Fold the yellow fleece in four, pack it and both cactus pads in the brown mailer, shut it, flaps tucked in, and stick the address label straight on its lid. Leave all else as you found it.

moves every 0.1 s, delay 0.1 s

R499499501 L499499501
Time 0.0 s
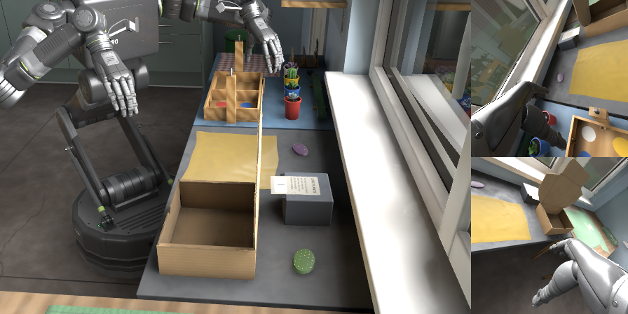C531 R424630543500600500562500421096t515488623i521606624m504606625r487607622l472604602e342622552 L517628613500600500438500579096t515512623i521394624m504394625r487393622l472396602e519617699

R499496501e498495500 L499496501
R499490501e495484500 L499490501e498497498
R499483501499500499500e492473501 L499483501499500499500e495492497
R498478502e491468503 L498478501e494487498
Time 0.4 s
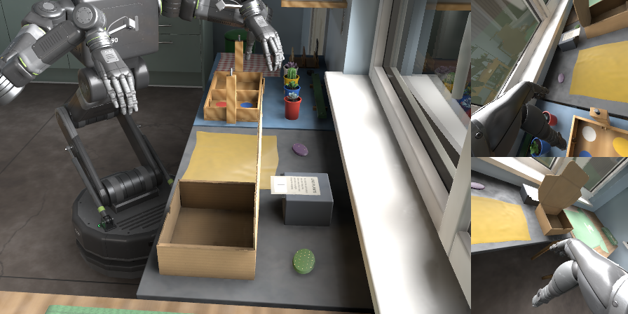C531 R424626543500600500562500421096t515488623i521606624m504606625r487607622l472604602e340616552 L517624613500600500438500579096t515512623i521394624m504394625r487393622l472396602e518615699

R499473501e493465504 L499473502e494481498
R499472500e495465504 L499471501e494479496
R499474500e496468504 L499475500e494480498
R499477500e496471504 L500478500e495480499
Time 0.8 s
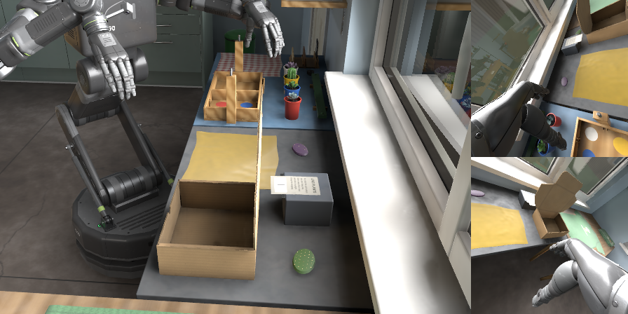C531 R423615544500600499562499421096t515488623i521606624m504606625r487607622l472604602e337602553 L516613613501600499438501578096t515512623i521394624m504394625r487393622l472396602e516607698

R500479501e497473504 L500479500e495481500
R500478501e497473504 L499478500e495481499
R500478501e497473504 L499477501e495480500
R499479500e497474504 L499479501e496480500
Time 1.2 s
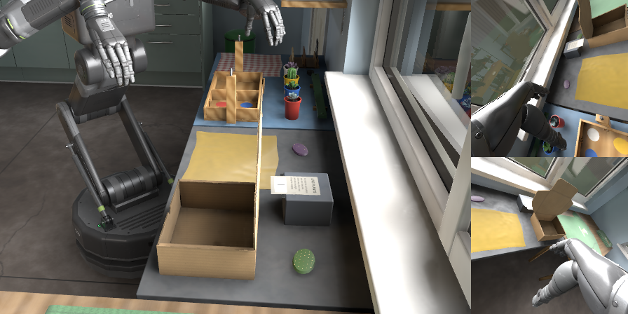C531 R424606544500600499562499422096t515488623i521606624m504606625r487607622l472604602e336591555 L516604613500600499438501579096t515512623i521394624m504394625r487393622l472396602e514599698

R499479501e498475503 L500478500e496480500
R499480501e498475503 L500480500e496482499
R500480500e498476503 L500480501e496482499
R500478500e499474502 L499479501e496481498
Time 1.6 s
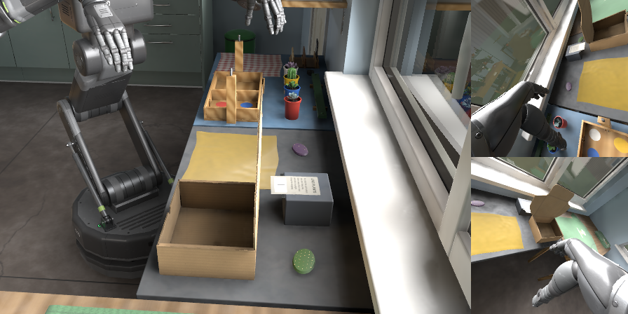C531 R424598543500600499562499421096t515488623i521606624m504606625r487607622l472604602e335580556 L517596613500600499438501578096t515512623i521394624m504394625r487393622l472396602e512591698

R500478501500500500500e499475502 L499478501500500500500e496482498
R499480501e498475502 L499481500e496483498
R499484501e497477502 L500484500e496485499
R499490500e497483501 L500489501e496491499
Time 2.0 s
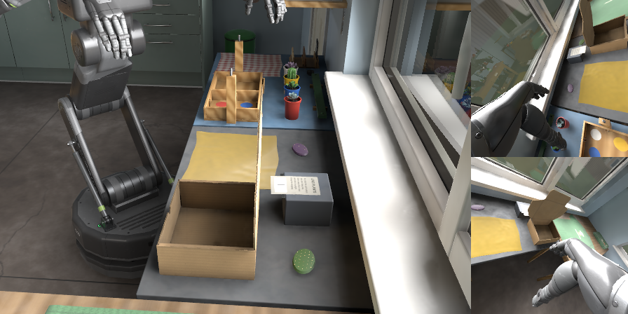C531 R424590543500600500562499422096t515488623i521606624m504606625r487607622l472604602e334570557 L517588613500600500438501578096t515512623i521394624m504394625r487393622l472396602e511584697

Re499492501 L499496501e497498498
hold
hold
R499498501500500500500 L499497501500500500500
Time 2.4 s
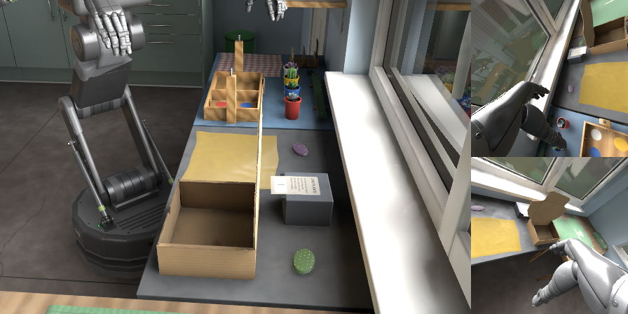C531 R424590543500600500562500421096t515488623i521606624m504606625r487607622l472604602e334568557 L517588613500600500438500578096t515512623i521394624m504394625r487393622l472396602e510584697

hold
hold
R501499503501500499500
R504500506504500498500
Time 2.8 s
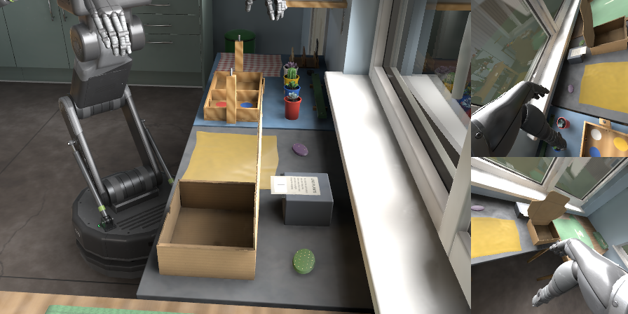C531 R424590543500600500562500421096t515488623i521606624m504606625r487607622l472604602e334568557 L517587613500600500438500578096t515512623i521394624m504394625r487393622l472396602e510583697

R509503511507501496500
R513505516511501493500e504503500
R518506522515502491500e503504500
R520505527518503489500e504504500
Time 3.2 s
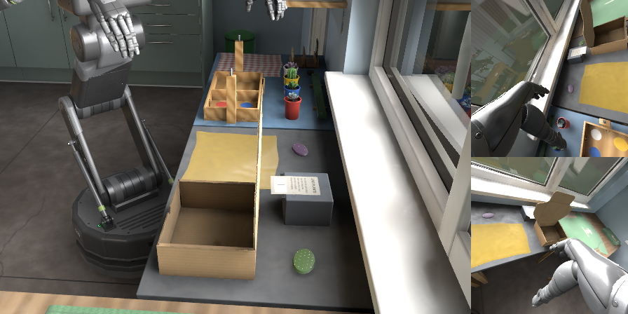C531 R430592550509598515561506421096t515488623i521606624m504606625r487607622l472604602e335569557 L517587613500600500438500578096t515512623i521394624m504394625r487393622l472396602e510583697

R524505533523504488500e506507500
R526504537527505487500e507511501
R529499540532507486500e509513502
R529494543537508487500e509513502
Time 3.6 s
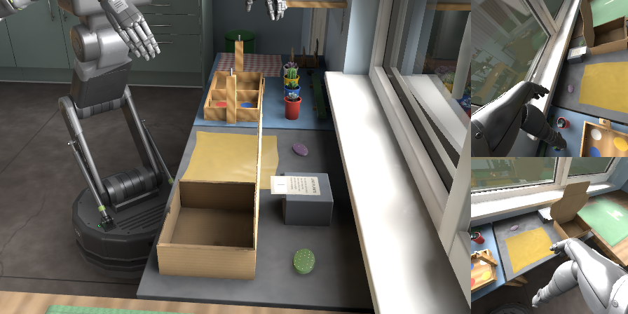C531 R442593566529582549558526423096t515488623i521606624m504606625r487607622l472604602e338573558 L517587613500600500438500578096t515512623i521394624m504394625r487393622l472396602e510583697

R529490544542510488500e509514502
R529484544546512489500e510517503
R529477540551514491500e510518504
R528472534557515494500e510519505
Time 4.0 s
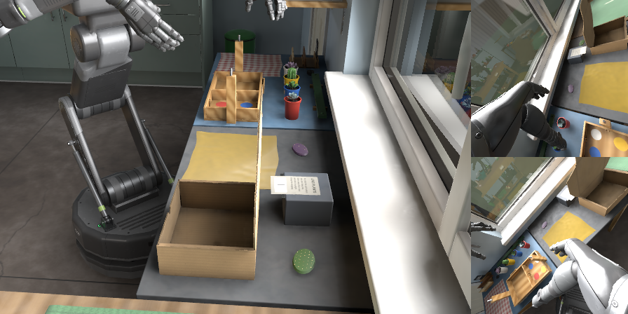C531 R455585585549532581553563443096t515488623i521606624m504606625r487607622l472604602e343580559 L517587613500600500438500578096t515512623i521394624m504394625r487393622l472396602e510584697

R526468525561515497500e510520506
R525466515565516500500e510521508
R525467504571516504500e511523509
R523472491574514507500e511523510
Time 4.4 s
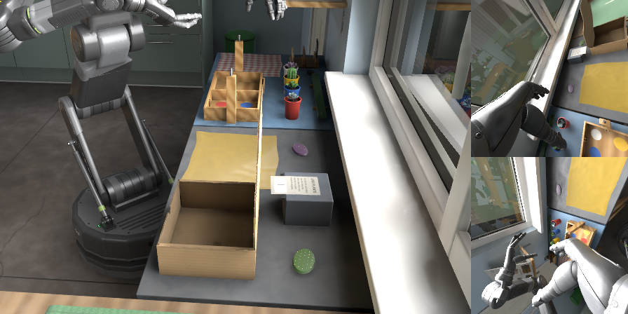C531 R467569591567460562546588507096t515488623i521606624m504606625r487607622l472604602e347588562 L517587613500600500438500578096t515512623i521394624m504394625r487393622l472396602e510583697

R522480480576513509500e510523510
R520486473576512509500e509521511
R517494471573511509500
R513498472567511508500
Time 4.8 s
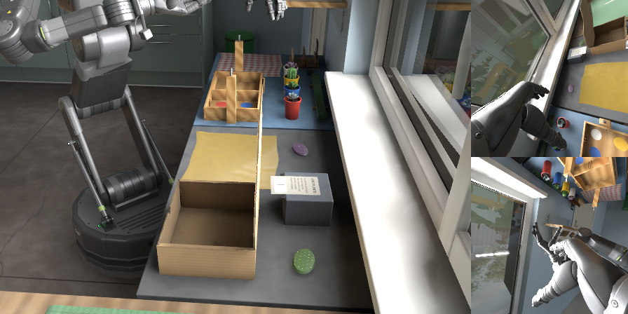C531 R476562578580441489545545577096t515488623i521606624m504606625r487607622l472604602e351596566 L517587613500600500438500578096t515512623i521394624m504394625r487393622l472396602e510583697

R508501477559511506500
R503502482550511504500
R500505486546511503500e504502501
R497509488546511502500e504500500
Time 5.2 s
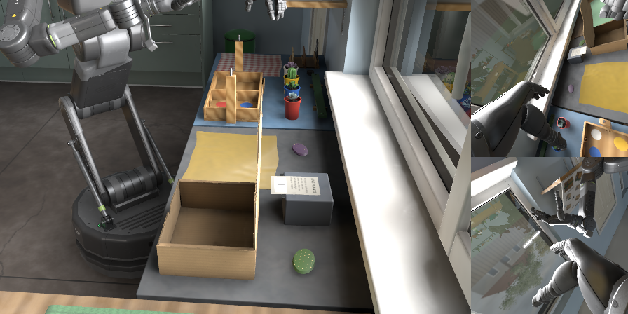C531 R479565568577476441556484581096t515488623i521606624m504606625r487607622l472604602e353598567 L517587613500600500438500578096t515512623i521394624m504394625r487393622l472396602e510583697

R494512490544511501500e504499500
R491515492543512500500e503499500
R489519495542512500500e504499500
R487521497540513499500e503499500
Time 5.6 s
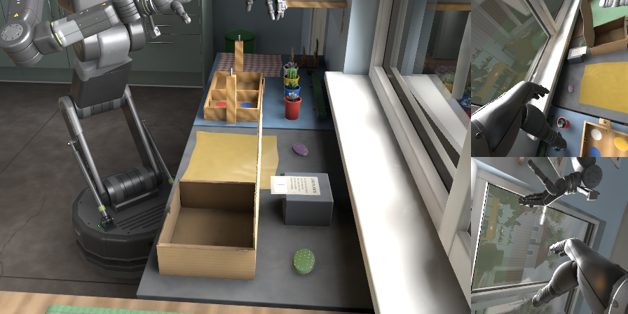C531 R476574564566519428567443547096t515488623i521606624m504606625r487607622l472604602e354598567 L517587613500600500438500578096t515512623i521394624m504394625r487393622l472396602e510583697

R485523499538513499500e503499500
R483523501535514499500e503499500
R482524503532514500500e504499500
R481522504529514500500e504499500
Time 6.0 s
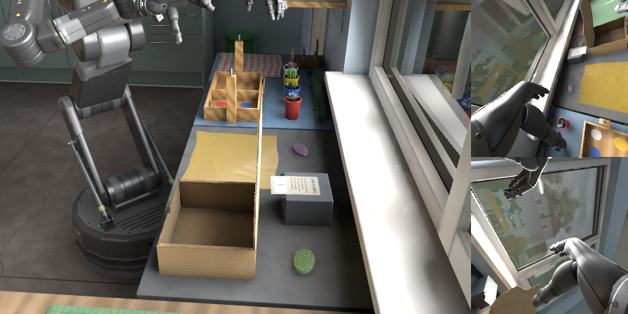C531 R469585565553554435571430500096t515488623i521606624m504606625r487607622l472604602e355597567 L517587613500600500438500578096t515512623i521394624m504394625r487393622l472396602e510583697

R480521505526515500500e503499499
R480520506523515500500e504499500
R480518507521514500500e503499500
R481515506518513500500e502499499
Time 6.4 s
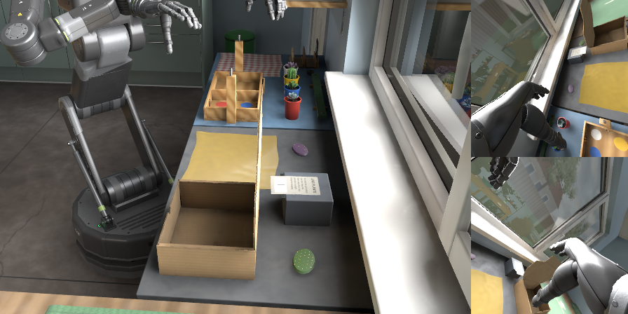C531 R461595567542575448567436462096t515488623i521606624m504606625r487607622l472604602e356597567 L517587613500600500438500578096t515512623i521394624m504394625r487393622l472396602e510583697

R482513506515512500500e502499499
R483511505512511500500e502499500
R485509505510510500500e502499500
R487508504508508500500e502499500
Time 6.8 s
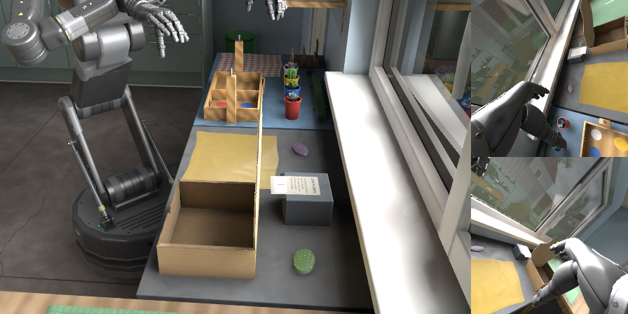C531 R454601570534583457558445440096t515488623i521606624m504606625r487607622l472604602e357597567 L517587613500600500438500578096t515512623i521394624m504394625r487393622l472396602e510583697

R489506503506506500500e502499500
R491503502504505500500e501499499
R494501502503503500500
R497500501
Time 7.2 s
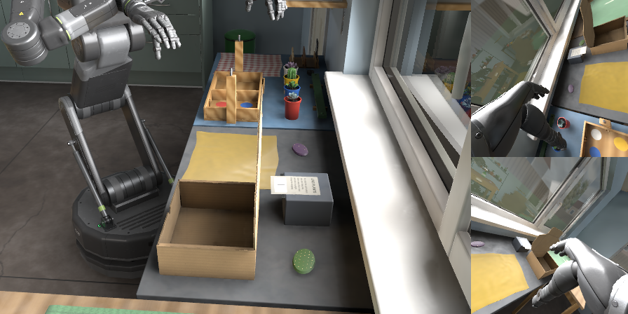C531 R451603571532586460554449433096t515488623i521606624m504606625r487607622l472604602e357597567 L517587613500600500438500578096t515512623i521394624m504394625r487393622l472396602e510583697

hold
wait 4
R498498501
hold
hold
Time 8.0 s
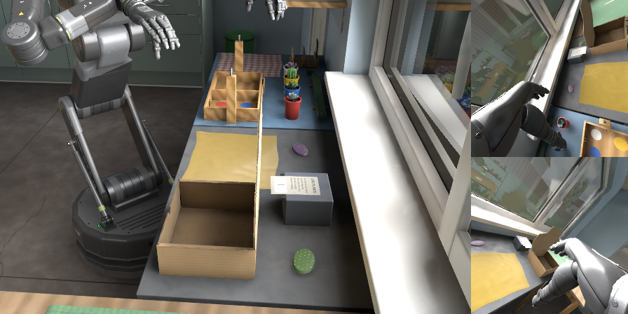C531 R450603571531587461554450432096t515488623i521606624m504606625r487607622l472604602e357597567 L517587613500600500438500578096t515512623i521394624m504394625r487393622l472396602e510583697

R498499500
hold
B500499501
B503495504
B507489511
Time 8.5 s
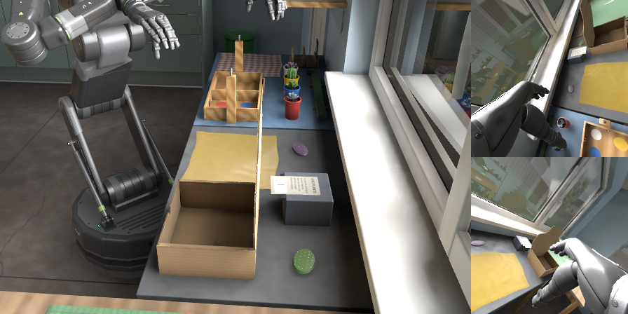C531 R450603571531586461554450432096t515488623i521606624m504606625r487607622l472604602e357597566 L517587613500600500438500578096t515512623i521394624m504394625r487393622l472396602e510583696

B511482518
B515475525
B519468531
B523462538
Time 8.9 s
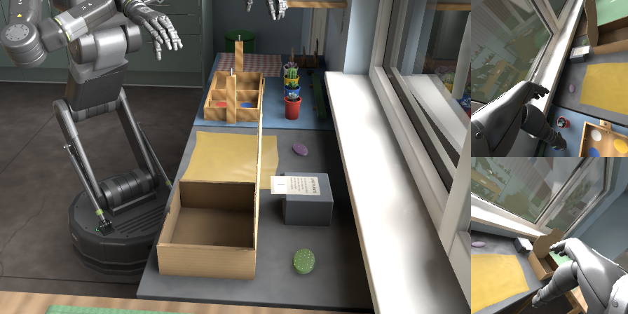C531 R453603566534586463558450436096t515488623i521606624m504606625r487607622l472604602e360597553 L517587612500600500433500575096t515512623i521394624m504394625r487393622l472396602e504583693

B527456544
B530452548
B532449551
B535444556
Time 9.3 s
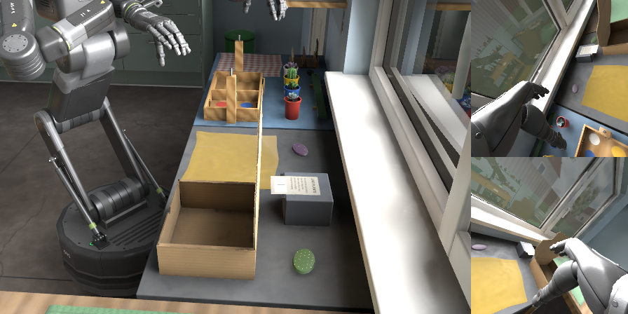C531 R459603554538586467566450444096t515488623i521606624m504606625r487607622l472604602e370597529 L516587608500600500424500565096t515512623i521394624m504394625r487393622l472396602e493583688

B537441560
B539439562
B539440562
B540439562
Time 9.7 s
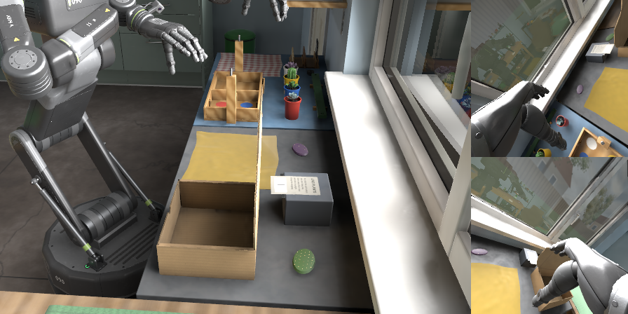C531 R470603540544586475575450456096t515488623i521606624m504606625r487607622l472604602e388597499 L517587603500600500414500551096t515512623i521394624m504394625r487393622l472396602e480583678

B539439561
B539439561
B537441560
L499499499 B535445556
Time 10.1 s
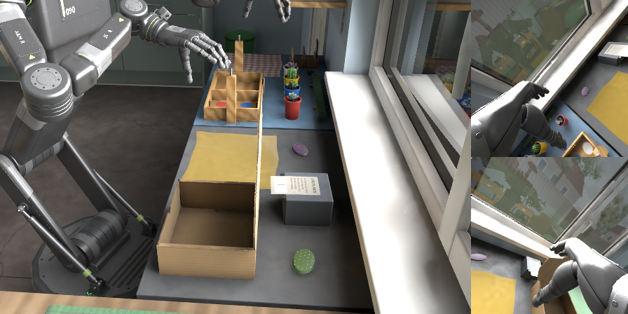C531 R484603528547586483581450470096t515488623i521606624m504606625r487607622l472604602e410597473 L519587599500600500406500535096t515512623i521394624m504394625r487393622l472396602e469583665

B533448553
B531452549
B527457543
B523462537
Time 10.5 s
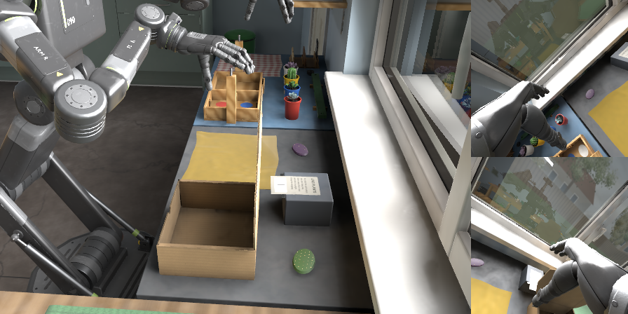C531 R498603520549587491585450483096t515488623i521606624m504606625r487607622l472604602e431597456 L522587595500600500402500520096t515512623i521394624m504394625r487393622l472396602e462583654

B519468532
B515474526
B511481519
B507488512
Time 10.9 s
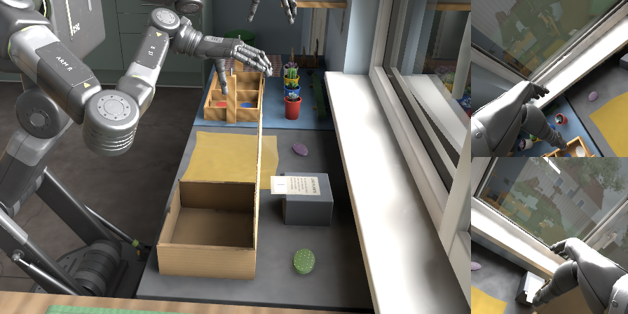C531 R506603516550587495586450491096t515488623i521606624m504606625r487607622l472604602e444597447 L523587593500600500401500511096t515512623i521394624m504394625r487393622l472396602e458583648

hold
hold
hold
hold
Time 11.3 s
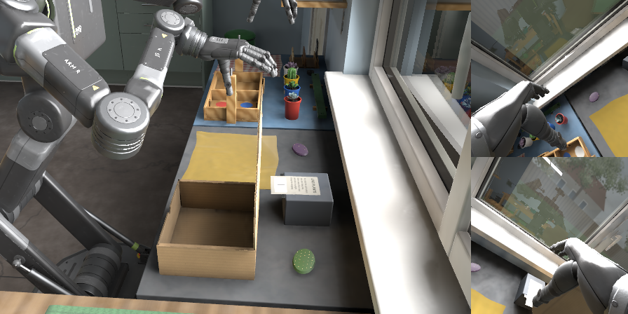C531 R507603517550586495586450492096t515488623i521606624m504606625r487607622l472604602e445597447 L523587594500600500400500510096t515512623i521394624m504394625r487393622l472396602e458583647

hold
hold
hold
hold
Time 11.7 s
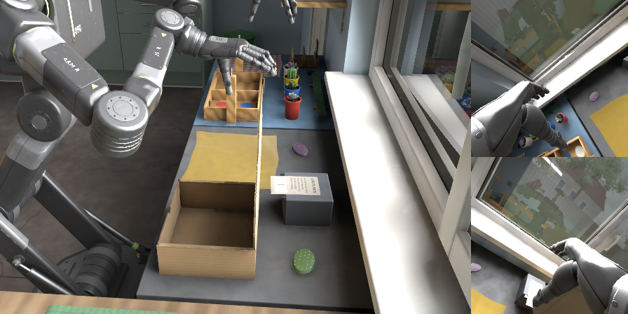C531 R507603517550587495586450492096t515488623i521606624m504606625r487607622l472604602e445597447 L523588594500600500400500510096t515512623i521394624m504394625r487393622l472396602e458583647

hold
hold
hold
R501504500500500502500t500505501i500495501m500494500r500494500l500496502 L499507497t500495501i500505501m500506500r500506500l500504502
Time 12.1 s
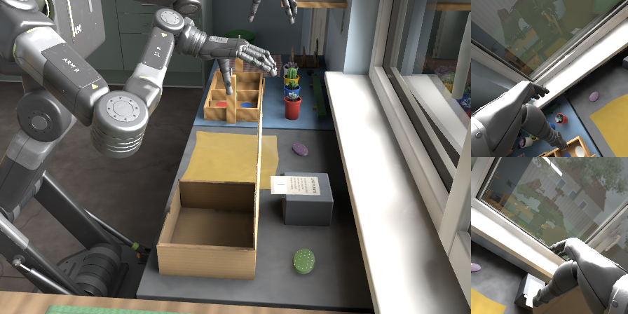C531 R507603517550586495586450492096t515488623i521606624m504606625r487607622l472604602e445597446 L523587594500600500400500510096t515512623i521394624m504394625r487393622l472396602e458583647

R503511500501500505500t500511501i500489501m500489500r500489500l500492504 L499516493500499500500t500489501i500511501m500511500r500511500l500508504
R506520501501500508500t500511501i500488501m500488500r500488500l500492504 L499528489500498500500t500489501i500512501m500512500r500512500l500508504
R508525502501500510500t500512500i500488500m500488500r500488500 L499536487500498500500t500487500i500512500m500512500r500512500
R509530503501500512500t500512500i500489500m500488500r500488500l501494503 L498543486500498500500t500488500i500511500m500512500r500512500l501506503
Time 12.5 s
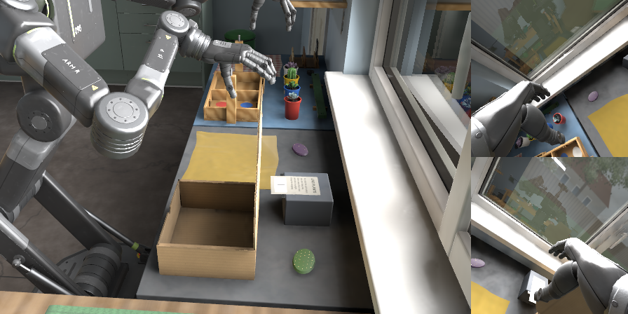C531 R509609517543590496590457492080t515499624i521594626m504595625r488595622l472597606e445599448 L523596591500600500400500508080t515501624i521406626m504405625r488405622l472403606e456589646

R510533503501500513500t500512500i500489500m500488500r500488500l501490503e502504507 L498544485500498500500t500488500i500511500m500512500r500512500l501510503
R510534503502500514500t500513500i500489500m500488500r500488500l500486502 L498544485500497500500t500487500i500511500m500512500r500512500l500514502
R511534502502501514500t500511500i500489500m500488500r500488500l500486501 L499544485500497500500t500489500i500511500m500512500r500512500l500514501
R510534502501500513500t500510500i500488500m500488500r500488500l500489500 L499544485500497499500t500490500i500512500m500512500r500512500l500511500
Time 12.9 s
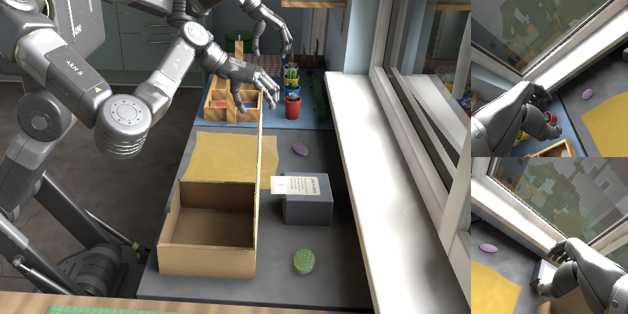C531 R513623519524597498597476491050t515514624i521579626m504580625r488580622l473583609e446601452 L523615585500600500400500504050t515486624i521421626m504420625r488420622l472417609e453598643

R510536503501500512500t500509500i500494500m500495500r500495500l500491500 L498545485t500491500i500506500m500505500r500505500l500509500
R510537502501500511500t500502500i500495500m500495500r500496500l500496500 L499544486500498500500t500498500i500505500m500505500r500505500l500504500
R510537502501500509500t500503500r500498500l500496500e502505511 L500544488500498500500t500497500l500504500
R509537501501500507500t500502499i500496499m500498499l500498500 L502545490500498500500t500498499i500504499r500502500l500502500
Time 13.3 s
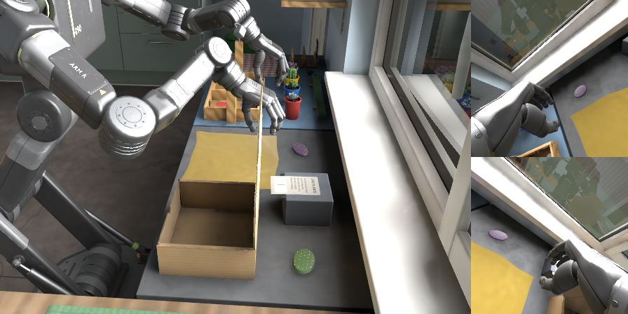C531 R517639520507600499599493490033t515522624i521570626m504571625r488571622l472573609e447604457 L523634579500600500400500501033t515477625i521430626m504430625r488429622l472427609e450606639

R508537500501500505500t501513497i500492498m500497499 L503545492t501488497i500507498m500503499e494513491
R507536499t500502500i500499500m500499500 L505545494t500498500i500501500m500501500
R506533499500500501500t500507499i500497500m500498500 L505541496t500502501i500498501m500499500
R504526499t499495502i500504501m500501501 L504534498m500499500
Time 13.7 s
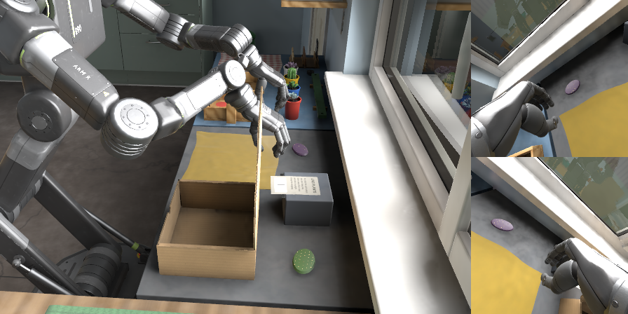C531 R521655520500600500600500490022t516529623i521565625m504568625r488570622l472571609e446607461 L525653576499600500400499500023t516471623i521434625m504432625r488431622l472429609e447612635

R502517500 L503522499500499499500m500499500
R501508500t500495501 L501511499
Rt500498500
hold
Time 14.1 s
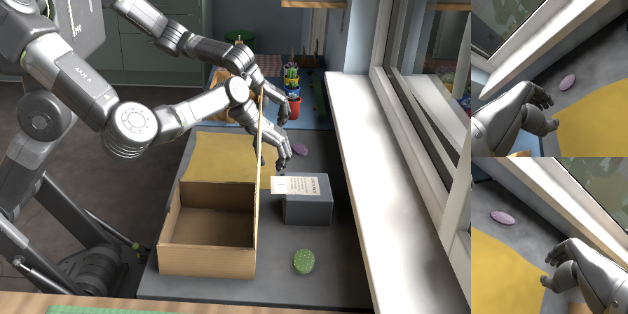C531 R522662520500600500600500490028t515525625i521568625m504569626r488570622l472571609e445609462 L527662576500600500400500499029t515475624i521432626m504431625r488431622l472429609e446614633

L499498500
hold
hold
L499498500
L499497500
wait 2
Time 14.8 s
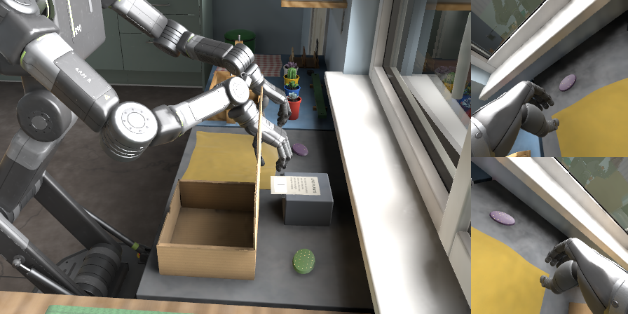C531 R522662520500600500600500490028t515525624i521568625m504569626r488570622l472571609e445609462 L526661576500600500400500499029t515475624i521432626m504431625r488431622l472429609e446614633

hold
R499506499 L500507499
R499515498 L500515499
R499521498 L500521499
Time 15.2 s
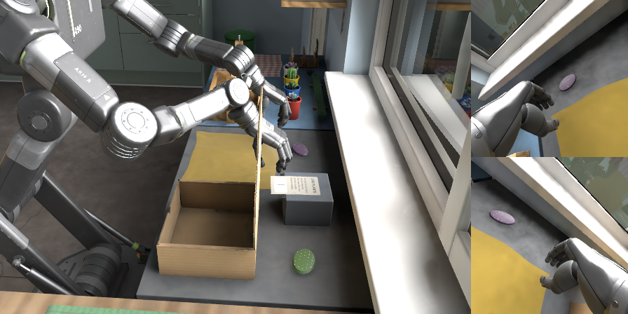C531 R522665520500600500600500490028t515525624i521568625m504569626r488570622l472571609e444610463 L527664576500600500400500499029t515475624i521432626m504431625r488431622l472429609e446614632

R500522498 L500521499
R500518500e499503504 L499518499
R499514500 L499513500
R499509500 L499509500
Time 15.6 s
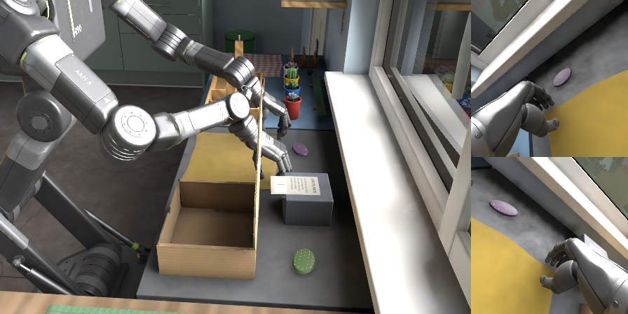C531 R522673520500600500600500490028t515525624i521568625m504569626r488570622l472571609e444612465 L527672576500600500400500499029t515475624i521432626m504431625r488431622l472429609e445617630

R499507499 L499507499
hold
Rt501500500
R499505499
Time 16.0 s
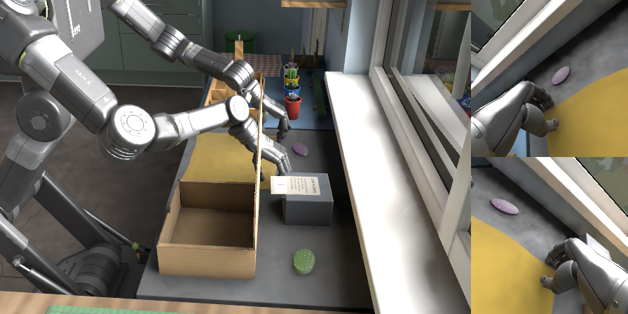C531 R522673520500600500600500490028t514525624i521568625m504569625r488570622l472571609e444612465 L527673576500600500400500499029t514475624i521432626m504431625r488431622l472429609e445617630

hold
Ri500501500
R499503499 L499502500i500499500
R499502499t501502500i500498500m500497499r500497500l500497500 L499501500t501497500i500504500m500502500r500503500l500503500
Rt501504500i500496500m500495500r500495500l500495500 Lt501495500i500506500m500505500r500505500l500505500
Ri500495500m500495500r500495500l500495500 Lr500505500l500505500
Rt501504500i500495500m500496500r500495500l500494500 L499500500t500495500i500506500m500505500r500505500l500506500
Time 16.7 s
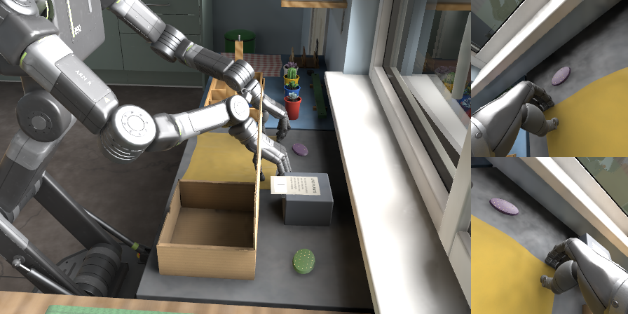C531 R522673520500600500600500490023t515527624i521565625m504564625r488565622l472567609e444612465 L527673576500600500400500499021t515472624i521436626m504435625r488435622l472433609e445617630

Rt500504500i500495500m500495500r500495500l500494500 Lt500496500i500506500m500505500r500505500l500506500
Ri500495500m500495500r500495500l500494500 Lt500496500i500506500m500505500r500505500l500506500
Rt500504500i500495500m500495500r500495500l500494500 Lt500496500i500507499m500505500r500505500l500506500
Rt500504500i500495500m500495500r500495500l500494500 Lt500495500i500507499m500505500r500505500l501506500
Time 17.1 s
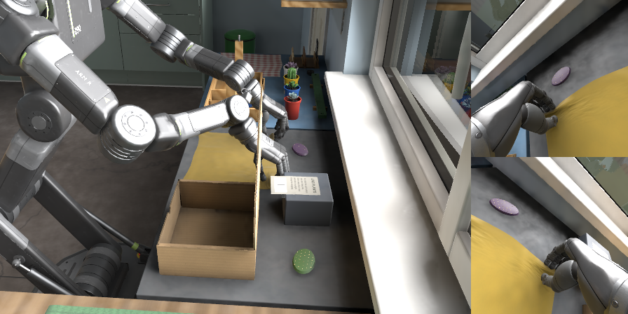C531 R522673520500600500600500490014t515530624i521560626m504559625r488559622l472560609e444612465 L527673576500600500400500499010t515468624i521444626m504441625r488441622l472440610e445617630

Rt500504500i500494500m500495500r500495500l501494500 Lt500495500i500506500m500505500r500505500l501506500
Rt500504500i500494500m500495500r500495500l501494500 Lt500495500i500504500m500505500r500505500l500506500
Rt500505500i500493500m500495500r500494500l500494500 Lt500495500i500505499m500505500r500505500l500506500
Rt500505500i500493499m500495500r500494500l500495500 Lt500494500i500505499m500505500r500506500l500505500
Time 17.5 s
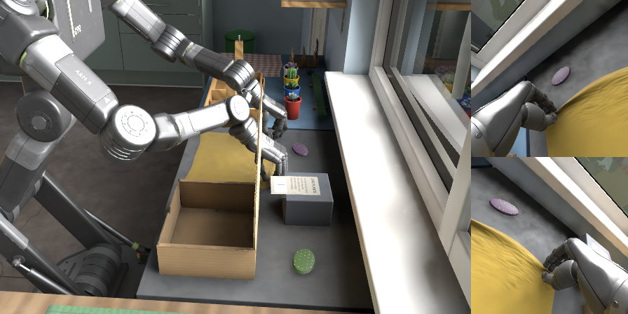C531 R522673520500600500600500490004t515534624i521554626m504553626r488553622l472552610e444612465 L527673576500600500400500499001t515464625i521449626m504447626r487447622l472448610e445617630

Rt500505500i500492498m500495500r500494500 Lt500493500m500505500r500506500
Rt500506500m500495500 Lt500496499i500503499
Rt500503499i500498499m500499499 Lt502480493i499511496m500506497
Rt502518494i498489496m500495497 Lt504465483i497519491m501510494
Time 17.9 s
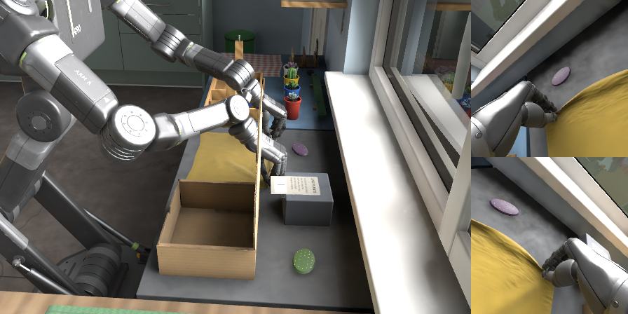C531 R522673520500600500600500490000t515536625i522550626m504549626r487547622l472549610e444612465 L527673576500600500400500499000t515464626i522450626m504450626r487453622l472451610e445617630

Rt504533485i497481492m501490495 Lt506455475i496524488m501512493
Rt506542477i497476488m501488494
hold
Rm501488493
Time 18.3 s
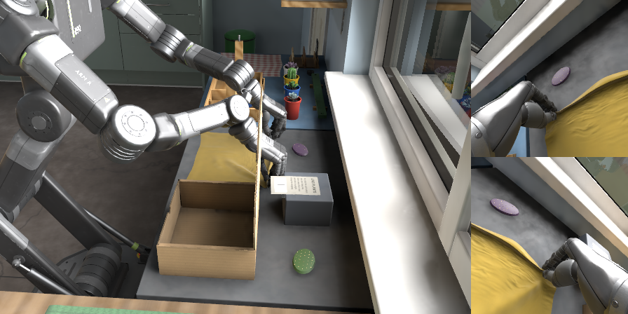C531 R522673520500600500600500490000t514538625i521548625m505548626r488547622l472549610e444612465 L527673576500600500400500499000t514461625i522449626m506450626r487453622l472451610e445617630

Li496525487
R498502498 L499501501
hold
hold
hold
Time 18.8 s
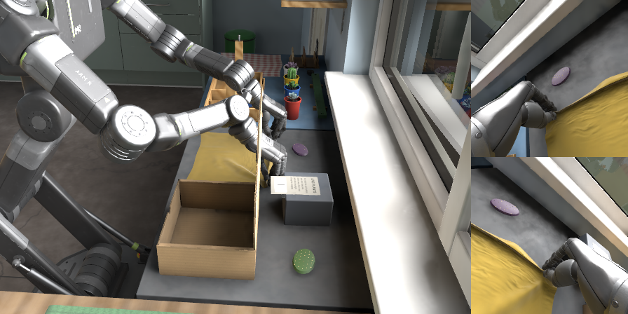C531 R522673520500600500600500490000t513539624i521548625m502547625r488547622l472549610e444612465 L527673576500600500400500499000t514461625i522449626m506450626r487453622l472451610e444617630

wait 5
R498501497 L499500501
R496494498 L496493501
R493485498 L493484501e501494509
R488475499 L489475501
R484471500 L484471502
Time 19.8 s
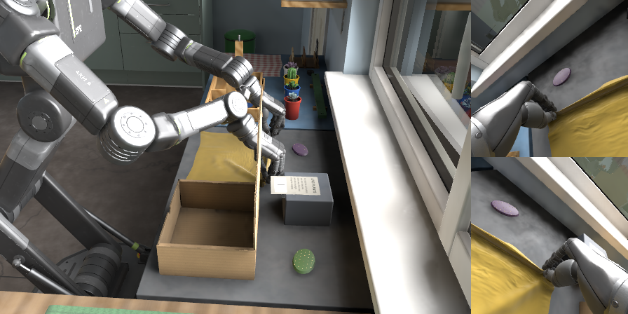C531 R520668520500600500600500490000t513539624i521548625m502547625r488547622l472549610e443611462 L525668576500600500400500499000t514461625i522449626m506450626r487453622l472451610e444615633

R481473501 L481473502
R482478501 L482478502
R488487500 L489486501
L496495501
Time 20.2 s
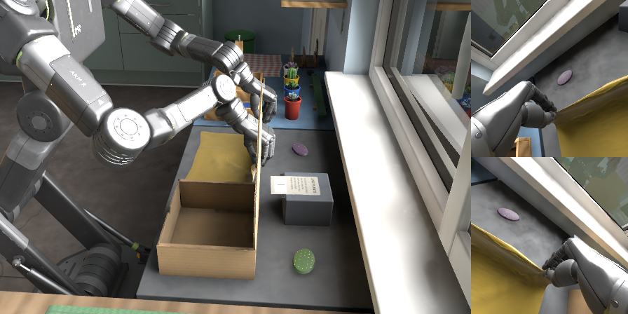C531 R513659521500600500600500490000t513539624i521548625m502547625r488547622l472549610e442611458 L518659577500600500400500499000t514461625i522449626m506450626r487453622l472451610e442614638

hold
hold
hold
R492496500500500497500 L492496501500500498500
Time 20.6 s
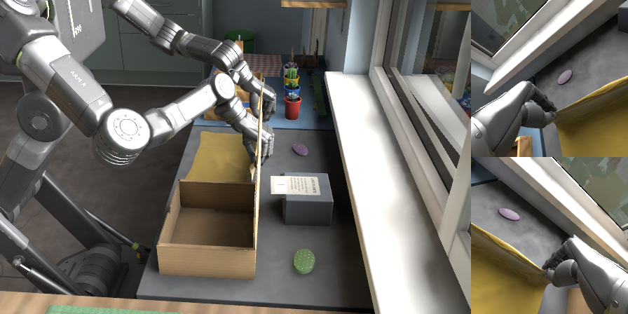C531 R513659521500600500600500490000t513539624i521548625m502547625r488547622l472549610e442611458 L518659577500600500400500499000t514461625i522449626m506450626r487453622l472451610e442614638

R484494501500500495500e493502491 L485493502500500495500
R472492502499500492500e487505487 L474492503501500491500
R463492503498500488500e481509486 L466493504501500488500
R454497504498500485500 L459498505501500485500
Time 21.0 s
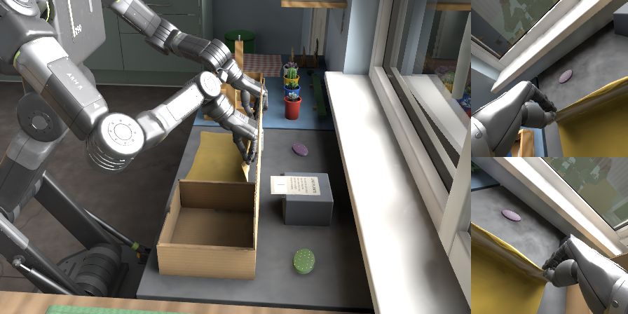C531 R503657522511599499599489490000t513539624i521548625m502547625r488547622l472549610e437613454 L509657578512599500401512499000t514461625i522449626m506450626r487453622l472451610e435615644

R450503505498500484500 L457503505500500484500
R449511505498500484500 L456511505500500484500e458506518
R453516504499500484500 L460515505500500485500e460505514
R462519503499500488500 L467518504500500488500e466504509
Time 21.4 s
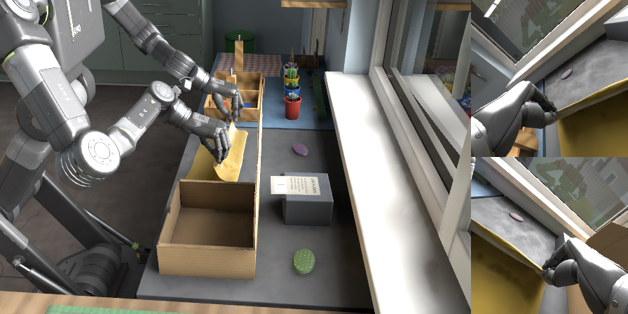C531 R484660524534594497594466491000t513539624i521548625m502547625r488547622l472549610e423621451 L493660580533594500406533499000t514461625i522449626m506450626r487453622l472451610e418618651

R472518502499499493500 L474518503500500492500e474503504
R479519501499499496500 L480519503501500496500
R482519501 L483519503
R486517501 L487517502
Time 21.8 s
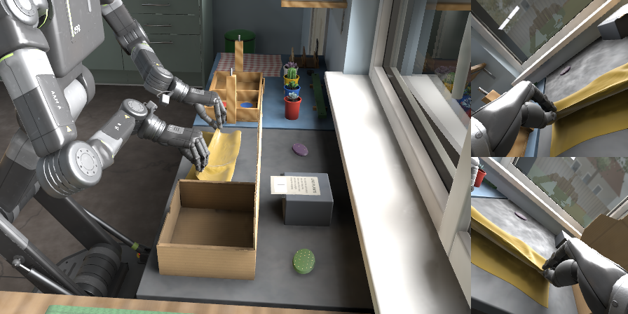C531 R474667525541591496591459492000t513539624i521548625m502547625r488547622l472549610e416625451 L483667581540591500409540499000t514461625i522449626m506450626r487453622l472451610e409619652

R489514500m503489494e495503502 L490514502t506458476i496525487
R494509499t505529486i498487493m502495496r500504500l499504500 L495508501t504469484i498517492m498506495r500496500l499496500
Rt503509496i499503499m501506499r500511501l499509500 L498504501t502490495i499500498m499495498r500490500l499490500
Rt502493500i499513501m501513500r500514501l499515501 Lt501507499i500488500m498488500r500486500l500486500
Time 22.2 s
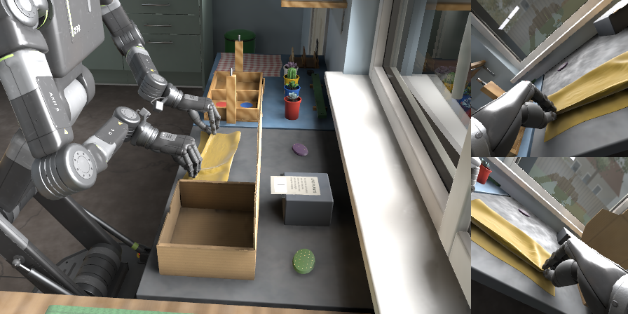C531 R471671526541591496591459492000t514540624i522551625m503550625r487551622l472553610e414626452 L480670581540591500409540499000t513461624i520447626m505448625r487449622l472447610e406619652

Rt501489501i499517501m501513500r500509500l500510500 Lt502510500i501488499m499487501r500490500l500488500
Rt501487501i499512499m501512500r500508499l501506499 Lt501512501i501489500m499490501r500492500l501494500
Rt500494500i500505499m500505500r500504499l501504499 Lt500506501i500496500m500496500l501496500
Rt500499500i500499499 L501500499t500501500m500500499
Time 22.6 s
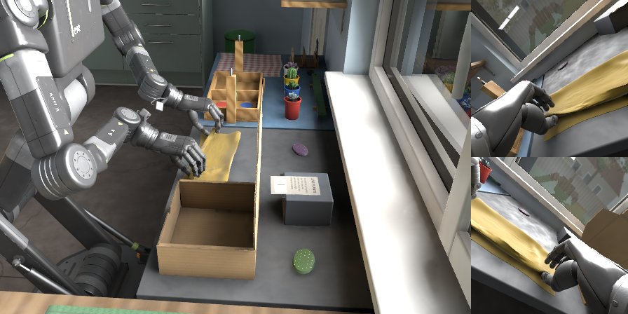C531 R471671525541591496591459492020t515529624i520566625m504564625r487563622l472564609e414626452 L480671582540592501409540499020t515471624i521435625m504435625r487437622l472436610e406619652

R500499500 L500499499i500501500m500501500
R494494501 L494494500i500501500
R488487501 L489486501
R487478502499497501500 L488476500
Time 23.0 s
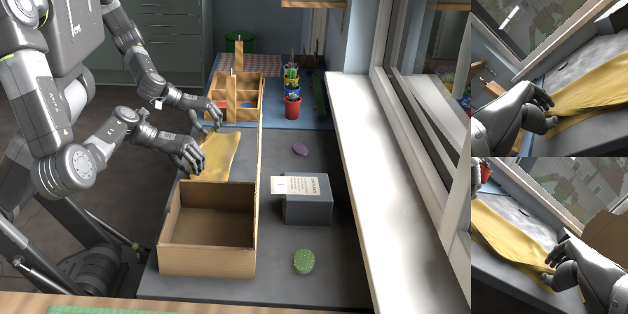C531 R469669526541591496591459492018t515530624i521564625m504564625r487564622l472566609e413626451 L478668582540592501408540499018t515470624i521436625m504436625r487436622l473434610e405618653

R491471503498492502500t500501500i500502500r500499500l500499500e507492491 L493467500e502492508
R498469506498487503500t500499500i500503500m500502500r500501500l500501500e515487488 L505458498e512492506
R503472510497483504500t500495500i500506500m500505500r500506500l500505500 L520453496500501502500e523494502
R507482515496482505500t500492500i500506500m500507500r500509500l500509500 L535459493500502504500e533497495
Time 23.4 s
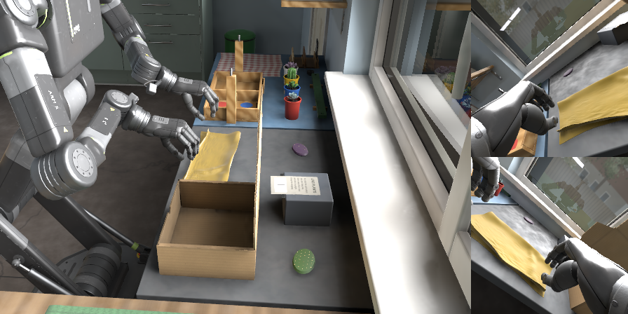C531 R466657529538593500592463508022t515529624i521567625m504566625r487565622l472567609e418622447 L479652581540592500408540500018t515470624i521436625m504436625r487436622l473434610e410616655

R508493519496481505500t500493500m500506500 L546467491500502506500e541497490
R509499522497482505500 L551473490500503507500
R509501522497482505500 L553473490500503507500
R508501522497481505500 L552473490500503507500
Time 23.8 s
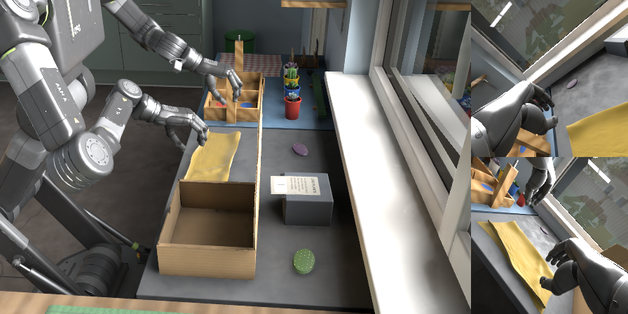C531 R469656538530595503589470535034t515522624i521571625m504572625r487572622l472574609e427617448 L499640578531595499405531503018t515470624i521436625m504436625r487436622l473434610e427614650

R508500522497481504500 L550474490501503507500
R508499522497481504500 L551474490501503507500
R508500522497482505500e527483508 L549475490500503507500e541484479
R508500522496482505500e528481510 L540479492499502505500e533484483
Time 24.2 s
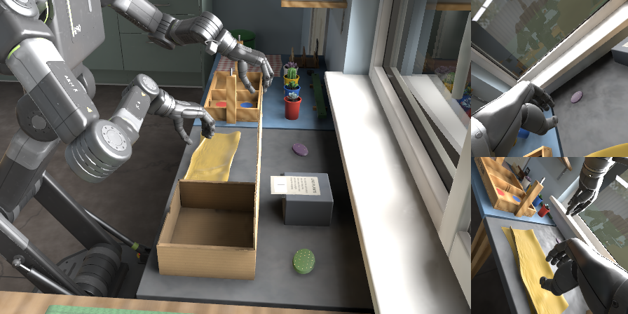C531 R473656547523597506578478559034t515522624i521571625m504572625r487572622l472574609e436611450 L520630574520598499402520508018t515470624i521436625m504436625r487436622l473434610e445609641

R508500523496481504500e527480512 L529484494500502503500
R507500523497481504500e526479514 L514491497
R506500523497481505500 L504495499500500500500
R506500523497481505500
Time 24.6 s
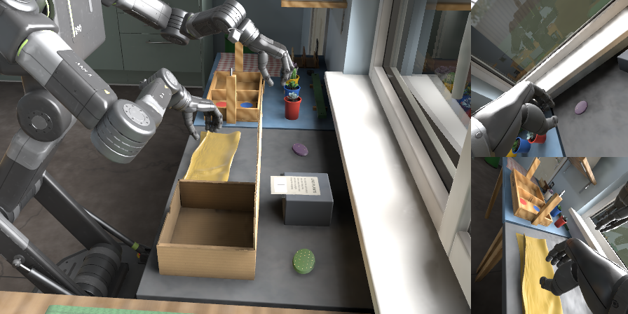C531 R476657557515599505561487578034t515522624i521571625m504572625r487572622l472574609e448602456 L528626572517599499402517509018t515470624i521436625m504436625r487436622l473434610e451606637

R507500523496481505500
R508500522496482505500
R508499522497482505500
R506500522497482504500
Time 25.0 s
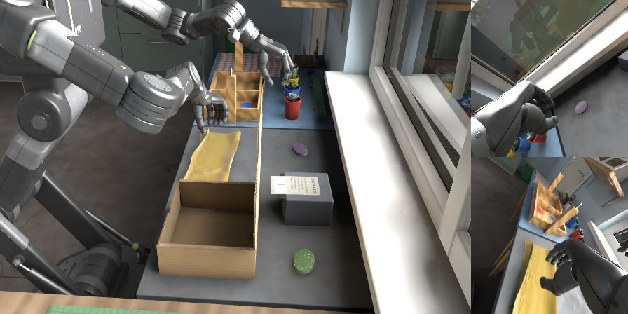C531 R479657566507600502538495592034t515522624i521571625m504572625r487572622l472574609e458591467 L528626572517598499402517509018t515470624i521436625m504436625r487436622l473434610e451606637

R506500523497482504500
R507503527497482504500
R508505531497484504500
R505507530498490503500
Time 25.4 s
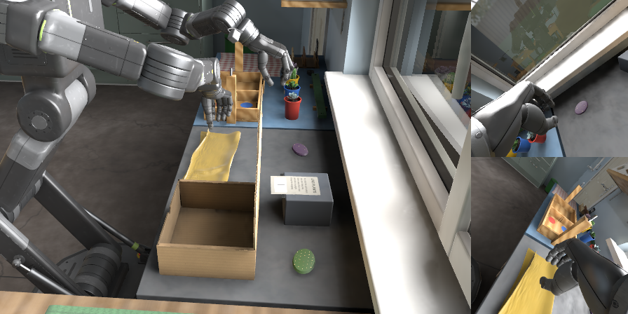C531 R482659578501600499514501599034t515522624i521571625m504572625r487572622l472574609e464583483 L528626572517598499402518509018t515470624i521436625m504436625r487436622l473434610e451606637

R501508525500495502500e494518527 L499499499
R499505513e494516513
Re497508505
R500499499500500499500
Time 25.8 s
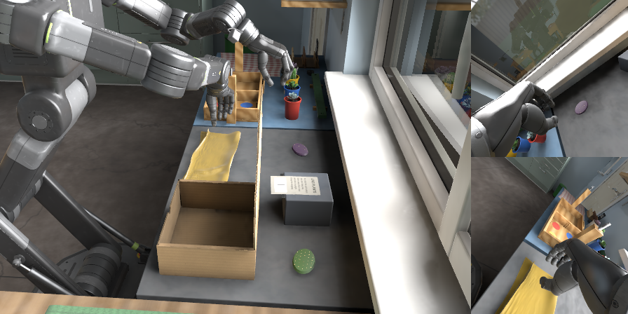C531 R483661585499600498509502600034t515522624i521571625m504572625r487572622l472574609e462588490 L528626572517598498402518509018t515470624i521436625m504436625r487436622l473434610e451606637

hold
hold
hold
R504503498e496509500
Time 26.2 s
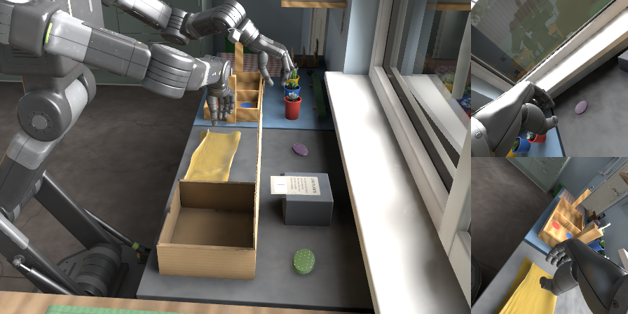C531 R483662584500600498509502600034t515522624i521571625m504572625r487572622l472574609e462588490 L528626572517598498402517509018t515470624i521436625m504436625r487436622l473434610e451606637

R508509496e493518501
R509516496e490523503
R506518497e488524505
R503518498e487522505
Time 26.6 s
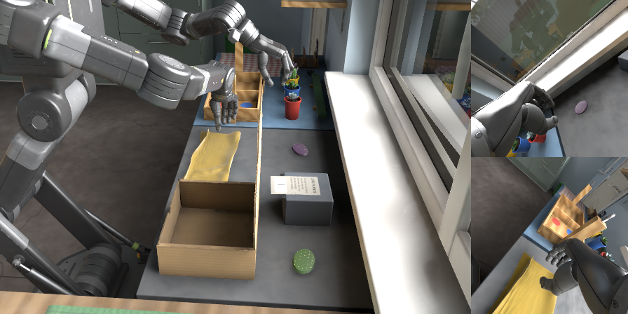C531 R487668583499600498509502600034t515522624i521571625m504572625r487572622l472574609e459596491 L528626572517598498402517509018t515470624i521436625m504436625r487436622l473434610e451606637

R500515499e489519505
R499513499e492514505
R499510499t500503500i500499500m500498500r500497500l500497500
R500504498t500505500i500497500m500496500r500495500l500495500
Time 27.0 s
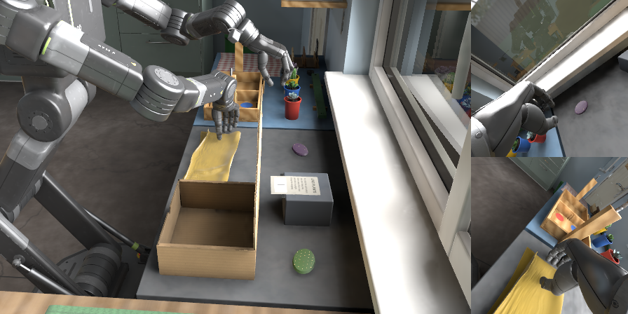C531 R487673583500600498509502600034t515522624i521571625m504571625r487572622l472574609e455602493 L528626572517598498402518509018t515470624i521436625m504436625r487436622l473434610e451606637

R499502496m500496500r500495500l500495500
R499503496t500505500i500497501m500496500r500495500l500495500
R499503496t500505500i500497501m500496500r500495500l500495500
R498503496i500496500m500496500r500495500l501495500
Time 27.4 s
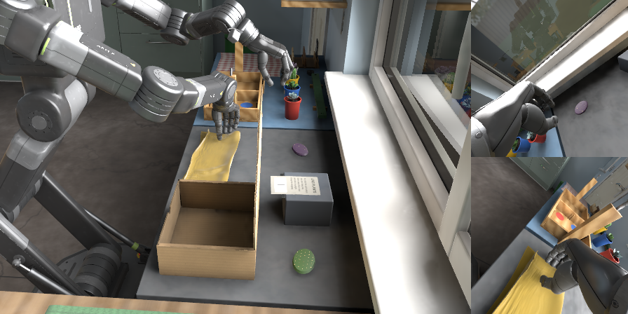C531 R487673583500600498509502600026t515526624i521568626m504566625r487565622l472567609e455602492 L528626572517598498402518509018t515470624i521436625m504436625r487436622l473434610e451606637

R498503495t500505500i500494500m500495500r500495500l501495500
R498503494t500505500i500494500m500495500r500495500l500495500
R498503494t500504500i500495500m500495500r500495500l500495500
R498503494t500504500i500494500m500495500r500495500l500495500
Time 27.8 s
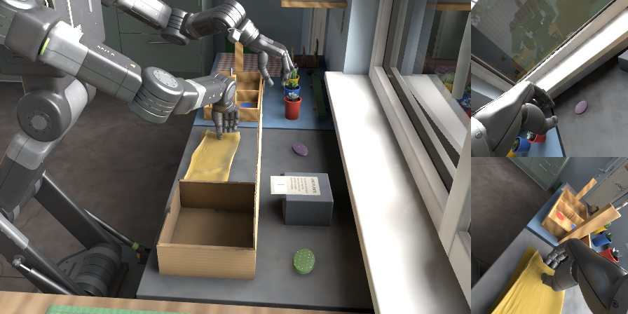C531 R487673581500600498509502600015t515532624i521563626m504561625r487559622l472561609e455602491 L528626572517598498402518509018t515470624i521436625m504436625r487436622l473434610e451606637

R499503495t500504500i500493500m500495500r500495500l500495500
R499503495t500504500i500494500m500495500r500495500l500495500
R498504494t500505500i500493499m500495500r500495500l500495500
R498504494t500505500i500493499m500495500r500494500l500495500
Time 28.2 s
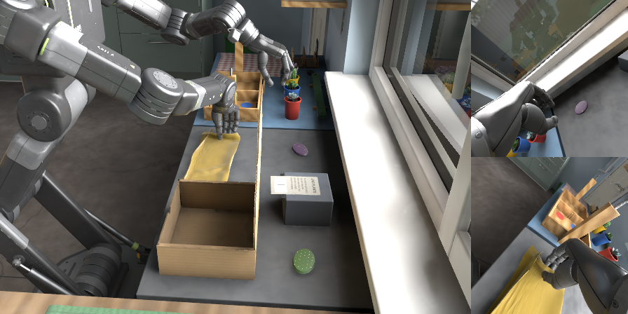C531 R487673580500600499509501600004t515536624i521556626m504555626r487553622l472555609e455602490 L528626572517598498402518509018t515470624i521436625m504436625r487436622l473434610e451606637

R498504494t500505500i500493499m500494500r500494500l500495500
Rt500501500i500493499m500494500
R499503495t500503499i500496499m501498499
R499497494t502520493i499488495m501494496l501499500
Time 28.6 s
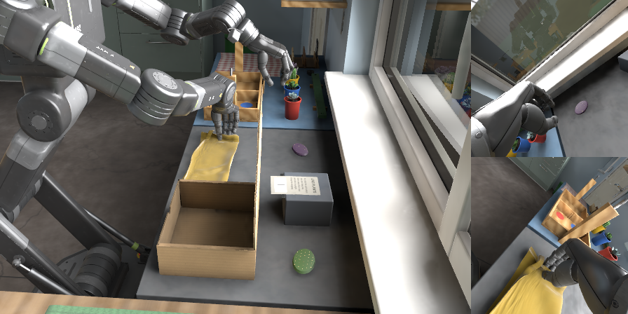C531 R487673580500600499509501600002t515535625i521553626m503552627r487547622l472550609e455602489 L528626572517598498402518509018t515470624i521436625m504436625r487436622l473434610e451606637

R498490493t504535485i498481492m501490495
R498481493t506544476i498478488m501487493
R498474492t506544476
R498467489
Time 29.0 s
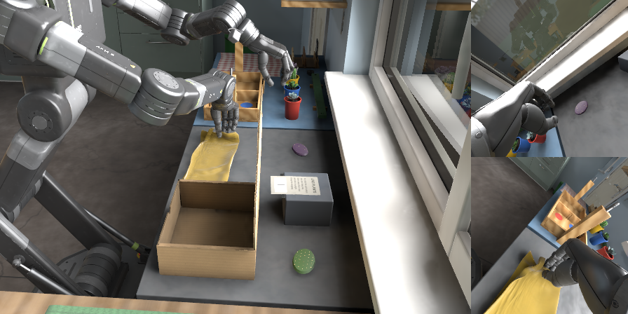C531 R486667577500600498509502600000t515537625i521552626m503552626r487547622l473549609e457599484 L528626572517598498402518509018t515470624i521436625m504436625r487436622l473434610e451606637

R498463487i498476488
R498467488e508482483
R498476490i498475488m502486493
R499487494
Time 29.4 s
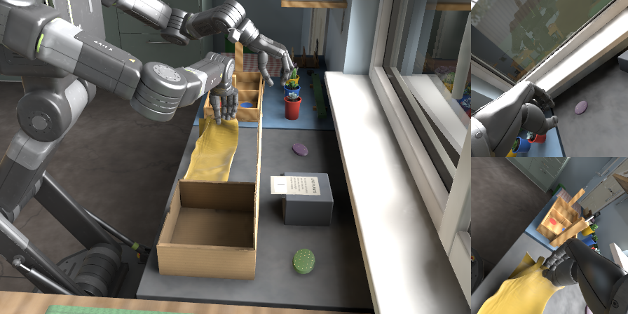C531 R486654572500600498509502600000t515538625i521553626m504552626r487547622l473549609e460593477 L528626572517598498402517509018t515470624i521436625m504436625r487436622l473434610e451606637

hold
Rt506543476
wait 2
Ri497474487
hold
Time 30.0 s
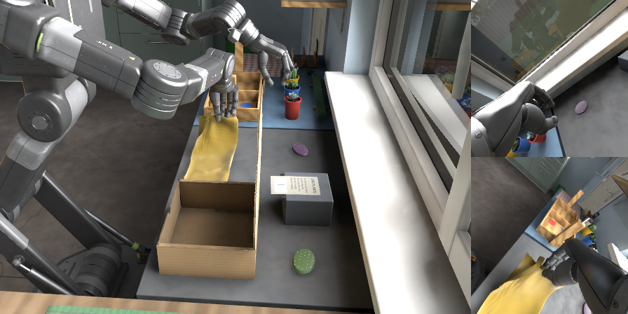C531 R486653572500600498509502600000t516538625i521553626m505552627r487547622l473549609e460592476 L528626572517598498402518509018t515470624i521436625m504436625r487436622l473434610e451606637

R498495495501500500500
R496489488503500500500t505543476
R495482476506500499500
R493477466509500499500
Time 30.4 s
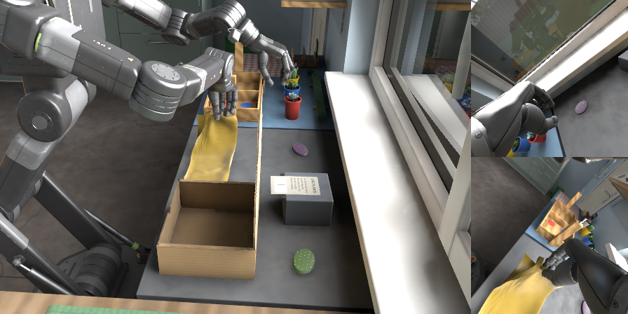C531 R485649568500600502509498600000t516538625i522552626m505552627r487547622l473549609e459592469 L528626573517598498402517509018t515470624i521436625m504436625r487436622l473434610e451606637

R491481455512500499500
R491489447514500499500
R491503443515500499500e460509441
R493515445514500499500
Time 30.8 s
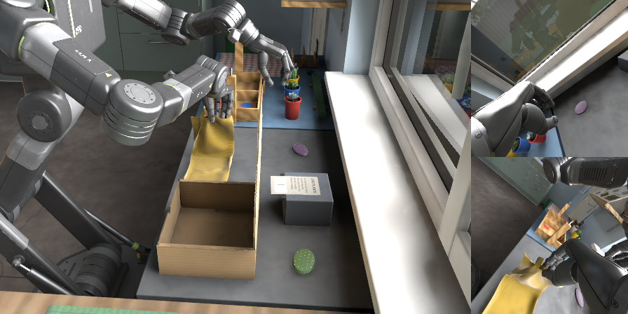C531 R482645548502598521509479597000t516538625i522552626m505552627r487547622l473549609e446594445 L528626572517598498402518509018t515470624i521436625m504436625r487436622l473434610e451606637

R494524452512500499500
R495528461510500499500
R497530471508500499500
R498531478507500499500m500485492
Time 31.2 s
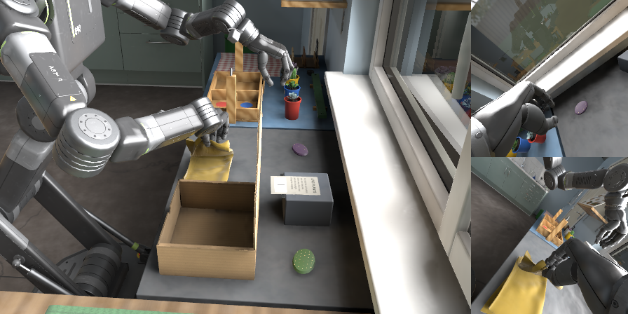C531 R480656531504593536509464593000t516538625i522553626m505553627r487547622l473549609e430602434 L528626572517598499402518509018t515470624i521436625m504436625r487436622l473434610e451606637

R498530484505499500500
R498527488
R498522492501500499500t505543476
R498518494
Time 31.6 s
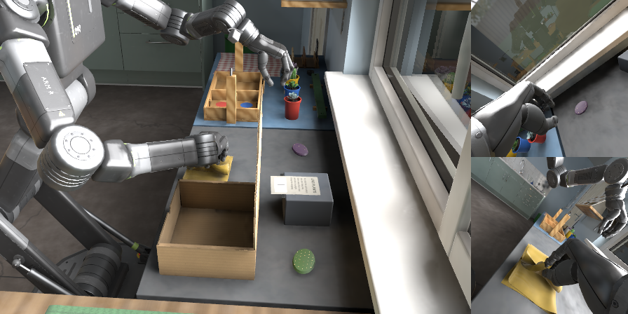C531 R480667526504591541509459591000t516538625i522553626m501551626r487547622l473549609e424609436 L528626572517598499402517509018t515470624i521436625m504436625r487436622l473434610e451606637

R499512496t504537481i497478490m504489494r500502500l499502500
Rt501517493i498493496m503499497r500508500l499508501
R499500500t500497499i499508500m501509499r500511500l499514501
R499499500t499492500i500510499m500512500r500514500l500515500
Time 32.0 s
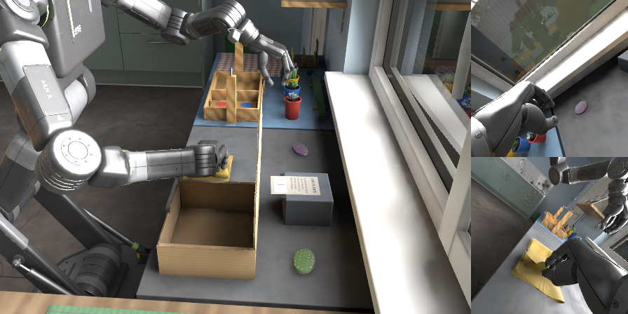C531 R480670525504591541509459591001t516539624i521556626m504555626r487553622l472557610e423611437 L528626572517598499402518509018t515470624i521436625m504436625r487436622l473434610e451606637

Rt499489500i500510499m500511500r500510500l500509499
Rt499492500i500506499m501505499l501504499
Rt500497500i500501500m500500499
Rr500501500
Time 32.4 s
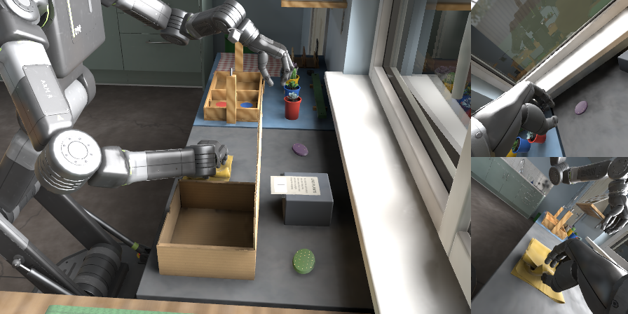C531 R480670525504591541509459591020t515529624i521564625m504564625r487563622l472566609e423611437 L528626572517598499402518509018t515470624i521436625m504436625r487436622l473434610e451606637

R499498495t500501500e501496496
R498497487
R498492483499500500500
R497486485497500501500t500499500i500501500m500501500r500501500l500501500
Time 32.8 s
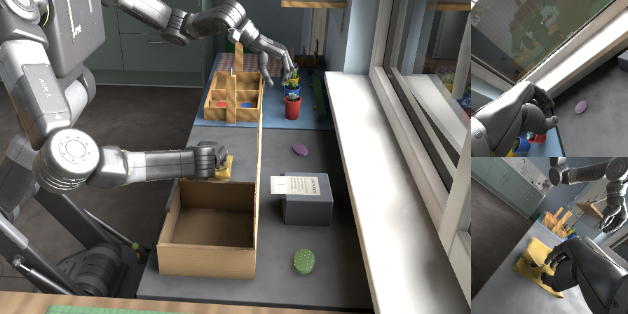C531 R479669520504591540509459591018t515530624i521563625m504563625r487564622l473566609e422609434 L528626572517598499402517509018t515470624i521436625m504436625r487436622l473434610e451606637

R499477496491500501500t500493500i500507500m500507500r500507500l500507500
R500470511486499502500t500491500i500509500m500509500r500509500l500509500
R503474529483500502500
R504488544481500502500
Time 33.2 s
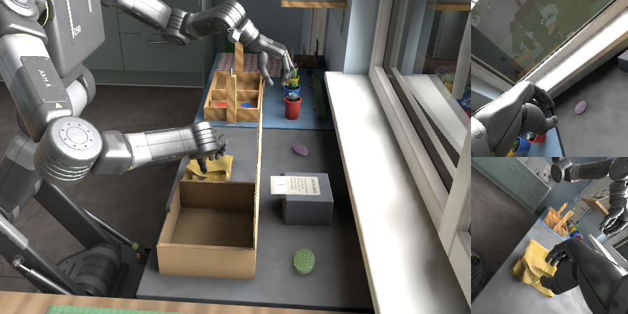C531 R480660523502597524509476597034t515522624i521571625m504571625r487572622l473574609e431599432 L528626572518598499402518509018t515470624i521436625m504436625r487436622l473434610e451606637

R504498551481500502500
R504500553481500501500
R503500544484501501500e538492548
R502499534488501501500
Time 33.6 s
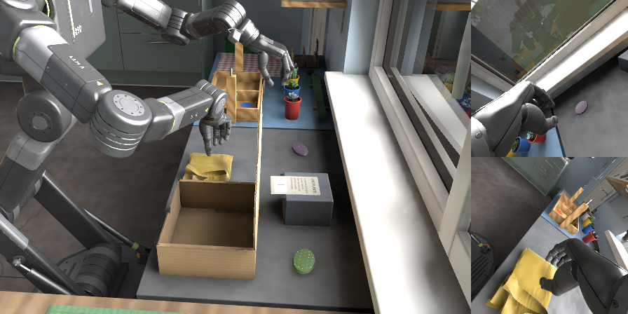C531 R481660543500600498509502600036t515521624i521572625m504572625r487573622l473575609e450595451 L528626572517598499402517509018t515470624i521436625m504436625r487436622l473434610e451606637

R501499518493501500500
hold
hold
hold
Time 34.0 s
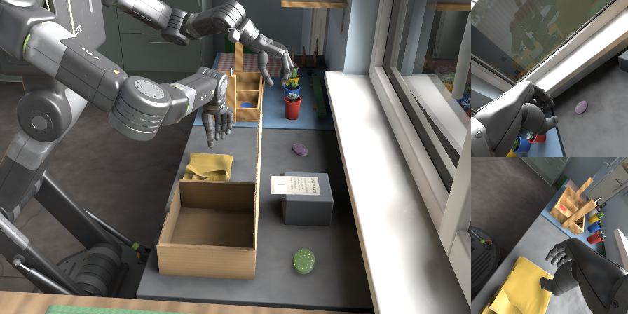C531 R482660547499600491510509599036t515521624i521572625m504572625r487573622l473575609e453594457 L528626572517598498402518509018t515470624i521436625m504436625r487436622l473434610e451606637

R498507500 Lt500502500i500498500m500499500r500498500l500498500
R498514501 Lt500507500i500493500m500493500r500493500l500493500
R497520500 Lt500513500i500488500m500488500r500489500l500489500
R498520500 Lt500516500i500484500m500484500r500488500l500485500
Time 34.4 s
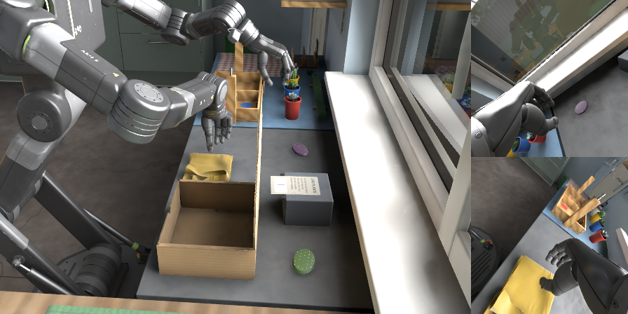C531 R482665548499600492510508599036t515521624i521572625m504572625r487573622l473575609e452597458 L528626572517598498402517509031t515476624i521430625m504430625r487430622l473428610e451606637

R498519499 Lt500515500i500485500m500485500r500487500l500488500
R499515500 Lr500489500
R499512499 Ll500495499
R499509499t500504500i500497500m500498500r500497500l500497500
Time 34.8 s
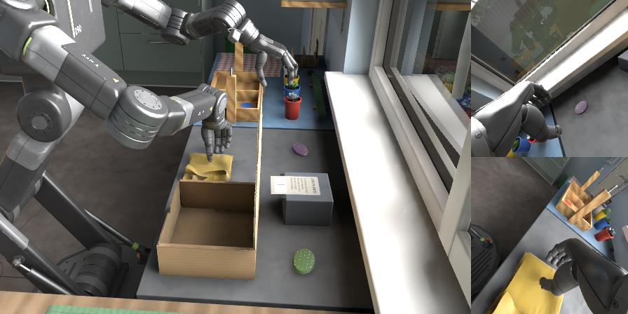C531 R481672548499600492510509599036t515521624i521572625m504572625r487573622l473575609e451600460 L528626572517598498402518509060t515491624i521415625m504415625r487416622l473415610e451606637

R500505498t500506500i500495500m500495500r500494500l500495500
R499502497i500495500 Ll500499500
R499502495t500505500i500495500m500495500r500494500l500495500
R498502494t500504500i500494500m500495500r500494500l500495500
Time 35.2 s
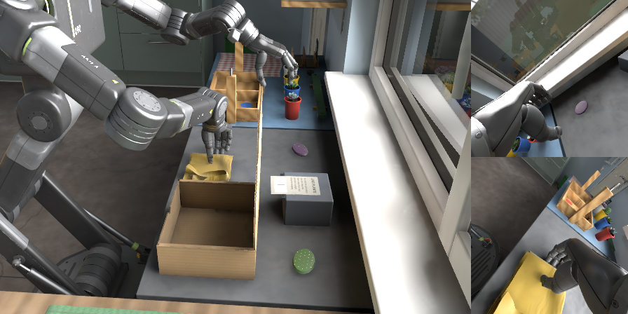C531 R482673547500600492510508599025t515527624i521568625m504567625r487567622l472570609e450601460 L528626572517598498402518509061t515491624i521415625m504415625r487415622l472413609e451606637

R498502494t500504500i500495500m500495500r500494500l500495500 L500500498
R498502494t500504500i500494500m500495500r500494500l500495500 L501501497500499501500
R498502494t500504500i500494500m500495500r500494500l500495500 L503503496500497502500
R498502494t500504500i500494500m500495500r500494500l500495500 L504504494500496502500
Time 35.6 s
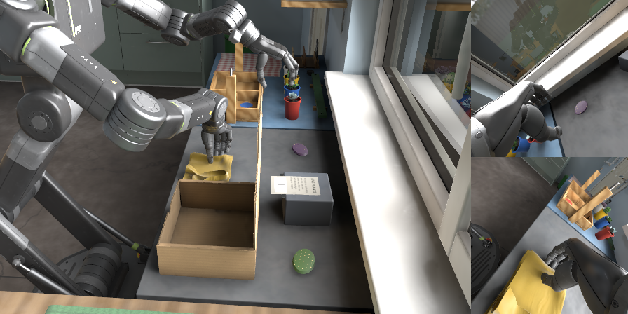C531 R481673546500600492510508599014t515532624i521562626m504561625r487559622l472563609e450600458 L529627572516599499402516507061t515491624i521415625m504415625r487415622l472413609e452606636

R498502494t500504500i500494500m500495500r500494500l500495500 L506506493500495502500
R498502494t500505500i500493500m500495500r500494500l500495500 L507507492500494502500
R498503494t500506500i500492499m500494500r500494499l500495500 L508508491500494502500
R498503494t500507500i500491499m500494500r500494499l500494500 L508509490500494503500
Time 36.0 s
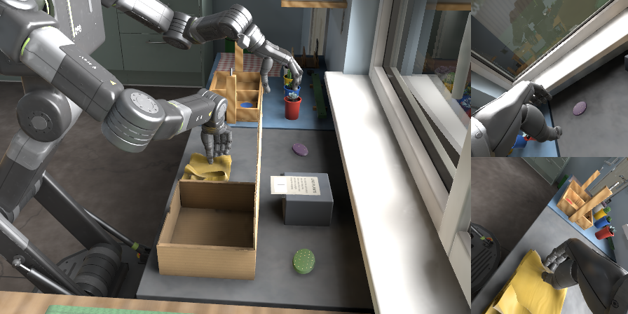C531 R481673545500600492510508599006t515535625i521557627m504556626r487552622l472557609e450600457 L532630569513599499401513499061t515491624i521415625m504415625r487415622l472413609e455607629

R498503494t500507499i500491498m500494499r500495500l500494500 L509509491500493503500
R498503494t500503499i500491498m500493499l501494500 L509509491500493503500
Ri499496499m501492499 L509510491500493503500
R499502496t502521493i498489496m501494497 L510511490500493503500
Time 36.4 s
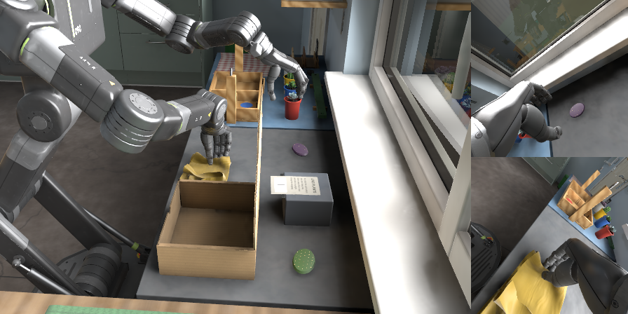C531 R481673544500600492510508599003t515533626i522551626m503551627r487547622l472550610e449600456 L536635565508600500401508489061t515491624i521415625m504415625r487415622l472413609e458608621

R498495495t504536484i497483492m501492494 L510513491500493502500
R498487493t506546476i497476488m501489492 L510515491500493502500
R498478492e503486490 L509517492500494502500
R499472491i495477488 L508518493500496502500
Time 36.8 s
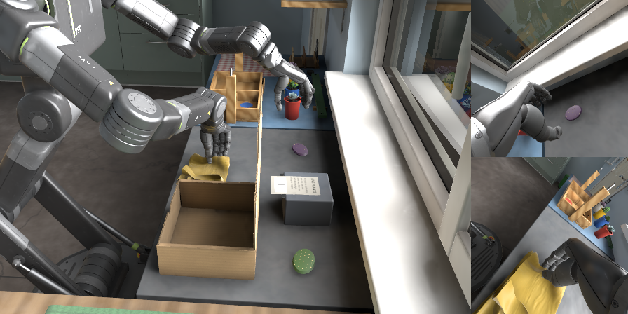C531 R481668541500600492510508599000t515538625i522552626m504553626r487548622l473549609e449597454 L540642561504600501402504480061t515491624i521415625m504415625r487415622l472413609e460608613

R498466489i496475488 L507519496500497501500
R498460485t506543476 L507520496500497501500
R499455479 L507520497
R501453473502499500500 L506519498500498500500
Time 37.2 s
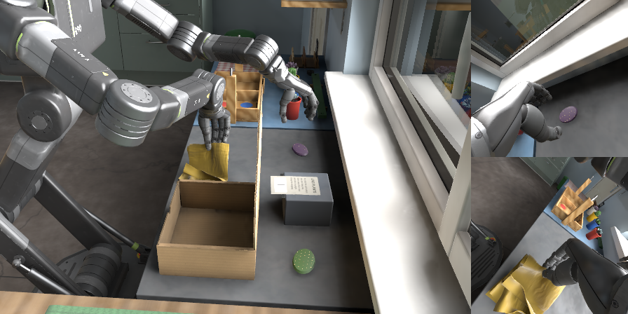C531 R481653535500600492510508599000t515538625i521552626m504553626r487548622l473549609e449589445 L543650560502600501403502476061t515491624i521415625m504415625r487415622l472413609e461609608

R507457465506499500500m501486493 L505518499
R512465458509499500500 L503517499
R516475455511499500500 L503515500
R517483458512499499500i497475487m502485492 L502512500
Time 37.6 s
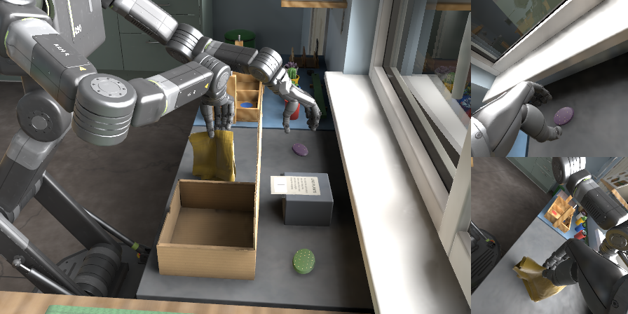C531 R485638519500600503508497600000t515538625i521552626m503554627r487548622l473549609e440583431 L545658559501600501403502475061t515491624i521415625m504415625r487415622l472413609e460610605

R515490467510499499500 L502508500
R511494477507499500500 L501506500
R505497490t507544476i497474487
R501498497
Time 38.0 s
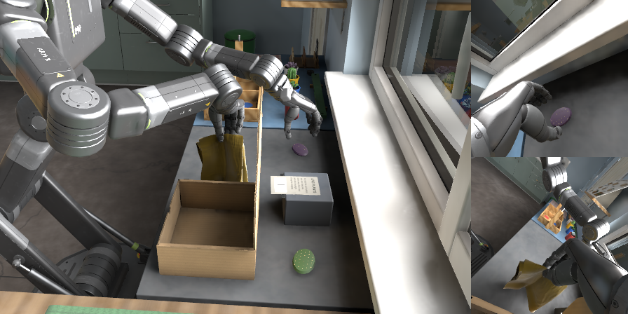C531 R490635509501599514507486599000t514538625i521553626m501553626r487548622l473549609e434584427 L546661559502600501403502475061t515491624i521415625m504415625r487415622l472413609e460610603

hold
hold
hold
R499499502 L499499501
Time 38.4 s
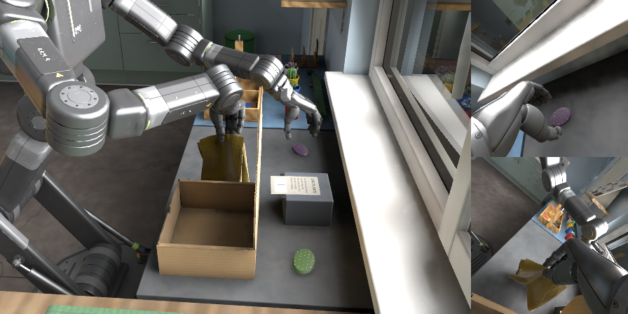C531 R490635509501599514507486599000t514539625i521553626m501553627r487548622l473549609e434584426 L546661559502600501403502475061t515491624i521415625m504415625r487415622l472413609e460610603

R499499503e502497500 L499499502
hold
hold
hold
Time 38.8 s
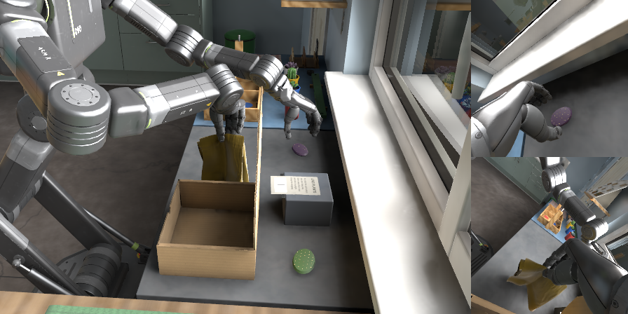C531 R490635509501599514507486599000t514539625i521553626m501553627r487548622l473549609e435583427 L546661559502600501403502475061t515491624i521415625m504415625r487415622l472413609e460610604

hold
hold
hold
hold
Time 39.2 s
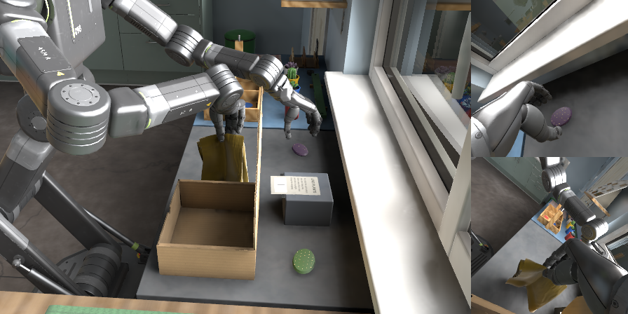C531 R490635509501599514507486599000t514539625i521553626m501553627r487548622l473549609e435583427 L546661559502600501403502475061t515491624i521415625m504415625r487415622l472413609e460610604

hold
hold
hold
hold
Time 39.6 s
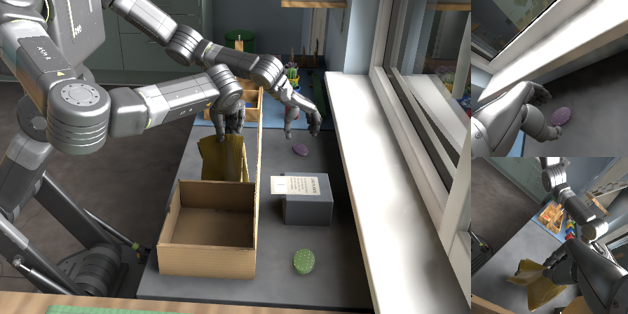C531 R490635509501599514507486599000t514539625i521553626m501553627r487548622l473549609e435583427 L546661559502600501403502475061t515491624i521415625m504415625r487415622l472413609e460610604

hold
R499502494501500499500 L499507501
R499505485502500499500t505537481i497477489m504487493 L499514501
R498508473504500500500t504530487i498481492m504489495 L498517501500499500500
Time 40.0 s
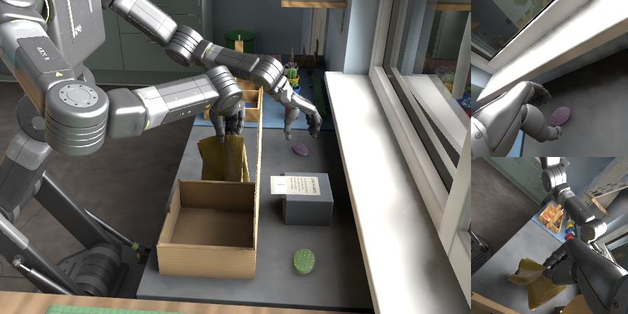C531 R490636507501599515507485599000t514539625i522553626m501553627r487548622l473549609e433583425 L546664559502600501403502475061t515491624i521415625m504415625r487415622l472413609e459611603

R497511463505500500500t503526490i498483493m503490496 L499515501
R496514457506500500500t502523492i498485494m502491496 L499514500
R496516455505500500500t502520493i498486495 L499513500e501499497
R496516456t501519494i498488496m501492496 L499512500
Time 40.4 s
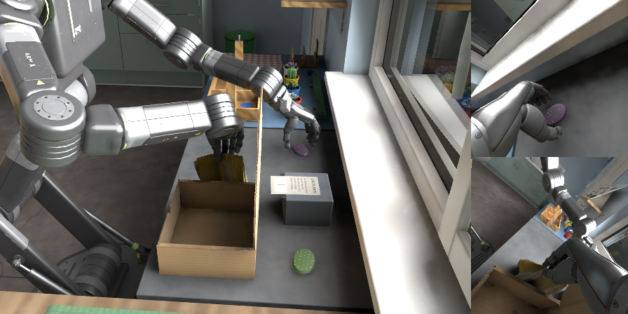C531 R489642490501597523507477597000t515538626i522553626m504554627r487548622l473549609e423586420 L546671559501600501403502474061t515491624i521415625m504415625r487415622l472413609e459612601

R496516459501500499500t501517494e486500493 L500510502t500497500i500503500m500503500r500503500l500503500
R496517461t501517494i499489496e489500495 Lt500494500i500505500m500505500r500505500l500505500
R496518462500500500500e492501497 Li500505500m500505500r500505500l500505500
R497518466t501517495 Lt500495500i500505500m500505500r500505500l500505500
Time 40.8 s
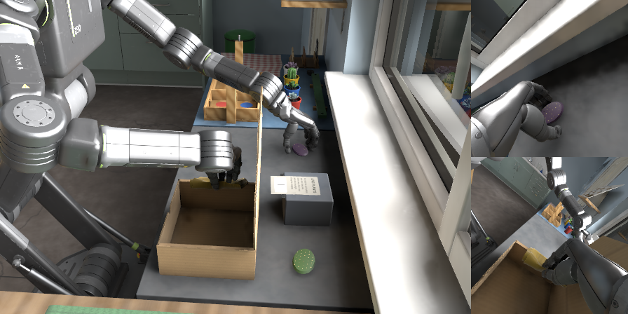C531 R488649473502597524507475597000t515537626i522551626m504553627r487548622l473549609e418586418 L546673559502600501403502474053t515488624i521419625m504419625r487419622l472418609e459612600

R497518469t501516495i498491497 Lt500496500i500505500m500505500r500505500l500505500
R497518473 Lt500496500i500505500m500505500r500505500l500505500
R498518475m500493497 Lt500495500i500505500m500505500r500505500l500505500
R498519477 Lt500495500i500505500m500505500r500506500l500505500
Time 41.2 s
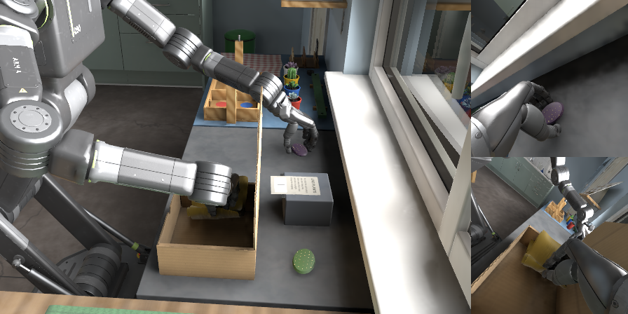C531 R487658460502597524507475597000t514537626i521551626m504553627r487547622l473549609e417589418 L546673559501600501403502474045t515486624i521425625m504425625r487425622l472424609e459612600

R498519479 Lt500495500i500505500m500505500r500506500l500505500
R498519482m501494497 Lt500495500i500505500m500505500r500506500l500505500
R498517486 Lt500495500i500505500m500505500r500506500l500505500
R498515489 Lt500497500i500501500m500501500l500505500
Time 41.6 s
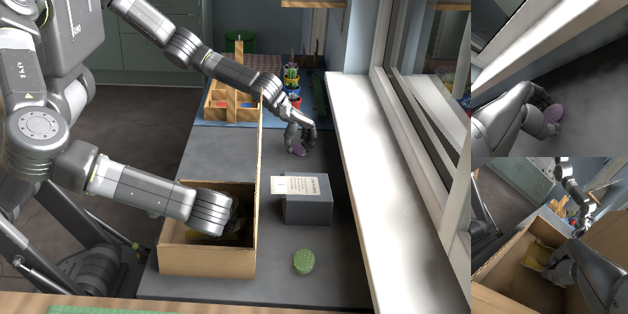C531 R486666452502597525507475597000t514537626i521551626m503553627r487547622l473549609e419593421 L546673559501600501403502474039t515484625i521430626m504430626r487433622l472430609e459612600

R499512491t502515495 Lt501492499i500502499m500501499
R499507495t501510497i500496499m501498498r500504500l499504500 L499501501t501489499i500503499
Rt501501498i501507501m500505498r500510500l498512501 Lm500502499
Rt501495499i500511500m500510499r500512500l500512500 Lt501489499i500505499m500504499r500502500l500501500
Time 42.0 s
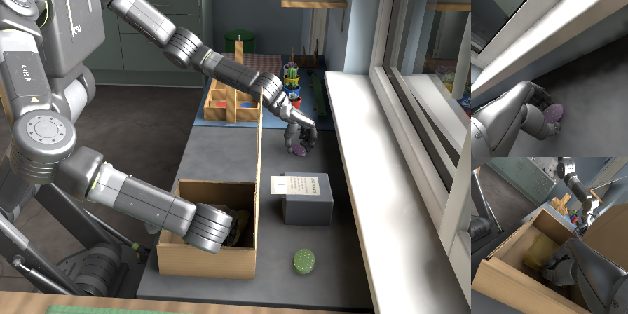C531 R486670450502597524507476597001t515537626i521552626m504554626r487551622l472553610e420594423 L546673559501600501403502474038t515483624i521430625m504430625r487435622l472433609e459612600

Rt501493499i500513500m500510499r501509500l500511500 Li500506499
Ri500512499r500508499l501506499 Ll500502500
Rt500497500i500504499m500502500l500505500
hold
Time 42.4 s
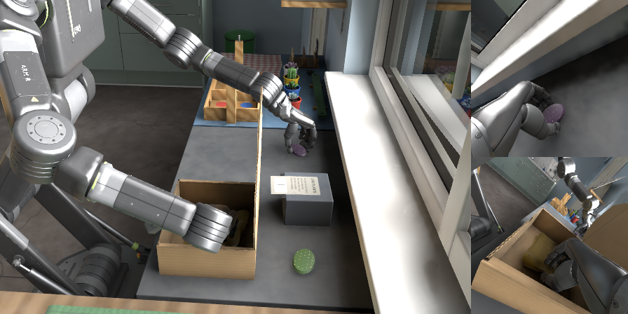C531 R486670450502597524507476597019t515530625i521565626m504564625r487563621l472564609e420594423 L546673559501600501403502474037t515483625i521431625m504430625r487436622l472435609e459611600

hold
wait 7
R500492501 L499491502
R501484502e497490493 L499479502
R504478511497500497500e494486490 L497462502
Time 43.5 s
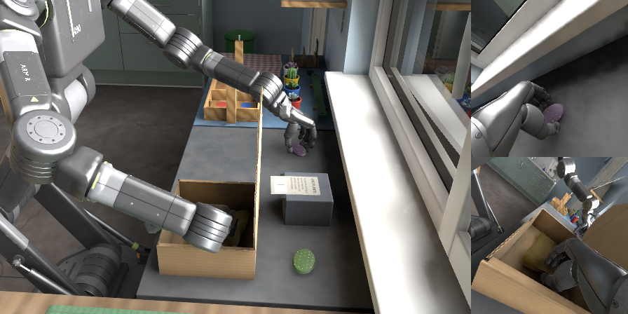C531 R486668450502597524507476597018t515530625i521564625m504564626r487564621l472566610e419593421 L546671559501600501403502474037t515483625i521431625m504430625r487436622l472435609e459611602

R507479523494500494500e493487490 L491452502500501500500
R510487537492500491500e497493495 L480452506499503500500
R512497544491500490500e503498500 L469460509499506500500
R511502543492499491500 L458471512500508501500
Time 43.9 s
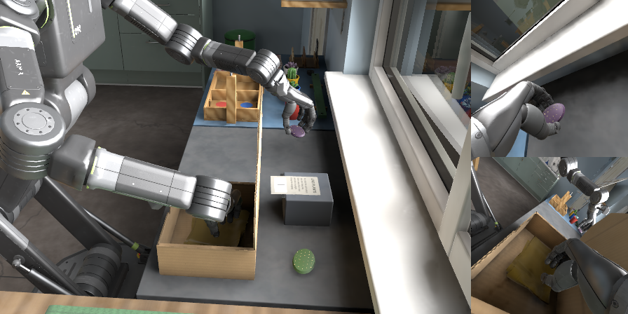C531 R490662460510598515505484599018t515530625i521564625m504564626r487564621l472566610e418589419 L541653561502600500403502477037t515483625i521431625m504430625r487436622l472435609e458611613

R508504536494500494500 L452481513500508501500
R505504532497500497500 L448487513500509501500
R503503530 L448488514500509501500
R502502535 L447488514500509502500e478501536
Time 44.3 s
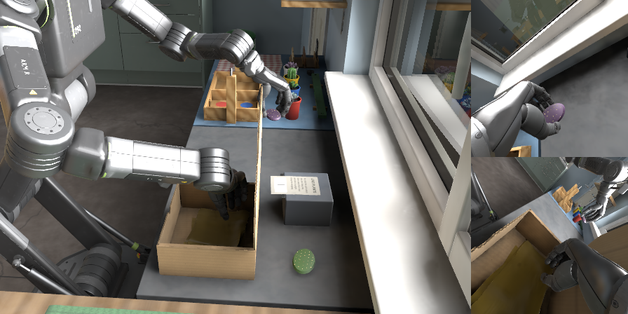C531 R494664474517598508504491600018t515530625i521564625m504564626r487564621l472566610e421591422 L521645566502600500401502489037t515483625i521431625m504430625r487436622l472435609e448615628

R501501539 L448489514500509502500e479498534
R501500544 L448489513500509501500e478497532
R501499544 L450489513500508501500
R501499545e518503514 L458491511500507501500
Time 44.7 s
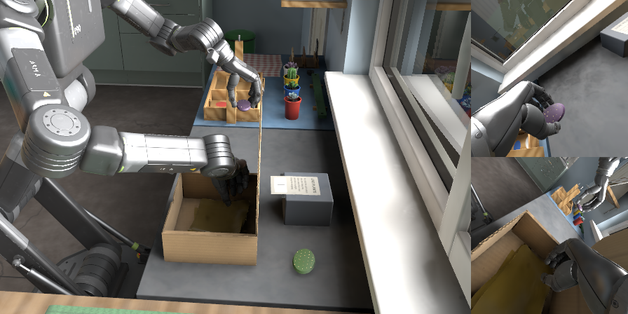C531 R495665491517598508504491600018t515530625i521564625m504563625r487564621l472566610e427594427 L500640571501600500400501501037t515483625i521431625m504430625r487436622l472435609e439614641

R501499543 L471494508500505501500
R502500544 L485496504500503501500
R502500543 L495498501
R502500544
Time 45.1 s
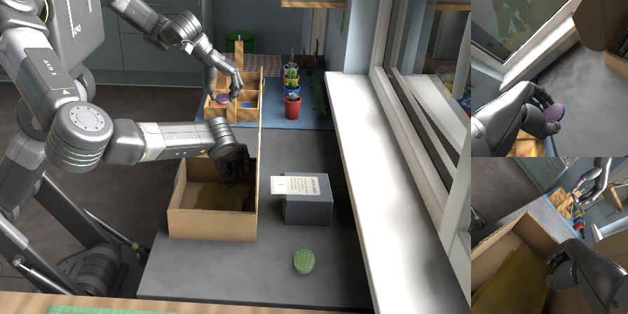C531 R496665509517598508504491600018t515530625i521564625m504563625r487564621l472566610e435596434 L490638574501600500400501507037t515483625i521431625m504430625r487436622l472435609e436613646

R501499544e520503523
R501499543 L499499500
R501500542
R501500541
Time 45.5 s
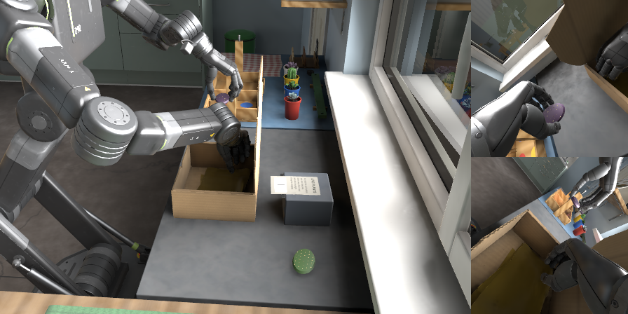C531 R496665527517598508504491600018t515530625i521564625m504563625r487564621l472566610e443598444 L490638574500600500400500507037t515483625i521431625m504430625r487436622l472435609e436612646

R501499538
R501499530 Lt499490498i499506499
R500499521
R500499510
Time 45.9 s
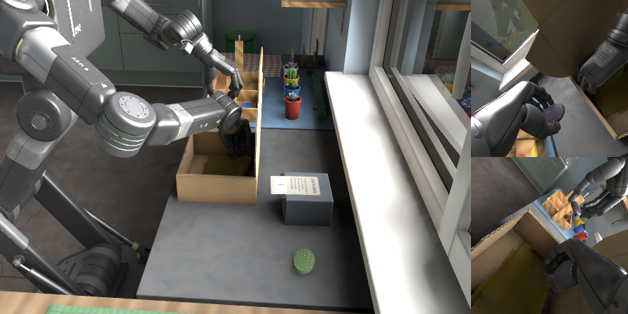C531 R497665542517598508504491600018t515530625i521564625m504563625r487564621l472566610e448599453 L490638574500600500400500507037t515482625i521431626m504430625r487436622l472435609e436613646

Lr500502499
hold
hold
hold
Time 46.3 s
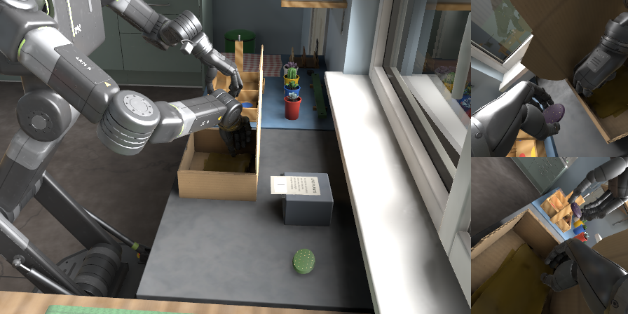C531 R497665543517598508504491600018t515530625i521564625m504563626r487564621l472566610e448600454 L490638574500600500400500507037t514483624i521431626m504430625r487437622l472435609e436612646

hold
R499499498 L499499499
hold
hold
L499499499
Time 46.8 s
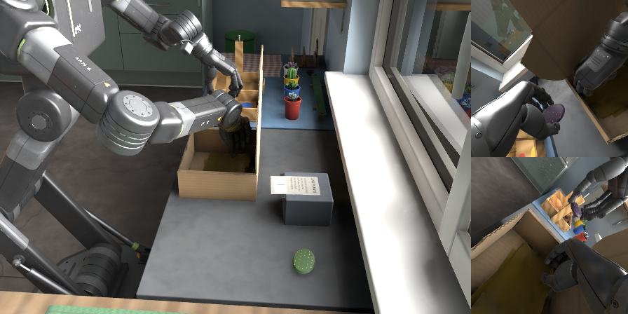C531 R497665543517598508504491600018t515530625i521564625m504563626r487564621l472566610e448600454 L490638574500600500400500507037t514483624i521431626m504430625r487437622l472435609e436613646

Lt501489499i500505499r500501500
R498497499
R494490496
R489480493e499488484
R482468488e497482476
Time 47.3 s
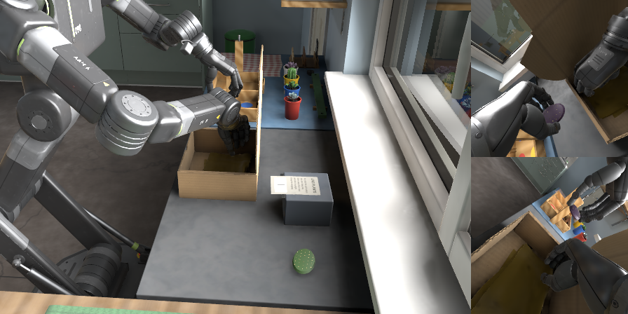C531 R495662542518598508504491600018t515530625i521564625m504563626r487564621l472566610e448597450 L490639574500600500400500507037t515483625i521431626m504430625r487437622l472435609e436613646

R478460483500502500500t500498500i500501500m500502500r500502500l500502500e492479469
R478462474500507501500t500493500i500507500m500508500r500508500l500507500
R481471467501512502500t500487500i500513500m500513500r501512500l501512500
R486484464501516503500t500483500i500516500m500516500r500516500l501513500
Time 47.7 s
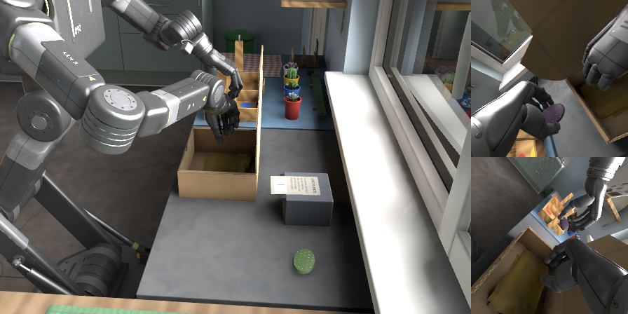C531 R487647532518598507513491599031t515524625i521570625m504571626r487571621l472573610e442590436 L490638574500600500400500507037t515483625i521431626m504430625r487437622l472435609e436613646

R490494465501518503500t500483500i500517500m500516500r500516500l500516499
R493499466501519503500i500511500
R494499466501519503500r500506500 L500500498
R494499465500519503500l500502500 L500502490
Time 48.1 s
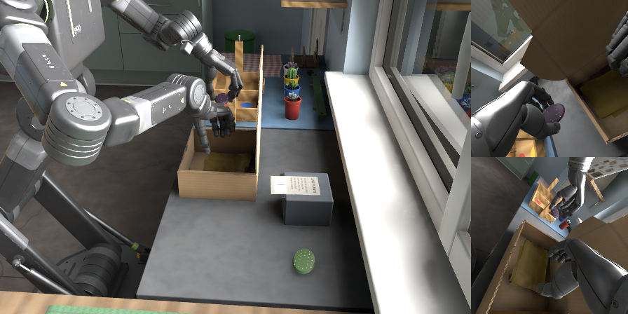C531 R484646517515599504539490591063t515508625i521586626m504586626r487587621l472588609e430589426 L490639573500600500400500507037t515483625i521431626m504430625r487437622l472435609e436613645

R494499465500519503500 L500504478
R495499465501519503500 L500508463
R495499465501519503500 L500511452
R494499466501518503500 L500513446e516515452
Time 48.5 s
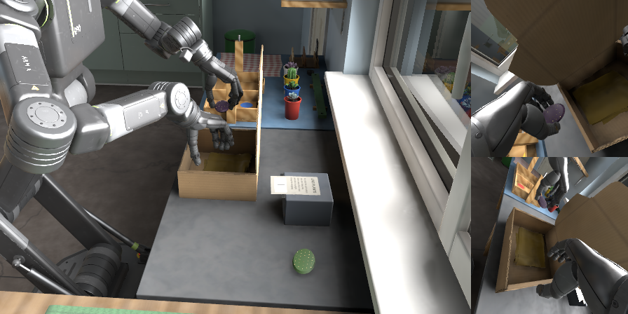C531 R481646502511599502563491577064t515507625i521587626m504586626r487587621l472589609e418587418 L490642560500600500400500507037t515483625i521431626m504430625r487437622l472435609e440619633

R494499466501518502500 L500514447
R494499465500519502500 L500523454
R494499466500519503500 L499534465
R494498467500519503500 L499541481
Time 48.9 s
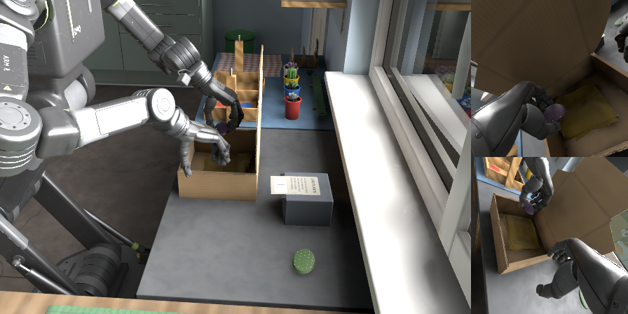C531 R479646487508600500582493557064t515507625i521587626m504586626r487587621l472589609e408584413 L490652540500600501400500507037t515483625i521431626m504430625r487437622l472435609e443624616

R495498467501519503500 L499541495
R498499466501519503500 L500534502e491505504
R503500467500519502500 L500524502
R511500467500519502500 L500519502
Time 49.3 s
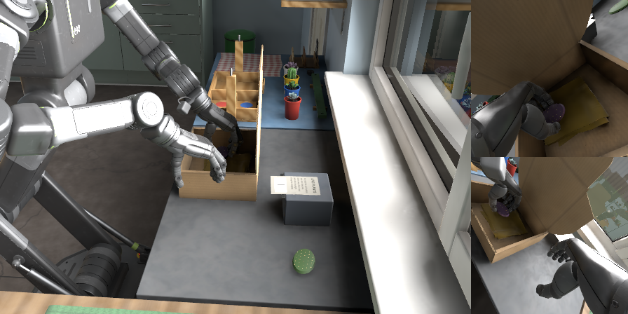C531 R478645473504600500594496533064t515507625i521587626m504586626r487587621l472589609e400579410 L490666538500600500400500507037t515483625i521431626m504430625r487437622l472435609e439626615

R519502467500519502500 L500516501t500492499i500504499m500502500
R530503468501518502500e509502502 L500509501500501500500t500497500i500501500m500501500r500501500
R539504471500518501500e519507506 Lt500501500i500499500m500499500r500499500l500499500
R546504474500516500500 Lt500501500i500499500r500498500l500498500
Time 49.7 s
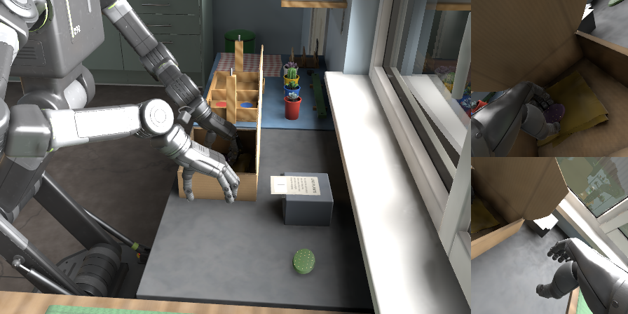C531 R489647459502600500600498506064t515507625i521587626m504586626r487587621l472589609e403580411 L490671538500600500400500508039t515484625i521430626m504430626r487436622l472435609e438627615

R549505479500514500500 Lt500502500i500498500m500498500r500497500l500497500
R551505481500513500500 Lt500502500i500498500m500497500r500497500l500497500
R551505482499512500500 Lt500504500i500492500m500493500r500491500l500491500
R552505481499512499500 Lt500505500i500490500m500491500r501489500l500485500
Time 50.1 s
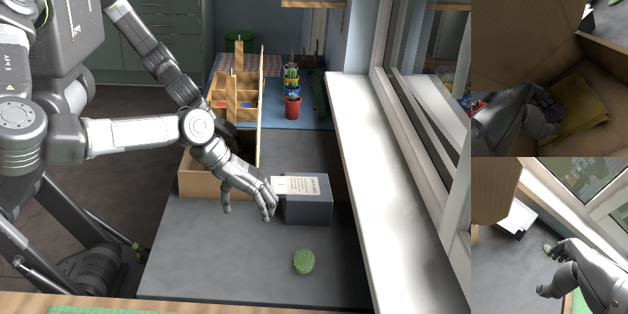C531 R510650450501600500599499487064t515507625i521587626m504586626r487587621l472589609e416587417 L490671538500600500400500508045t514486625i521426626m504426626r487432622l472431609e438627615

R551507482499511499500 Lt500502500r500488500l501488500
R548514483499509499500e536510526 Lr500491500l501492500
R542521485499507499500e534509528
R531523489 Ll500498500
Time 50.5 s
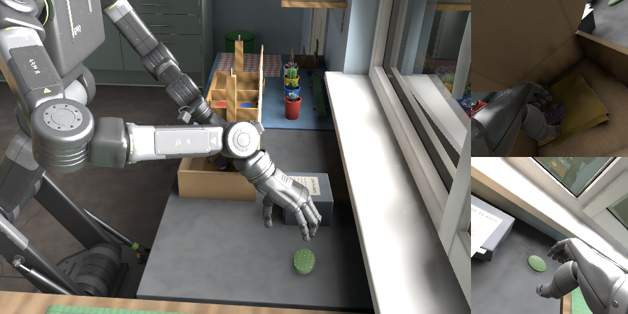C531 R530656443501600500596499473064t515507625i521587626m504586626r487587621l472589609e431592428 L490671538500600500400500508054t514488625i521419626m504419626r487419622l473417609e438627615

R520520493
R509512497
hold
hold
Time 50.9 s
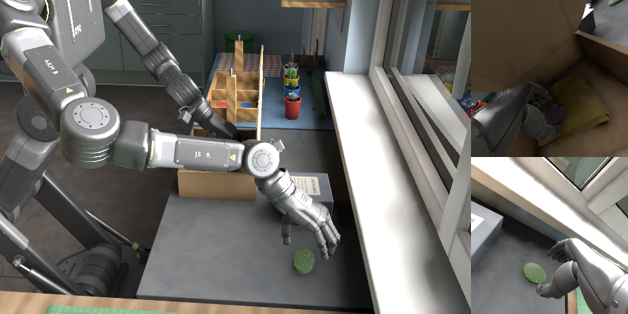C531 R536662441501600500596498473064t515507625i521587626m504586626r487587621l472589609e436594433 L490671538500600500400500508054t514488625i521419626m504419626r487418622l473416609e438627615

hold
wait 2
R500498502 L500499502
R501498503 L500499502
hold
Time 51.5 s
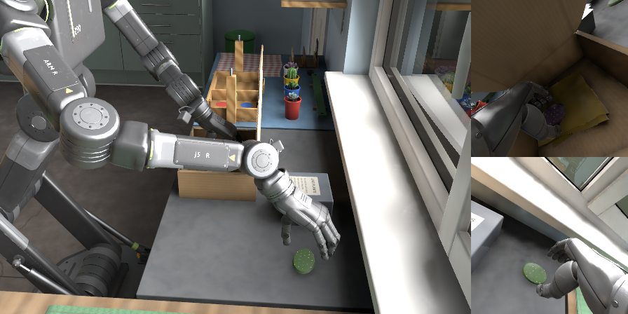C531 R536662441502600499596498473064t515507625i521587626m504586626r487587621l472589609e436594434 L490671539500600500400500508054t514488625i521419626m504419626r487418622l473416609e438627615

hold
hold
R499506501500501500500 L499496501
R499513501500503500500 L499493501
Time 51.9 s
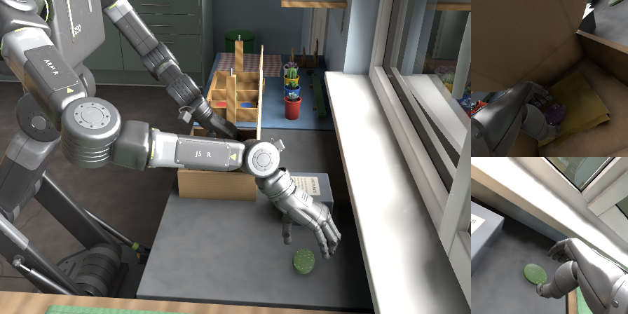C531 R536662441502600499596498473064t515507625i521587626m504586626r487587621l472589609e436594434 L490671539500600500400500508054t514488625i521419626m504419626r487418622l473416609e438627615

R498516501 L500489502
R499515501 L500485502
R499514501500501500500 L499481502
R499512501 L499478502
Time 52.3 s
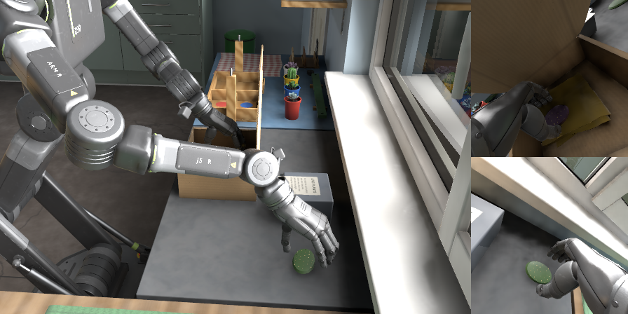C531 R536669441502600500595498470064t515507625i521587626m504586626r487587621l472589609e437597437 L490666539500600500400500508054t514488625i521419626m504419626r487418622l473416609e439626616

R499511501 L499476503
R499510501t500502500i500498500m500497500r500497500l500497500 L498475503e509494501
R499506501t500504500i500496500m500495500r500495500l500495500 L499474503
Ri500496500m500495500r500495500l500495500 L499474503
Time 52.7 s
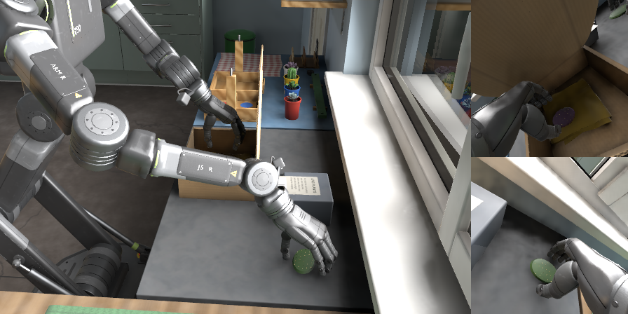C531 R536673441502600500595498469064t515507625i521586626m504585626r487586621l472587609e438599439 L490656540500600500400500508054t514488625i521419626m504419626r487418622l473416609e442624616

Ri500495500m500495500r500495500l500495500 L500474504499500500500
Rt500504500i500495500m500495500r500495500l500495500 L500475506498500500500t501497500i500503500m500503500r500503500l500502500
Ri500495500m500495500r500495500l500495500 L501476510497500499500t501491500i500508500m500509500r500509500l500507500
Rt500499500i500495500m500495500r500495500l500495500 L502477512496500498500t501498500i500501500m500501500r500506500l500506500
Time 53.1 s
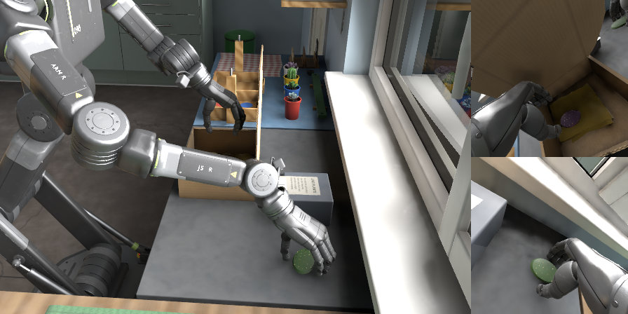C531 R536673441501600500595499469056t515508625i521579626m504579626r487579621l472580609e438599439 L490646542500600498400501508051t515487625i521420626m504421626r487420622l473418609e444622618

Ri500495500m500494500r500495500l500495500 L503479515494500498500t500493499i500503499m500502499r500506500l500506500
Ri500495500m500494500r500495500l500495500 L503481518493501498500t500497500i500505500m500505500r500504500l500502500
Ri500494500m500494500r500495500l500495500 L504484520493501498500t500496500i500506500m500505500l500504500e495493527
Ri500494500m500494500r500495500l500495500 L504485520492501498500t500496500i500505500m500505500
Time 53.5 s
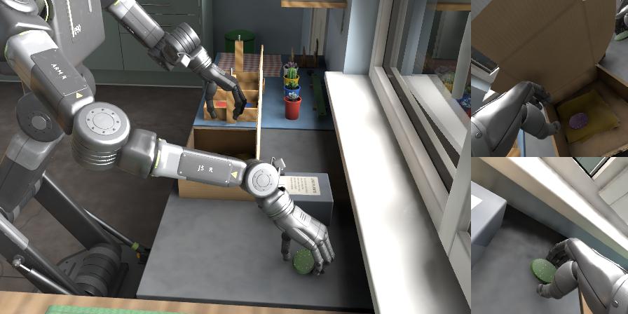C531 R536673441501600500595499469050t515507625i521573626m504572626r487573621l472574609e438599440 L491638548503599490400504509039t515480624i521426626m504427625r487428622l473424609e442620626

Ri500494500m500494500r500495500l500495500 L505485521491501498500t500496499m500501499
Ri500494500m500494500r500495500l500495500 L504486521491501497500t500492498i500504499m500502499
Ri500494500m500494500r500495500l500495500 L504486521492500497500t500499500i500501500m500501500
Ri500494500m500494500r500495500l500495500 L504486521492500497500t500497500i500502500m500501500
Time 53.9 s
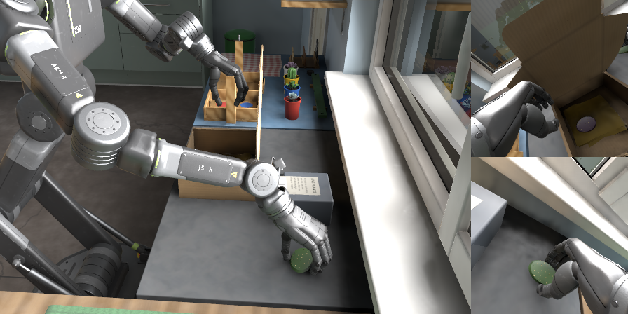C531 R536673441502600500595498469044t515506625i521567626m504565626r487567621l472568609e438599440 L494632556507597478401509509029t515474623i521431625m504429625r487429622l472427609e438617638

Rt500502500i500498500m500499500r500495500l501494500 L504486520492501498500t500503501i500499500
R498500500t500508500i500498499m500500499r500494500 L505486520492501498500i500499500
R498494500t501514500i500496499m500499499 L505486520492500497500
R498486500t501512500l500499500 L504487518492500497500
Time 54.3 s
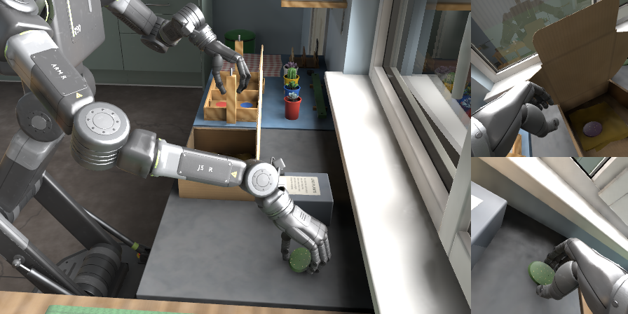C531 R536673441502600500595498469042t515507624i521565626m504564626r487560621l473561609e438599439 L496626563510594467401513509030t515476624i521430625m504430625r487429622l472427609e432613648

R499473500t500512499i500492498m501494498r500496500l500497500 L503489516493501498500
R499467500t500510499 L502491513494501499500
R500469500 L501493510496500499500
R499478500t500511499l500499500e499489491 L501496507498500499500
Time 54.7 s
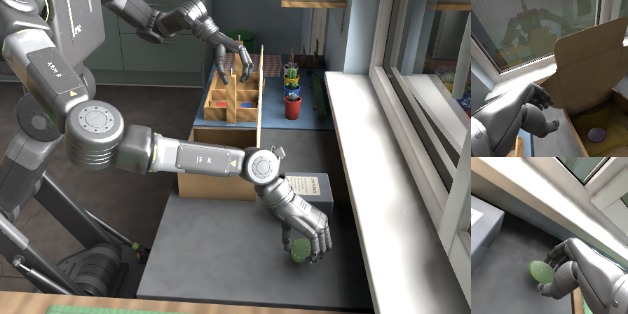C531 R536663441502600499595498469040t515508624i521564626m504563626r487556621l473558609e436595434 L498622569512590458402516508031t515476624i521430625m504430625r487429622l472427609e427609655

R499488500 L500497504499500499500
hold
L499499500
R499499500
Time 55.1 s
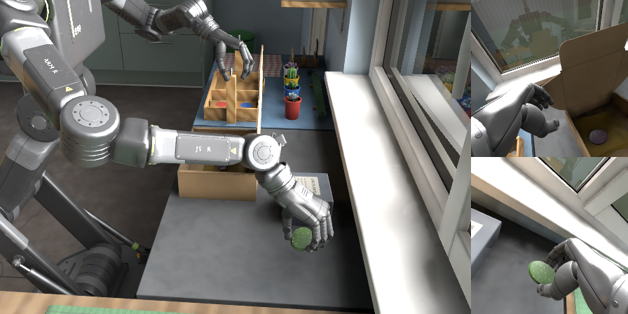C531 R536659441502600500595498469040t515508624i522564626m504563626r487555621l473558609e436593433 L498621571512589457402517508031t515476624i521430625m504430625r487429622l472427609e426608656

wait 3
R498499499 L498499500
Rt501512500m500495499
hold
L499499500
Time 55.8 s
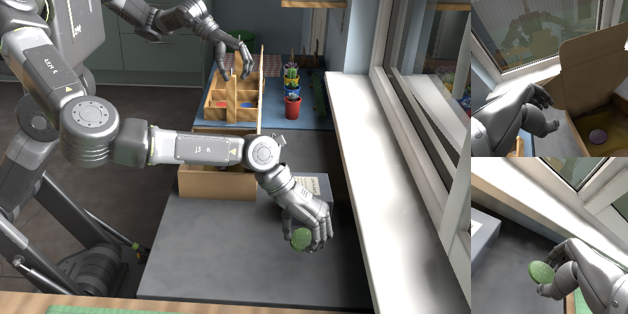C531 R536659441501600500595498469040t515508624i522564626m504563626r487555621l473558609e436593433 L498621570512589457402517508031t515476624i521430625m504430625r487429622l472427609e426608656

hold
B496498497
B485492489
B471485479
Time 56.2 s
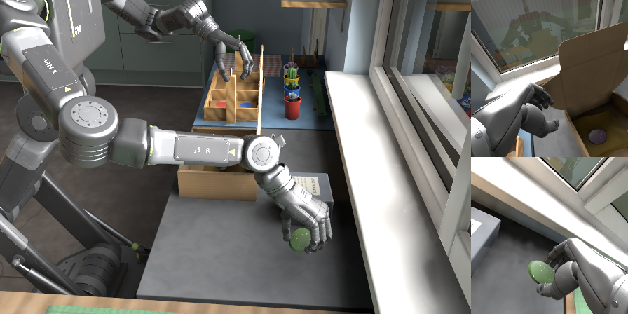C531 R533659439501600499595499468040t515508624i522564626m504563626r487555621l473558609e432593431 L497622569511589456402517509031t515476624i521430625m504430625r487429622l472427609e425608655

B463481473
B464482474
B474487481
hold
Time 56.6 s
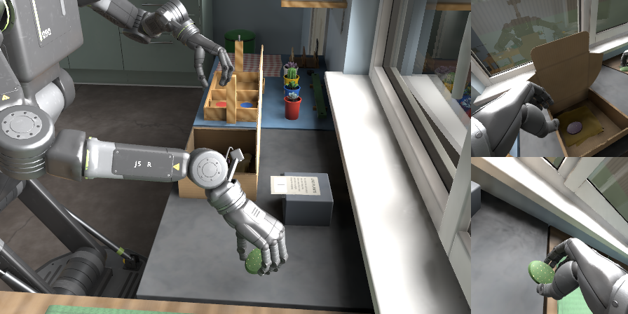C531 R507658422502600500592498461040t515508624i522564626m504563626r487555621l473558609e409593423 L480620554510589456403518516031t515476624i521430625m504430625r487429622l472427609e418608646

hold
hold
hold
hold
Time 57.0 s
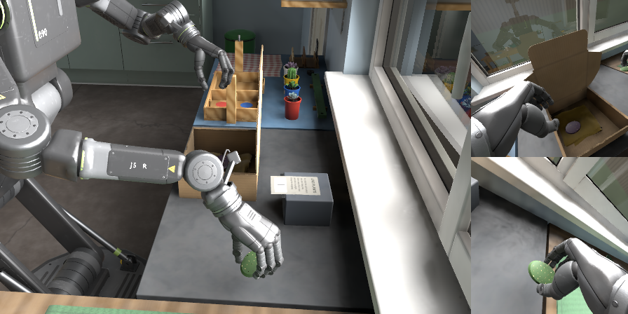C531 R511659424501600499592499462040t515508624i522564626m504563626r487555621l473558609e410593423 L484622556508589456403517516031t515476624i521430625m504430625r487429622l472427609e419608647

hold
hold
hold
hold
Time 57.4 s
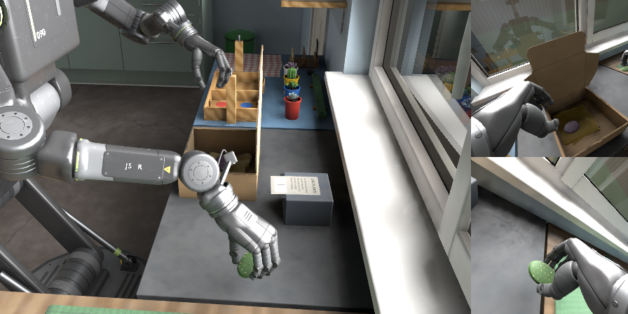C531 R509659423502600500592498461040t515508624i522564626m504563626r487555621l473558609e409593423 L482621555509589456403518516031t515476624i521430625m504430625r487429622l472427609e418608646

hold
R494496509500498500500
R488492519500496500500
R481489531500494500500
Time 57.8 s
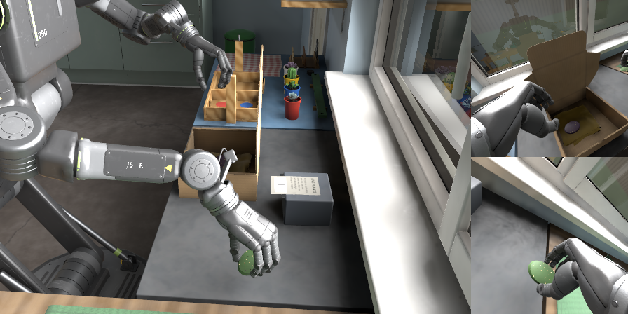C531 R507658426501600500593499464040t515508624i522564626m504563626r487555621l473558609e407593421 L483621555509589456403517516031t515476624i521430625m504430625r487429622l472427609e419608646

R477486540500492500500
R474485545500490501500
R474484546500490501500
R475484546501490501500
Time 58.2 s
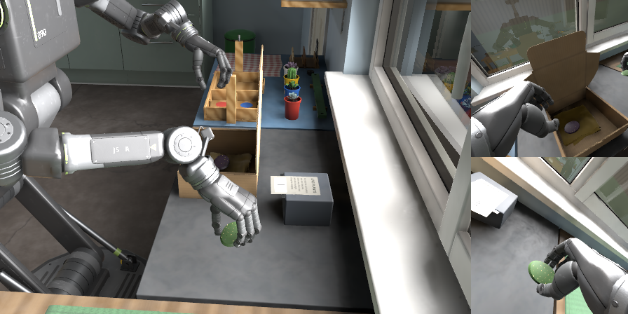C531 R497652444501600499597499476040t515508624i522564626m504563626r487555621l473558609e401593417 L483621555509589456403517516031t515476624i521430625m504430625r487429622l472427609e419608646

R476485547501491501500e496497496
R478487550500491501500e502499501
R482489551500492501500e508503506
R487492553500494501500e514508513
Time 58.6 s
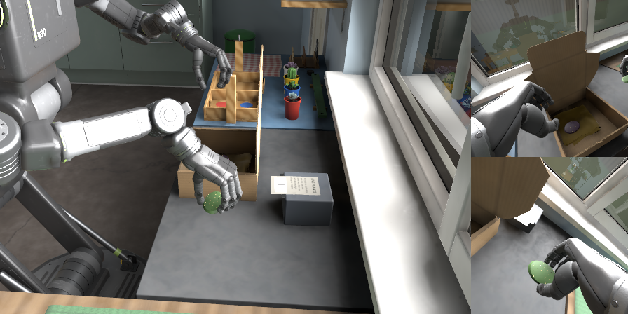C531 R488647464500600499599499488040t515508624i522564626m504563626r487555621l473558609e402593418 L482621555509589456403517516031t515476624i521430625m504430625r487429622l472427609e419608646

R492495554501496500500e519511519
R497497555500497500500e523513525
R500500555e526514530
R503501555e528513534
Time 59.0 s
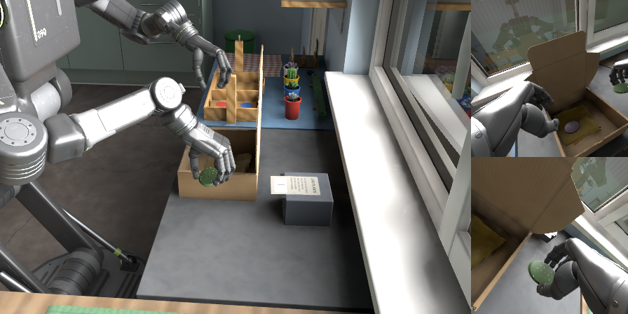C531 R487646486500600499600500493040t515508624i522564626m504563626r487555621l473558609e411598427 L483621555509589456403517516031t515476624i521430625m504430625r487429622l472427609e418608646

R504501554e527512536
R504501554e526511539
R504504552e522511540
R504516544e515512537
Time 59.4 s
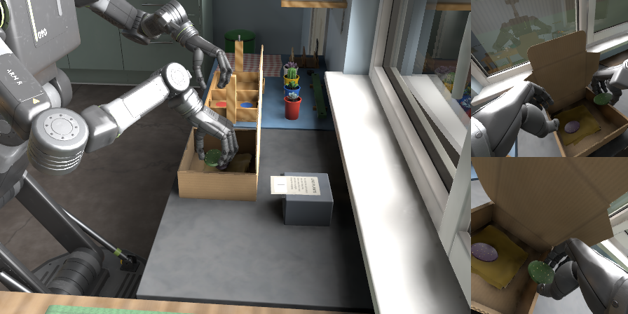C531 R489647509500600499600500493040t515508624i522564626m504563626r487555621l473558609e421603443 L483621555509589456403517516031t515476624i521430625m504430625r487429622l472427609e419608646

R502530534501500500500e506515531
R500538518e498516520
R499537505e493514511
R499530499e493511505
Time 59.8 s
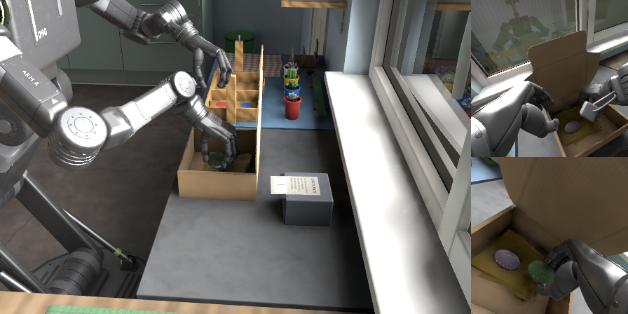C531 R489662518500600500600500492040t515508624i522564626m504563626r487555621l473558609e422609453 L483621555509589456403517516031t515476624i521430625m504430625r487429622l472427609e419608646

R499522499e495508504
R499517499e497506504
R499514499t501509500i499495499m500496498
R499509499t500503500i500498499m500499499
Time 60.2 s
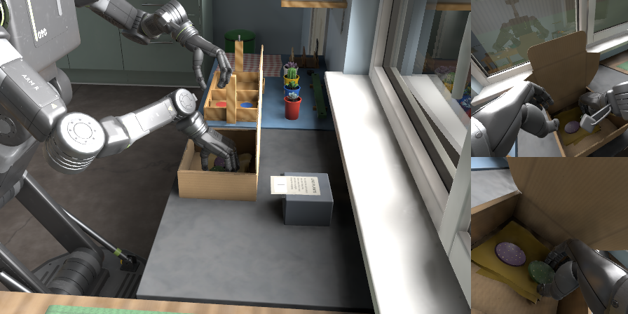C531 R489670518500600500600500493040t515508624i521564626m504563626r487555621l473558609e420611455 L483621555509589456403517516031t515476624i521430625m504430625r487429622l472427609e419608646

Rt500499500i500501500m500501500r500501500l500501500
Rt500499500m500502500r500502500l500502500
Rt500498500i500502500m500502500r500503500l500503500
Rt500498500i500503500m500503500r500503500l500503500
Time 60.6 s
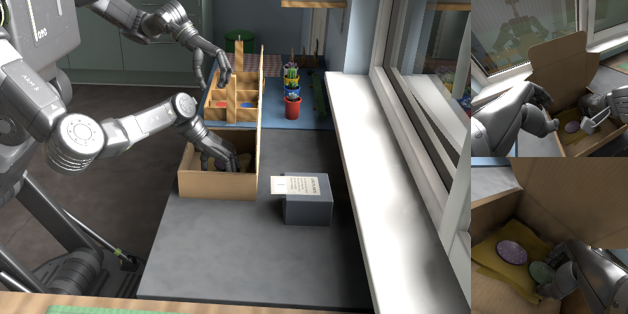C531 R489671518500600500600500493044t515506624i521566626m504565626r487557621l473560609e420612455 L483621555509589456403517516031t515476624i521430625m504430625r487429622l472427609e419608646

Rt500496500i500507500m500507500r500507500l500507500
Ri500513500m500513500r500510500l499512500
Rt500501500m500512500r500514500l501513500
Rt500505500r500511500l500513500
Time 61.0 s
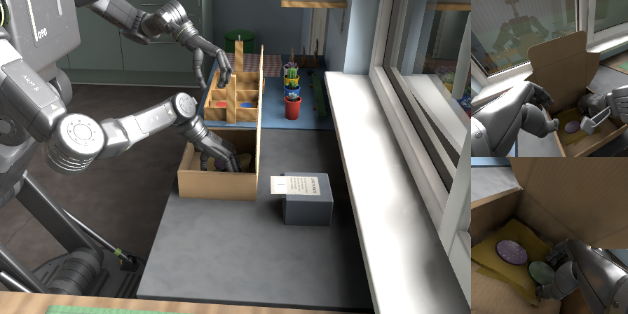C531 R489671518500600500600500493058t515503624i521577626m504576626r487568621l472571609e420612455 L483621555509589456403517516031t515476624i521430625m504430625r487429622l472427609e419608646

Ri500501500r500511500l500510500
Rt500508500
Rt500505500i499498499m500498499r500502500l500500499
Rt500509500i499496499m500496499r500495500l500494500
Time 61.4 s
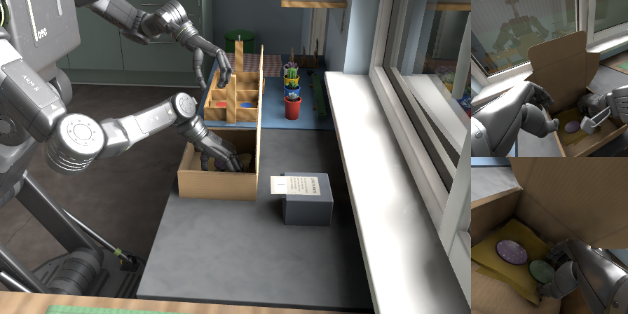C531 R489671518500600500600500493052t516511624i521578626m504579626r487578621l472580609e420612455 L483621555509589456403517516031t515476624i521430625m504430625r487429622l472427609e419608646

Rt500510499i500495499m500495499r500493500l500493500
Rt500509499i500495500
Rm500497500r500496500l500496500
R500499499t500498500i500499500r500496500l500496500
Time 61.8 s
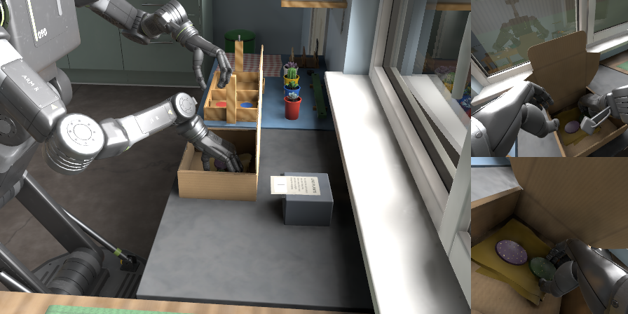C531 R489671518500600500600500493041t515518624i521574625m504574625r487571621l472573609e420612455 L483621555509589456403517516031t515476624i521430625m504430625r487429622l472427609e419608646

R500499498
Rt500499500i500498500l500497500
Rm500499500r500499500
hold
hold
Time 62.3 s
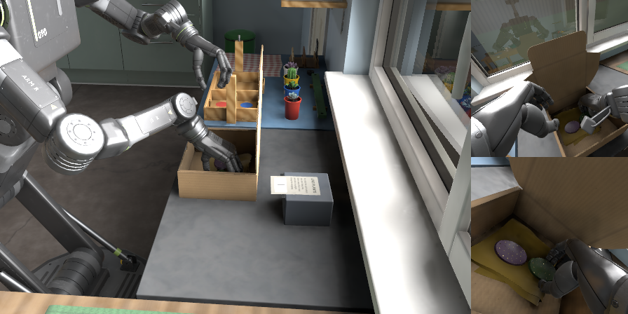C531 R490671518500600500600500493042t515516624i521573625m504572625r487567621l472569609e420612455 L483621555509589456403517516031t515476624i521430625m504430625r487429622l472427609e419608646

Ri500501500m500501500r500501500l500502500
Rt500497500i500505500m500505500r500508501l500507501
Rt500494500i500509500m500510500r500513501l501512500
Rt500494500i500509500m500511500r500515500l501515500
hold
Ri500503500l500506499
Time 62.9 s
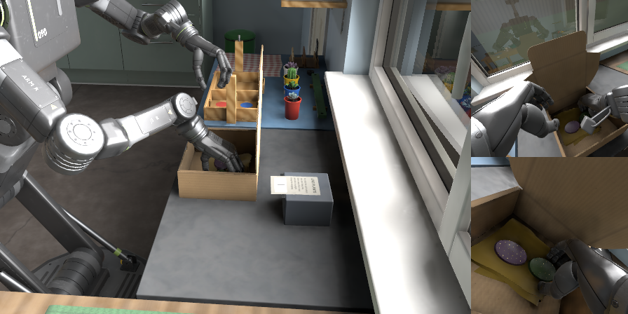C531 R489671518500600500600500493056t515511624i521582625m504583625r487582622l473584610e420612455 L483621555509589456403517516031t515476624i521430625m504430625r487429622l472427609e419608646

hold
hold
R498493499
R497483499
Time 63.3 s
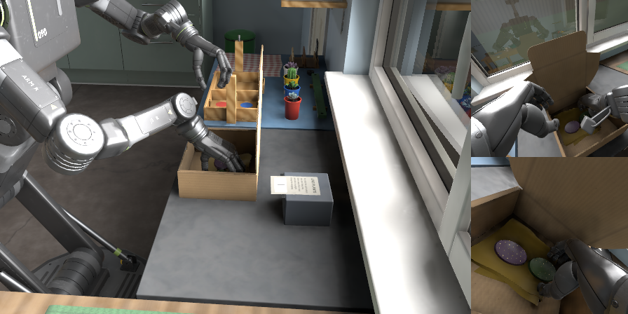C531 R489671518500600500600500493059t515510624i521584625m504584625r487584622l473587609e420612454 L483621555509589456403517516031t515476624i521430625m504430625r487429622l472427609e419608646

R497468499
R496454500
R495445499501500500500t500507500i500494500m500495500r500494500l500494500e510482489
R495444497503500499500t500513500i500489500m500489500r500489500l500488500e509480486
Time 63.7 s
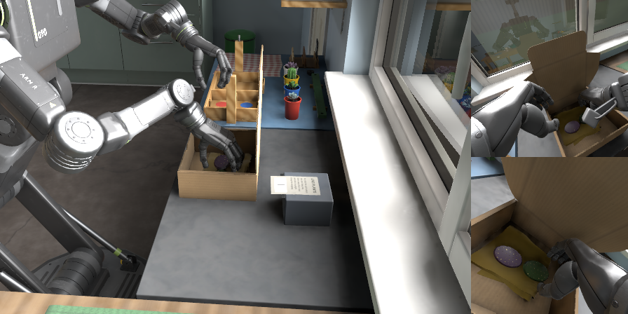C531 R488656518500600500600500493059t515510624i521584625m504584625r487584622l473587609e422607451 L483621555509589456403517516031t515476624i521430625m504430625r487429622l472427609e419608646

R497443494507500498500t500513500i500488500m500488500r500488500l500488500e505481482 L498500498t500499500m500499500r500503500l500503500
R499443492511499498500t500511500i500489500m500488500r500489500l500489500e499484478 L495503496501499501500t500494499i500502500m500501500
R500444490514499497500t500501500i500498500m501500500r500495500l500496500e496485477 L491507493502499502500t500498500l500501500
R501444489515499497500t500505499i500496499m500499500r500496500l500496500 L488511490503499502500t500498500i500501500m501500500l500501500
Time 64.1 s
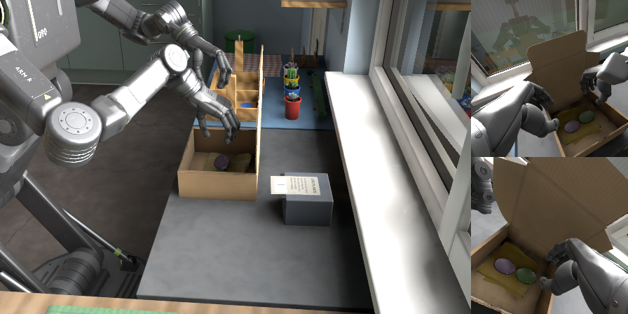C531 R487633516503599512600498493031t515524624i521570626m504570625r487570622l472572609e423600442 L482622554508590457403516515028t515473624i521431625m504430625r487431622l472430609e419610645

R501443488516499496500t500501500i500497500m500497500 L485515487504498503500t500495499i500503499m500501500
R501444489516499496500t500501500i500498500m500498500 L482518485505498504500t499500500i500501500m500499500
R501445489516499497500t500504500i500497500m500498500 L481520485505498504500t500497499i500502500m500501500
R502445489516499497500t500499500i500499500e496485484 L481520485505498504500t500503501i500500501
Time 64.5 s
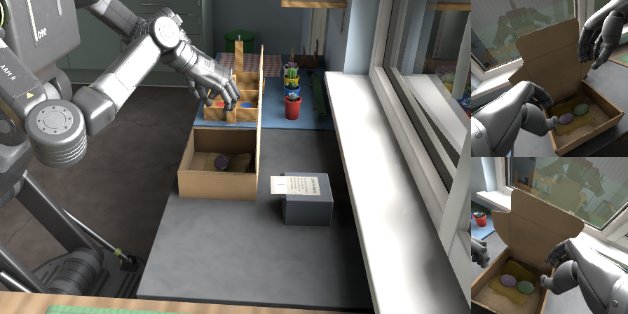C531 R488610513508594534600494493028t515525624i521568625m504569625r487568622l472570609e420595434 L475629549505592462402511514024t515471624i521433625m504431625r487432622l472430609e418616639

R507447489515499497500t500503500i500498500m500498500 L482522485504498504500t500499500m500500501
R517450489514500496500t500499500i500501500 L484524487504498503500t500495499i500502499m500501500
R530461490511500497500t500502500i500499500m500499500 L488525491503498503500t500502500i500499500
R543477493507500498500t500499500i500501500 L492524494502499502500i500499500m500502500
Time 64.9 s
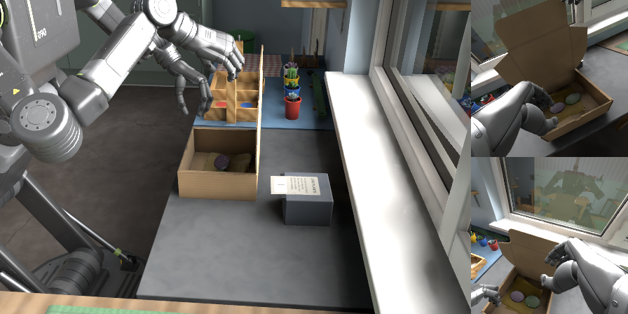C531 R493588509512584553599491492025t515527624i521566625m504568625r487568622l472570609e421589431 L468639544501595468401505511021t515469623i521434625m504431625r487432622l472430609e416622632

R546490495 L496520497
R537498497501500500500 L499515499
R523500498 L499508500
R509500500
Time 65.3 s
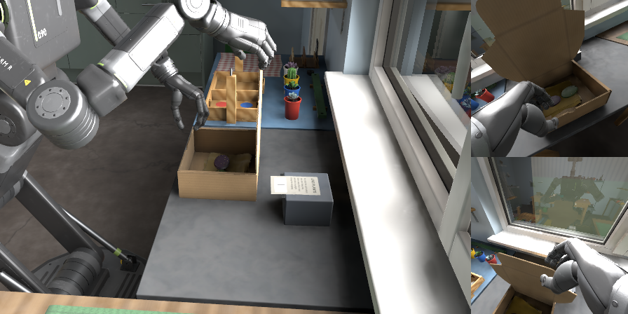C531 R510584507512582557599491493026t515526624i521567625m504568625r487568622l472570609e427586437 L467647543500595469401504511026t515474624i521433625m504433625r487432622l472430609e413624632

R501499500
L499499500
hold
hold
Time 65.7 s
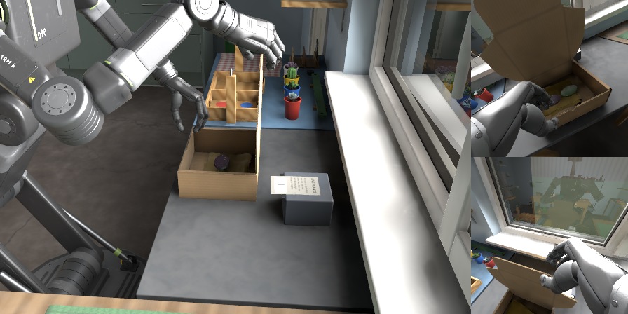C531 R512584507512582556599490492026t515526624i521567625m504568625r487568622l472570609e427586438 L467648543500595469401504511026t515474624i521433625m504433625r487432622l472430609e413623632

hold
hold
R498499501
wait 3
R500506505 L499506500
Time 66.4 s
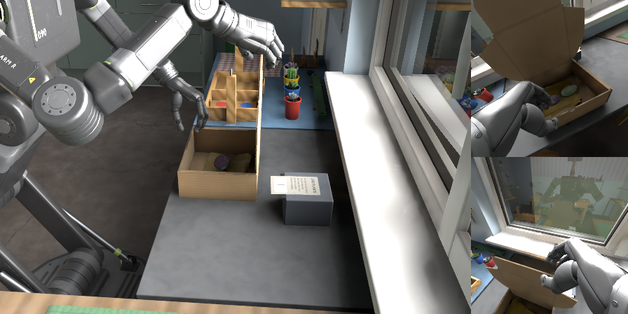C531 R512585507512582556599490492026t515526624i521567625m504568625r487568622l472570609e427586438 L467648543500595469401504511026t515474624i521433625m504433625r487432622l472430609e413623632

R500513510500500499500t500501500i500498500m500498500r500497500l500497500 L499514500t500498500i500503500m500503500r500504500l500503500
R501518514t500504500i500495500m500495500r500495500l500495500 L499520501t500496500i500505500m500505500r500506500l500505500e494501503
R501519515r500495500l500495500 L499522501i500505500m500505500r500506500l500506500e494501502
R502517513i500495500m500495500r500494500l500495500 L499520501t500497500i500505500m500505500r500506500l500506500
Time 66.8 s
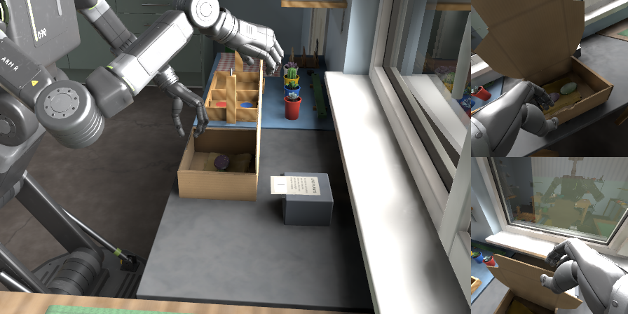C531 R512590512513582556599489492021t515528624i521564625m504565625r487564622l472566609e428590441 L467654543500595469401504511020t515471624i521436625m504436625r487436622l472434609e410624633

R501515511t500503500i500496500m500495500l500496500 L499516500t500497500i500504500m500504500
R500508506 L499508499t500497500
Rt500503500i500498500 L499502499t500497500
Rt500503500 Lt500499500i500502500m500501500
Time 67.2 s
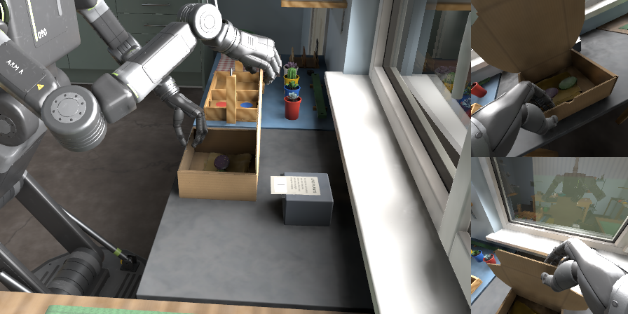C531 R513596515513582556599490492012t515532624i521559625m504559625r487559622l472561609e428592443 L467660543500595468401504511012t515468624i521441625m504441625r487441622l472439609e409625632

Ri500498500m500499500r500496500l500496500 Lt501492498i500505499m500503499r500506500l500506500
Rt501511497i500493498m500496499r500494500l500494500 Lt500497500i500505500m500505500
Rt499503500i500495500m500495500r500495500l500496500 Lt499497501i500505500m500505500r500506499l501506500
Rt499502501i500496500r500495500l501495500 Lt499499501i500504500m500504500r500504499l501504500
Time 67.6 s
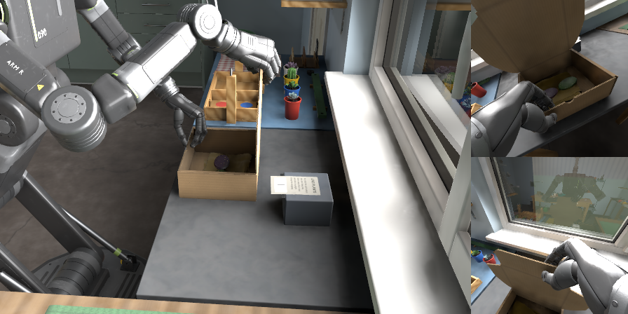C531 R513596515513582556599489492002t516538623i521555625m504557625r487555622l472557609e428592443 L467660543500595469401504511003t516463623i521445625m504445625r487446622l472444610e409625632

Rt499495502i500503501m500496501 Lt500497501i500504500m500504500
Rt500501500i500499500m499500500r500496500l500496500 Lt500495500i500500499
Rt501513495i499492497m500496498r500499500l500499500 Lt501490497i499505498m500502499r500504500l500504500
Rt503524490i499485495m500494497 Lt502480491i499510495m500504497
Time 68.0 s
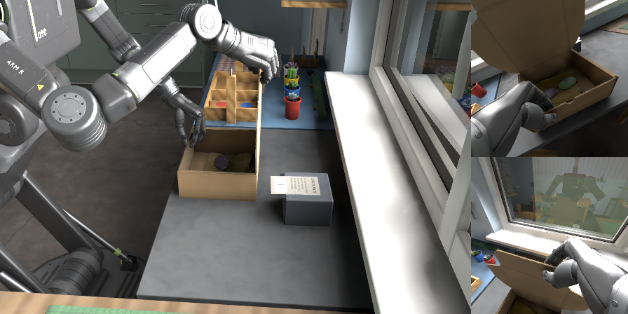C531 R513596515513582556599489492002t515536624i521555626m504553625r487551622l472553609e428592443 L467660543500595469401504511000t515462625i521447625m504448626r487448622l473447610e409625632

R498499500500500499500t503527488i499485494m501493497r501495497l500497500 L499500500t503472486i499515493m501507495r501505498
R495500500500500493500t503525489r501494497 Lt503473487r502506497l501502499
R490500500499500486500m501493497 Li498515494l501503499
R486501500499500482500l501498499e480517487 Li497514494m500506497r501505498l500502499
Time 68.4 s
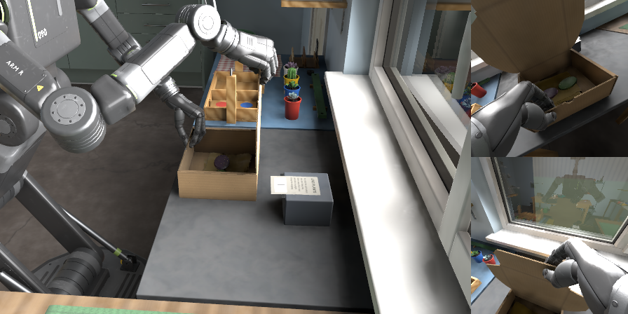C531 R512596515518581556598483493000t516540624i521552625m505552625r487550622l472551610e425595441 L467660543500595469401504511000t516461624i523449625m505449624r487450622l473450610e409625633

R484502500499500481500i498485493 Lr501504498
R484503500499500481500
R485504501498500482500
R486505501498500482500
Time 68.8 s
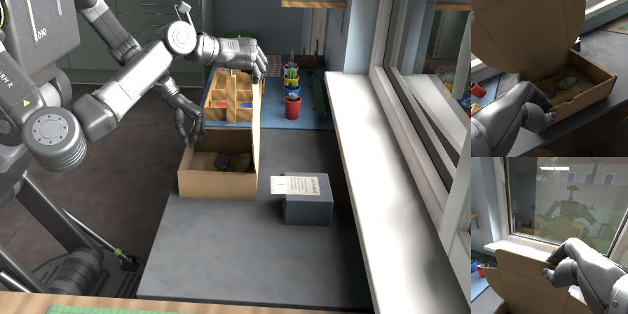C531 R507596516539574555590457493000t516540623i519553625m505551625r487549621l473550609e416604437 L467660543500595469401504511000t515461624i519448625m504448625r488449622l472450609e409625633

R487506500498501482500i501482492m500494496r501498499
R488507500499501482500
R490509500499501482500
R492510499499500482500
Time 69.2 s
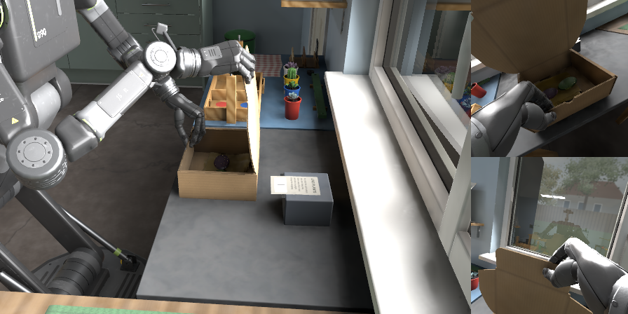C531 R502597516557562554576435494000t516541623i516554625m504551624r488549621l472549609e405615439 L467660543500595468401504511000t515461624i519448625m504448625r488449622l472450609e409625633

R493511499499500482500t501522490i503481492
R494512499498501482500
R495514500498501482500
R496514501499501482500t498522490r500499500
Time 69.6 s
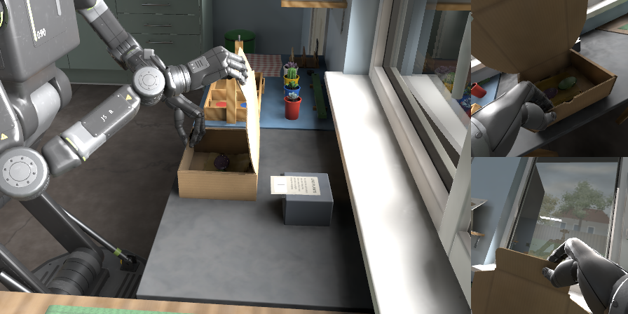C531 R499599516571546553557418496000t519542623i522555626m505551624r488549621l473549609e393626446 L467660543500595469401504511000t515461624i519448625m504448625r488449622l472450609e409625633

R496515501499501482500 Ll502502499
R497516501499501482500t496521490i497481491
R498516501498501482500
R499516501498501483500
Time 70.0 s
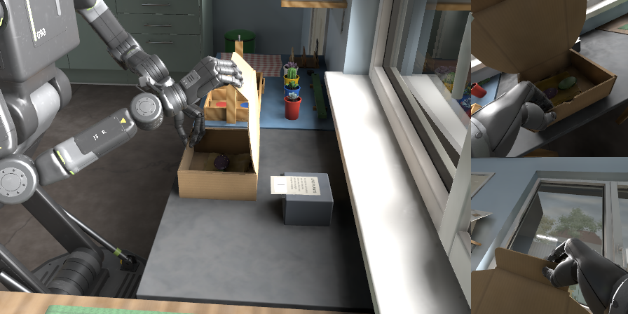C531 R497602516581527552533406497000t519542623i524554626m505552624r488550622l473550609e383635463 L467660543500595469401504511000t515461624i519448625m504448625r488449622l472450609e409625633

R500516501498501483500t495521490i495483492r500497499l501499500
R500516501499500482500e497506542
R500516501499500483500t496517493i494487494m500495497
R500517500499500488500t497507498i495497499m500499500r500499500l500500499
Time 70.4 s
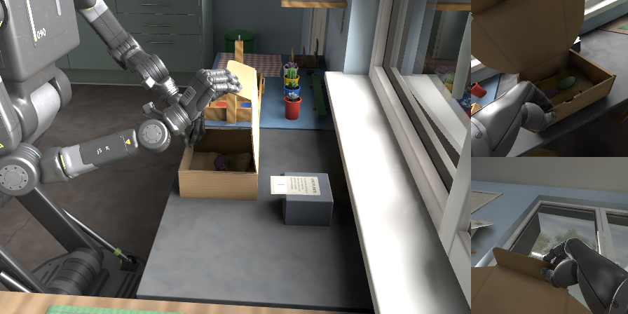C531 R496606516585506552508400499000t520539623i529551625m505551624r487550622l474550609e380638479 L467660543500595468401504511000t515461624i519448625m504448625r488450622l473451609e409625633

R501518500499500493500t499501500i499502501m500501501r500501500l499501500
R502519499500500496500t500500499i501503500m500501500r501501499l499502500 Lt502474488l501500500
R503520499500501496500t500502499i501501500m500499499r501498499l500499500e506498500
R505520499500501497500t500502499i500501500m500499499r501497499l500499499
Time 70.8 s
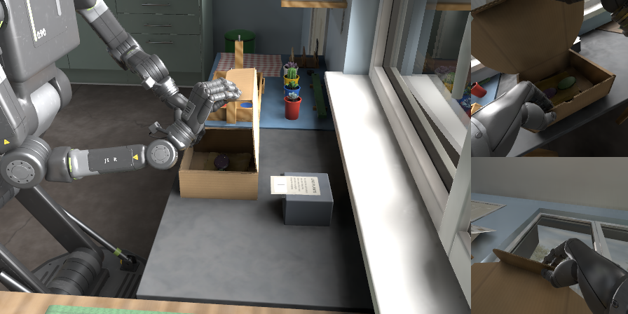C531 R496612517586497552496400501001t519538624i526554626m504554625r487555623l473554610e382638481 L467660543500595468401504511000t515461624i519448625m504448625r488450622l473450609e409625633

R506520499500500497500t500500499i500503500m500501499r501499498l500502500
R507519499501500498500t499493500i500510500m500510500r501510499l499511500e512497500
R508519499501500498500t498491499i498511500m500512499r501509497l500513498e513497496
R506513499t497490500i497508500m500510499r501507497l500510498
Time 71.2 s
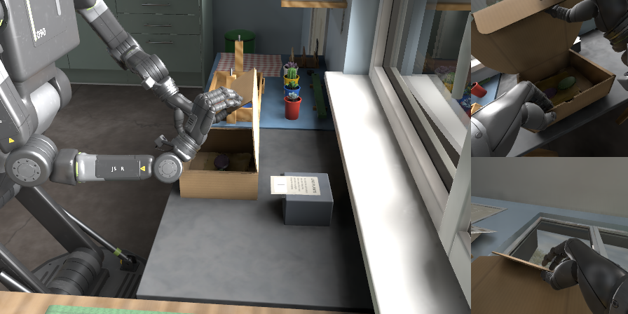C531 R498618517586492551490401501013t518533624i526560626m504562626r487565624l472563610e387637481 L467660543500595468401504511000t515461624i519448625m504448625r488450622l473450609e408625633

R503506499501500502500t498497501i496502500r501500497l500505498
R498497499501500508500t499500501i497501500m500503499r501498497l501504499
R493491499501500514500t500501500i498502499l501504499
R490486499501500517500i499502500l500501500 Lm500506498r500505497l499501500
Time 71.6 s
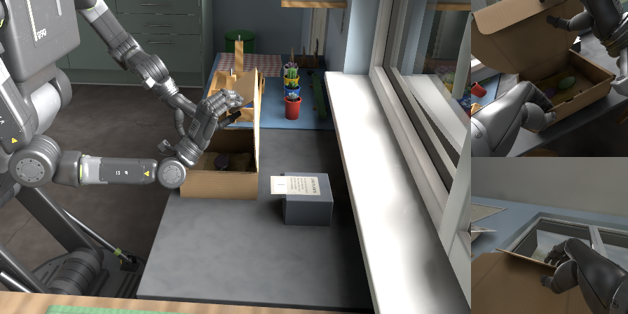C531 R498619517586496551495400501026t515527625i522566626m504571624r488572621l474572608e383638479 L467660543500595468401504511000t515461624i519448625m504448625r488450622l473450609e409625633

R491483499502500517500t500498500i499502500m500499501l499499501 Lt501480491i500511495m500504498r500504498
R494482499502500517500m500498501r500496499l499498501 Lt500493498i500504499m500501500r500501500l501500500
R497480499502500517500t500498500i499502500r500497500l499499501 Lt500501500i500499500m500499500r500499500l501500500
R500480500502500516500 Lt500501500i500499500m500498500r501498500l501498500
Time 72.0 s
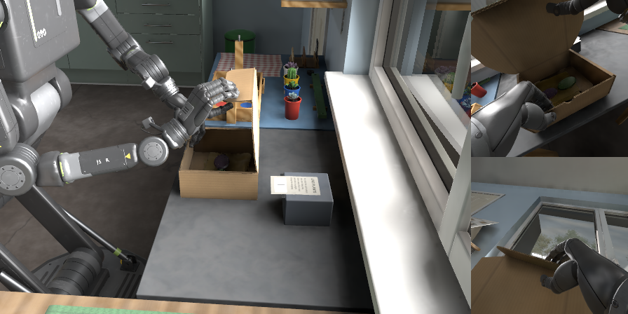C531 R494613517584516551519402499028t515526624i521569626m504570625r488570620l473572609e377638470 L467660543500595468401504511000t515462624i519448625m504448625r487449622l472450610e409625633

R500480499502500515500t500499500i500501500r499498500 L500498500t500501500i500498500r500498500l500497500
R493482495501500510500r499500501 L500492499t500502500i500498500m500497500r501497500l500496500
R484485490i500499500l500499500 L500484500i500498500
R478488481502500504500t500505499i500497499m500499500r500500501 L502472502499500500500t500507500i500492500m500492500r500489500l500492500
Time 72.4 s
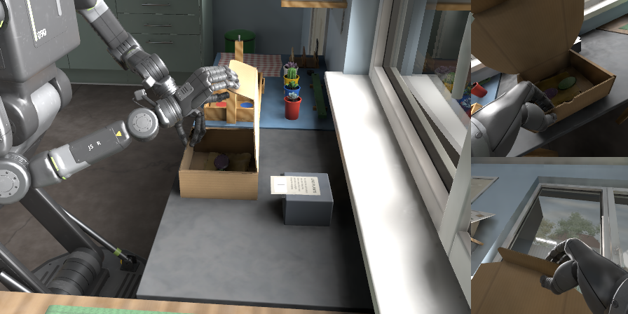C531 R492606516580529552536407497030t515525624i521570626m504569625r487569621l472572609e377635458 L467658543500595469401504511004t515464624i519445625m504445625r488446622l473447609e409624633

R478490474504499508500t500500501i500499500m499500500 L506465507498499500500t500511500i501487500m500487500r500490499l500488500
R488497471506498512500t500500501m500499500 L513466516495499500500t500509500r500491500
R499505470508498515500t500498500 L519471524491498500500i501493500r500492500l501492500e504477529
R506510470509498516500 L524473530489498500500l500493500
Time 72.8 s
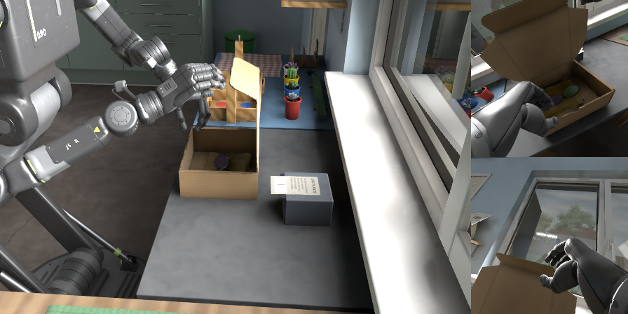C531 R485604505575536555548412492028t515525625i521569626m504569625r487569621l473571609e373630443 L470645548501593464401504510026t515474624i520433625m504433625r488436621l473435610e412618639

R506511471509498517500 L525474531489498500500i501499500
R506510471509498517500 L524475531489497500500
R505510471508498517500 L524476530489497500500
R505511471508498517500 L523476529490498500500
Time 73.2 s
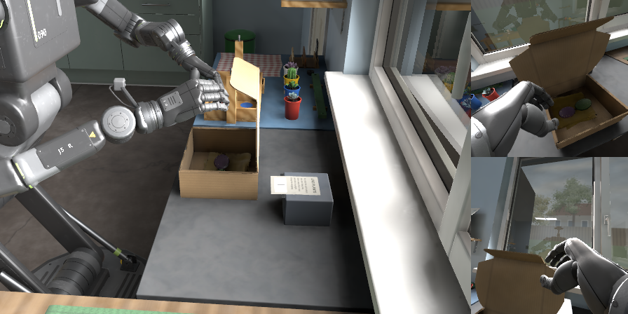C531 R487608494564545563568428483028t515525624i521569626m504568625r487569621l473571609e375619428 L480634560502586449400506505028t515475624i521432625m504432625r488431621l473429610e411607652

R506511471508498517500 L524475530490498500500
R507511472509497517500 L524475531489497500500
R509510473509497516500 L524476530489497500500
R513509475508498517500 L527479528489497500500
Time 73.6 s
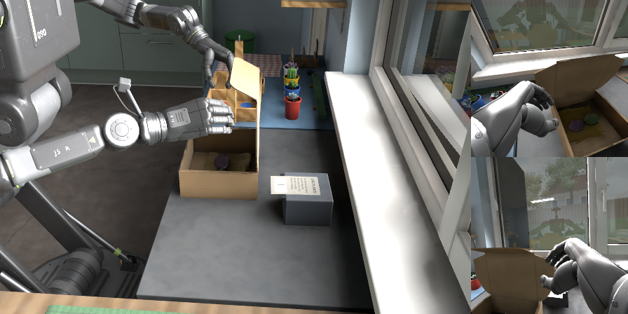C531 R489614482549551571583449479028t515525624i521569626m504568625r487569621l473571609e378602414 L490624572504578437400506501028t515475624i521432625m504432625r488431621l473429610e409594661

R517508480508498516500 L529483524488498500500
R519506485507498514500 L530490518489497499500
R520505489506499512500 L529497513490497499500
R520504492505499512500 L527502507490498500500
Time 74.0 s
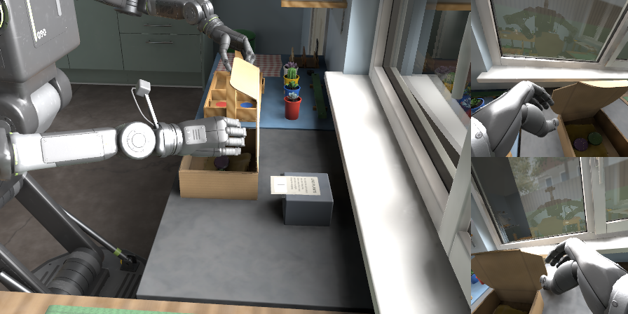C531 R496617475536551578593471476028t515525624i521569626m504568625r487569621l472571609e390583408 L502618581507567426400506496028t515475624i521432625m504432625r488431621l473429610e411592661

R523505494505498512500 L528504502490498500500
R526505495506498512500e545454513 L528507496491498500500
R525506500505499512500e541466518 L525508492493498500500
R519506510502499508500 L516506488496498500500
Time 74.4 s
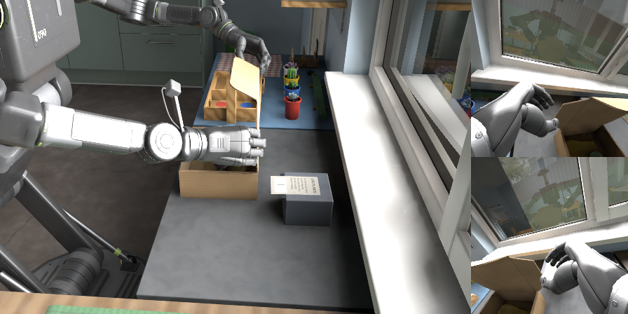C531 R506619473526549583597489477028t515525624i521569626m504568625r487569621l472571609e407565412 L514620581509556418400505493028t515475624i521432625m504432625r488431621l473429610e417600654

R511505515501499504500 L506503487
R503503511 L500500491
hold
hold
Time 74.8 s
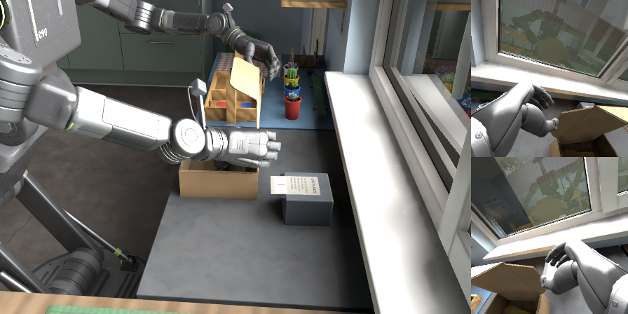C531 R510621477522549584597495477028t515525624i521569626m504568625r487569621l472571609e412564416 L518621576510554416401505491028t515475624i521432625m504432625r488431621l473429610e419602651

hold
R500500507 L498501495499500499500
R501502514 L497502489498500499500
R501502520500499499500 L494503484497499499500
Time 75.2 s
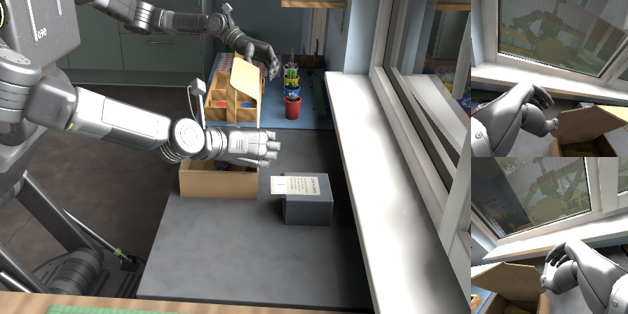C531 R510621479522549584597495477028t515525624i521569626m504568625r487569621l472571609e413566416 L517621575511553416401506491028t515475624i521432625m504432625r488431621l473429610e419603650

R500502521 L494503483497499499500
R500502521500499499500 L494503483497499499500
R500502518500499499500 L495501485498499499500
R501500510 L497500492
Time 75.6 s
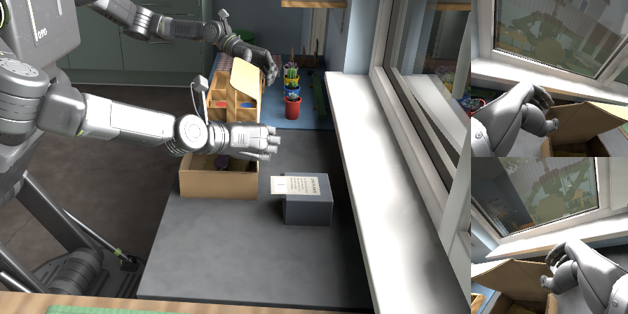C531 R511623488521549585598494479028t515525624i521569626m504568625r487569621l472571609e415571418 L515623568512550414401507490028t515475624i521432625m504432625r488431621l473429610e418608647

R500500504 L498499497499500500500
L499499500
Rt500502500i500496500m500498500r500498500l500497500 Lt500496500i500503500m500502500r500502500l500502500
Rt500504500i500494500m500495500r500496500l500495500 Lt500494500i500505500m500505500r500505500l500505500
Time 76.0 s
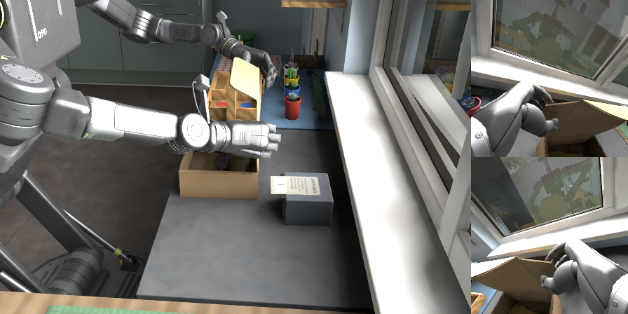C531 R511623489521549585598493479028t515525624i521569626m504568625r487569621l472571609e415572419 L515623567512549414401506489028t515475624i521432625m504432625r488431621l473429610e418608647

Ri500494500r500496500l500495500 Li500505500
Rt500504500i500494500m500495500r500496500l500495500 Lt500495500i500505500m500505500r500505500l500505500
Rt500503500i500494500m500495500r500496500l500495500 Lt500495500i500505500m500505500r500505500l500506500
Rt500503500i500494500m500495500r500496500l500495500 Li500505500m500505500r500505500l500506500
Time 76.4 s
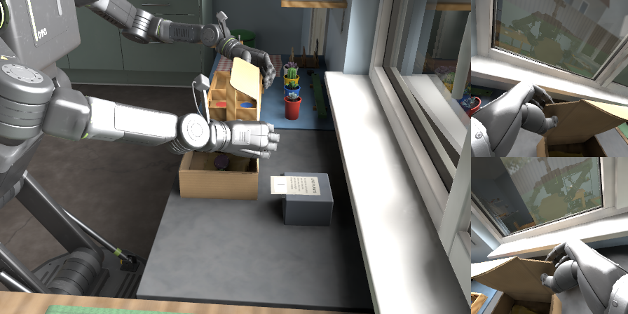C531 R511623489521549585598493479017t515530624i521561626m504562625r487564621l473565609e415572419 L515623567512549414401507489015t515468625i521438625m504438625r488437621l473435610e418608647

Rt500503500i500494499m500495500r500496500l500495500 Lt500495500i500505500m500505500r500505500l500506500
Rt500504500i500494499m500495500r500496500l500495500 Lt500495500i500505500m500505500r500505500l500506500
Rt500504500i500494500m500495500r500496500l500495500 Lt500495500i500506500m500505500r500505500l500506500
Rt500504500m500495500r500496500l500495500 Lt500495500i500506500m500505500r500505500l500505500
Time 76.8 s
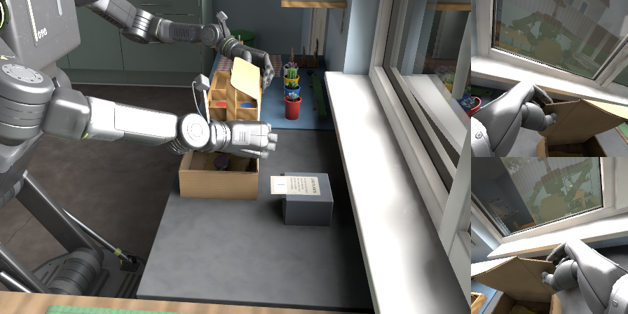C531 R511623489521549585598493479006t515533624i521554625m504556625r487559621l472558609e415572419 L515623567512549414401507489003t515463625i521444626m504444625r488443622l472443610e418608647

Rt500504500m500495500r500496500l500495500 Lt500499500m500503500r500505500l500504499
Rt500504500i500500499r500495500l500497500 Lt501489496i499505498m500502499r500502499l500503499
Rt500504499i500496499m500499499r500494500l500496500 Lt503478490i499509495m500504497r500503499
Rt501514495i499490497m500497498r500493500l500496500 Lt504470485i499512493m500506496r500504498
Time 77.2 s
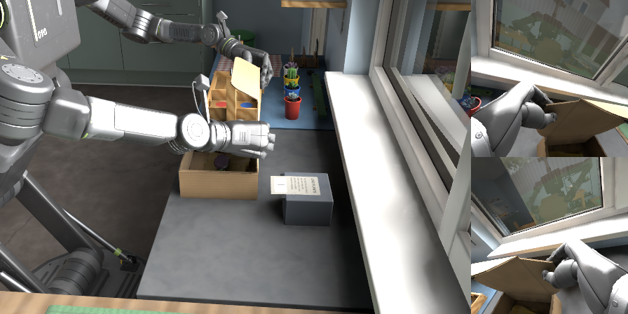C531 R511623489521549585598493479001t515536625i521552626m504552626r487553622l472553609e415572419 L515623567512549414401507489000t515461625i521448626m504447625r487446622l472448609e418608647

Rt502524490i499484494m500494496r501497499 Lt503473487i499513493
Rt503527488i499483493m500493496r501496498 Lt503474488i499515494m501508497r501505498l500502500
R498499500500501500500t503528487i497483492m501492496r501495498 L499498500500499500500m501508496
R496498502500505500500m501493497r500497499 L497499499500495500500
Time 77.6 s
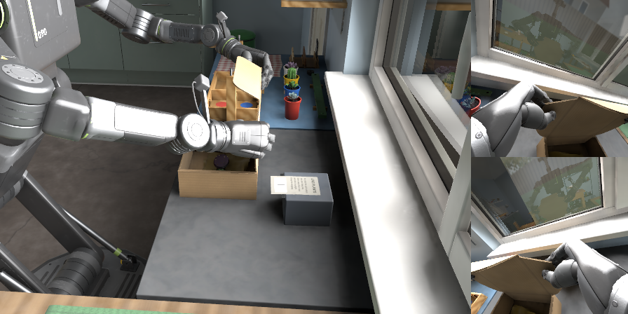C531 R511623489521549585598493479000t516538624i521550625m504551624r488551622l472549609e414573419 L515623567512549414401507489000t515459624i522447625m504447625r487446622l472449609e418608647

R494500502501509500500 L494499498499490500500
R492499502501512500500t503527488i499482492r501496498e472555501 L492499498499487500500
R492499503501515500500e472560510 L491499497499485500500
R492500503501518500500 L492499496498483500500
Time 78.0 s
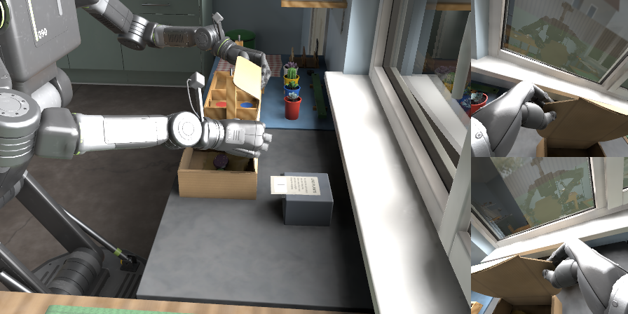C531 R510623490532549581594494467000t515538624i521550626m504551625r487551622l473549609e404592419 L514623567524549416403507476000t516460624i524448625m504447625r488446622l472450609e411618641

R492500504502520499500 L492499496498481500500
R492500505502521499500 L491499495498480500500
R493500506502521500500 L491499494498480500500
R494500507502520500500 L492500493498479500500
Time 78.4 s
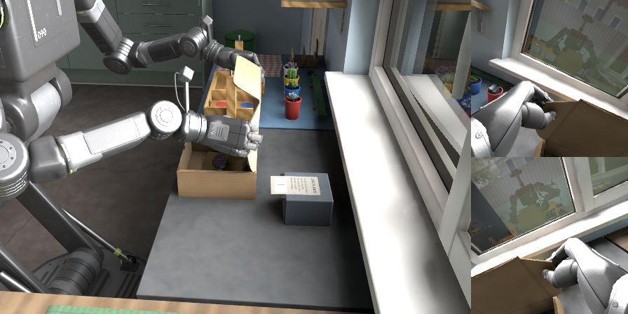C531 R507623490553548570582494442000t515538624i520550625m504550625r487551622l473549609e396612429 L511623567546547424413506451000t515460624i524448625m504446625r487445622l472450609e401632622

R494500509502521499500 L493500492498479500500
R494501509502521499500e498529537 L493500492498480501500i496515493r501506497e485514449
R495501510503521500500 L494500491498480501500e492507462
R495500512502520500500t503524490i499486494m500494498r501496498 L494500491498480500500t503477490i496513494m501507497e496504469
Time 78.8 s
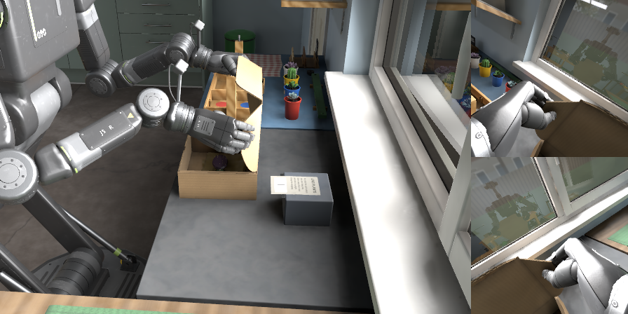C531 R505623492571546553562495421000t515538624i520550625m504550625r487551622l473549609e395623443 L509623565565546440430505428000t515459624i523448625m504446625r488445622l472450609e395638602

R492501514502514500500t501510497i500494498m500498499r500498499 L490500489498486500500t501490497i499505498m500503499r500503499e496502483
R487501516t500499500i500501500m501500500r499500500 L486501487t500501500i501500500m499500500r500500501e495501498
R486501520m500501500r500501500l500501500 L485501482i502499500m500499500r500499500l500499500e497500505
R489501523m500500499r500501500 L487501478i501501500m500501500r500499500e501500505
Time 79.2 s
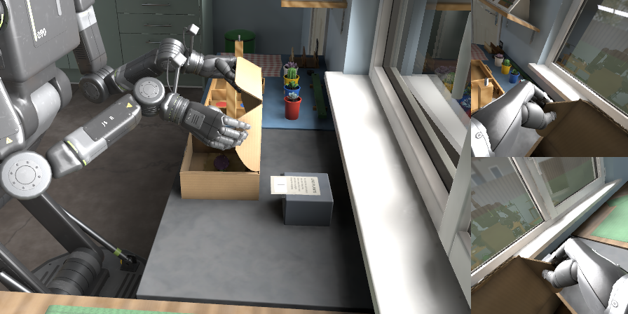C531 R502623496579546541548496412000t515536624i521551626m504551625r487551622l473549609e394628452 L505623562574545451443504418000t515460624i523445626m503445626r487444622l472450609e393639599

R493500526m500501500r500501500 L491500475i501502499m500500499l500499500e507499503
R497500527t500499500i500501500m500503500r500503500l500503500 L495499475t500503500i501501499m500498500r500497500l500497500e511499501
R499500522t499494499i499507498m500510500r501508500l499514501 L498499481t500508499i500493499m500492499r500493500l501492500e510499500
Rt498502499i500504498m500504500r500504500l499507500 L499499489t499501500i498505497m501497500r500499500l499493500e505499501
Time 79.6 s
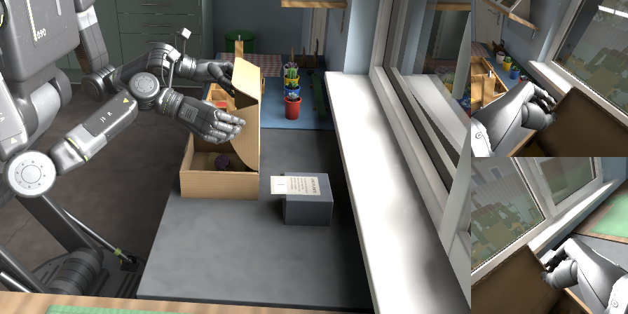C531 R499623504579545541547496412011t517530625i521559628m504554625r487553622l473552609e395630458 L502624554575545451444504417011t516465625i525435628m504443626r487442622l472448609e396639599

R499501501500495500500t498499498i500505495m500507500r500508500l500507500 L499500500500504500500t499505500i497504496m500494500r500496500l500490500e501498511
R498500493499492500500t499499499i501504496m500503500r500505500l501504499 L499500507500508500500t499502500i496506496m500498500l500492500
R498500488499490500500t500492500i501509497m500509500r500510500l499510500 L499500512501510500500t500508500i497500496m500493500r500492500l500491501
R499499486500490499500t500495501m500508500r500506500l500508500 L500500514501511500500t500502500i497502498m500498500r500497500l501495500
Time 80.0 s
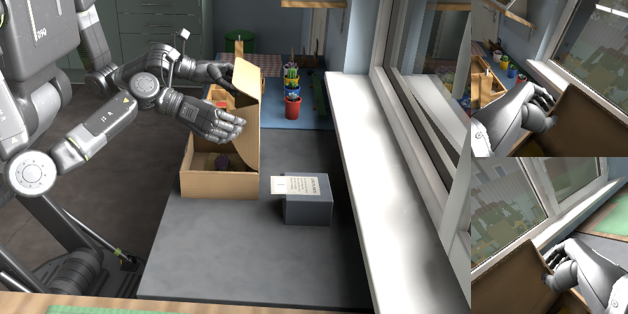C531 R499624504576546546553496415020t515529623i521567623m504562625r488562621l473562609e393628452 L501624554571545446439504421018t515470624i522435624m504437625r487438622l472437609e397637607

R501499485500490500500t500494501i500504502m500511500r500508500l500509500 L502500514501511500500t500506500i498496499m500494500r500493500l501492500
R503499486499490500500i500499502m500509500l501506500 L504499513500510500500t500502500m500497500r500497500l501496500
R506499487499490500500t500497500i500499502m500509500r500506500l500506500 L506499512500509500500t500506500i499492500m500493500r500493500l500493500
R506499487499490500500m500502500 L508499512501509500500t500502500i501496501m500497500r500498500l500498500
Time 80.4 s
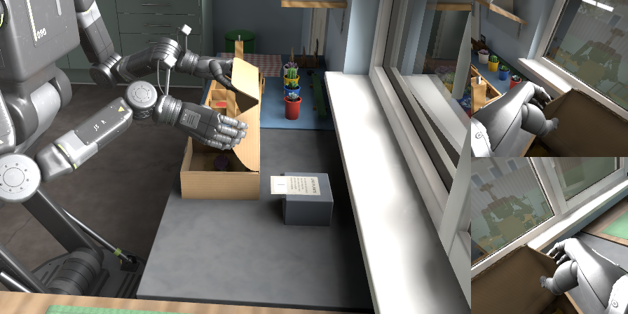C531 R499624499569546556565495424036t514523625i521573625m504574625r488570622l473573609e392623441 L502624560563545437428504431028t515475624i519431623m504431625r487431622l473429609e398633621

R503498488499491501500t501493500i500506500m500503500r500508500l500508500 L505498511502509501500t500507500i501493502m500493500r500493500l500493500
R499498488499492502500t501488500i500511500m500507500r500512500l500510500 L501497511504507503500t500511500i502490502m500490500r500489500l501492500
R495497485497490504500t500488500i500511500m500509500r500511500l500511500 L497496513507508505500t500514500i501488501m500487500r500487500l501489500e513477536
R492495481496487505500t500492500r500507500 L495495517509511507500e516468544
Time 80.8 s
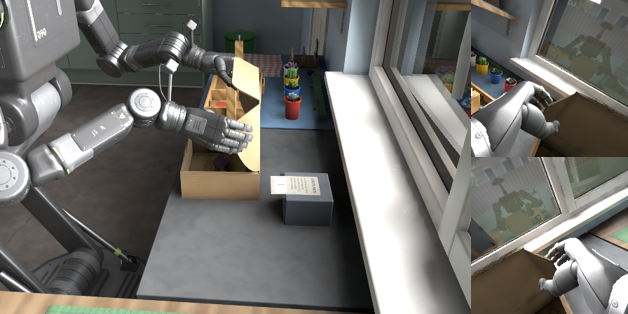C531 R500623494560548564574496433051t515514625i521580625m504581625r487581622l472583610e391616431 L503623564554550432420505440048t515484625i521421625m504422625r487421622l473420609e402626633

R492494479496485505500i500503500 L494494519510513508500l500496500e516461546
R493495480496484505500 L495494519510514508500l499498500
R500496482497483504500 L499495517508515506500l499498500
R507498485498482503500 L505497514506517505500l500498500
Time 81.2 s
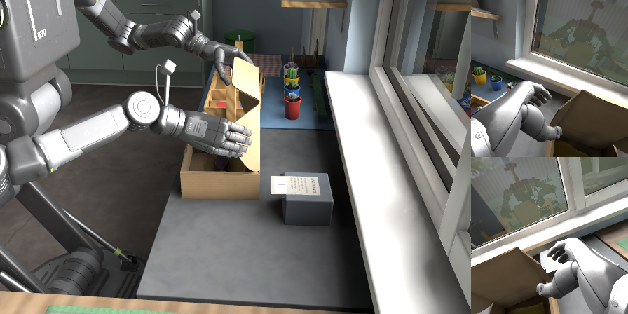C531 R496622486542556572587497451061t515508625i521585625m504585625r487586622l472588610e391599416 L501622572535564432410503457062t515492624i521415625m504415625r487415622l473414609e408609651

R511499489499484501500 L510498511503516503500
R511499492500486500500 L512498508501514501500
R510499494500488500500e520462494 L511499506500512500500
R510499492500490501500e518468497 L510498505500511500500
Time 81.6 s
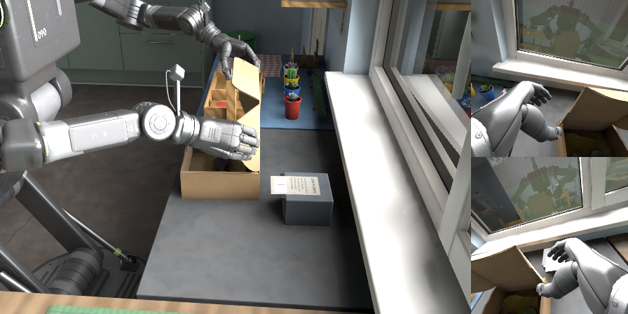C531 R500622482524557579596498472062t515508625i521585625m504585625r487586622l472588610e399583412 L504622576517568429403501478062t515492624i521415625m504415625r487415622l473412609e413597657

R508499492500492501500e513482501 L509499505500510500500
R508499495500492500500e508499504 L508499504500509500500
R508497496500491499500 L508498504500509500500
R509499498500488500500 L510499503501511500500
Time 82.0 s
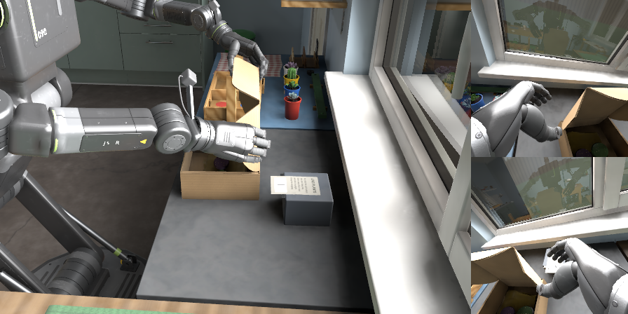C531 R504622479515557581599498483062t515508625i521585625m504585625r487586622l472588610e403581413 L508622578507568427400501492062t515492624i521415625m504415625r487415622l473412609e417592658

R512499499500485500500 L514499502501515500500
R515499504500483500500 L516499496500518500500e523504484
R517499508499483500500 L517498491500519499500
R515498509499485499500 L514498488500516499500
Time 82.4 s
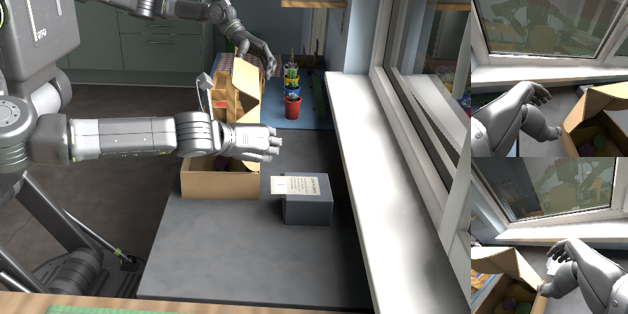C531 R509622480497557582600499505062t515508625i521585625m504585625r487586622l472588610e412588423 L513622577491568428401501513062t515492624i521415625m504415625r487415622l473412609e426593652

R510498507500489499500 L509499490500512500500
R504498504500493500500 L504498494500508500500
R500498502 L500497497
hold
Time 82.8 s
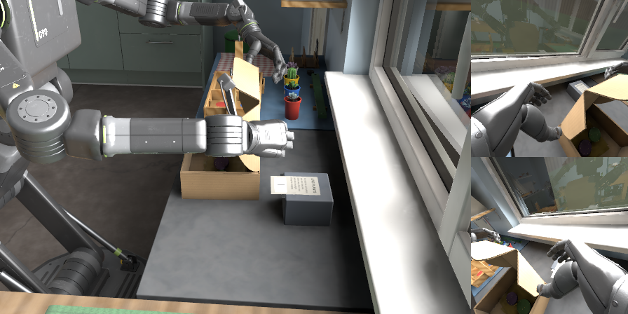C531 R513621483485558580598499519062t515508625i521585625m504585625r487586622l472588610e419588429 L517622574479568430404501529062t515492624i521415625m504415625r487415622l473412609e432596647

hold
hold
hold
hold
L499499499
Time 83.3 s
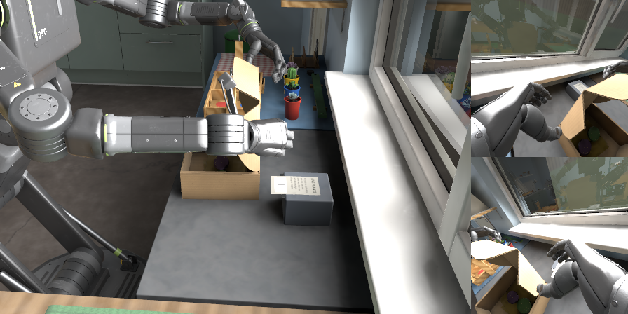C531 R512621483485558580598499519062t515508625i521585625m504585625r487586622l472588610e419588429 L517621574480568430404501529062t515492624i521415625m504415625r487415622l473412609e432596647

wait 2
R499499501 L499499498
R501499509500499499500 L500499489500501499500
R502499518500497499500 L500498480500502499500
R502499522500495499500 L498499475500503499500
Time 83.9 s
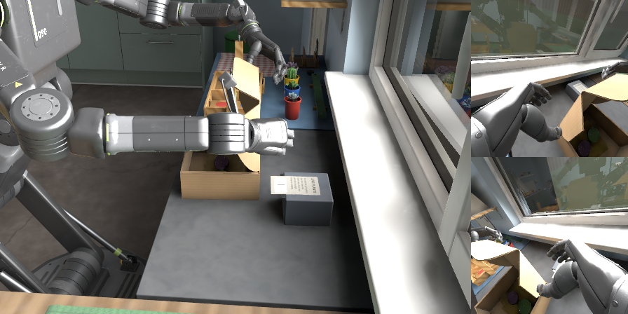C531 R513621487484558580598498521062t515508625i521585625m504585625r487586622l472588610e421589431 L517621570479568430405502530062t515492624i521415625m504415625r487415622l473412609e434597645

R500499521500494499500 L494499476500504499500
R495499521500492499500 L489498478500505499500
R491498521500490499500 L485498479501506499500
R491498521500490500500 L486499479501507500500
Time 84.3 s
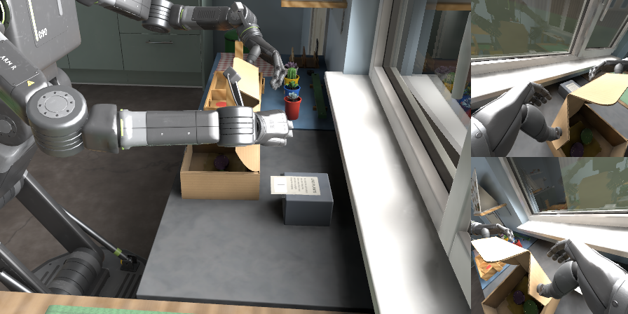C531 R511622495476558577595497532062t515508624i521585625m504585625r487586622l472588610e424589436 L514621561475569432407503537062t514492624i521415625m504415625r487415622l473412609e435598642

R493498522500491500500e511497512 L490499477500508500500t501500500
R496499523 L495499475500506500500
R499499521 L498499476t502499500
R500499514500500500500 L498499484
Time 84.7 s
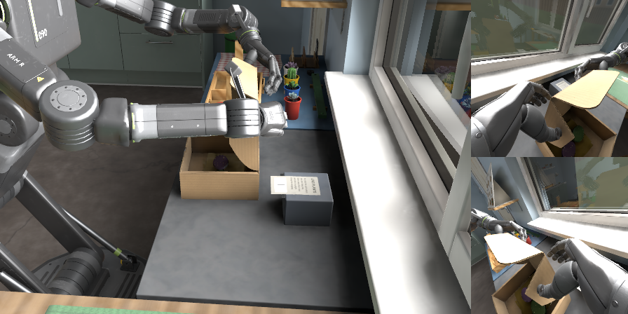C531 R510621504469558575592497540063t514507624i521585625m504585625r487586622l472588610e427589439 L511622551470569435410503544063t513493624i521415625m504415625r487415622l473412609e439600636

Rt502502500 L498499493t503498500
hold
Rt502503500 Lt504498500
Rt503503500 L499498499
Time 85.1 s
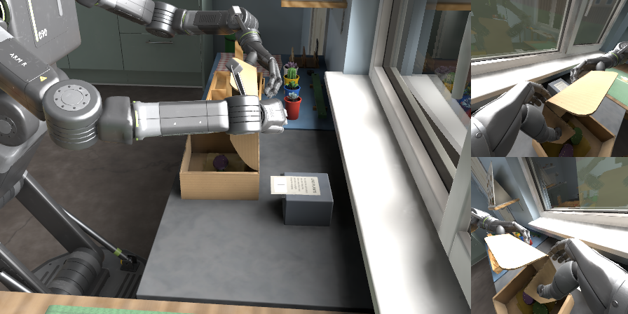C531 R510621506469558575592497540063t514507624i521585625m504585625r487586622l472588610e428589440 L511622550470569435410502544063t514492624i521415625m504415625r487415622l473412609e439600636

Rt503503500 Lt504498501
Rt503503500
hold
Lt504497500
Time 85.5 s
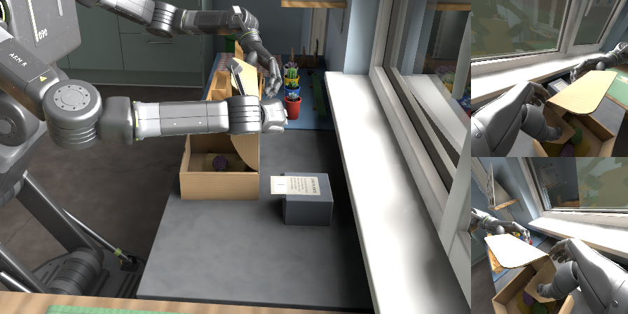C531 R510622506469558575592497540062t515508624i521585625m504585625r487586622l472588610e428589440 L511622550470569435410502544063t515492625i521415625m504415625r487415622l473412609e439600636

R496499500500500498500t501502500i500498500m500498500r500498500l500498500 L497499499500500498500t502500500i500503500m500502500r500502500l500502500
R487501500500500492500t501507500i500497500r500494500l500494500 L487501500499500492500t501493500i500505500r500506500l500506500e489501512
R477503499500500486500t501509500i500496500 L477503501499500486500
R471504499500500483500t501509500i500496500m500498500r500495500l500496499 L471505502500499483500t500492500i500504500m500502500r500505500l500505500
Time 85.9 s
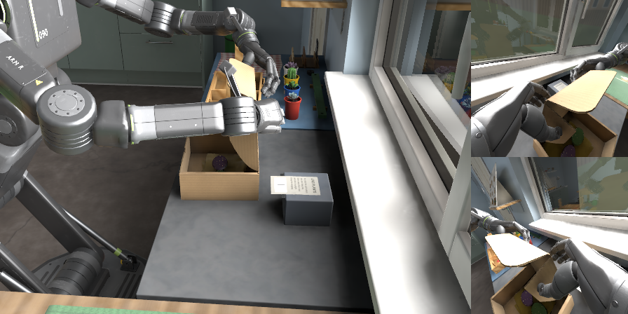C531 R506622505475561575591488540055t515512624i521582625m504584625r487581622l473582610e423592435 L507622550476572434411512545056t515489625i521419625m504416625r487419622l473418609e435600640

R471506500500500482500t500507500i500496500m500497500r500497500l500497500 L471506501500499482500t500493500i500504500m500503500r500504500l500504500
R473509500500500483500t501505500i500496500m500497500r500496500l500497500 L473508501499500482500i500504500m500504500r500504499l500504500
R475510500500500483500t501505500i500496500m500496500r500496500l500496500e470517486 L474511502499500483500t501495500i500504500m500505500r500504499l500504500
R476512500500500482500i500495500r500496500e470518490 L476513502499500483500t501495500i500504500m500504500r500504500l500504500
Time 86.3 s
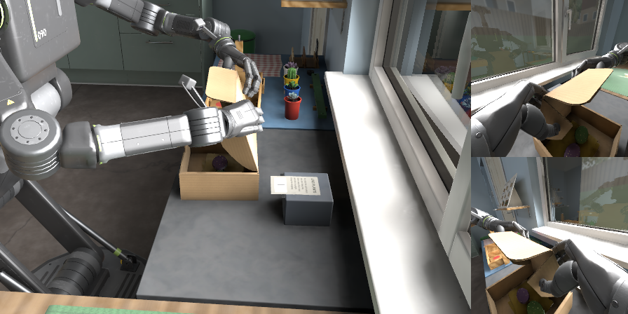C531 R496626505491566574585466540046t515518624i521579625m504580625r487576622l473578609e410599427 L497626551496575434417534544047t514483625i521422625m504421625r487424621l473422609e423602649

R477513500500500482500t501505500m500497500r500497500l500497500 L477513501499500482500t501495499i500505500m500504500r500504500l500504500
R479514500500500482500i500495500m500497500r500497500l500498500 L479514501500500482500t501495499i500506499m500503499r500504500l500503500
R480516500500500482500t501505499i499494499l500498500 L480516501500500482500t501494499i500506499m500503499r500503500l500503500
R483516499500500483500t501506499m500498500r500498500l500498500 L483516501500500483500m500502500
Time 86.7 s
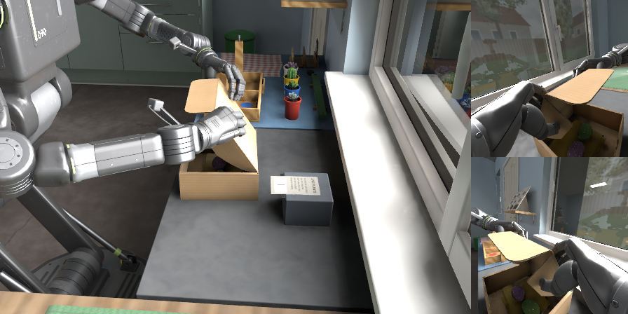C531 R488631505509566574573445540043t515519624i521579626m504576625r488573622l473575609e397608426 L489631551515573433428554544043t514482624i521423625m504425625r487429621l473427609e414604653

R485516499499500484500i499493499m500498500l500498500 L487517502500499484500t501495500
R487516498499500484500t501504500i500495500m500499500r500499500 L487517503500500484500t500498500i499505500e504485509
R487518498500500483500t501502500 L486518503499501483500t500499500
R487520497500500483500t500501500i500496500 L486520502499501483500t500501500i500503500m500499500
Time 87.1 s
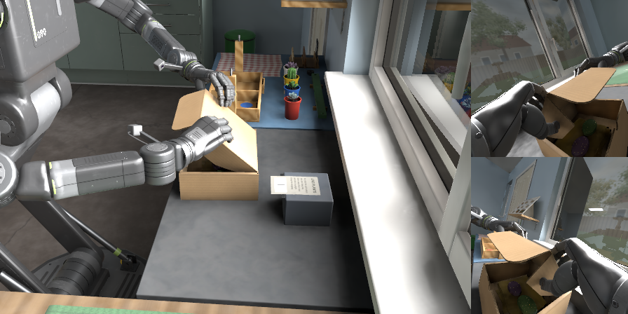C531 R482638504524563574558430541041t515520624i521578626m504575625r488571622l473573609e387619432 L484638553532567433444570543041t514481624i521424626m504426625r487430622l473428609e413600656

R488521497500500483500t500501500i500497500m500501500 L488521502499500483500
R492515498500500487500t500501500 L491515501500500487500t501501500
hold
Rt501501500i500498500 Li500502500
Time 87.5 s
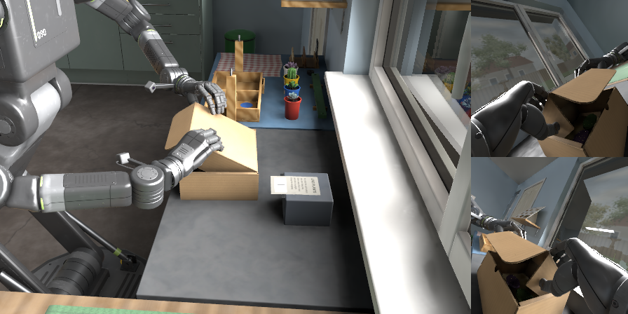C531 R479644504536558573545421541043t514518624i521577626m504576625r488571622l473573609e380626439 L480644553543560433457579543043t514483624i521424626m504425625r487430622l473428609e411603655

hold
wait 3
R501500500
Rt500501500
Lt501500500
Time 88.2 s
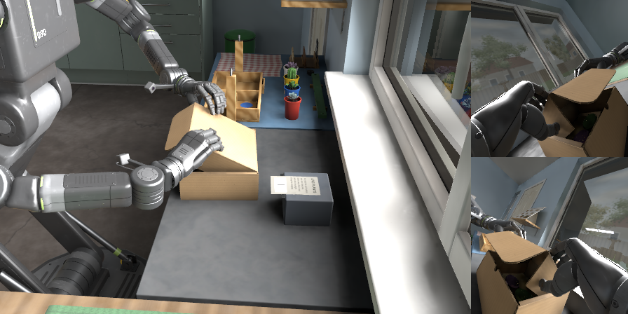C531 R480644504535558573545421541043t515518624i521577626m504576625r488571622l473573609e381626439 L480644553543560433457579543043t514483624i521424626m504425625r487430622l473428609e411602655

hold
hold
R501490492495500504500i500499500e504484479 L501498500507503500500
R501480485490502509500t500501500i500499500 L502495501514506500500
R497469485487505511500t501500500i500501500m500501500r500501500l500501500 L502493501517508500500
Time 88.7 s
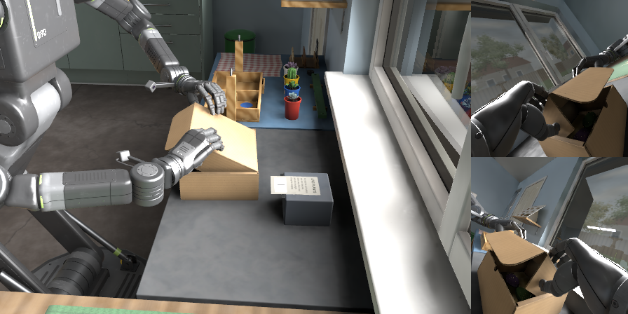C531 R480641501532565569550427546043t514518625i521576626m504576625r488571622l473573609e382620431 L481643554541566437459575552045t514484624i522424626m504425625r487430622l473428609e413599656

R490467493488507510500t501497500i500503500m500503500r500506500l500506500 L502494501515508500500
R489471498491507506500t500494500i500506500m500505500r500511500l500510500 L501496502510505500500
R492482500495506504500t500495500r500509500 Li500498499m500498500r500492500l500492500
R494489501497505503500i500502500
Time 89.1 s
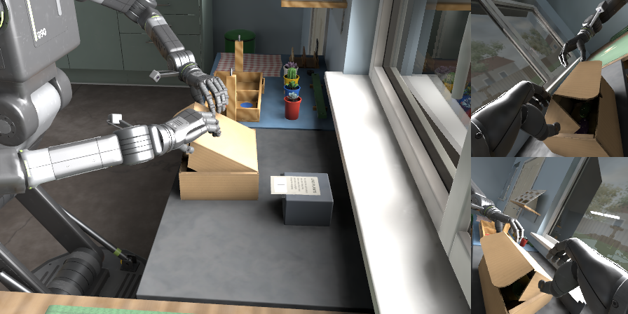C531 R476631498531577556562439550052t515513625i521581626m504580625r488581622l473582609e384601415 L481643555536575445463566565044t515483624i521424625m504425625r487428622l473426609e417593658

R493490501498505503500 L500499500m500498500r500494500
R492489503498504503500e500487492
R492490504497504503500t500499500i500501500m500501500r500501500l500502500e491508502
R492493507496507503500e489521509 Li499500501
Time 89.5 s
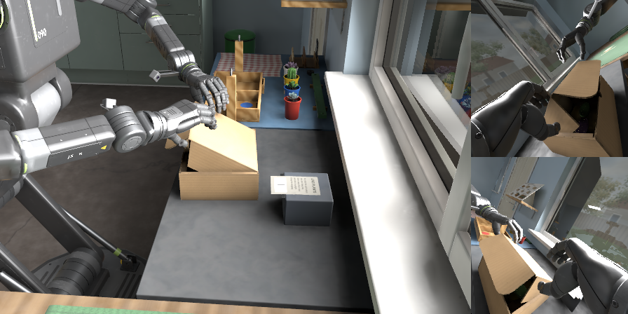C531 R473627499531580551567443548054t515512625i521581626m504581625r487582622l473584609e384596412 L481643555536575445463566565046t515483624i521422625m504423625r487422622l473420609e417593658

R493493510495509503500e491524512 Li499501501
R493494512495511503500t500499500m500501500r500501500e493529517
R493496520495513504500 Lt500501500i500501500
R492498528494516505500t500498500i500501500m500502500r500502500l500501500
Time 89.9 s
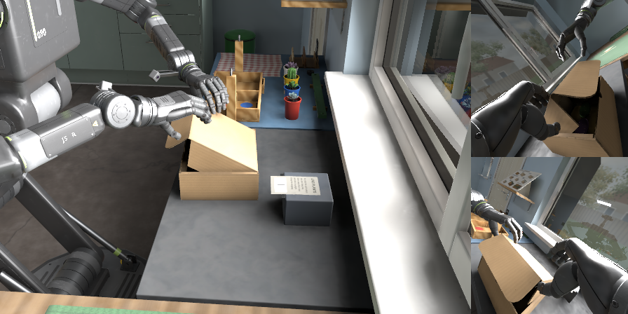C531 R470625505534585541576450541056t515511625i521582626m504582625r487583622l473585609e381608419 L481642555536575445463566565046t515483624i520422626m504423625r487422622l473420609e417593658

R492500536493517505500 Li501501500
R494500539493518505500i500502500l500501500
R496501541493518505500m500501500
R497502541493517506500
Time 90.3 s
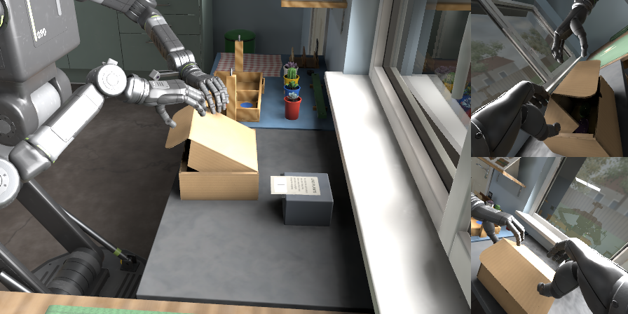C531 R468626520535590524588459524059t515510625i521584626m504584625r487584622l473587609e388627444 L481642555536575445463566565046t515484624i521422626m504423625r487422622l473420609e417593658

R500507538493516506500
R502512534493516507500 Li500502499
R502516524492516508500
R502515513492515508500
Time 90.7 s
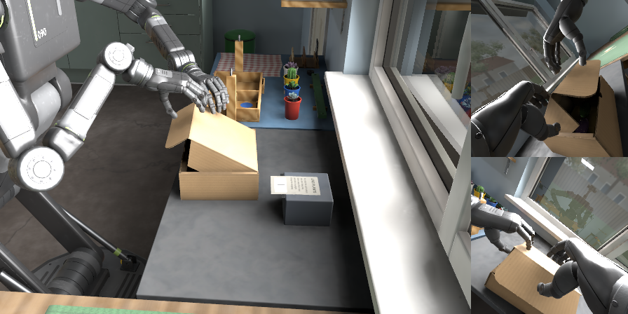C531 R468630533529595507595470506059t515510625i521584626m504584625r487584622l473587609e395633470 L481642555536575444463566565046t515484624i521422625m504423625r487422622l473420609e417593658

R501511505494510505500 Li500503500
hold
hold
hold
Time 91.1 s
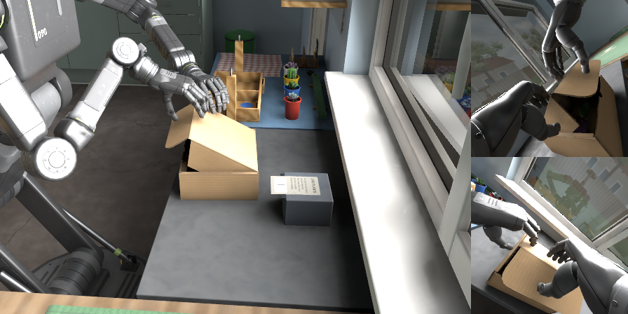C531 R468633534525597500597475499059t515510625i521584626m504584625r487584622l473587609e396633476 L481642555536575444463566565046t515484624i521422625m504423625r487422622l473420609e417593658

hold
Li499502500
R500499499500500501500 L501496501500500501500
L505488504499498504500
L511480508498495508500t500496500i501500500m500504500r500505500l500504500
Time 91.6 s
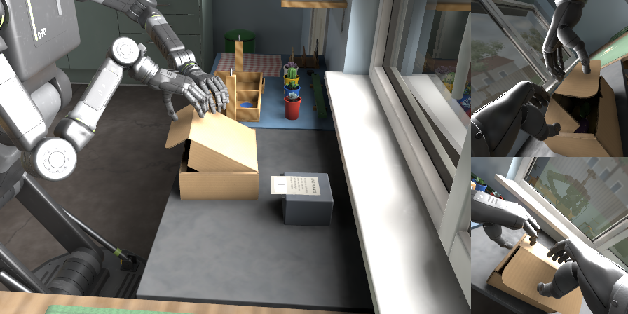C531 R468633534525597500597475499059t515510625i521584626m504584625r487584622l473587609e397633476 L482641556535575444461566564045t515484624i520424625m504423625r487422622l473420609e417592658

L517474510497493512500t500490500i501499500m500510500r500510500l500509500
L522475506495491515500t500488500m500512500r500512500l500511500
L527485498495490517500t500489500i500499500m500511500r500511500l500511500
L530497490495490517500t500495500m500505500r500505500l500505500
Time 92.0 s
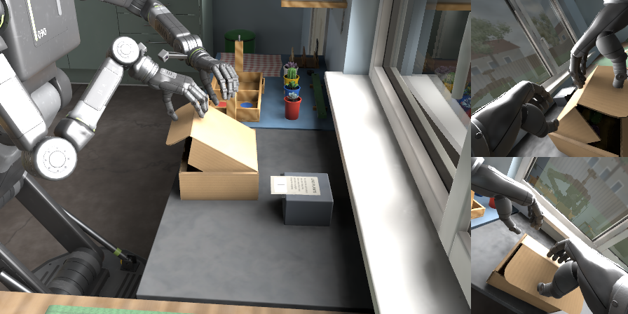C531 R468633534525597500597475499059t515510625i521584626m504584625r487584622l473587609e397633476 L490632558526578443441559555029t515473624i521423625m504435625r487435622l472432609e419590659

R500500499 L532501486495490517500t500497500m500503500r500503500l500504500
L532503486495490516500t500501500i500501500m500501500r500498500l500499500
L532503486495490516500t501493498i500505499m500502499r500499500l500499500
L531505485496491516500t500498500i500504500m500501500r500501500l500501500
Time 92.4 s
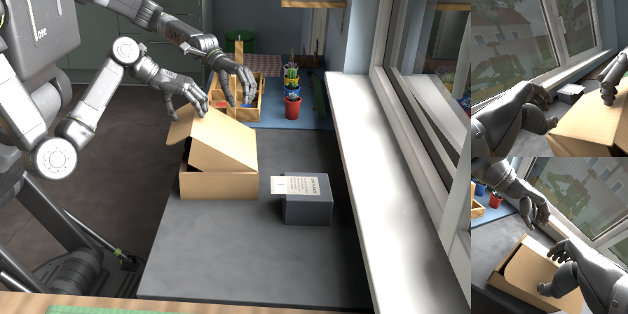C531 R468633534525597500597475499059t515510625i521584626m504584625r487584622l473587609e397633476 L503634553515579440421546541024t515470624i521424625m504438625r487436622l472433609e425601649

L531506484496490517500i500508500
Rt501499499 L530510482495490516500i500510501
L528516479495490516500t500501500
L525523475496490516500t501489497i500503499m500503499
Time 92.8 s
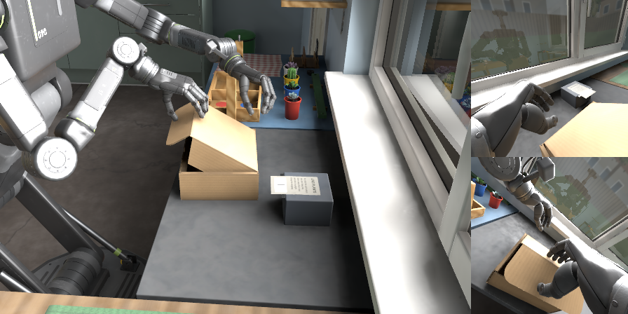C531 R468633534524597500597476499060t515509624i521584626m504584625r487584622l473587609e397633476 L515638545504577436408527527017t515469624i521435626m504438625r487438622l472435609e433607635

L523530472496490516500t500500501i500500499m500499500
Rt500500501 L520535470496490516500t500497499i500504499m500501499
L516535471496491514500t501493497i499509498m500502499
R499501499500500497500 L510532476497493511500t500503501i500503501m500499501
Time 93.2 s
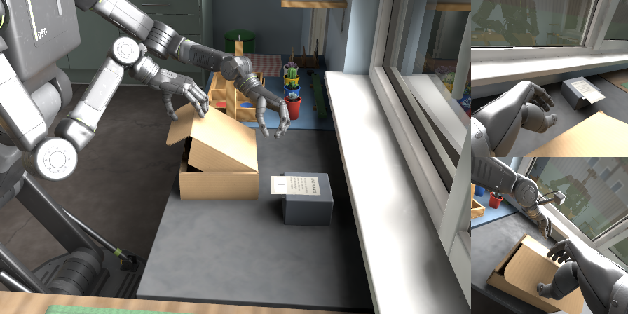C531 R468633534525597500597475499060t515509624i521584626m504584625r487584622l473587609e397633476 L524652533495572431401506513008t516463623i521439624m504440624r487438622l472435609e440613617

R500505499500500489500e491503486 L502526484498495506500i500499501
R502509499500500484500 L496521491m500498501e499505490
R505511499500500483500t499501500 L492517496500499500500
R509512499500499487500 L492512497t500501500
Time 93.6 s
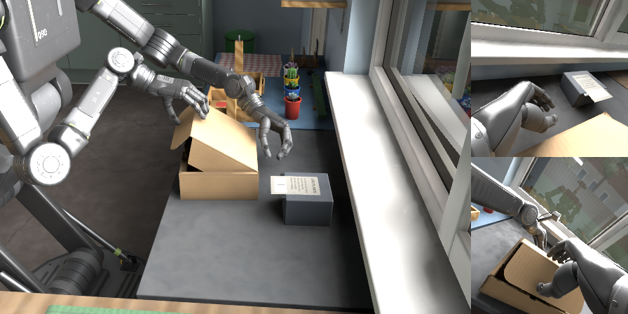C531 R470636534542591499591458499060t516509625i521584626m504584625r487584622l473587609e392634471 L524662528494571429400500509014t515468625i521438625m504438625r487438622l472435609e440615611

R513512499500499495500 L495507498
R517510499500500503500
R520507499500500510500 L499501499
R516507499500500510500
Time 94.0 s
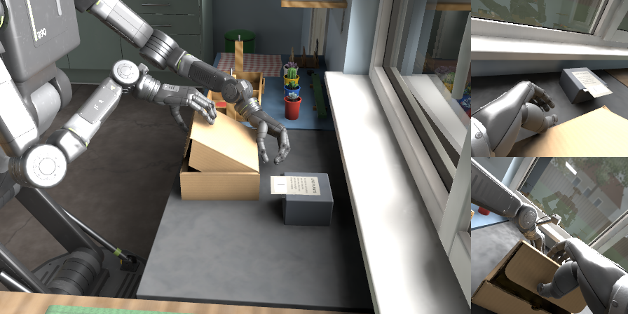C531 R476641534540592500592460500061t515508625i521584626m504584625r487584622l473587609e395633471 L523663528494570429400500509014t516467624i521438625m504438625r487438622l472435609e439616610

R506508499500500502500 Lt499502500
R497511498500500495500
R492511498501500492500 Lt499502500
R492512499500500492500t500505500m500499500r500497500l500497500
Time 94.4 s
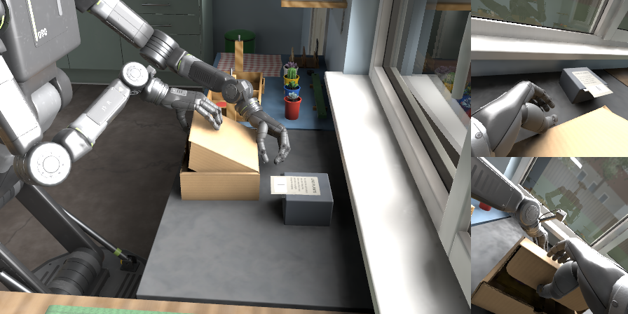C531 R477644534541591500591459500062t515507624i521585626m504585625r487584622l473587609e393634470 L523663528494571429400500509014t515467624i521438625m504438625r487438622l472435609e439616610

R493512499500500492500t500508500i499497500m500497500r500495500l500495500 L499500500500500500500t499503500
R493511499500500496500 L499500500
R493508499500500505500i500496500r500499500e499500499
R493506500500500513500r500499500e508498503 L499496501
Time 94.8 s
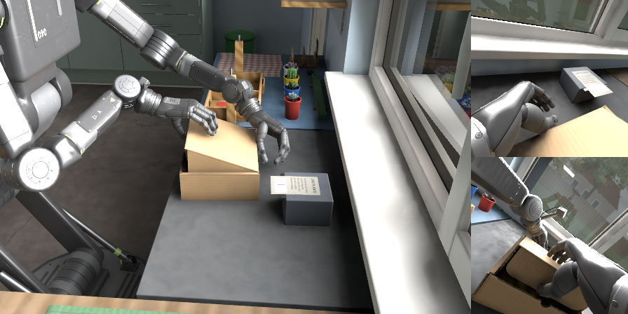C531 R475649534545590500590455500061t515509625i521585626m504585625r487582622l473582609e389635469 L522664528493571430400499509015t515469624i521438625m504438625r487438622l472435609e439616610

R494504500500500516500i500496500 L502488506
R494505500500500518500t501505500m500495500 L503477513t500496500i500504500m500505500r500505500l500505500
R495504500500500518500m500494499r500499500 L502465521501500499500t500495500i500505500l500506500
R496504500500500518500t501507500m500495500 L496462528503502499500t500495500i500505500m500505500r500506500l500506500
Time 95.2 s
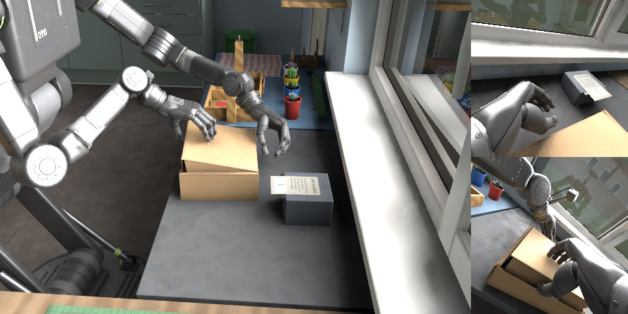C531 R472651534522597500597478500059t515510625i521583626m504586625r487581622l473582609e394634472 L523656533494571430400500509010t515467624i521441625m504442626r487441622l472439609e439614616

R497504500500500517500t500508499i500496499m500494499r500499500l499499500 L486465532504503499500t500495500i500505500m500506500r500506500l500506500
R498504499500500517500t500509499i500494499m500494500r500498500l499497500 L476470534506504500500t500496500i500505500m500505500r500506500l500506500
R499505499500500517500t500507499l500497500 L470476535507505500500t500495500i500505500m500505500r500505500
R499504499500500515500t500495500i500501500m500499500r500502500l500504500 L471479532506505499500t500495500i500504500
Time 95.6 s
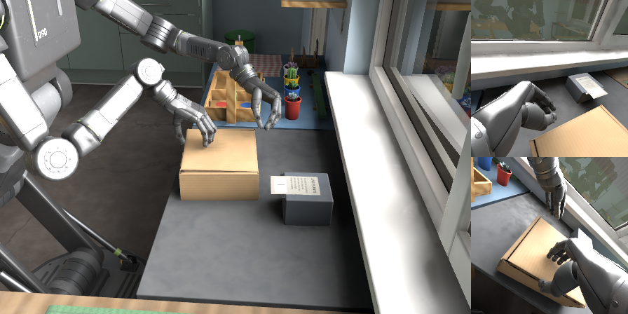C531 R470653534498600499600502500044t515520624i521579625m504580625r488579622l472579609e399632477 L515643548491577436401500513000t515462624i521447626m504448626r487448622l472446610e435608633

Rt500490500i500506500m500505500r500506500l500508500 L476485524505504499500t500495500
R499501499500500503500i500507500 L483490515504503500500t501494498i500505498m500503499
Rt500495500i500507500 L492494507t502486495i499509497m500504498
Ri500507501m500503501 Lt501490496i499507497m500503498
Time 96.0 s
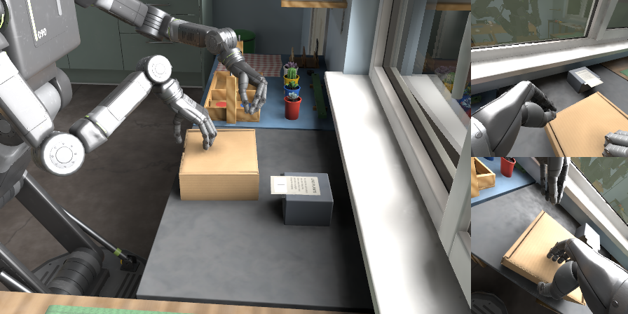C531 R470653534490600500600510500057t515510624i521582625m504583625r487585622l472587609e401631479 L508639556490580441402500517000t515458624i521449626m504450625r487449622l472447609e431603641

Lt501497499i499503499m500500499
Ri500507501m501503501 Lt501498499
Li500503499
Ri500508500 Lm500501500
hold
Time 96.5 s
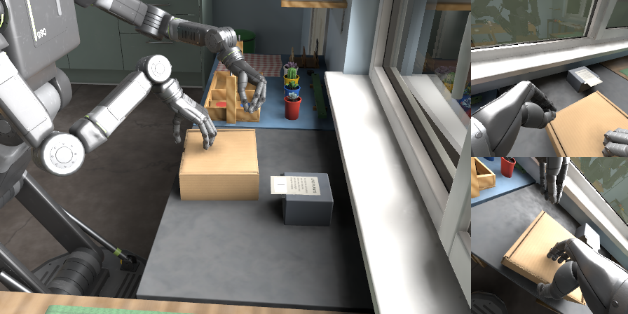C531 R470653534491600500600509500059t515509624i521583626m504585625r487585622l472587609e401631479 L508639556489580441402500518000t515458624i521449626m504450625r487449622l472447609e431603641

Ri500508499 L501500498
Rm500501500
Ri501507499
hold
R500501499t500503500i500502500m499499500r500499500l500498500
R500494498t500508500i500492500m499493500r500493500l500493500
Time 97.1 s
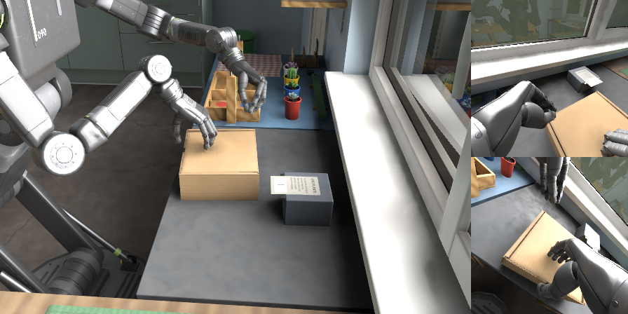C531 R470653534491600500600509500061t515509624i521587625m505584625r487585622l472587609e401631479 L508639555489580441402500518000t515458624i521449626m504450625r487449622l472447609e431604641

R501484498500501499500t500513500i500487500m500488500r500488500l500488500
R506477491501501494500i500487500m500489500r500489500l500490500e507496492
R511476482500500489500t500503500i500495500m500495500r500495500l500495500
R514485474500500485500t500502500i500496500m500497500r500497500l500498500 L499498499
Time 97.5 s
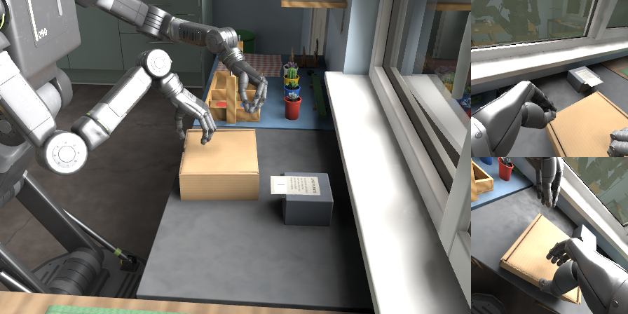C531 R472647532495600500600505500037t515521624i521574625m504573625r487573622l472575609e403630475 L508639556489580441402500518000t515458624i521449626m504450625r487449622l472447609e431604641

R516494471500501483500i500499500m500499500
R517501469500501482500t500499500i500500501
R517502470500500481500t499500500i500501500
R517503470500500481500t500505500i500497500m500498500
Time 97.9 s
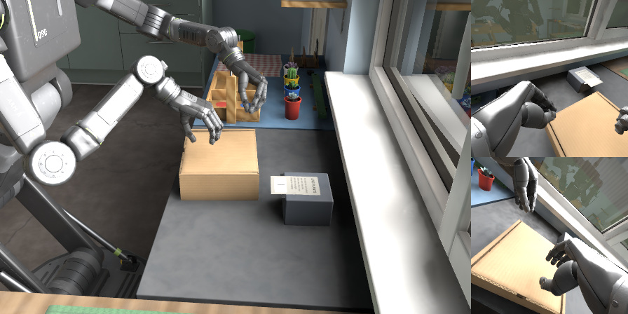C531 R480645520519598499598481499036t515521624i521574626m504572625r488572622l473574609e396631463 L508639555489580441402500518000t515458624i521449626m504450625r487449622l472447609e431604641

R517503470500501482500t500500501i500499500m501500500
R518503470499501482500t500504500i500497500m500499500
R518503470499501482500t500499500i500499500m500501500
R518503469500501481500e482499483
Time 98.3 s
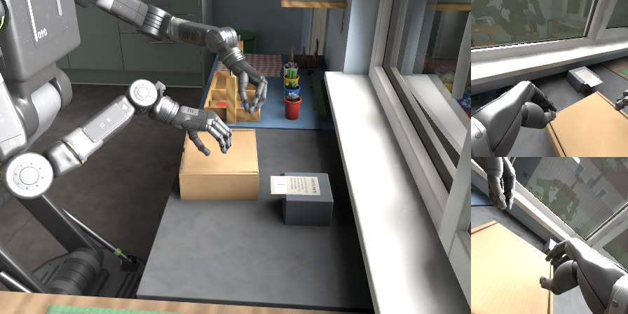C531 R488646508544590498590456499032t515524625i521571625m504571625r488572622l473574609e389631454 L508639555489580441402500518000t515458624i521449626m504450625r487449622l472447609e431604641

R518504469500501481500t500498500
R519505470500500481500
R522507471500500482500
R527513475500501484500
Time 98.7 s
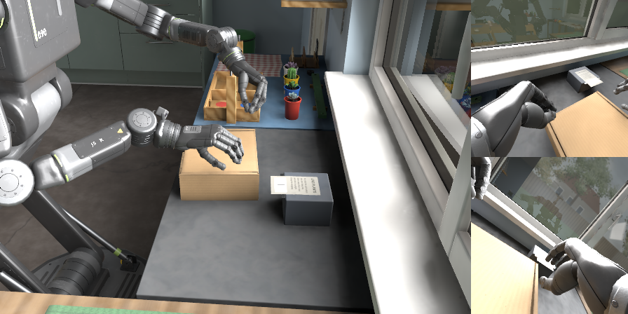C531 R498647495566575498575434498034t515522624i521571625m504572625r488572622l473574609e382632452 L508639555489580441402500518000t515458624i521449626m504450625r487449622l472447609e431603641

R534520480500501487500e507508528
R531522489500500493500e514504526
R524517495
R512510498
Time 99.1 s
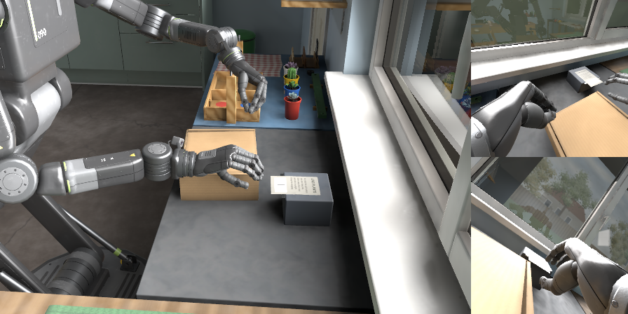C531 R511655489576565498565424498034t515522624i521571625m504572625r488571622l473574609e386634462 L508639555489580441402500518000t515458624i521449626m504450625r487449622l472447609e431603641

hold
R499499500
R499498500
R500499500
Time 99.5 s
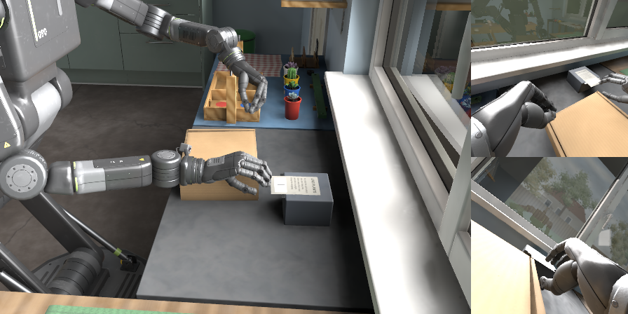C531 R513657488576564498564424498034t515522624i521571625m504572625r488571622l473574609e387634463 L508639555489580441402500518000t515458624i521449626m504450625r487449622l472447609e431603641

R506500499
R513501500500501500500
R517501499
R517500499500501500500
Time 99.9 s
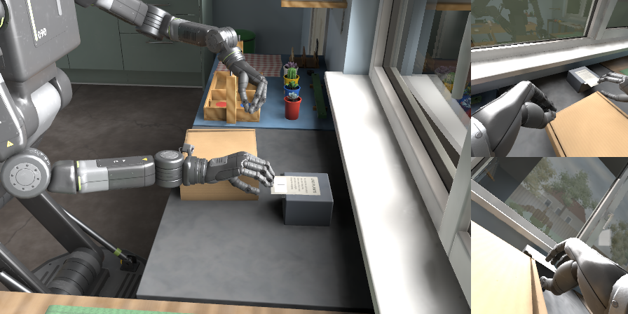C531 R516657489576564497564424497034t515522624i521571625m504572625r488571622l473574609e392633465 L508639555489580441402500518000t515458624i521449626m504450625r487449622l472447609e431603641

R515500499
R514499499
R508499499
R503499499 Li500502499
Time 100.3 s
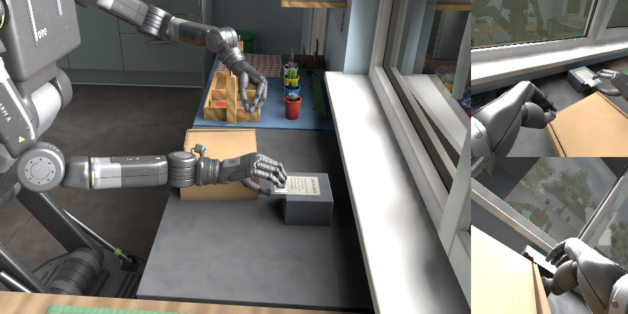C531 R523658488576565496564424497034t515522624i521571625m504572625r488571622l473574609e397631466 L508639555489580441402500518000t515458624i521449626m504450625r487449622l472447609e431603641

hold
Rt500502500i500498500m500499500r500498500l500498500
Rt500505500i500495500m500495500r500494500l500495500 Lt500497499
hold
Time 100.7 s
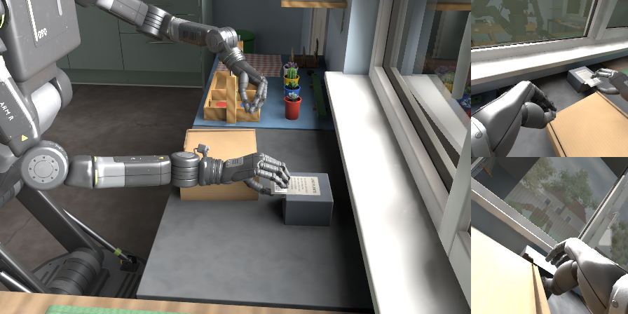C531 R523658488576565496564424497032t515523624i521570625m504571625r488570622l473573609e398631466 L508639555489580441402500518000t515458624i522448626m504450625r487449622l472447609e431603641

Rt500505500i500495500m500495500r500494500l500495500
Rt500504500i500495500m500495500r500494500l500495500
Rt500504500i500495500m500495500r500494500l500495500
Rt500504500i500495500m500495500r500494500l500495500
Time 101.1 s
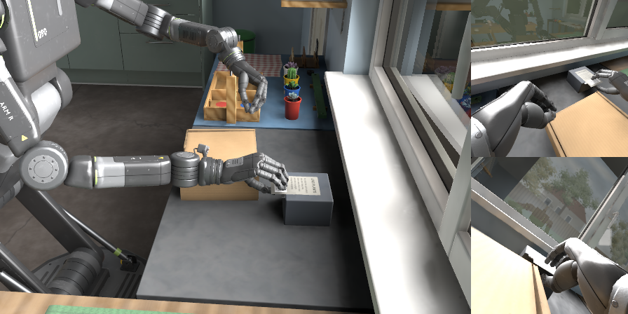C531 R523658488576565496564424497019t515529624i521563625m504564625r488562622l473566609e398631466 L508639555489580441402500518000t514458624i522448626m504450625r487449622l472447609e431603641

Rt500504500i500495500m500495500r500494500l500495500 Li499503499
Rt500504500i500495500m500495500r500494500l500495500 Lt501497499
Rt500504500i500499500m499500500r500494500l500495500
Rt500504500i500501499m500501499r500499499l500495500 Li500503499
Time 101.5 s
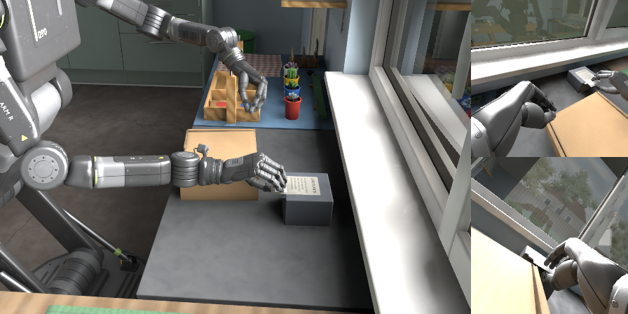C531 R524658488576564496564423497010t515534624i521559626m504560626r487556622l473560609e398631466 L508639555489580441402500518000t514458624i521448626m504450625r487449622l472447609e431603641

Rt500505500l500495500
Rt500505500i500501500l500495500
Rt500506499
R500499499t500504499i500499500l500503500
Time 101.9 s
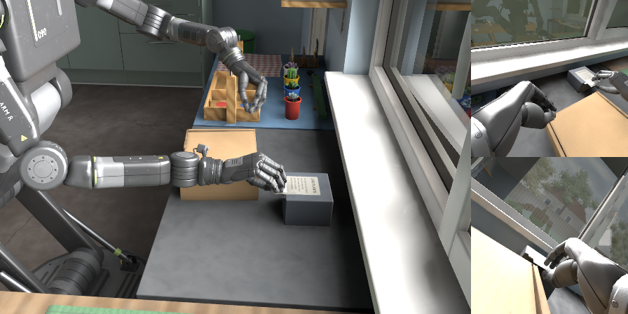C531 R523658488576565496564424497009t515537625i521561625m504561625r487557622l472554609e397631466 L508639555489580441402500518000t515458624i521448626m504450625r487449622l472447609e431603641

Rt501507497i500496499m500499500
R500499499t501510496i500494498m500497499r501497499
R500496499
R500492499t500506498i499494498e501499495
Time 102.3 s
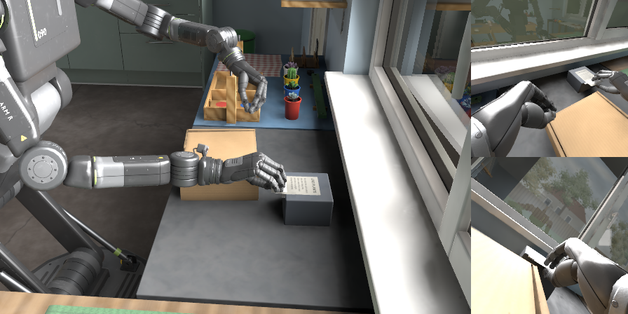C531 R523657488576564496564423497001t516543623i521559625m504560625r488557622l473558609e397631466 L508639555489580441402500518000t515458624i521448626m504450625r487449622l472447609e431603641

R499489499t500504499r500497499e501498492 Lt501496499i499504499
R499487500t500503499e501498492
R498484500i500495498m500499500r500499500l500499500e500498493
R498481499500500499500e500498492 Lt501497499i500503499
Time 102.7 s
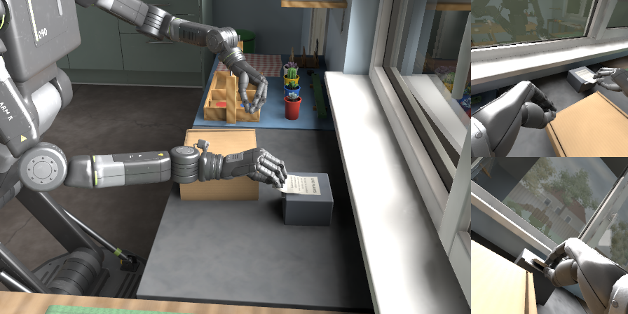C531 R524653488576565496565424497000t515544622i520556624m504559624r488554621l472558609e398630463 L509639555489580441402500518000t515458624i521449626m504450625r487449622l472447609e431603641

R498477499500500498500i500497499
R498475499500500497500t500503499m500498499
R495469500500500493500
R493463500500500489500
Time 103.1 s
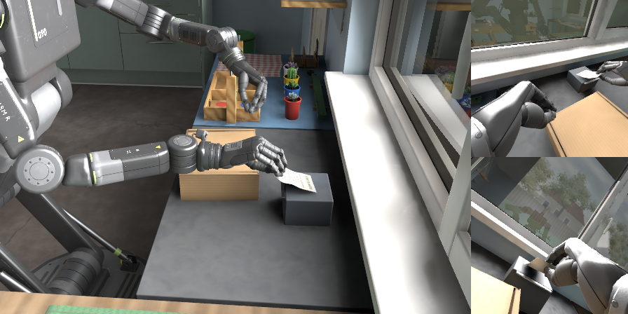C531 R523644488578562496562422497000t515544622i521556624m504558624r488554621l473557609e397630460 L508639555489580441402500518000t515459624i521449626m504450625r487449622l472447609e431603641

R492466500499500489500
R494473499499500491500
R496483499
hold
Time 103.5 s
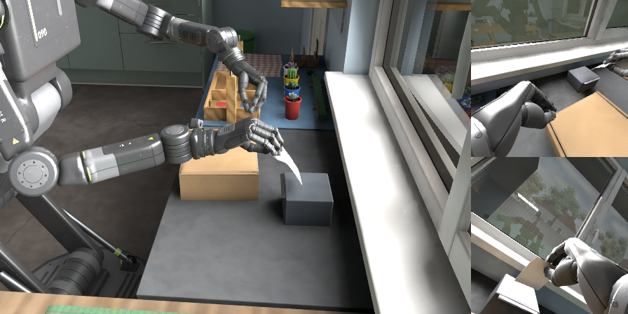C531 R521631488586551496551414498000t515544622i521556624m504558624r488554621l473557609e394631460 L508639555489580441402500518000t515459624i521449626m504450625r487449622l472447609e431603641

Rt500502499
R499500499500500499500
Rt500502500m500498499e501499498
hold
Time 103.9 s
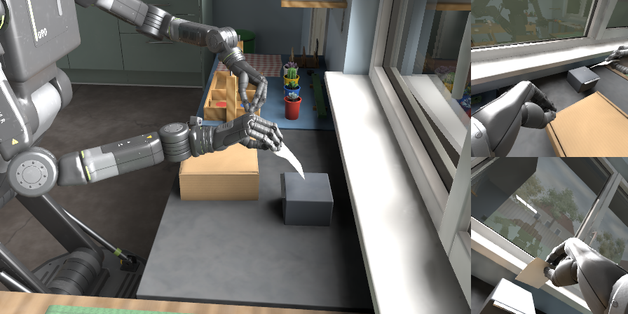C531 R521631488587550496550413498000t515544622i521556624m504558624r488554621l473557609e394631460 L508639555489580441402500518000t515459624i521449626m504450625r487449622l472447609e431603641

hold
Rt500503499i500497499
Rm500498499l500499500
R499498499
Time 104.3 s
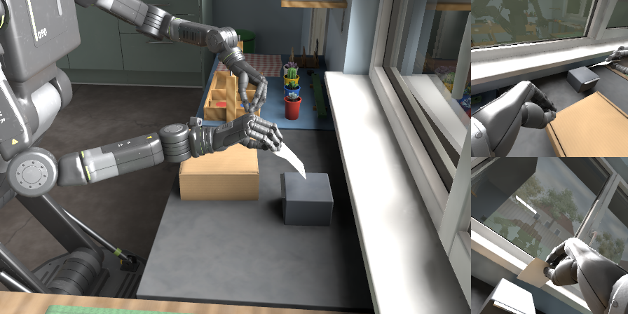C531 R521631488587550496550413498000t515544623i521556624m504558624r488554621l473557609e394631460 L508639555489580441402500518000t515459624i521449626m504450625r487449622l472447609e431603641

hold
R498498499
hold
Rm500498499
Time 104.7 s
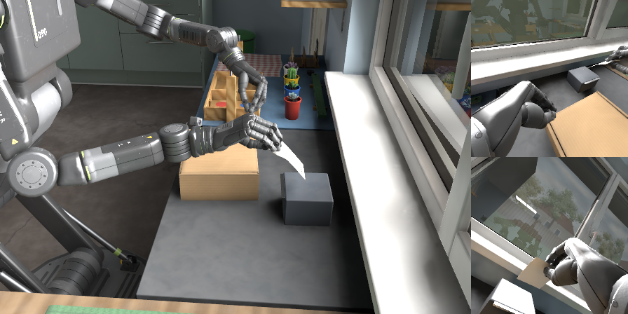C531 R521630488587550496550413498000t515544623i521556624m504557624r488554621l473556609e394631460 L508639555489580441402500518000t515459624i521449626m504450625r487449622l472447609e431603641

R499499499
R496499501
R490499507
R481498516500499500500
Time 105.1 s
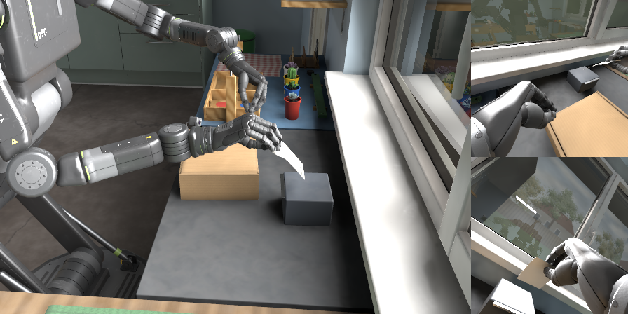C531 R520630489587550496550413498000t515544623i521556624m504557623r488554621l473556609e393631460 L508639555489580441402500518000t515459624i521449626m504450625r487449622l472447609e431603641

R471498526
R463498532500498500500
R460497534m500497499e475509507
R460497535501498500500
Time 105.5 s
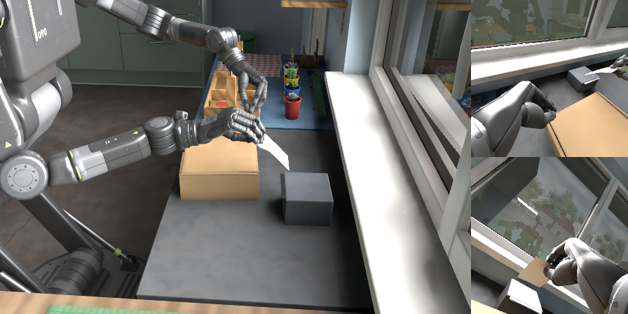C531 R507630500587550497550413499000t515544623i521556624m504557623r488554621l473556609e384635463 L508639555489580441402500518000t515459624i521449626m504450625r487449622l472447609e431603641

R461498535501498500500
R463500536500498500500i500496499e484504505
R467502539500498500500t500504499e490503505
R474504537e492503512 Li500502499
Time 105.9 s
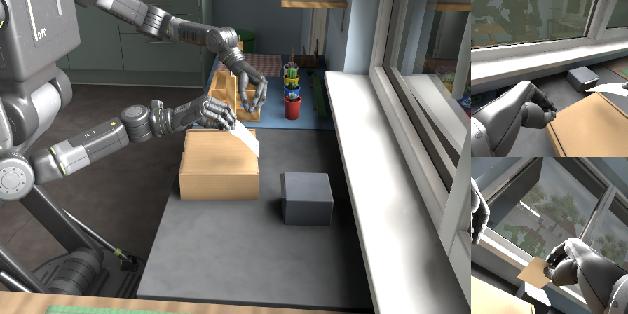C531 R492630515587550500550413500000t515544623i521556624m504556623r488554621l473556609e376637466 L508639556489580441402500518000t515459624i521449626m504450625r487449622l472447609e431603641

R482505531500499500500
R490504521
R496502510
R499500502t500505498 Lt500497499
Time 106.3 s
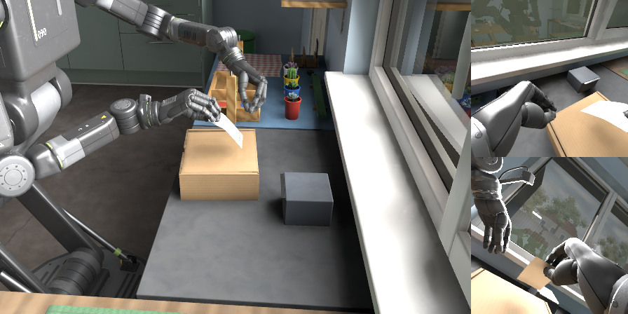C531 R485632527587550500550413501000t515544623i521556624m504556623r488554621l473556609e374638472 L508639556489580441402500518000t515458624i522449626m504450625r487449622l472447609e431603641

hold
hold
hold
hold
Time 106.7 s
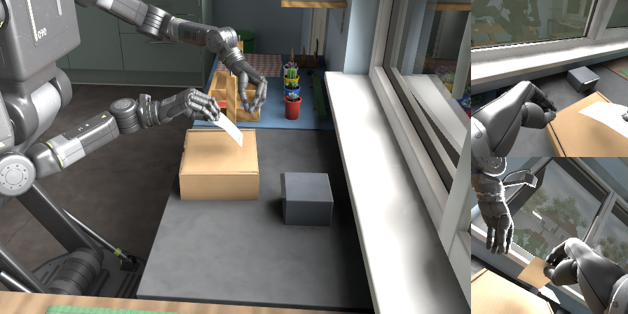C531 R485632527587550501550413501000t515544623i521556624m504556623r488554621l473556609e374638472 L508639555489580441402500518000t514458624i522449626m504450625r487449622l472447609e431603641

hold
R501499499 Lt501497499i499503499
hold
hold
hold
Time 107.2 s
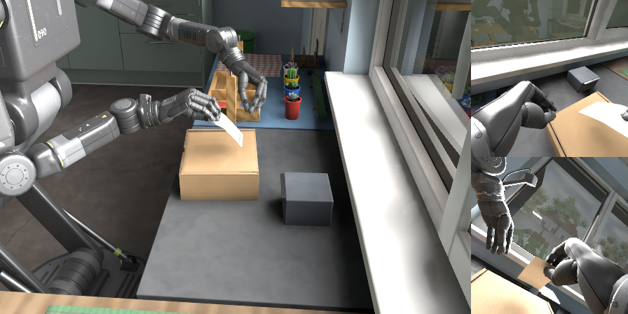C531 R485632527587550501550413501000t515544623i521556624m504556623r488554621l473556609e375638472 L508639555489580441402500518000t515458624i521448626m504450625r487449622l472447609e431603641

R499507499502499500500 L495500489i500503499
R500515499503497500500 L490502477
R500519498503496500500 L484504463
R500518498502497500500i500495499 L481505454500499500500
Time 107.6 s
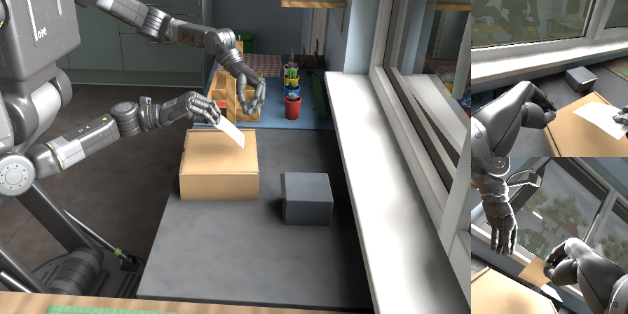C531 R485636527586550504550413500000t515544623i521556624m504556623r488554621l473556609e374638470 L506640550489580441402500517000t515458624i521449626m504450625r487449622l472447609e432607637

R497516499 L478506448
R494514500 L478507448e503521468
R489514500i499496498m501497499l500499500 L481512453e502519469
R486514499501500500500 L485517462
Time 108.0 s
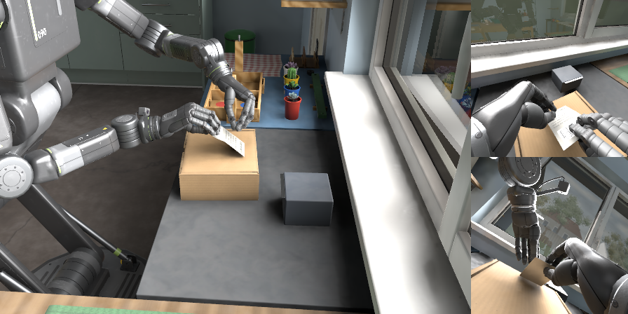C531 R484643527586550506550413500000t515543623i521555625m504556623r488554621l473556609e373638469 L497643529490580441401500517000t515458624i521449626m504450625r487449622l472447609e433615624

R487515499 L492518476
R490515499 L498515489
R495510499 L501512497
Rt500504499i500497499m500498499 L502510500
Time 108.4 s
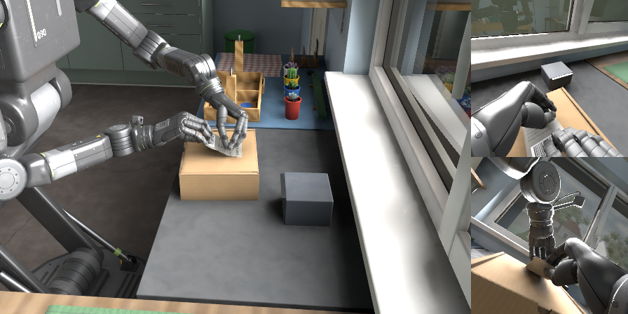C531 R479649527586550507550413499000t515543623i521555624m505556623r488554621l473555609e370638467 L495650520490580441401500517000t515458624i521449626m504450625r487449622l472447609e432619619

Rt500501500i500499500m500499500 L501507501r500499500
Rt500499500i500501500m500501500r500501500l500501500 L500506501t501496499
Rt500498500i500501500m500502500r500502500l500502500
Rt500498500i500502500m500502500r500503500l500503500
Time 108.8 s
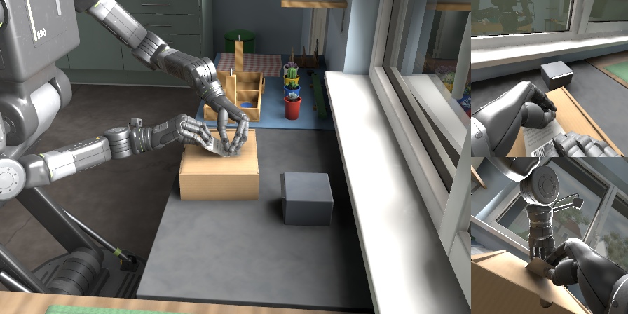C531 R479649527586550507550413499000t515543623i521556625m504556624r488555621l473555609e371638467 L495651520491580441401501517000t515458624i521449626m504450625r488452620l473448609e432619618

Rt500497500i500503500m500503500r500503500l500503500 Lt501497499l499499500
Rt500491500i500506500m500506500r500507500l500507500
Rt500485501i500508501m500508501r500509500l500510500
Rt500484501r500508500l500510500
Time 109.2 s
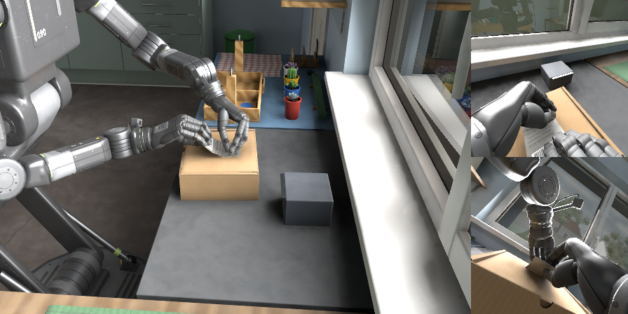C531 R479649527586550507550413499009t515537623i521560625m504561624r488560621l473561609e371638467 L495651520491580441401501517000t515458624i521449626m504450625r488452620l473448609e432619618

Rt500487500l500506500
Rt500492500i500502500
hold
hold
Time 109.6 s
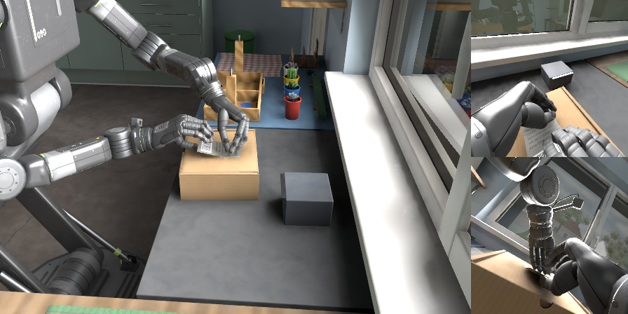C531 R479649527586550507550413499029t515522624i521566625m504566625r488567621l473569609e371638467 L495651520490580441401501517000t515458624i521449626m504450625r488452620l473448609e432619618

R499499500t500501500
Rt500503500m500500501
R498500500t500504501
R497500500t500504500
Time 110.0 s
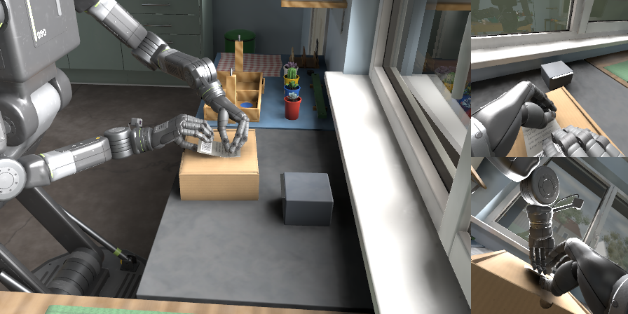C531 R479649527586550507550413499028t515523624i521566625m504566625r488567621l473569609e370638467 L495651520490580441401501517000t515458624i521449626m504450625r488452620l473448609e432619618

R497500500t500504500
R497499500
R496499499t501502500
R495499499
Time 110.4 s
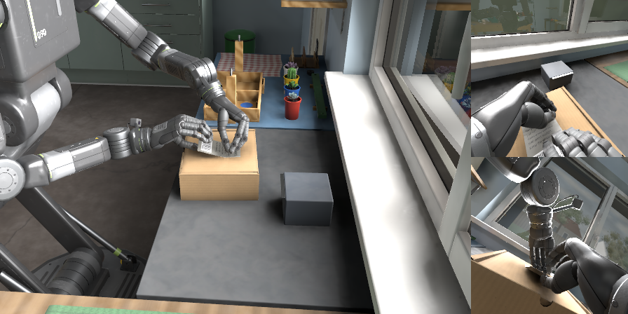C531 R478649527586550507550413499024t515527624i521566625m504566626r488567621l473569609e370638467 L495651520490580441401501517000t515458624i521449626m504450625r488453619l474448609e432619618

R496500499
R497500500
R497500500
R496499499
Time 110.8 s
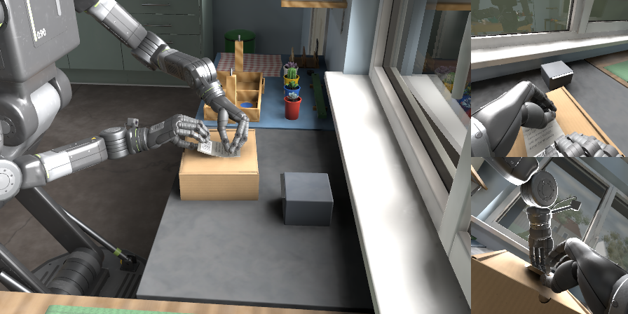C531 R476649527586550507550413499023t515527624i521566625m504566626r488567621l473569609e368638467 L495651520490580441401501517000t515458624i521449626m504450625r488452619l474448609e432619618

R494499499
R492500499
R488500500
R486500499
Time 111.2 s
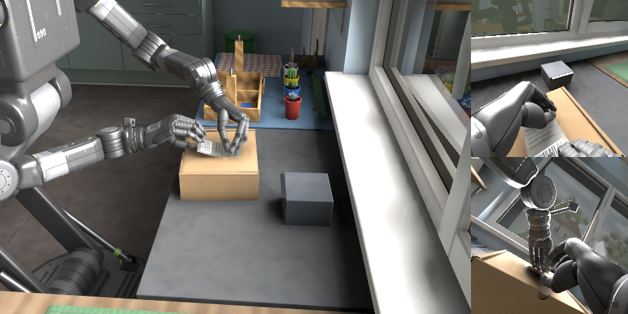C531 R473649527586550507550413499023t515527624i521566625m504566626r488567621l473569609e366638466 L495651520490580441401501517000t515458624i521449626m504450625r488452619l474448609e432619618

R490500499
hold
hold
hold
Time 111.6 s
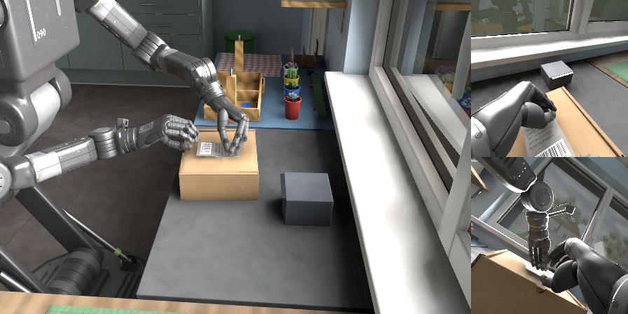C531 R470649527586550507550413499023t515527624i521566625m504566626r488567621l473569609e364638465 L495651520490580441401501517000t515458624i521449626m504450625r488452619l474448609e432619618

R501499500
hold
hold
R492501500499501503500
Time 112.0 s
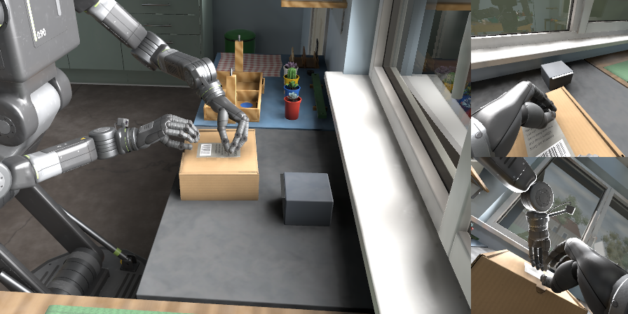C531 R470649527586550507550413499023t515527624i521566625m504566626r488567621l473569609e364638465 L495651520490580441401501517000t515458624i521449626m504450625r488452619l474448609e432619618

R482503501498502506500
R472509501497503509500
R468515501497504512500
R479524500498503511500
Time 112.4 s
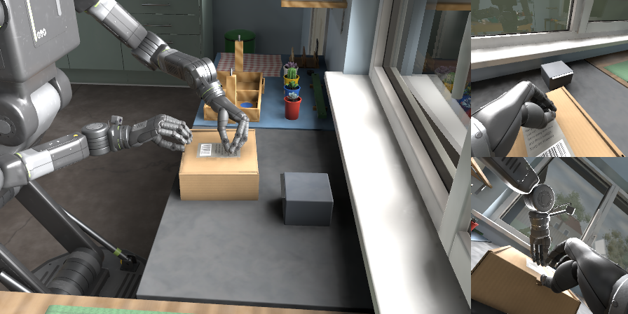C531 R461652527581558503558419500023t515527624i521566625m504566626r488567621l473569609e354638467 L495651520490580441401501517000t515458624i521449626m504450625r488452619l474448609e432619618

R493530500499501509500 L498505501
R504526499 L493505500
R506517500500500502500 L485505500
R505507500 L479505500
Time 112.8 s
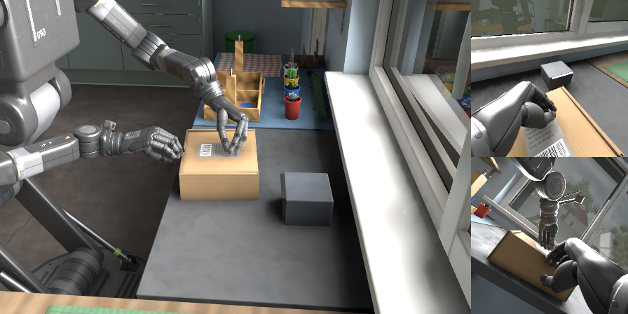C531 R458663527575566500566425500023t515527624i521566625m504565625r488567621l473569609e353638469 L494651520491580441401501517000t515458624i521449626m504450625r488451620l473447609e430620619

Rm500501500 L476505501
L477505501
R504503499500500502500 L477505500
L477504500
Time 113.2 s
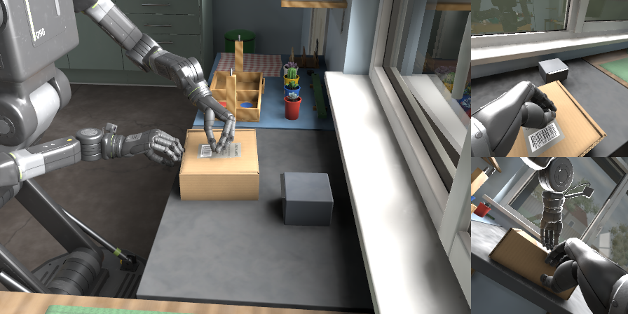C531 R458663527575566500566425500024t515527624i521566625m504567625r488567621l473569609e353638469 L484651520491580441401501517000t515458624i521449626m504450625r488450621l473447609e425623621

R503503499 L477504500
L478504500e487504506
Rm499499501 L481504500e489503505
L488503500e493502503
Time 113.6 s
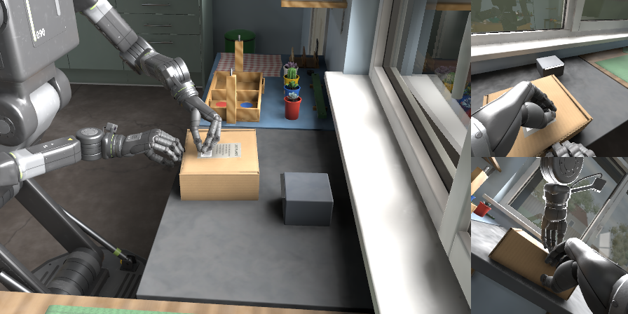C531 R458663527575566500566425500024t515527624i521566625m504567625r488567621l473569609e353638469 L475651520491580441401501517000t515458624i521449626m504450625r488450621l473447609e420625623

Rm500498501 Le496501502
hold
Rm500497500
R502503498t500497500i500503500m500500499r500503500l500502500 L500502500
R497501493t500492500i500508500m500507499r500508500l500508500 L500495502t500503500i500497500m500494501r499494501l499494501
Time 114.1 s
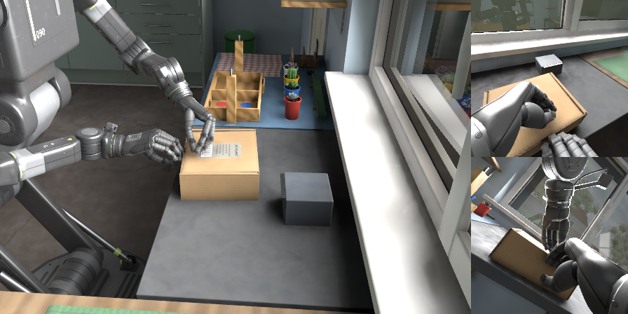C531 R458663527575566500566425500024t515527624i521566625m504567626r488567621l473569609e353638469 L473651520491580441401501517000t515458624i521449626m504450625r488450621l473447609e419625623

R491498486t500487500i500512500m500511499r500512500l500512500 L500485506t500514501i501485501m500488501r499486502l499488501
R486491475500498501500i500510500m500512500r500510500 L503473515t500521501i500481501m500478501r500477501l500480500
R484485465500497502500m500507500e483487461 L505467524t500519500i499482499m500484499r501482500l500486500
R490482457500496503500m500502500e488483454 L508471534i499489499m500487500r501489499l501491500
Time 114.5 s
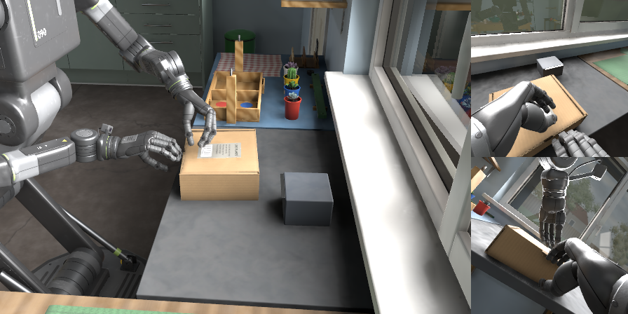C531 R454661520574567501567426501048t515515625i521578625m504579625r488579621l473581610e348635459 L474644525490580441401500517025t515473625i522433627m504434626r487432623l472431610e421621629

R497481455500495503500e494480452 L510478541m500494500l501494499
R502481454500495503500e498477451 L512482545
R504481454500495504500e501473450 L513484546
R504481455499495504500e503469452 L512486545
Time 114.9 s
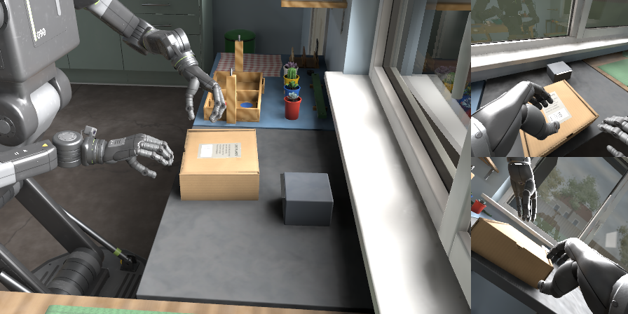C531 R452654502571571506570429506050t515514624i521579625m504579625r488580621l473581609e346625439 L478634542490580441401500517040t515481624i521426625m504426626r488425622l473424609e420609645

R503482458499495503500e503466455 L511487543
R502485465500496503500 L509489535
R502489475 L507492524
R502495487500499501500 L503496512
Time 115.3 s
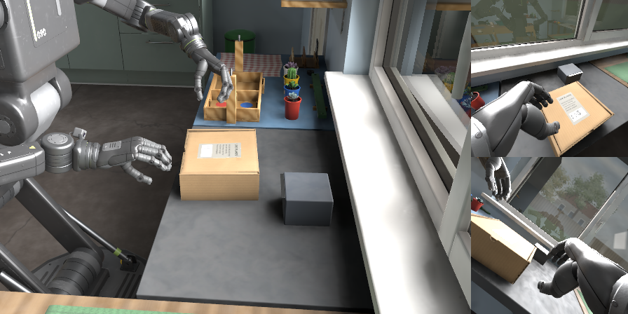C531 R453647486566574510573433511050t515514624i521579625m504579625r488580621l473581609e347613424 L482629558490580441401500517040t515481624i521426626m504425626r488425622l473423609e417597656

hold
hold
L501500499
R500499500
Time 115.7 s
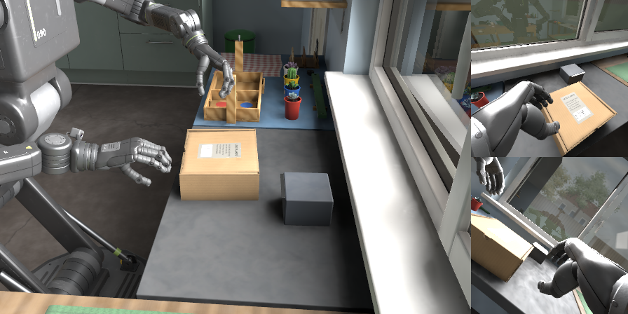C531 R453646484566574510573433511050t515514624i521579625m504579625r488580621l473581609e347612423 L482629560490580441401500517040t515481624i521426626m504425626r488425622l473423609e416596657

hold
hold
L501501500
hold
L500500500
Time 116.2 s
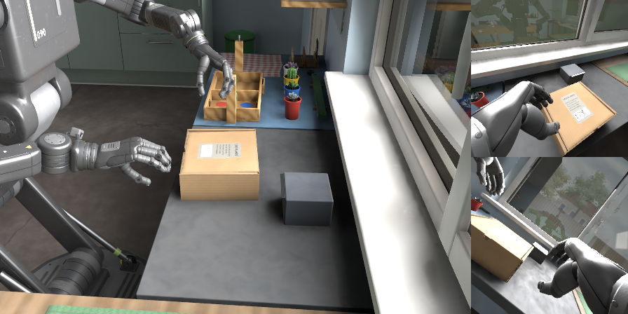C531 R453646484566574510573433511050t515514624i521579625m504579625r488580621l473581609e347612423 L482629560490580441401500517040t515481624i521426626m504425626r488425622l473423609e416596657

hold
hold
hold
hold
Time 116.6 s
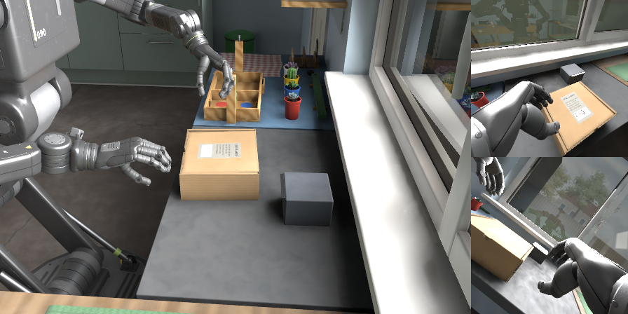C531 R453646484566574510573433511050t515514624i521579625m504579625r488580621l473581609e347612423 L482629560490580441401500517040t515481624i521426626m504425626r488425622l473423609e416596657

hold
hold
hold
hold
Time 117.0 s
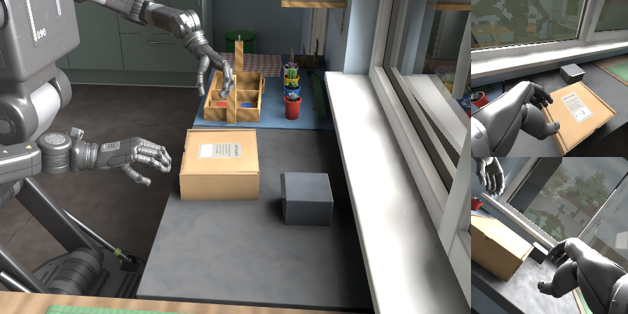C531 R453646484566574510573433511050t515514624i521579625m504579625r488580621l473581609e347612423 L482629560490580441401500517040t515481624i521426626m504425626r488425622l473423609e416596657

done
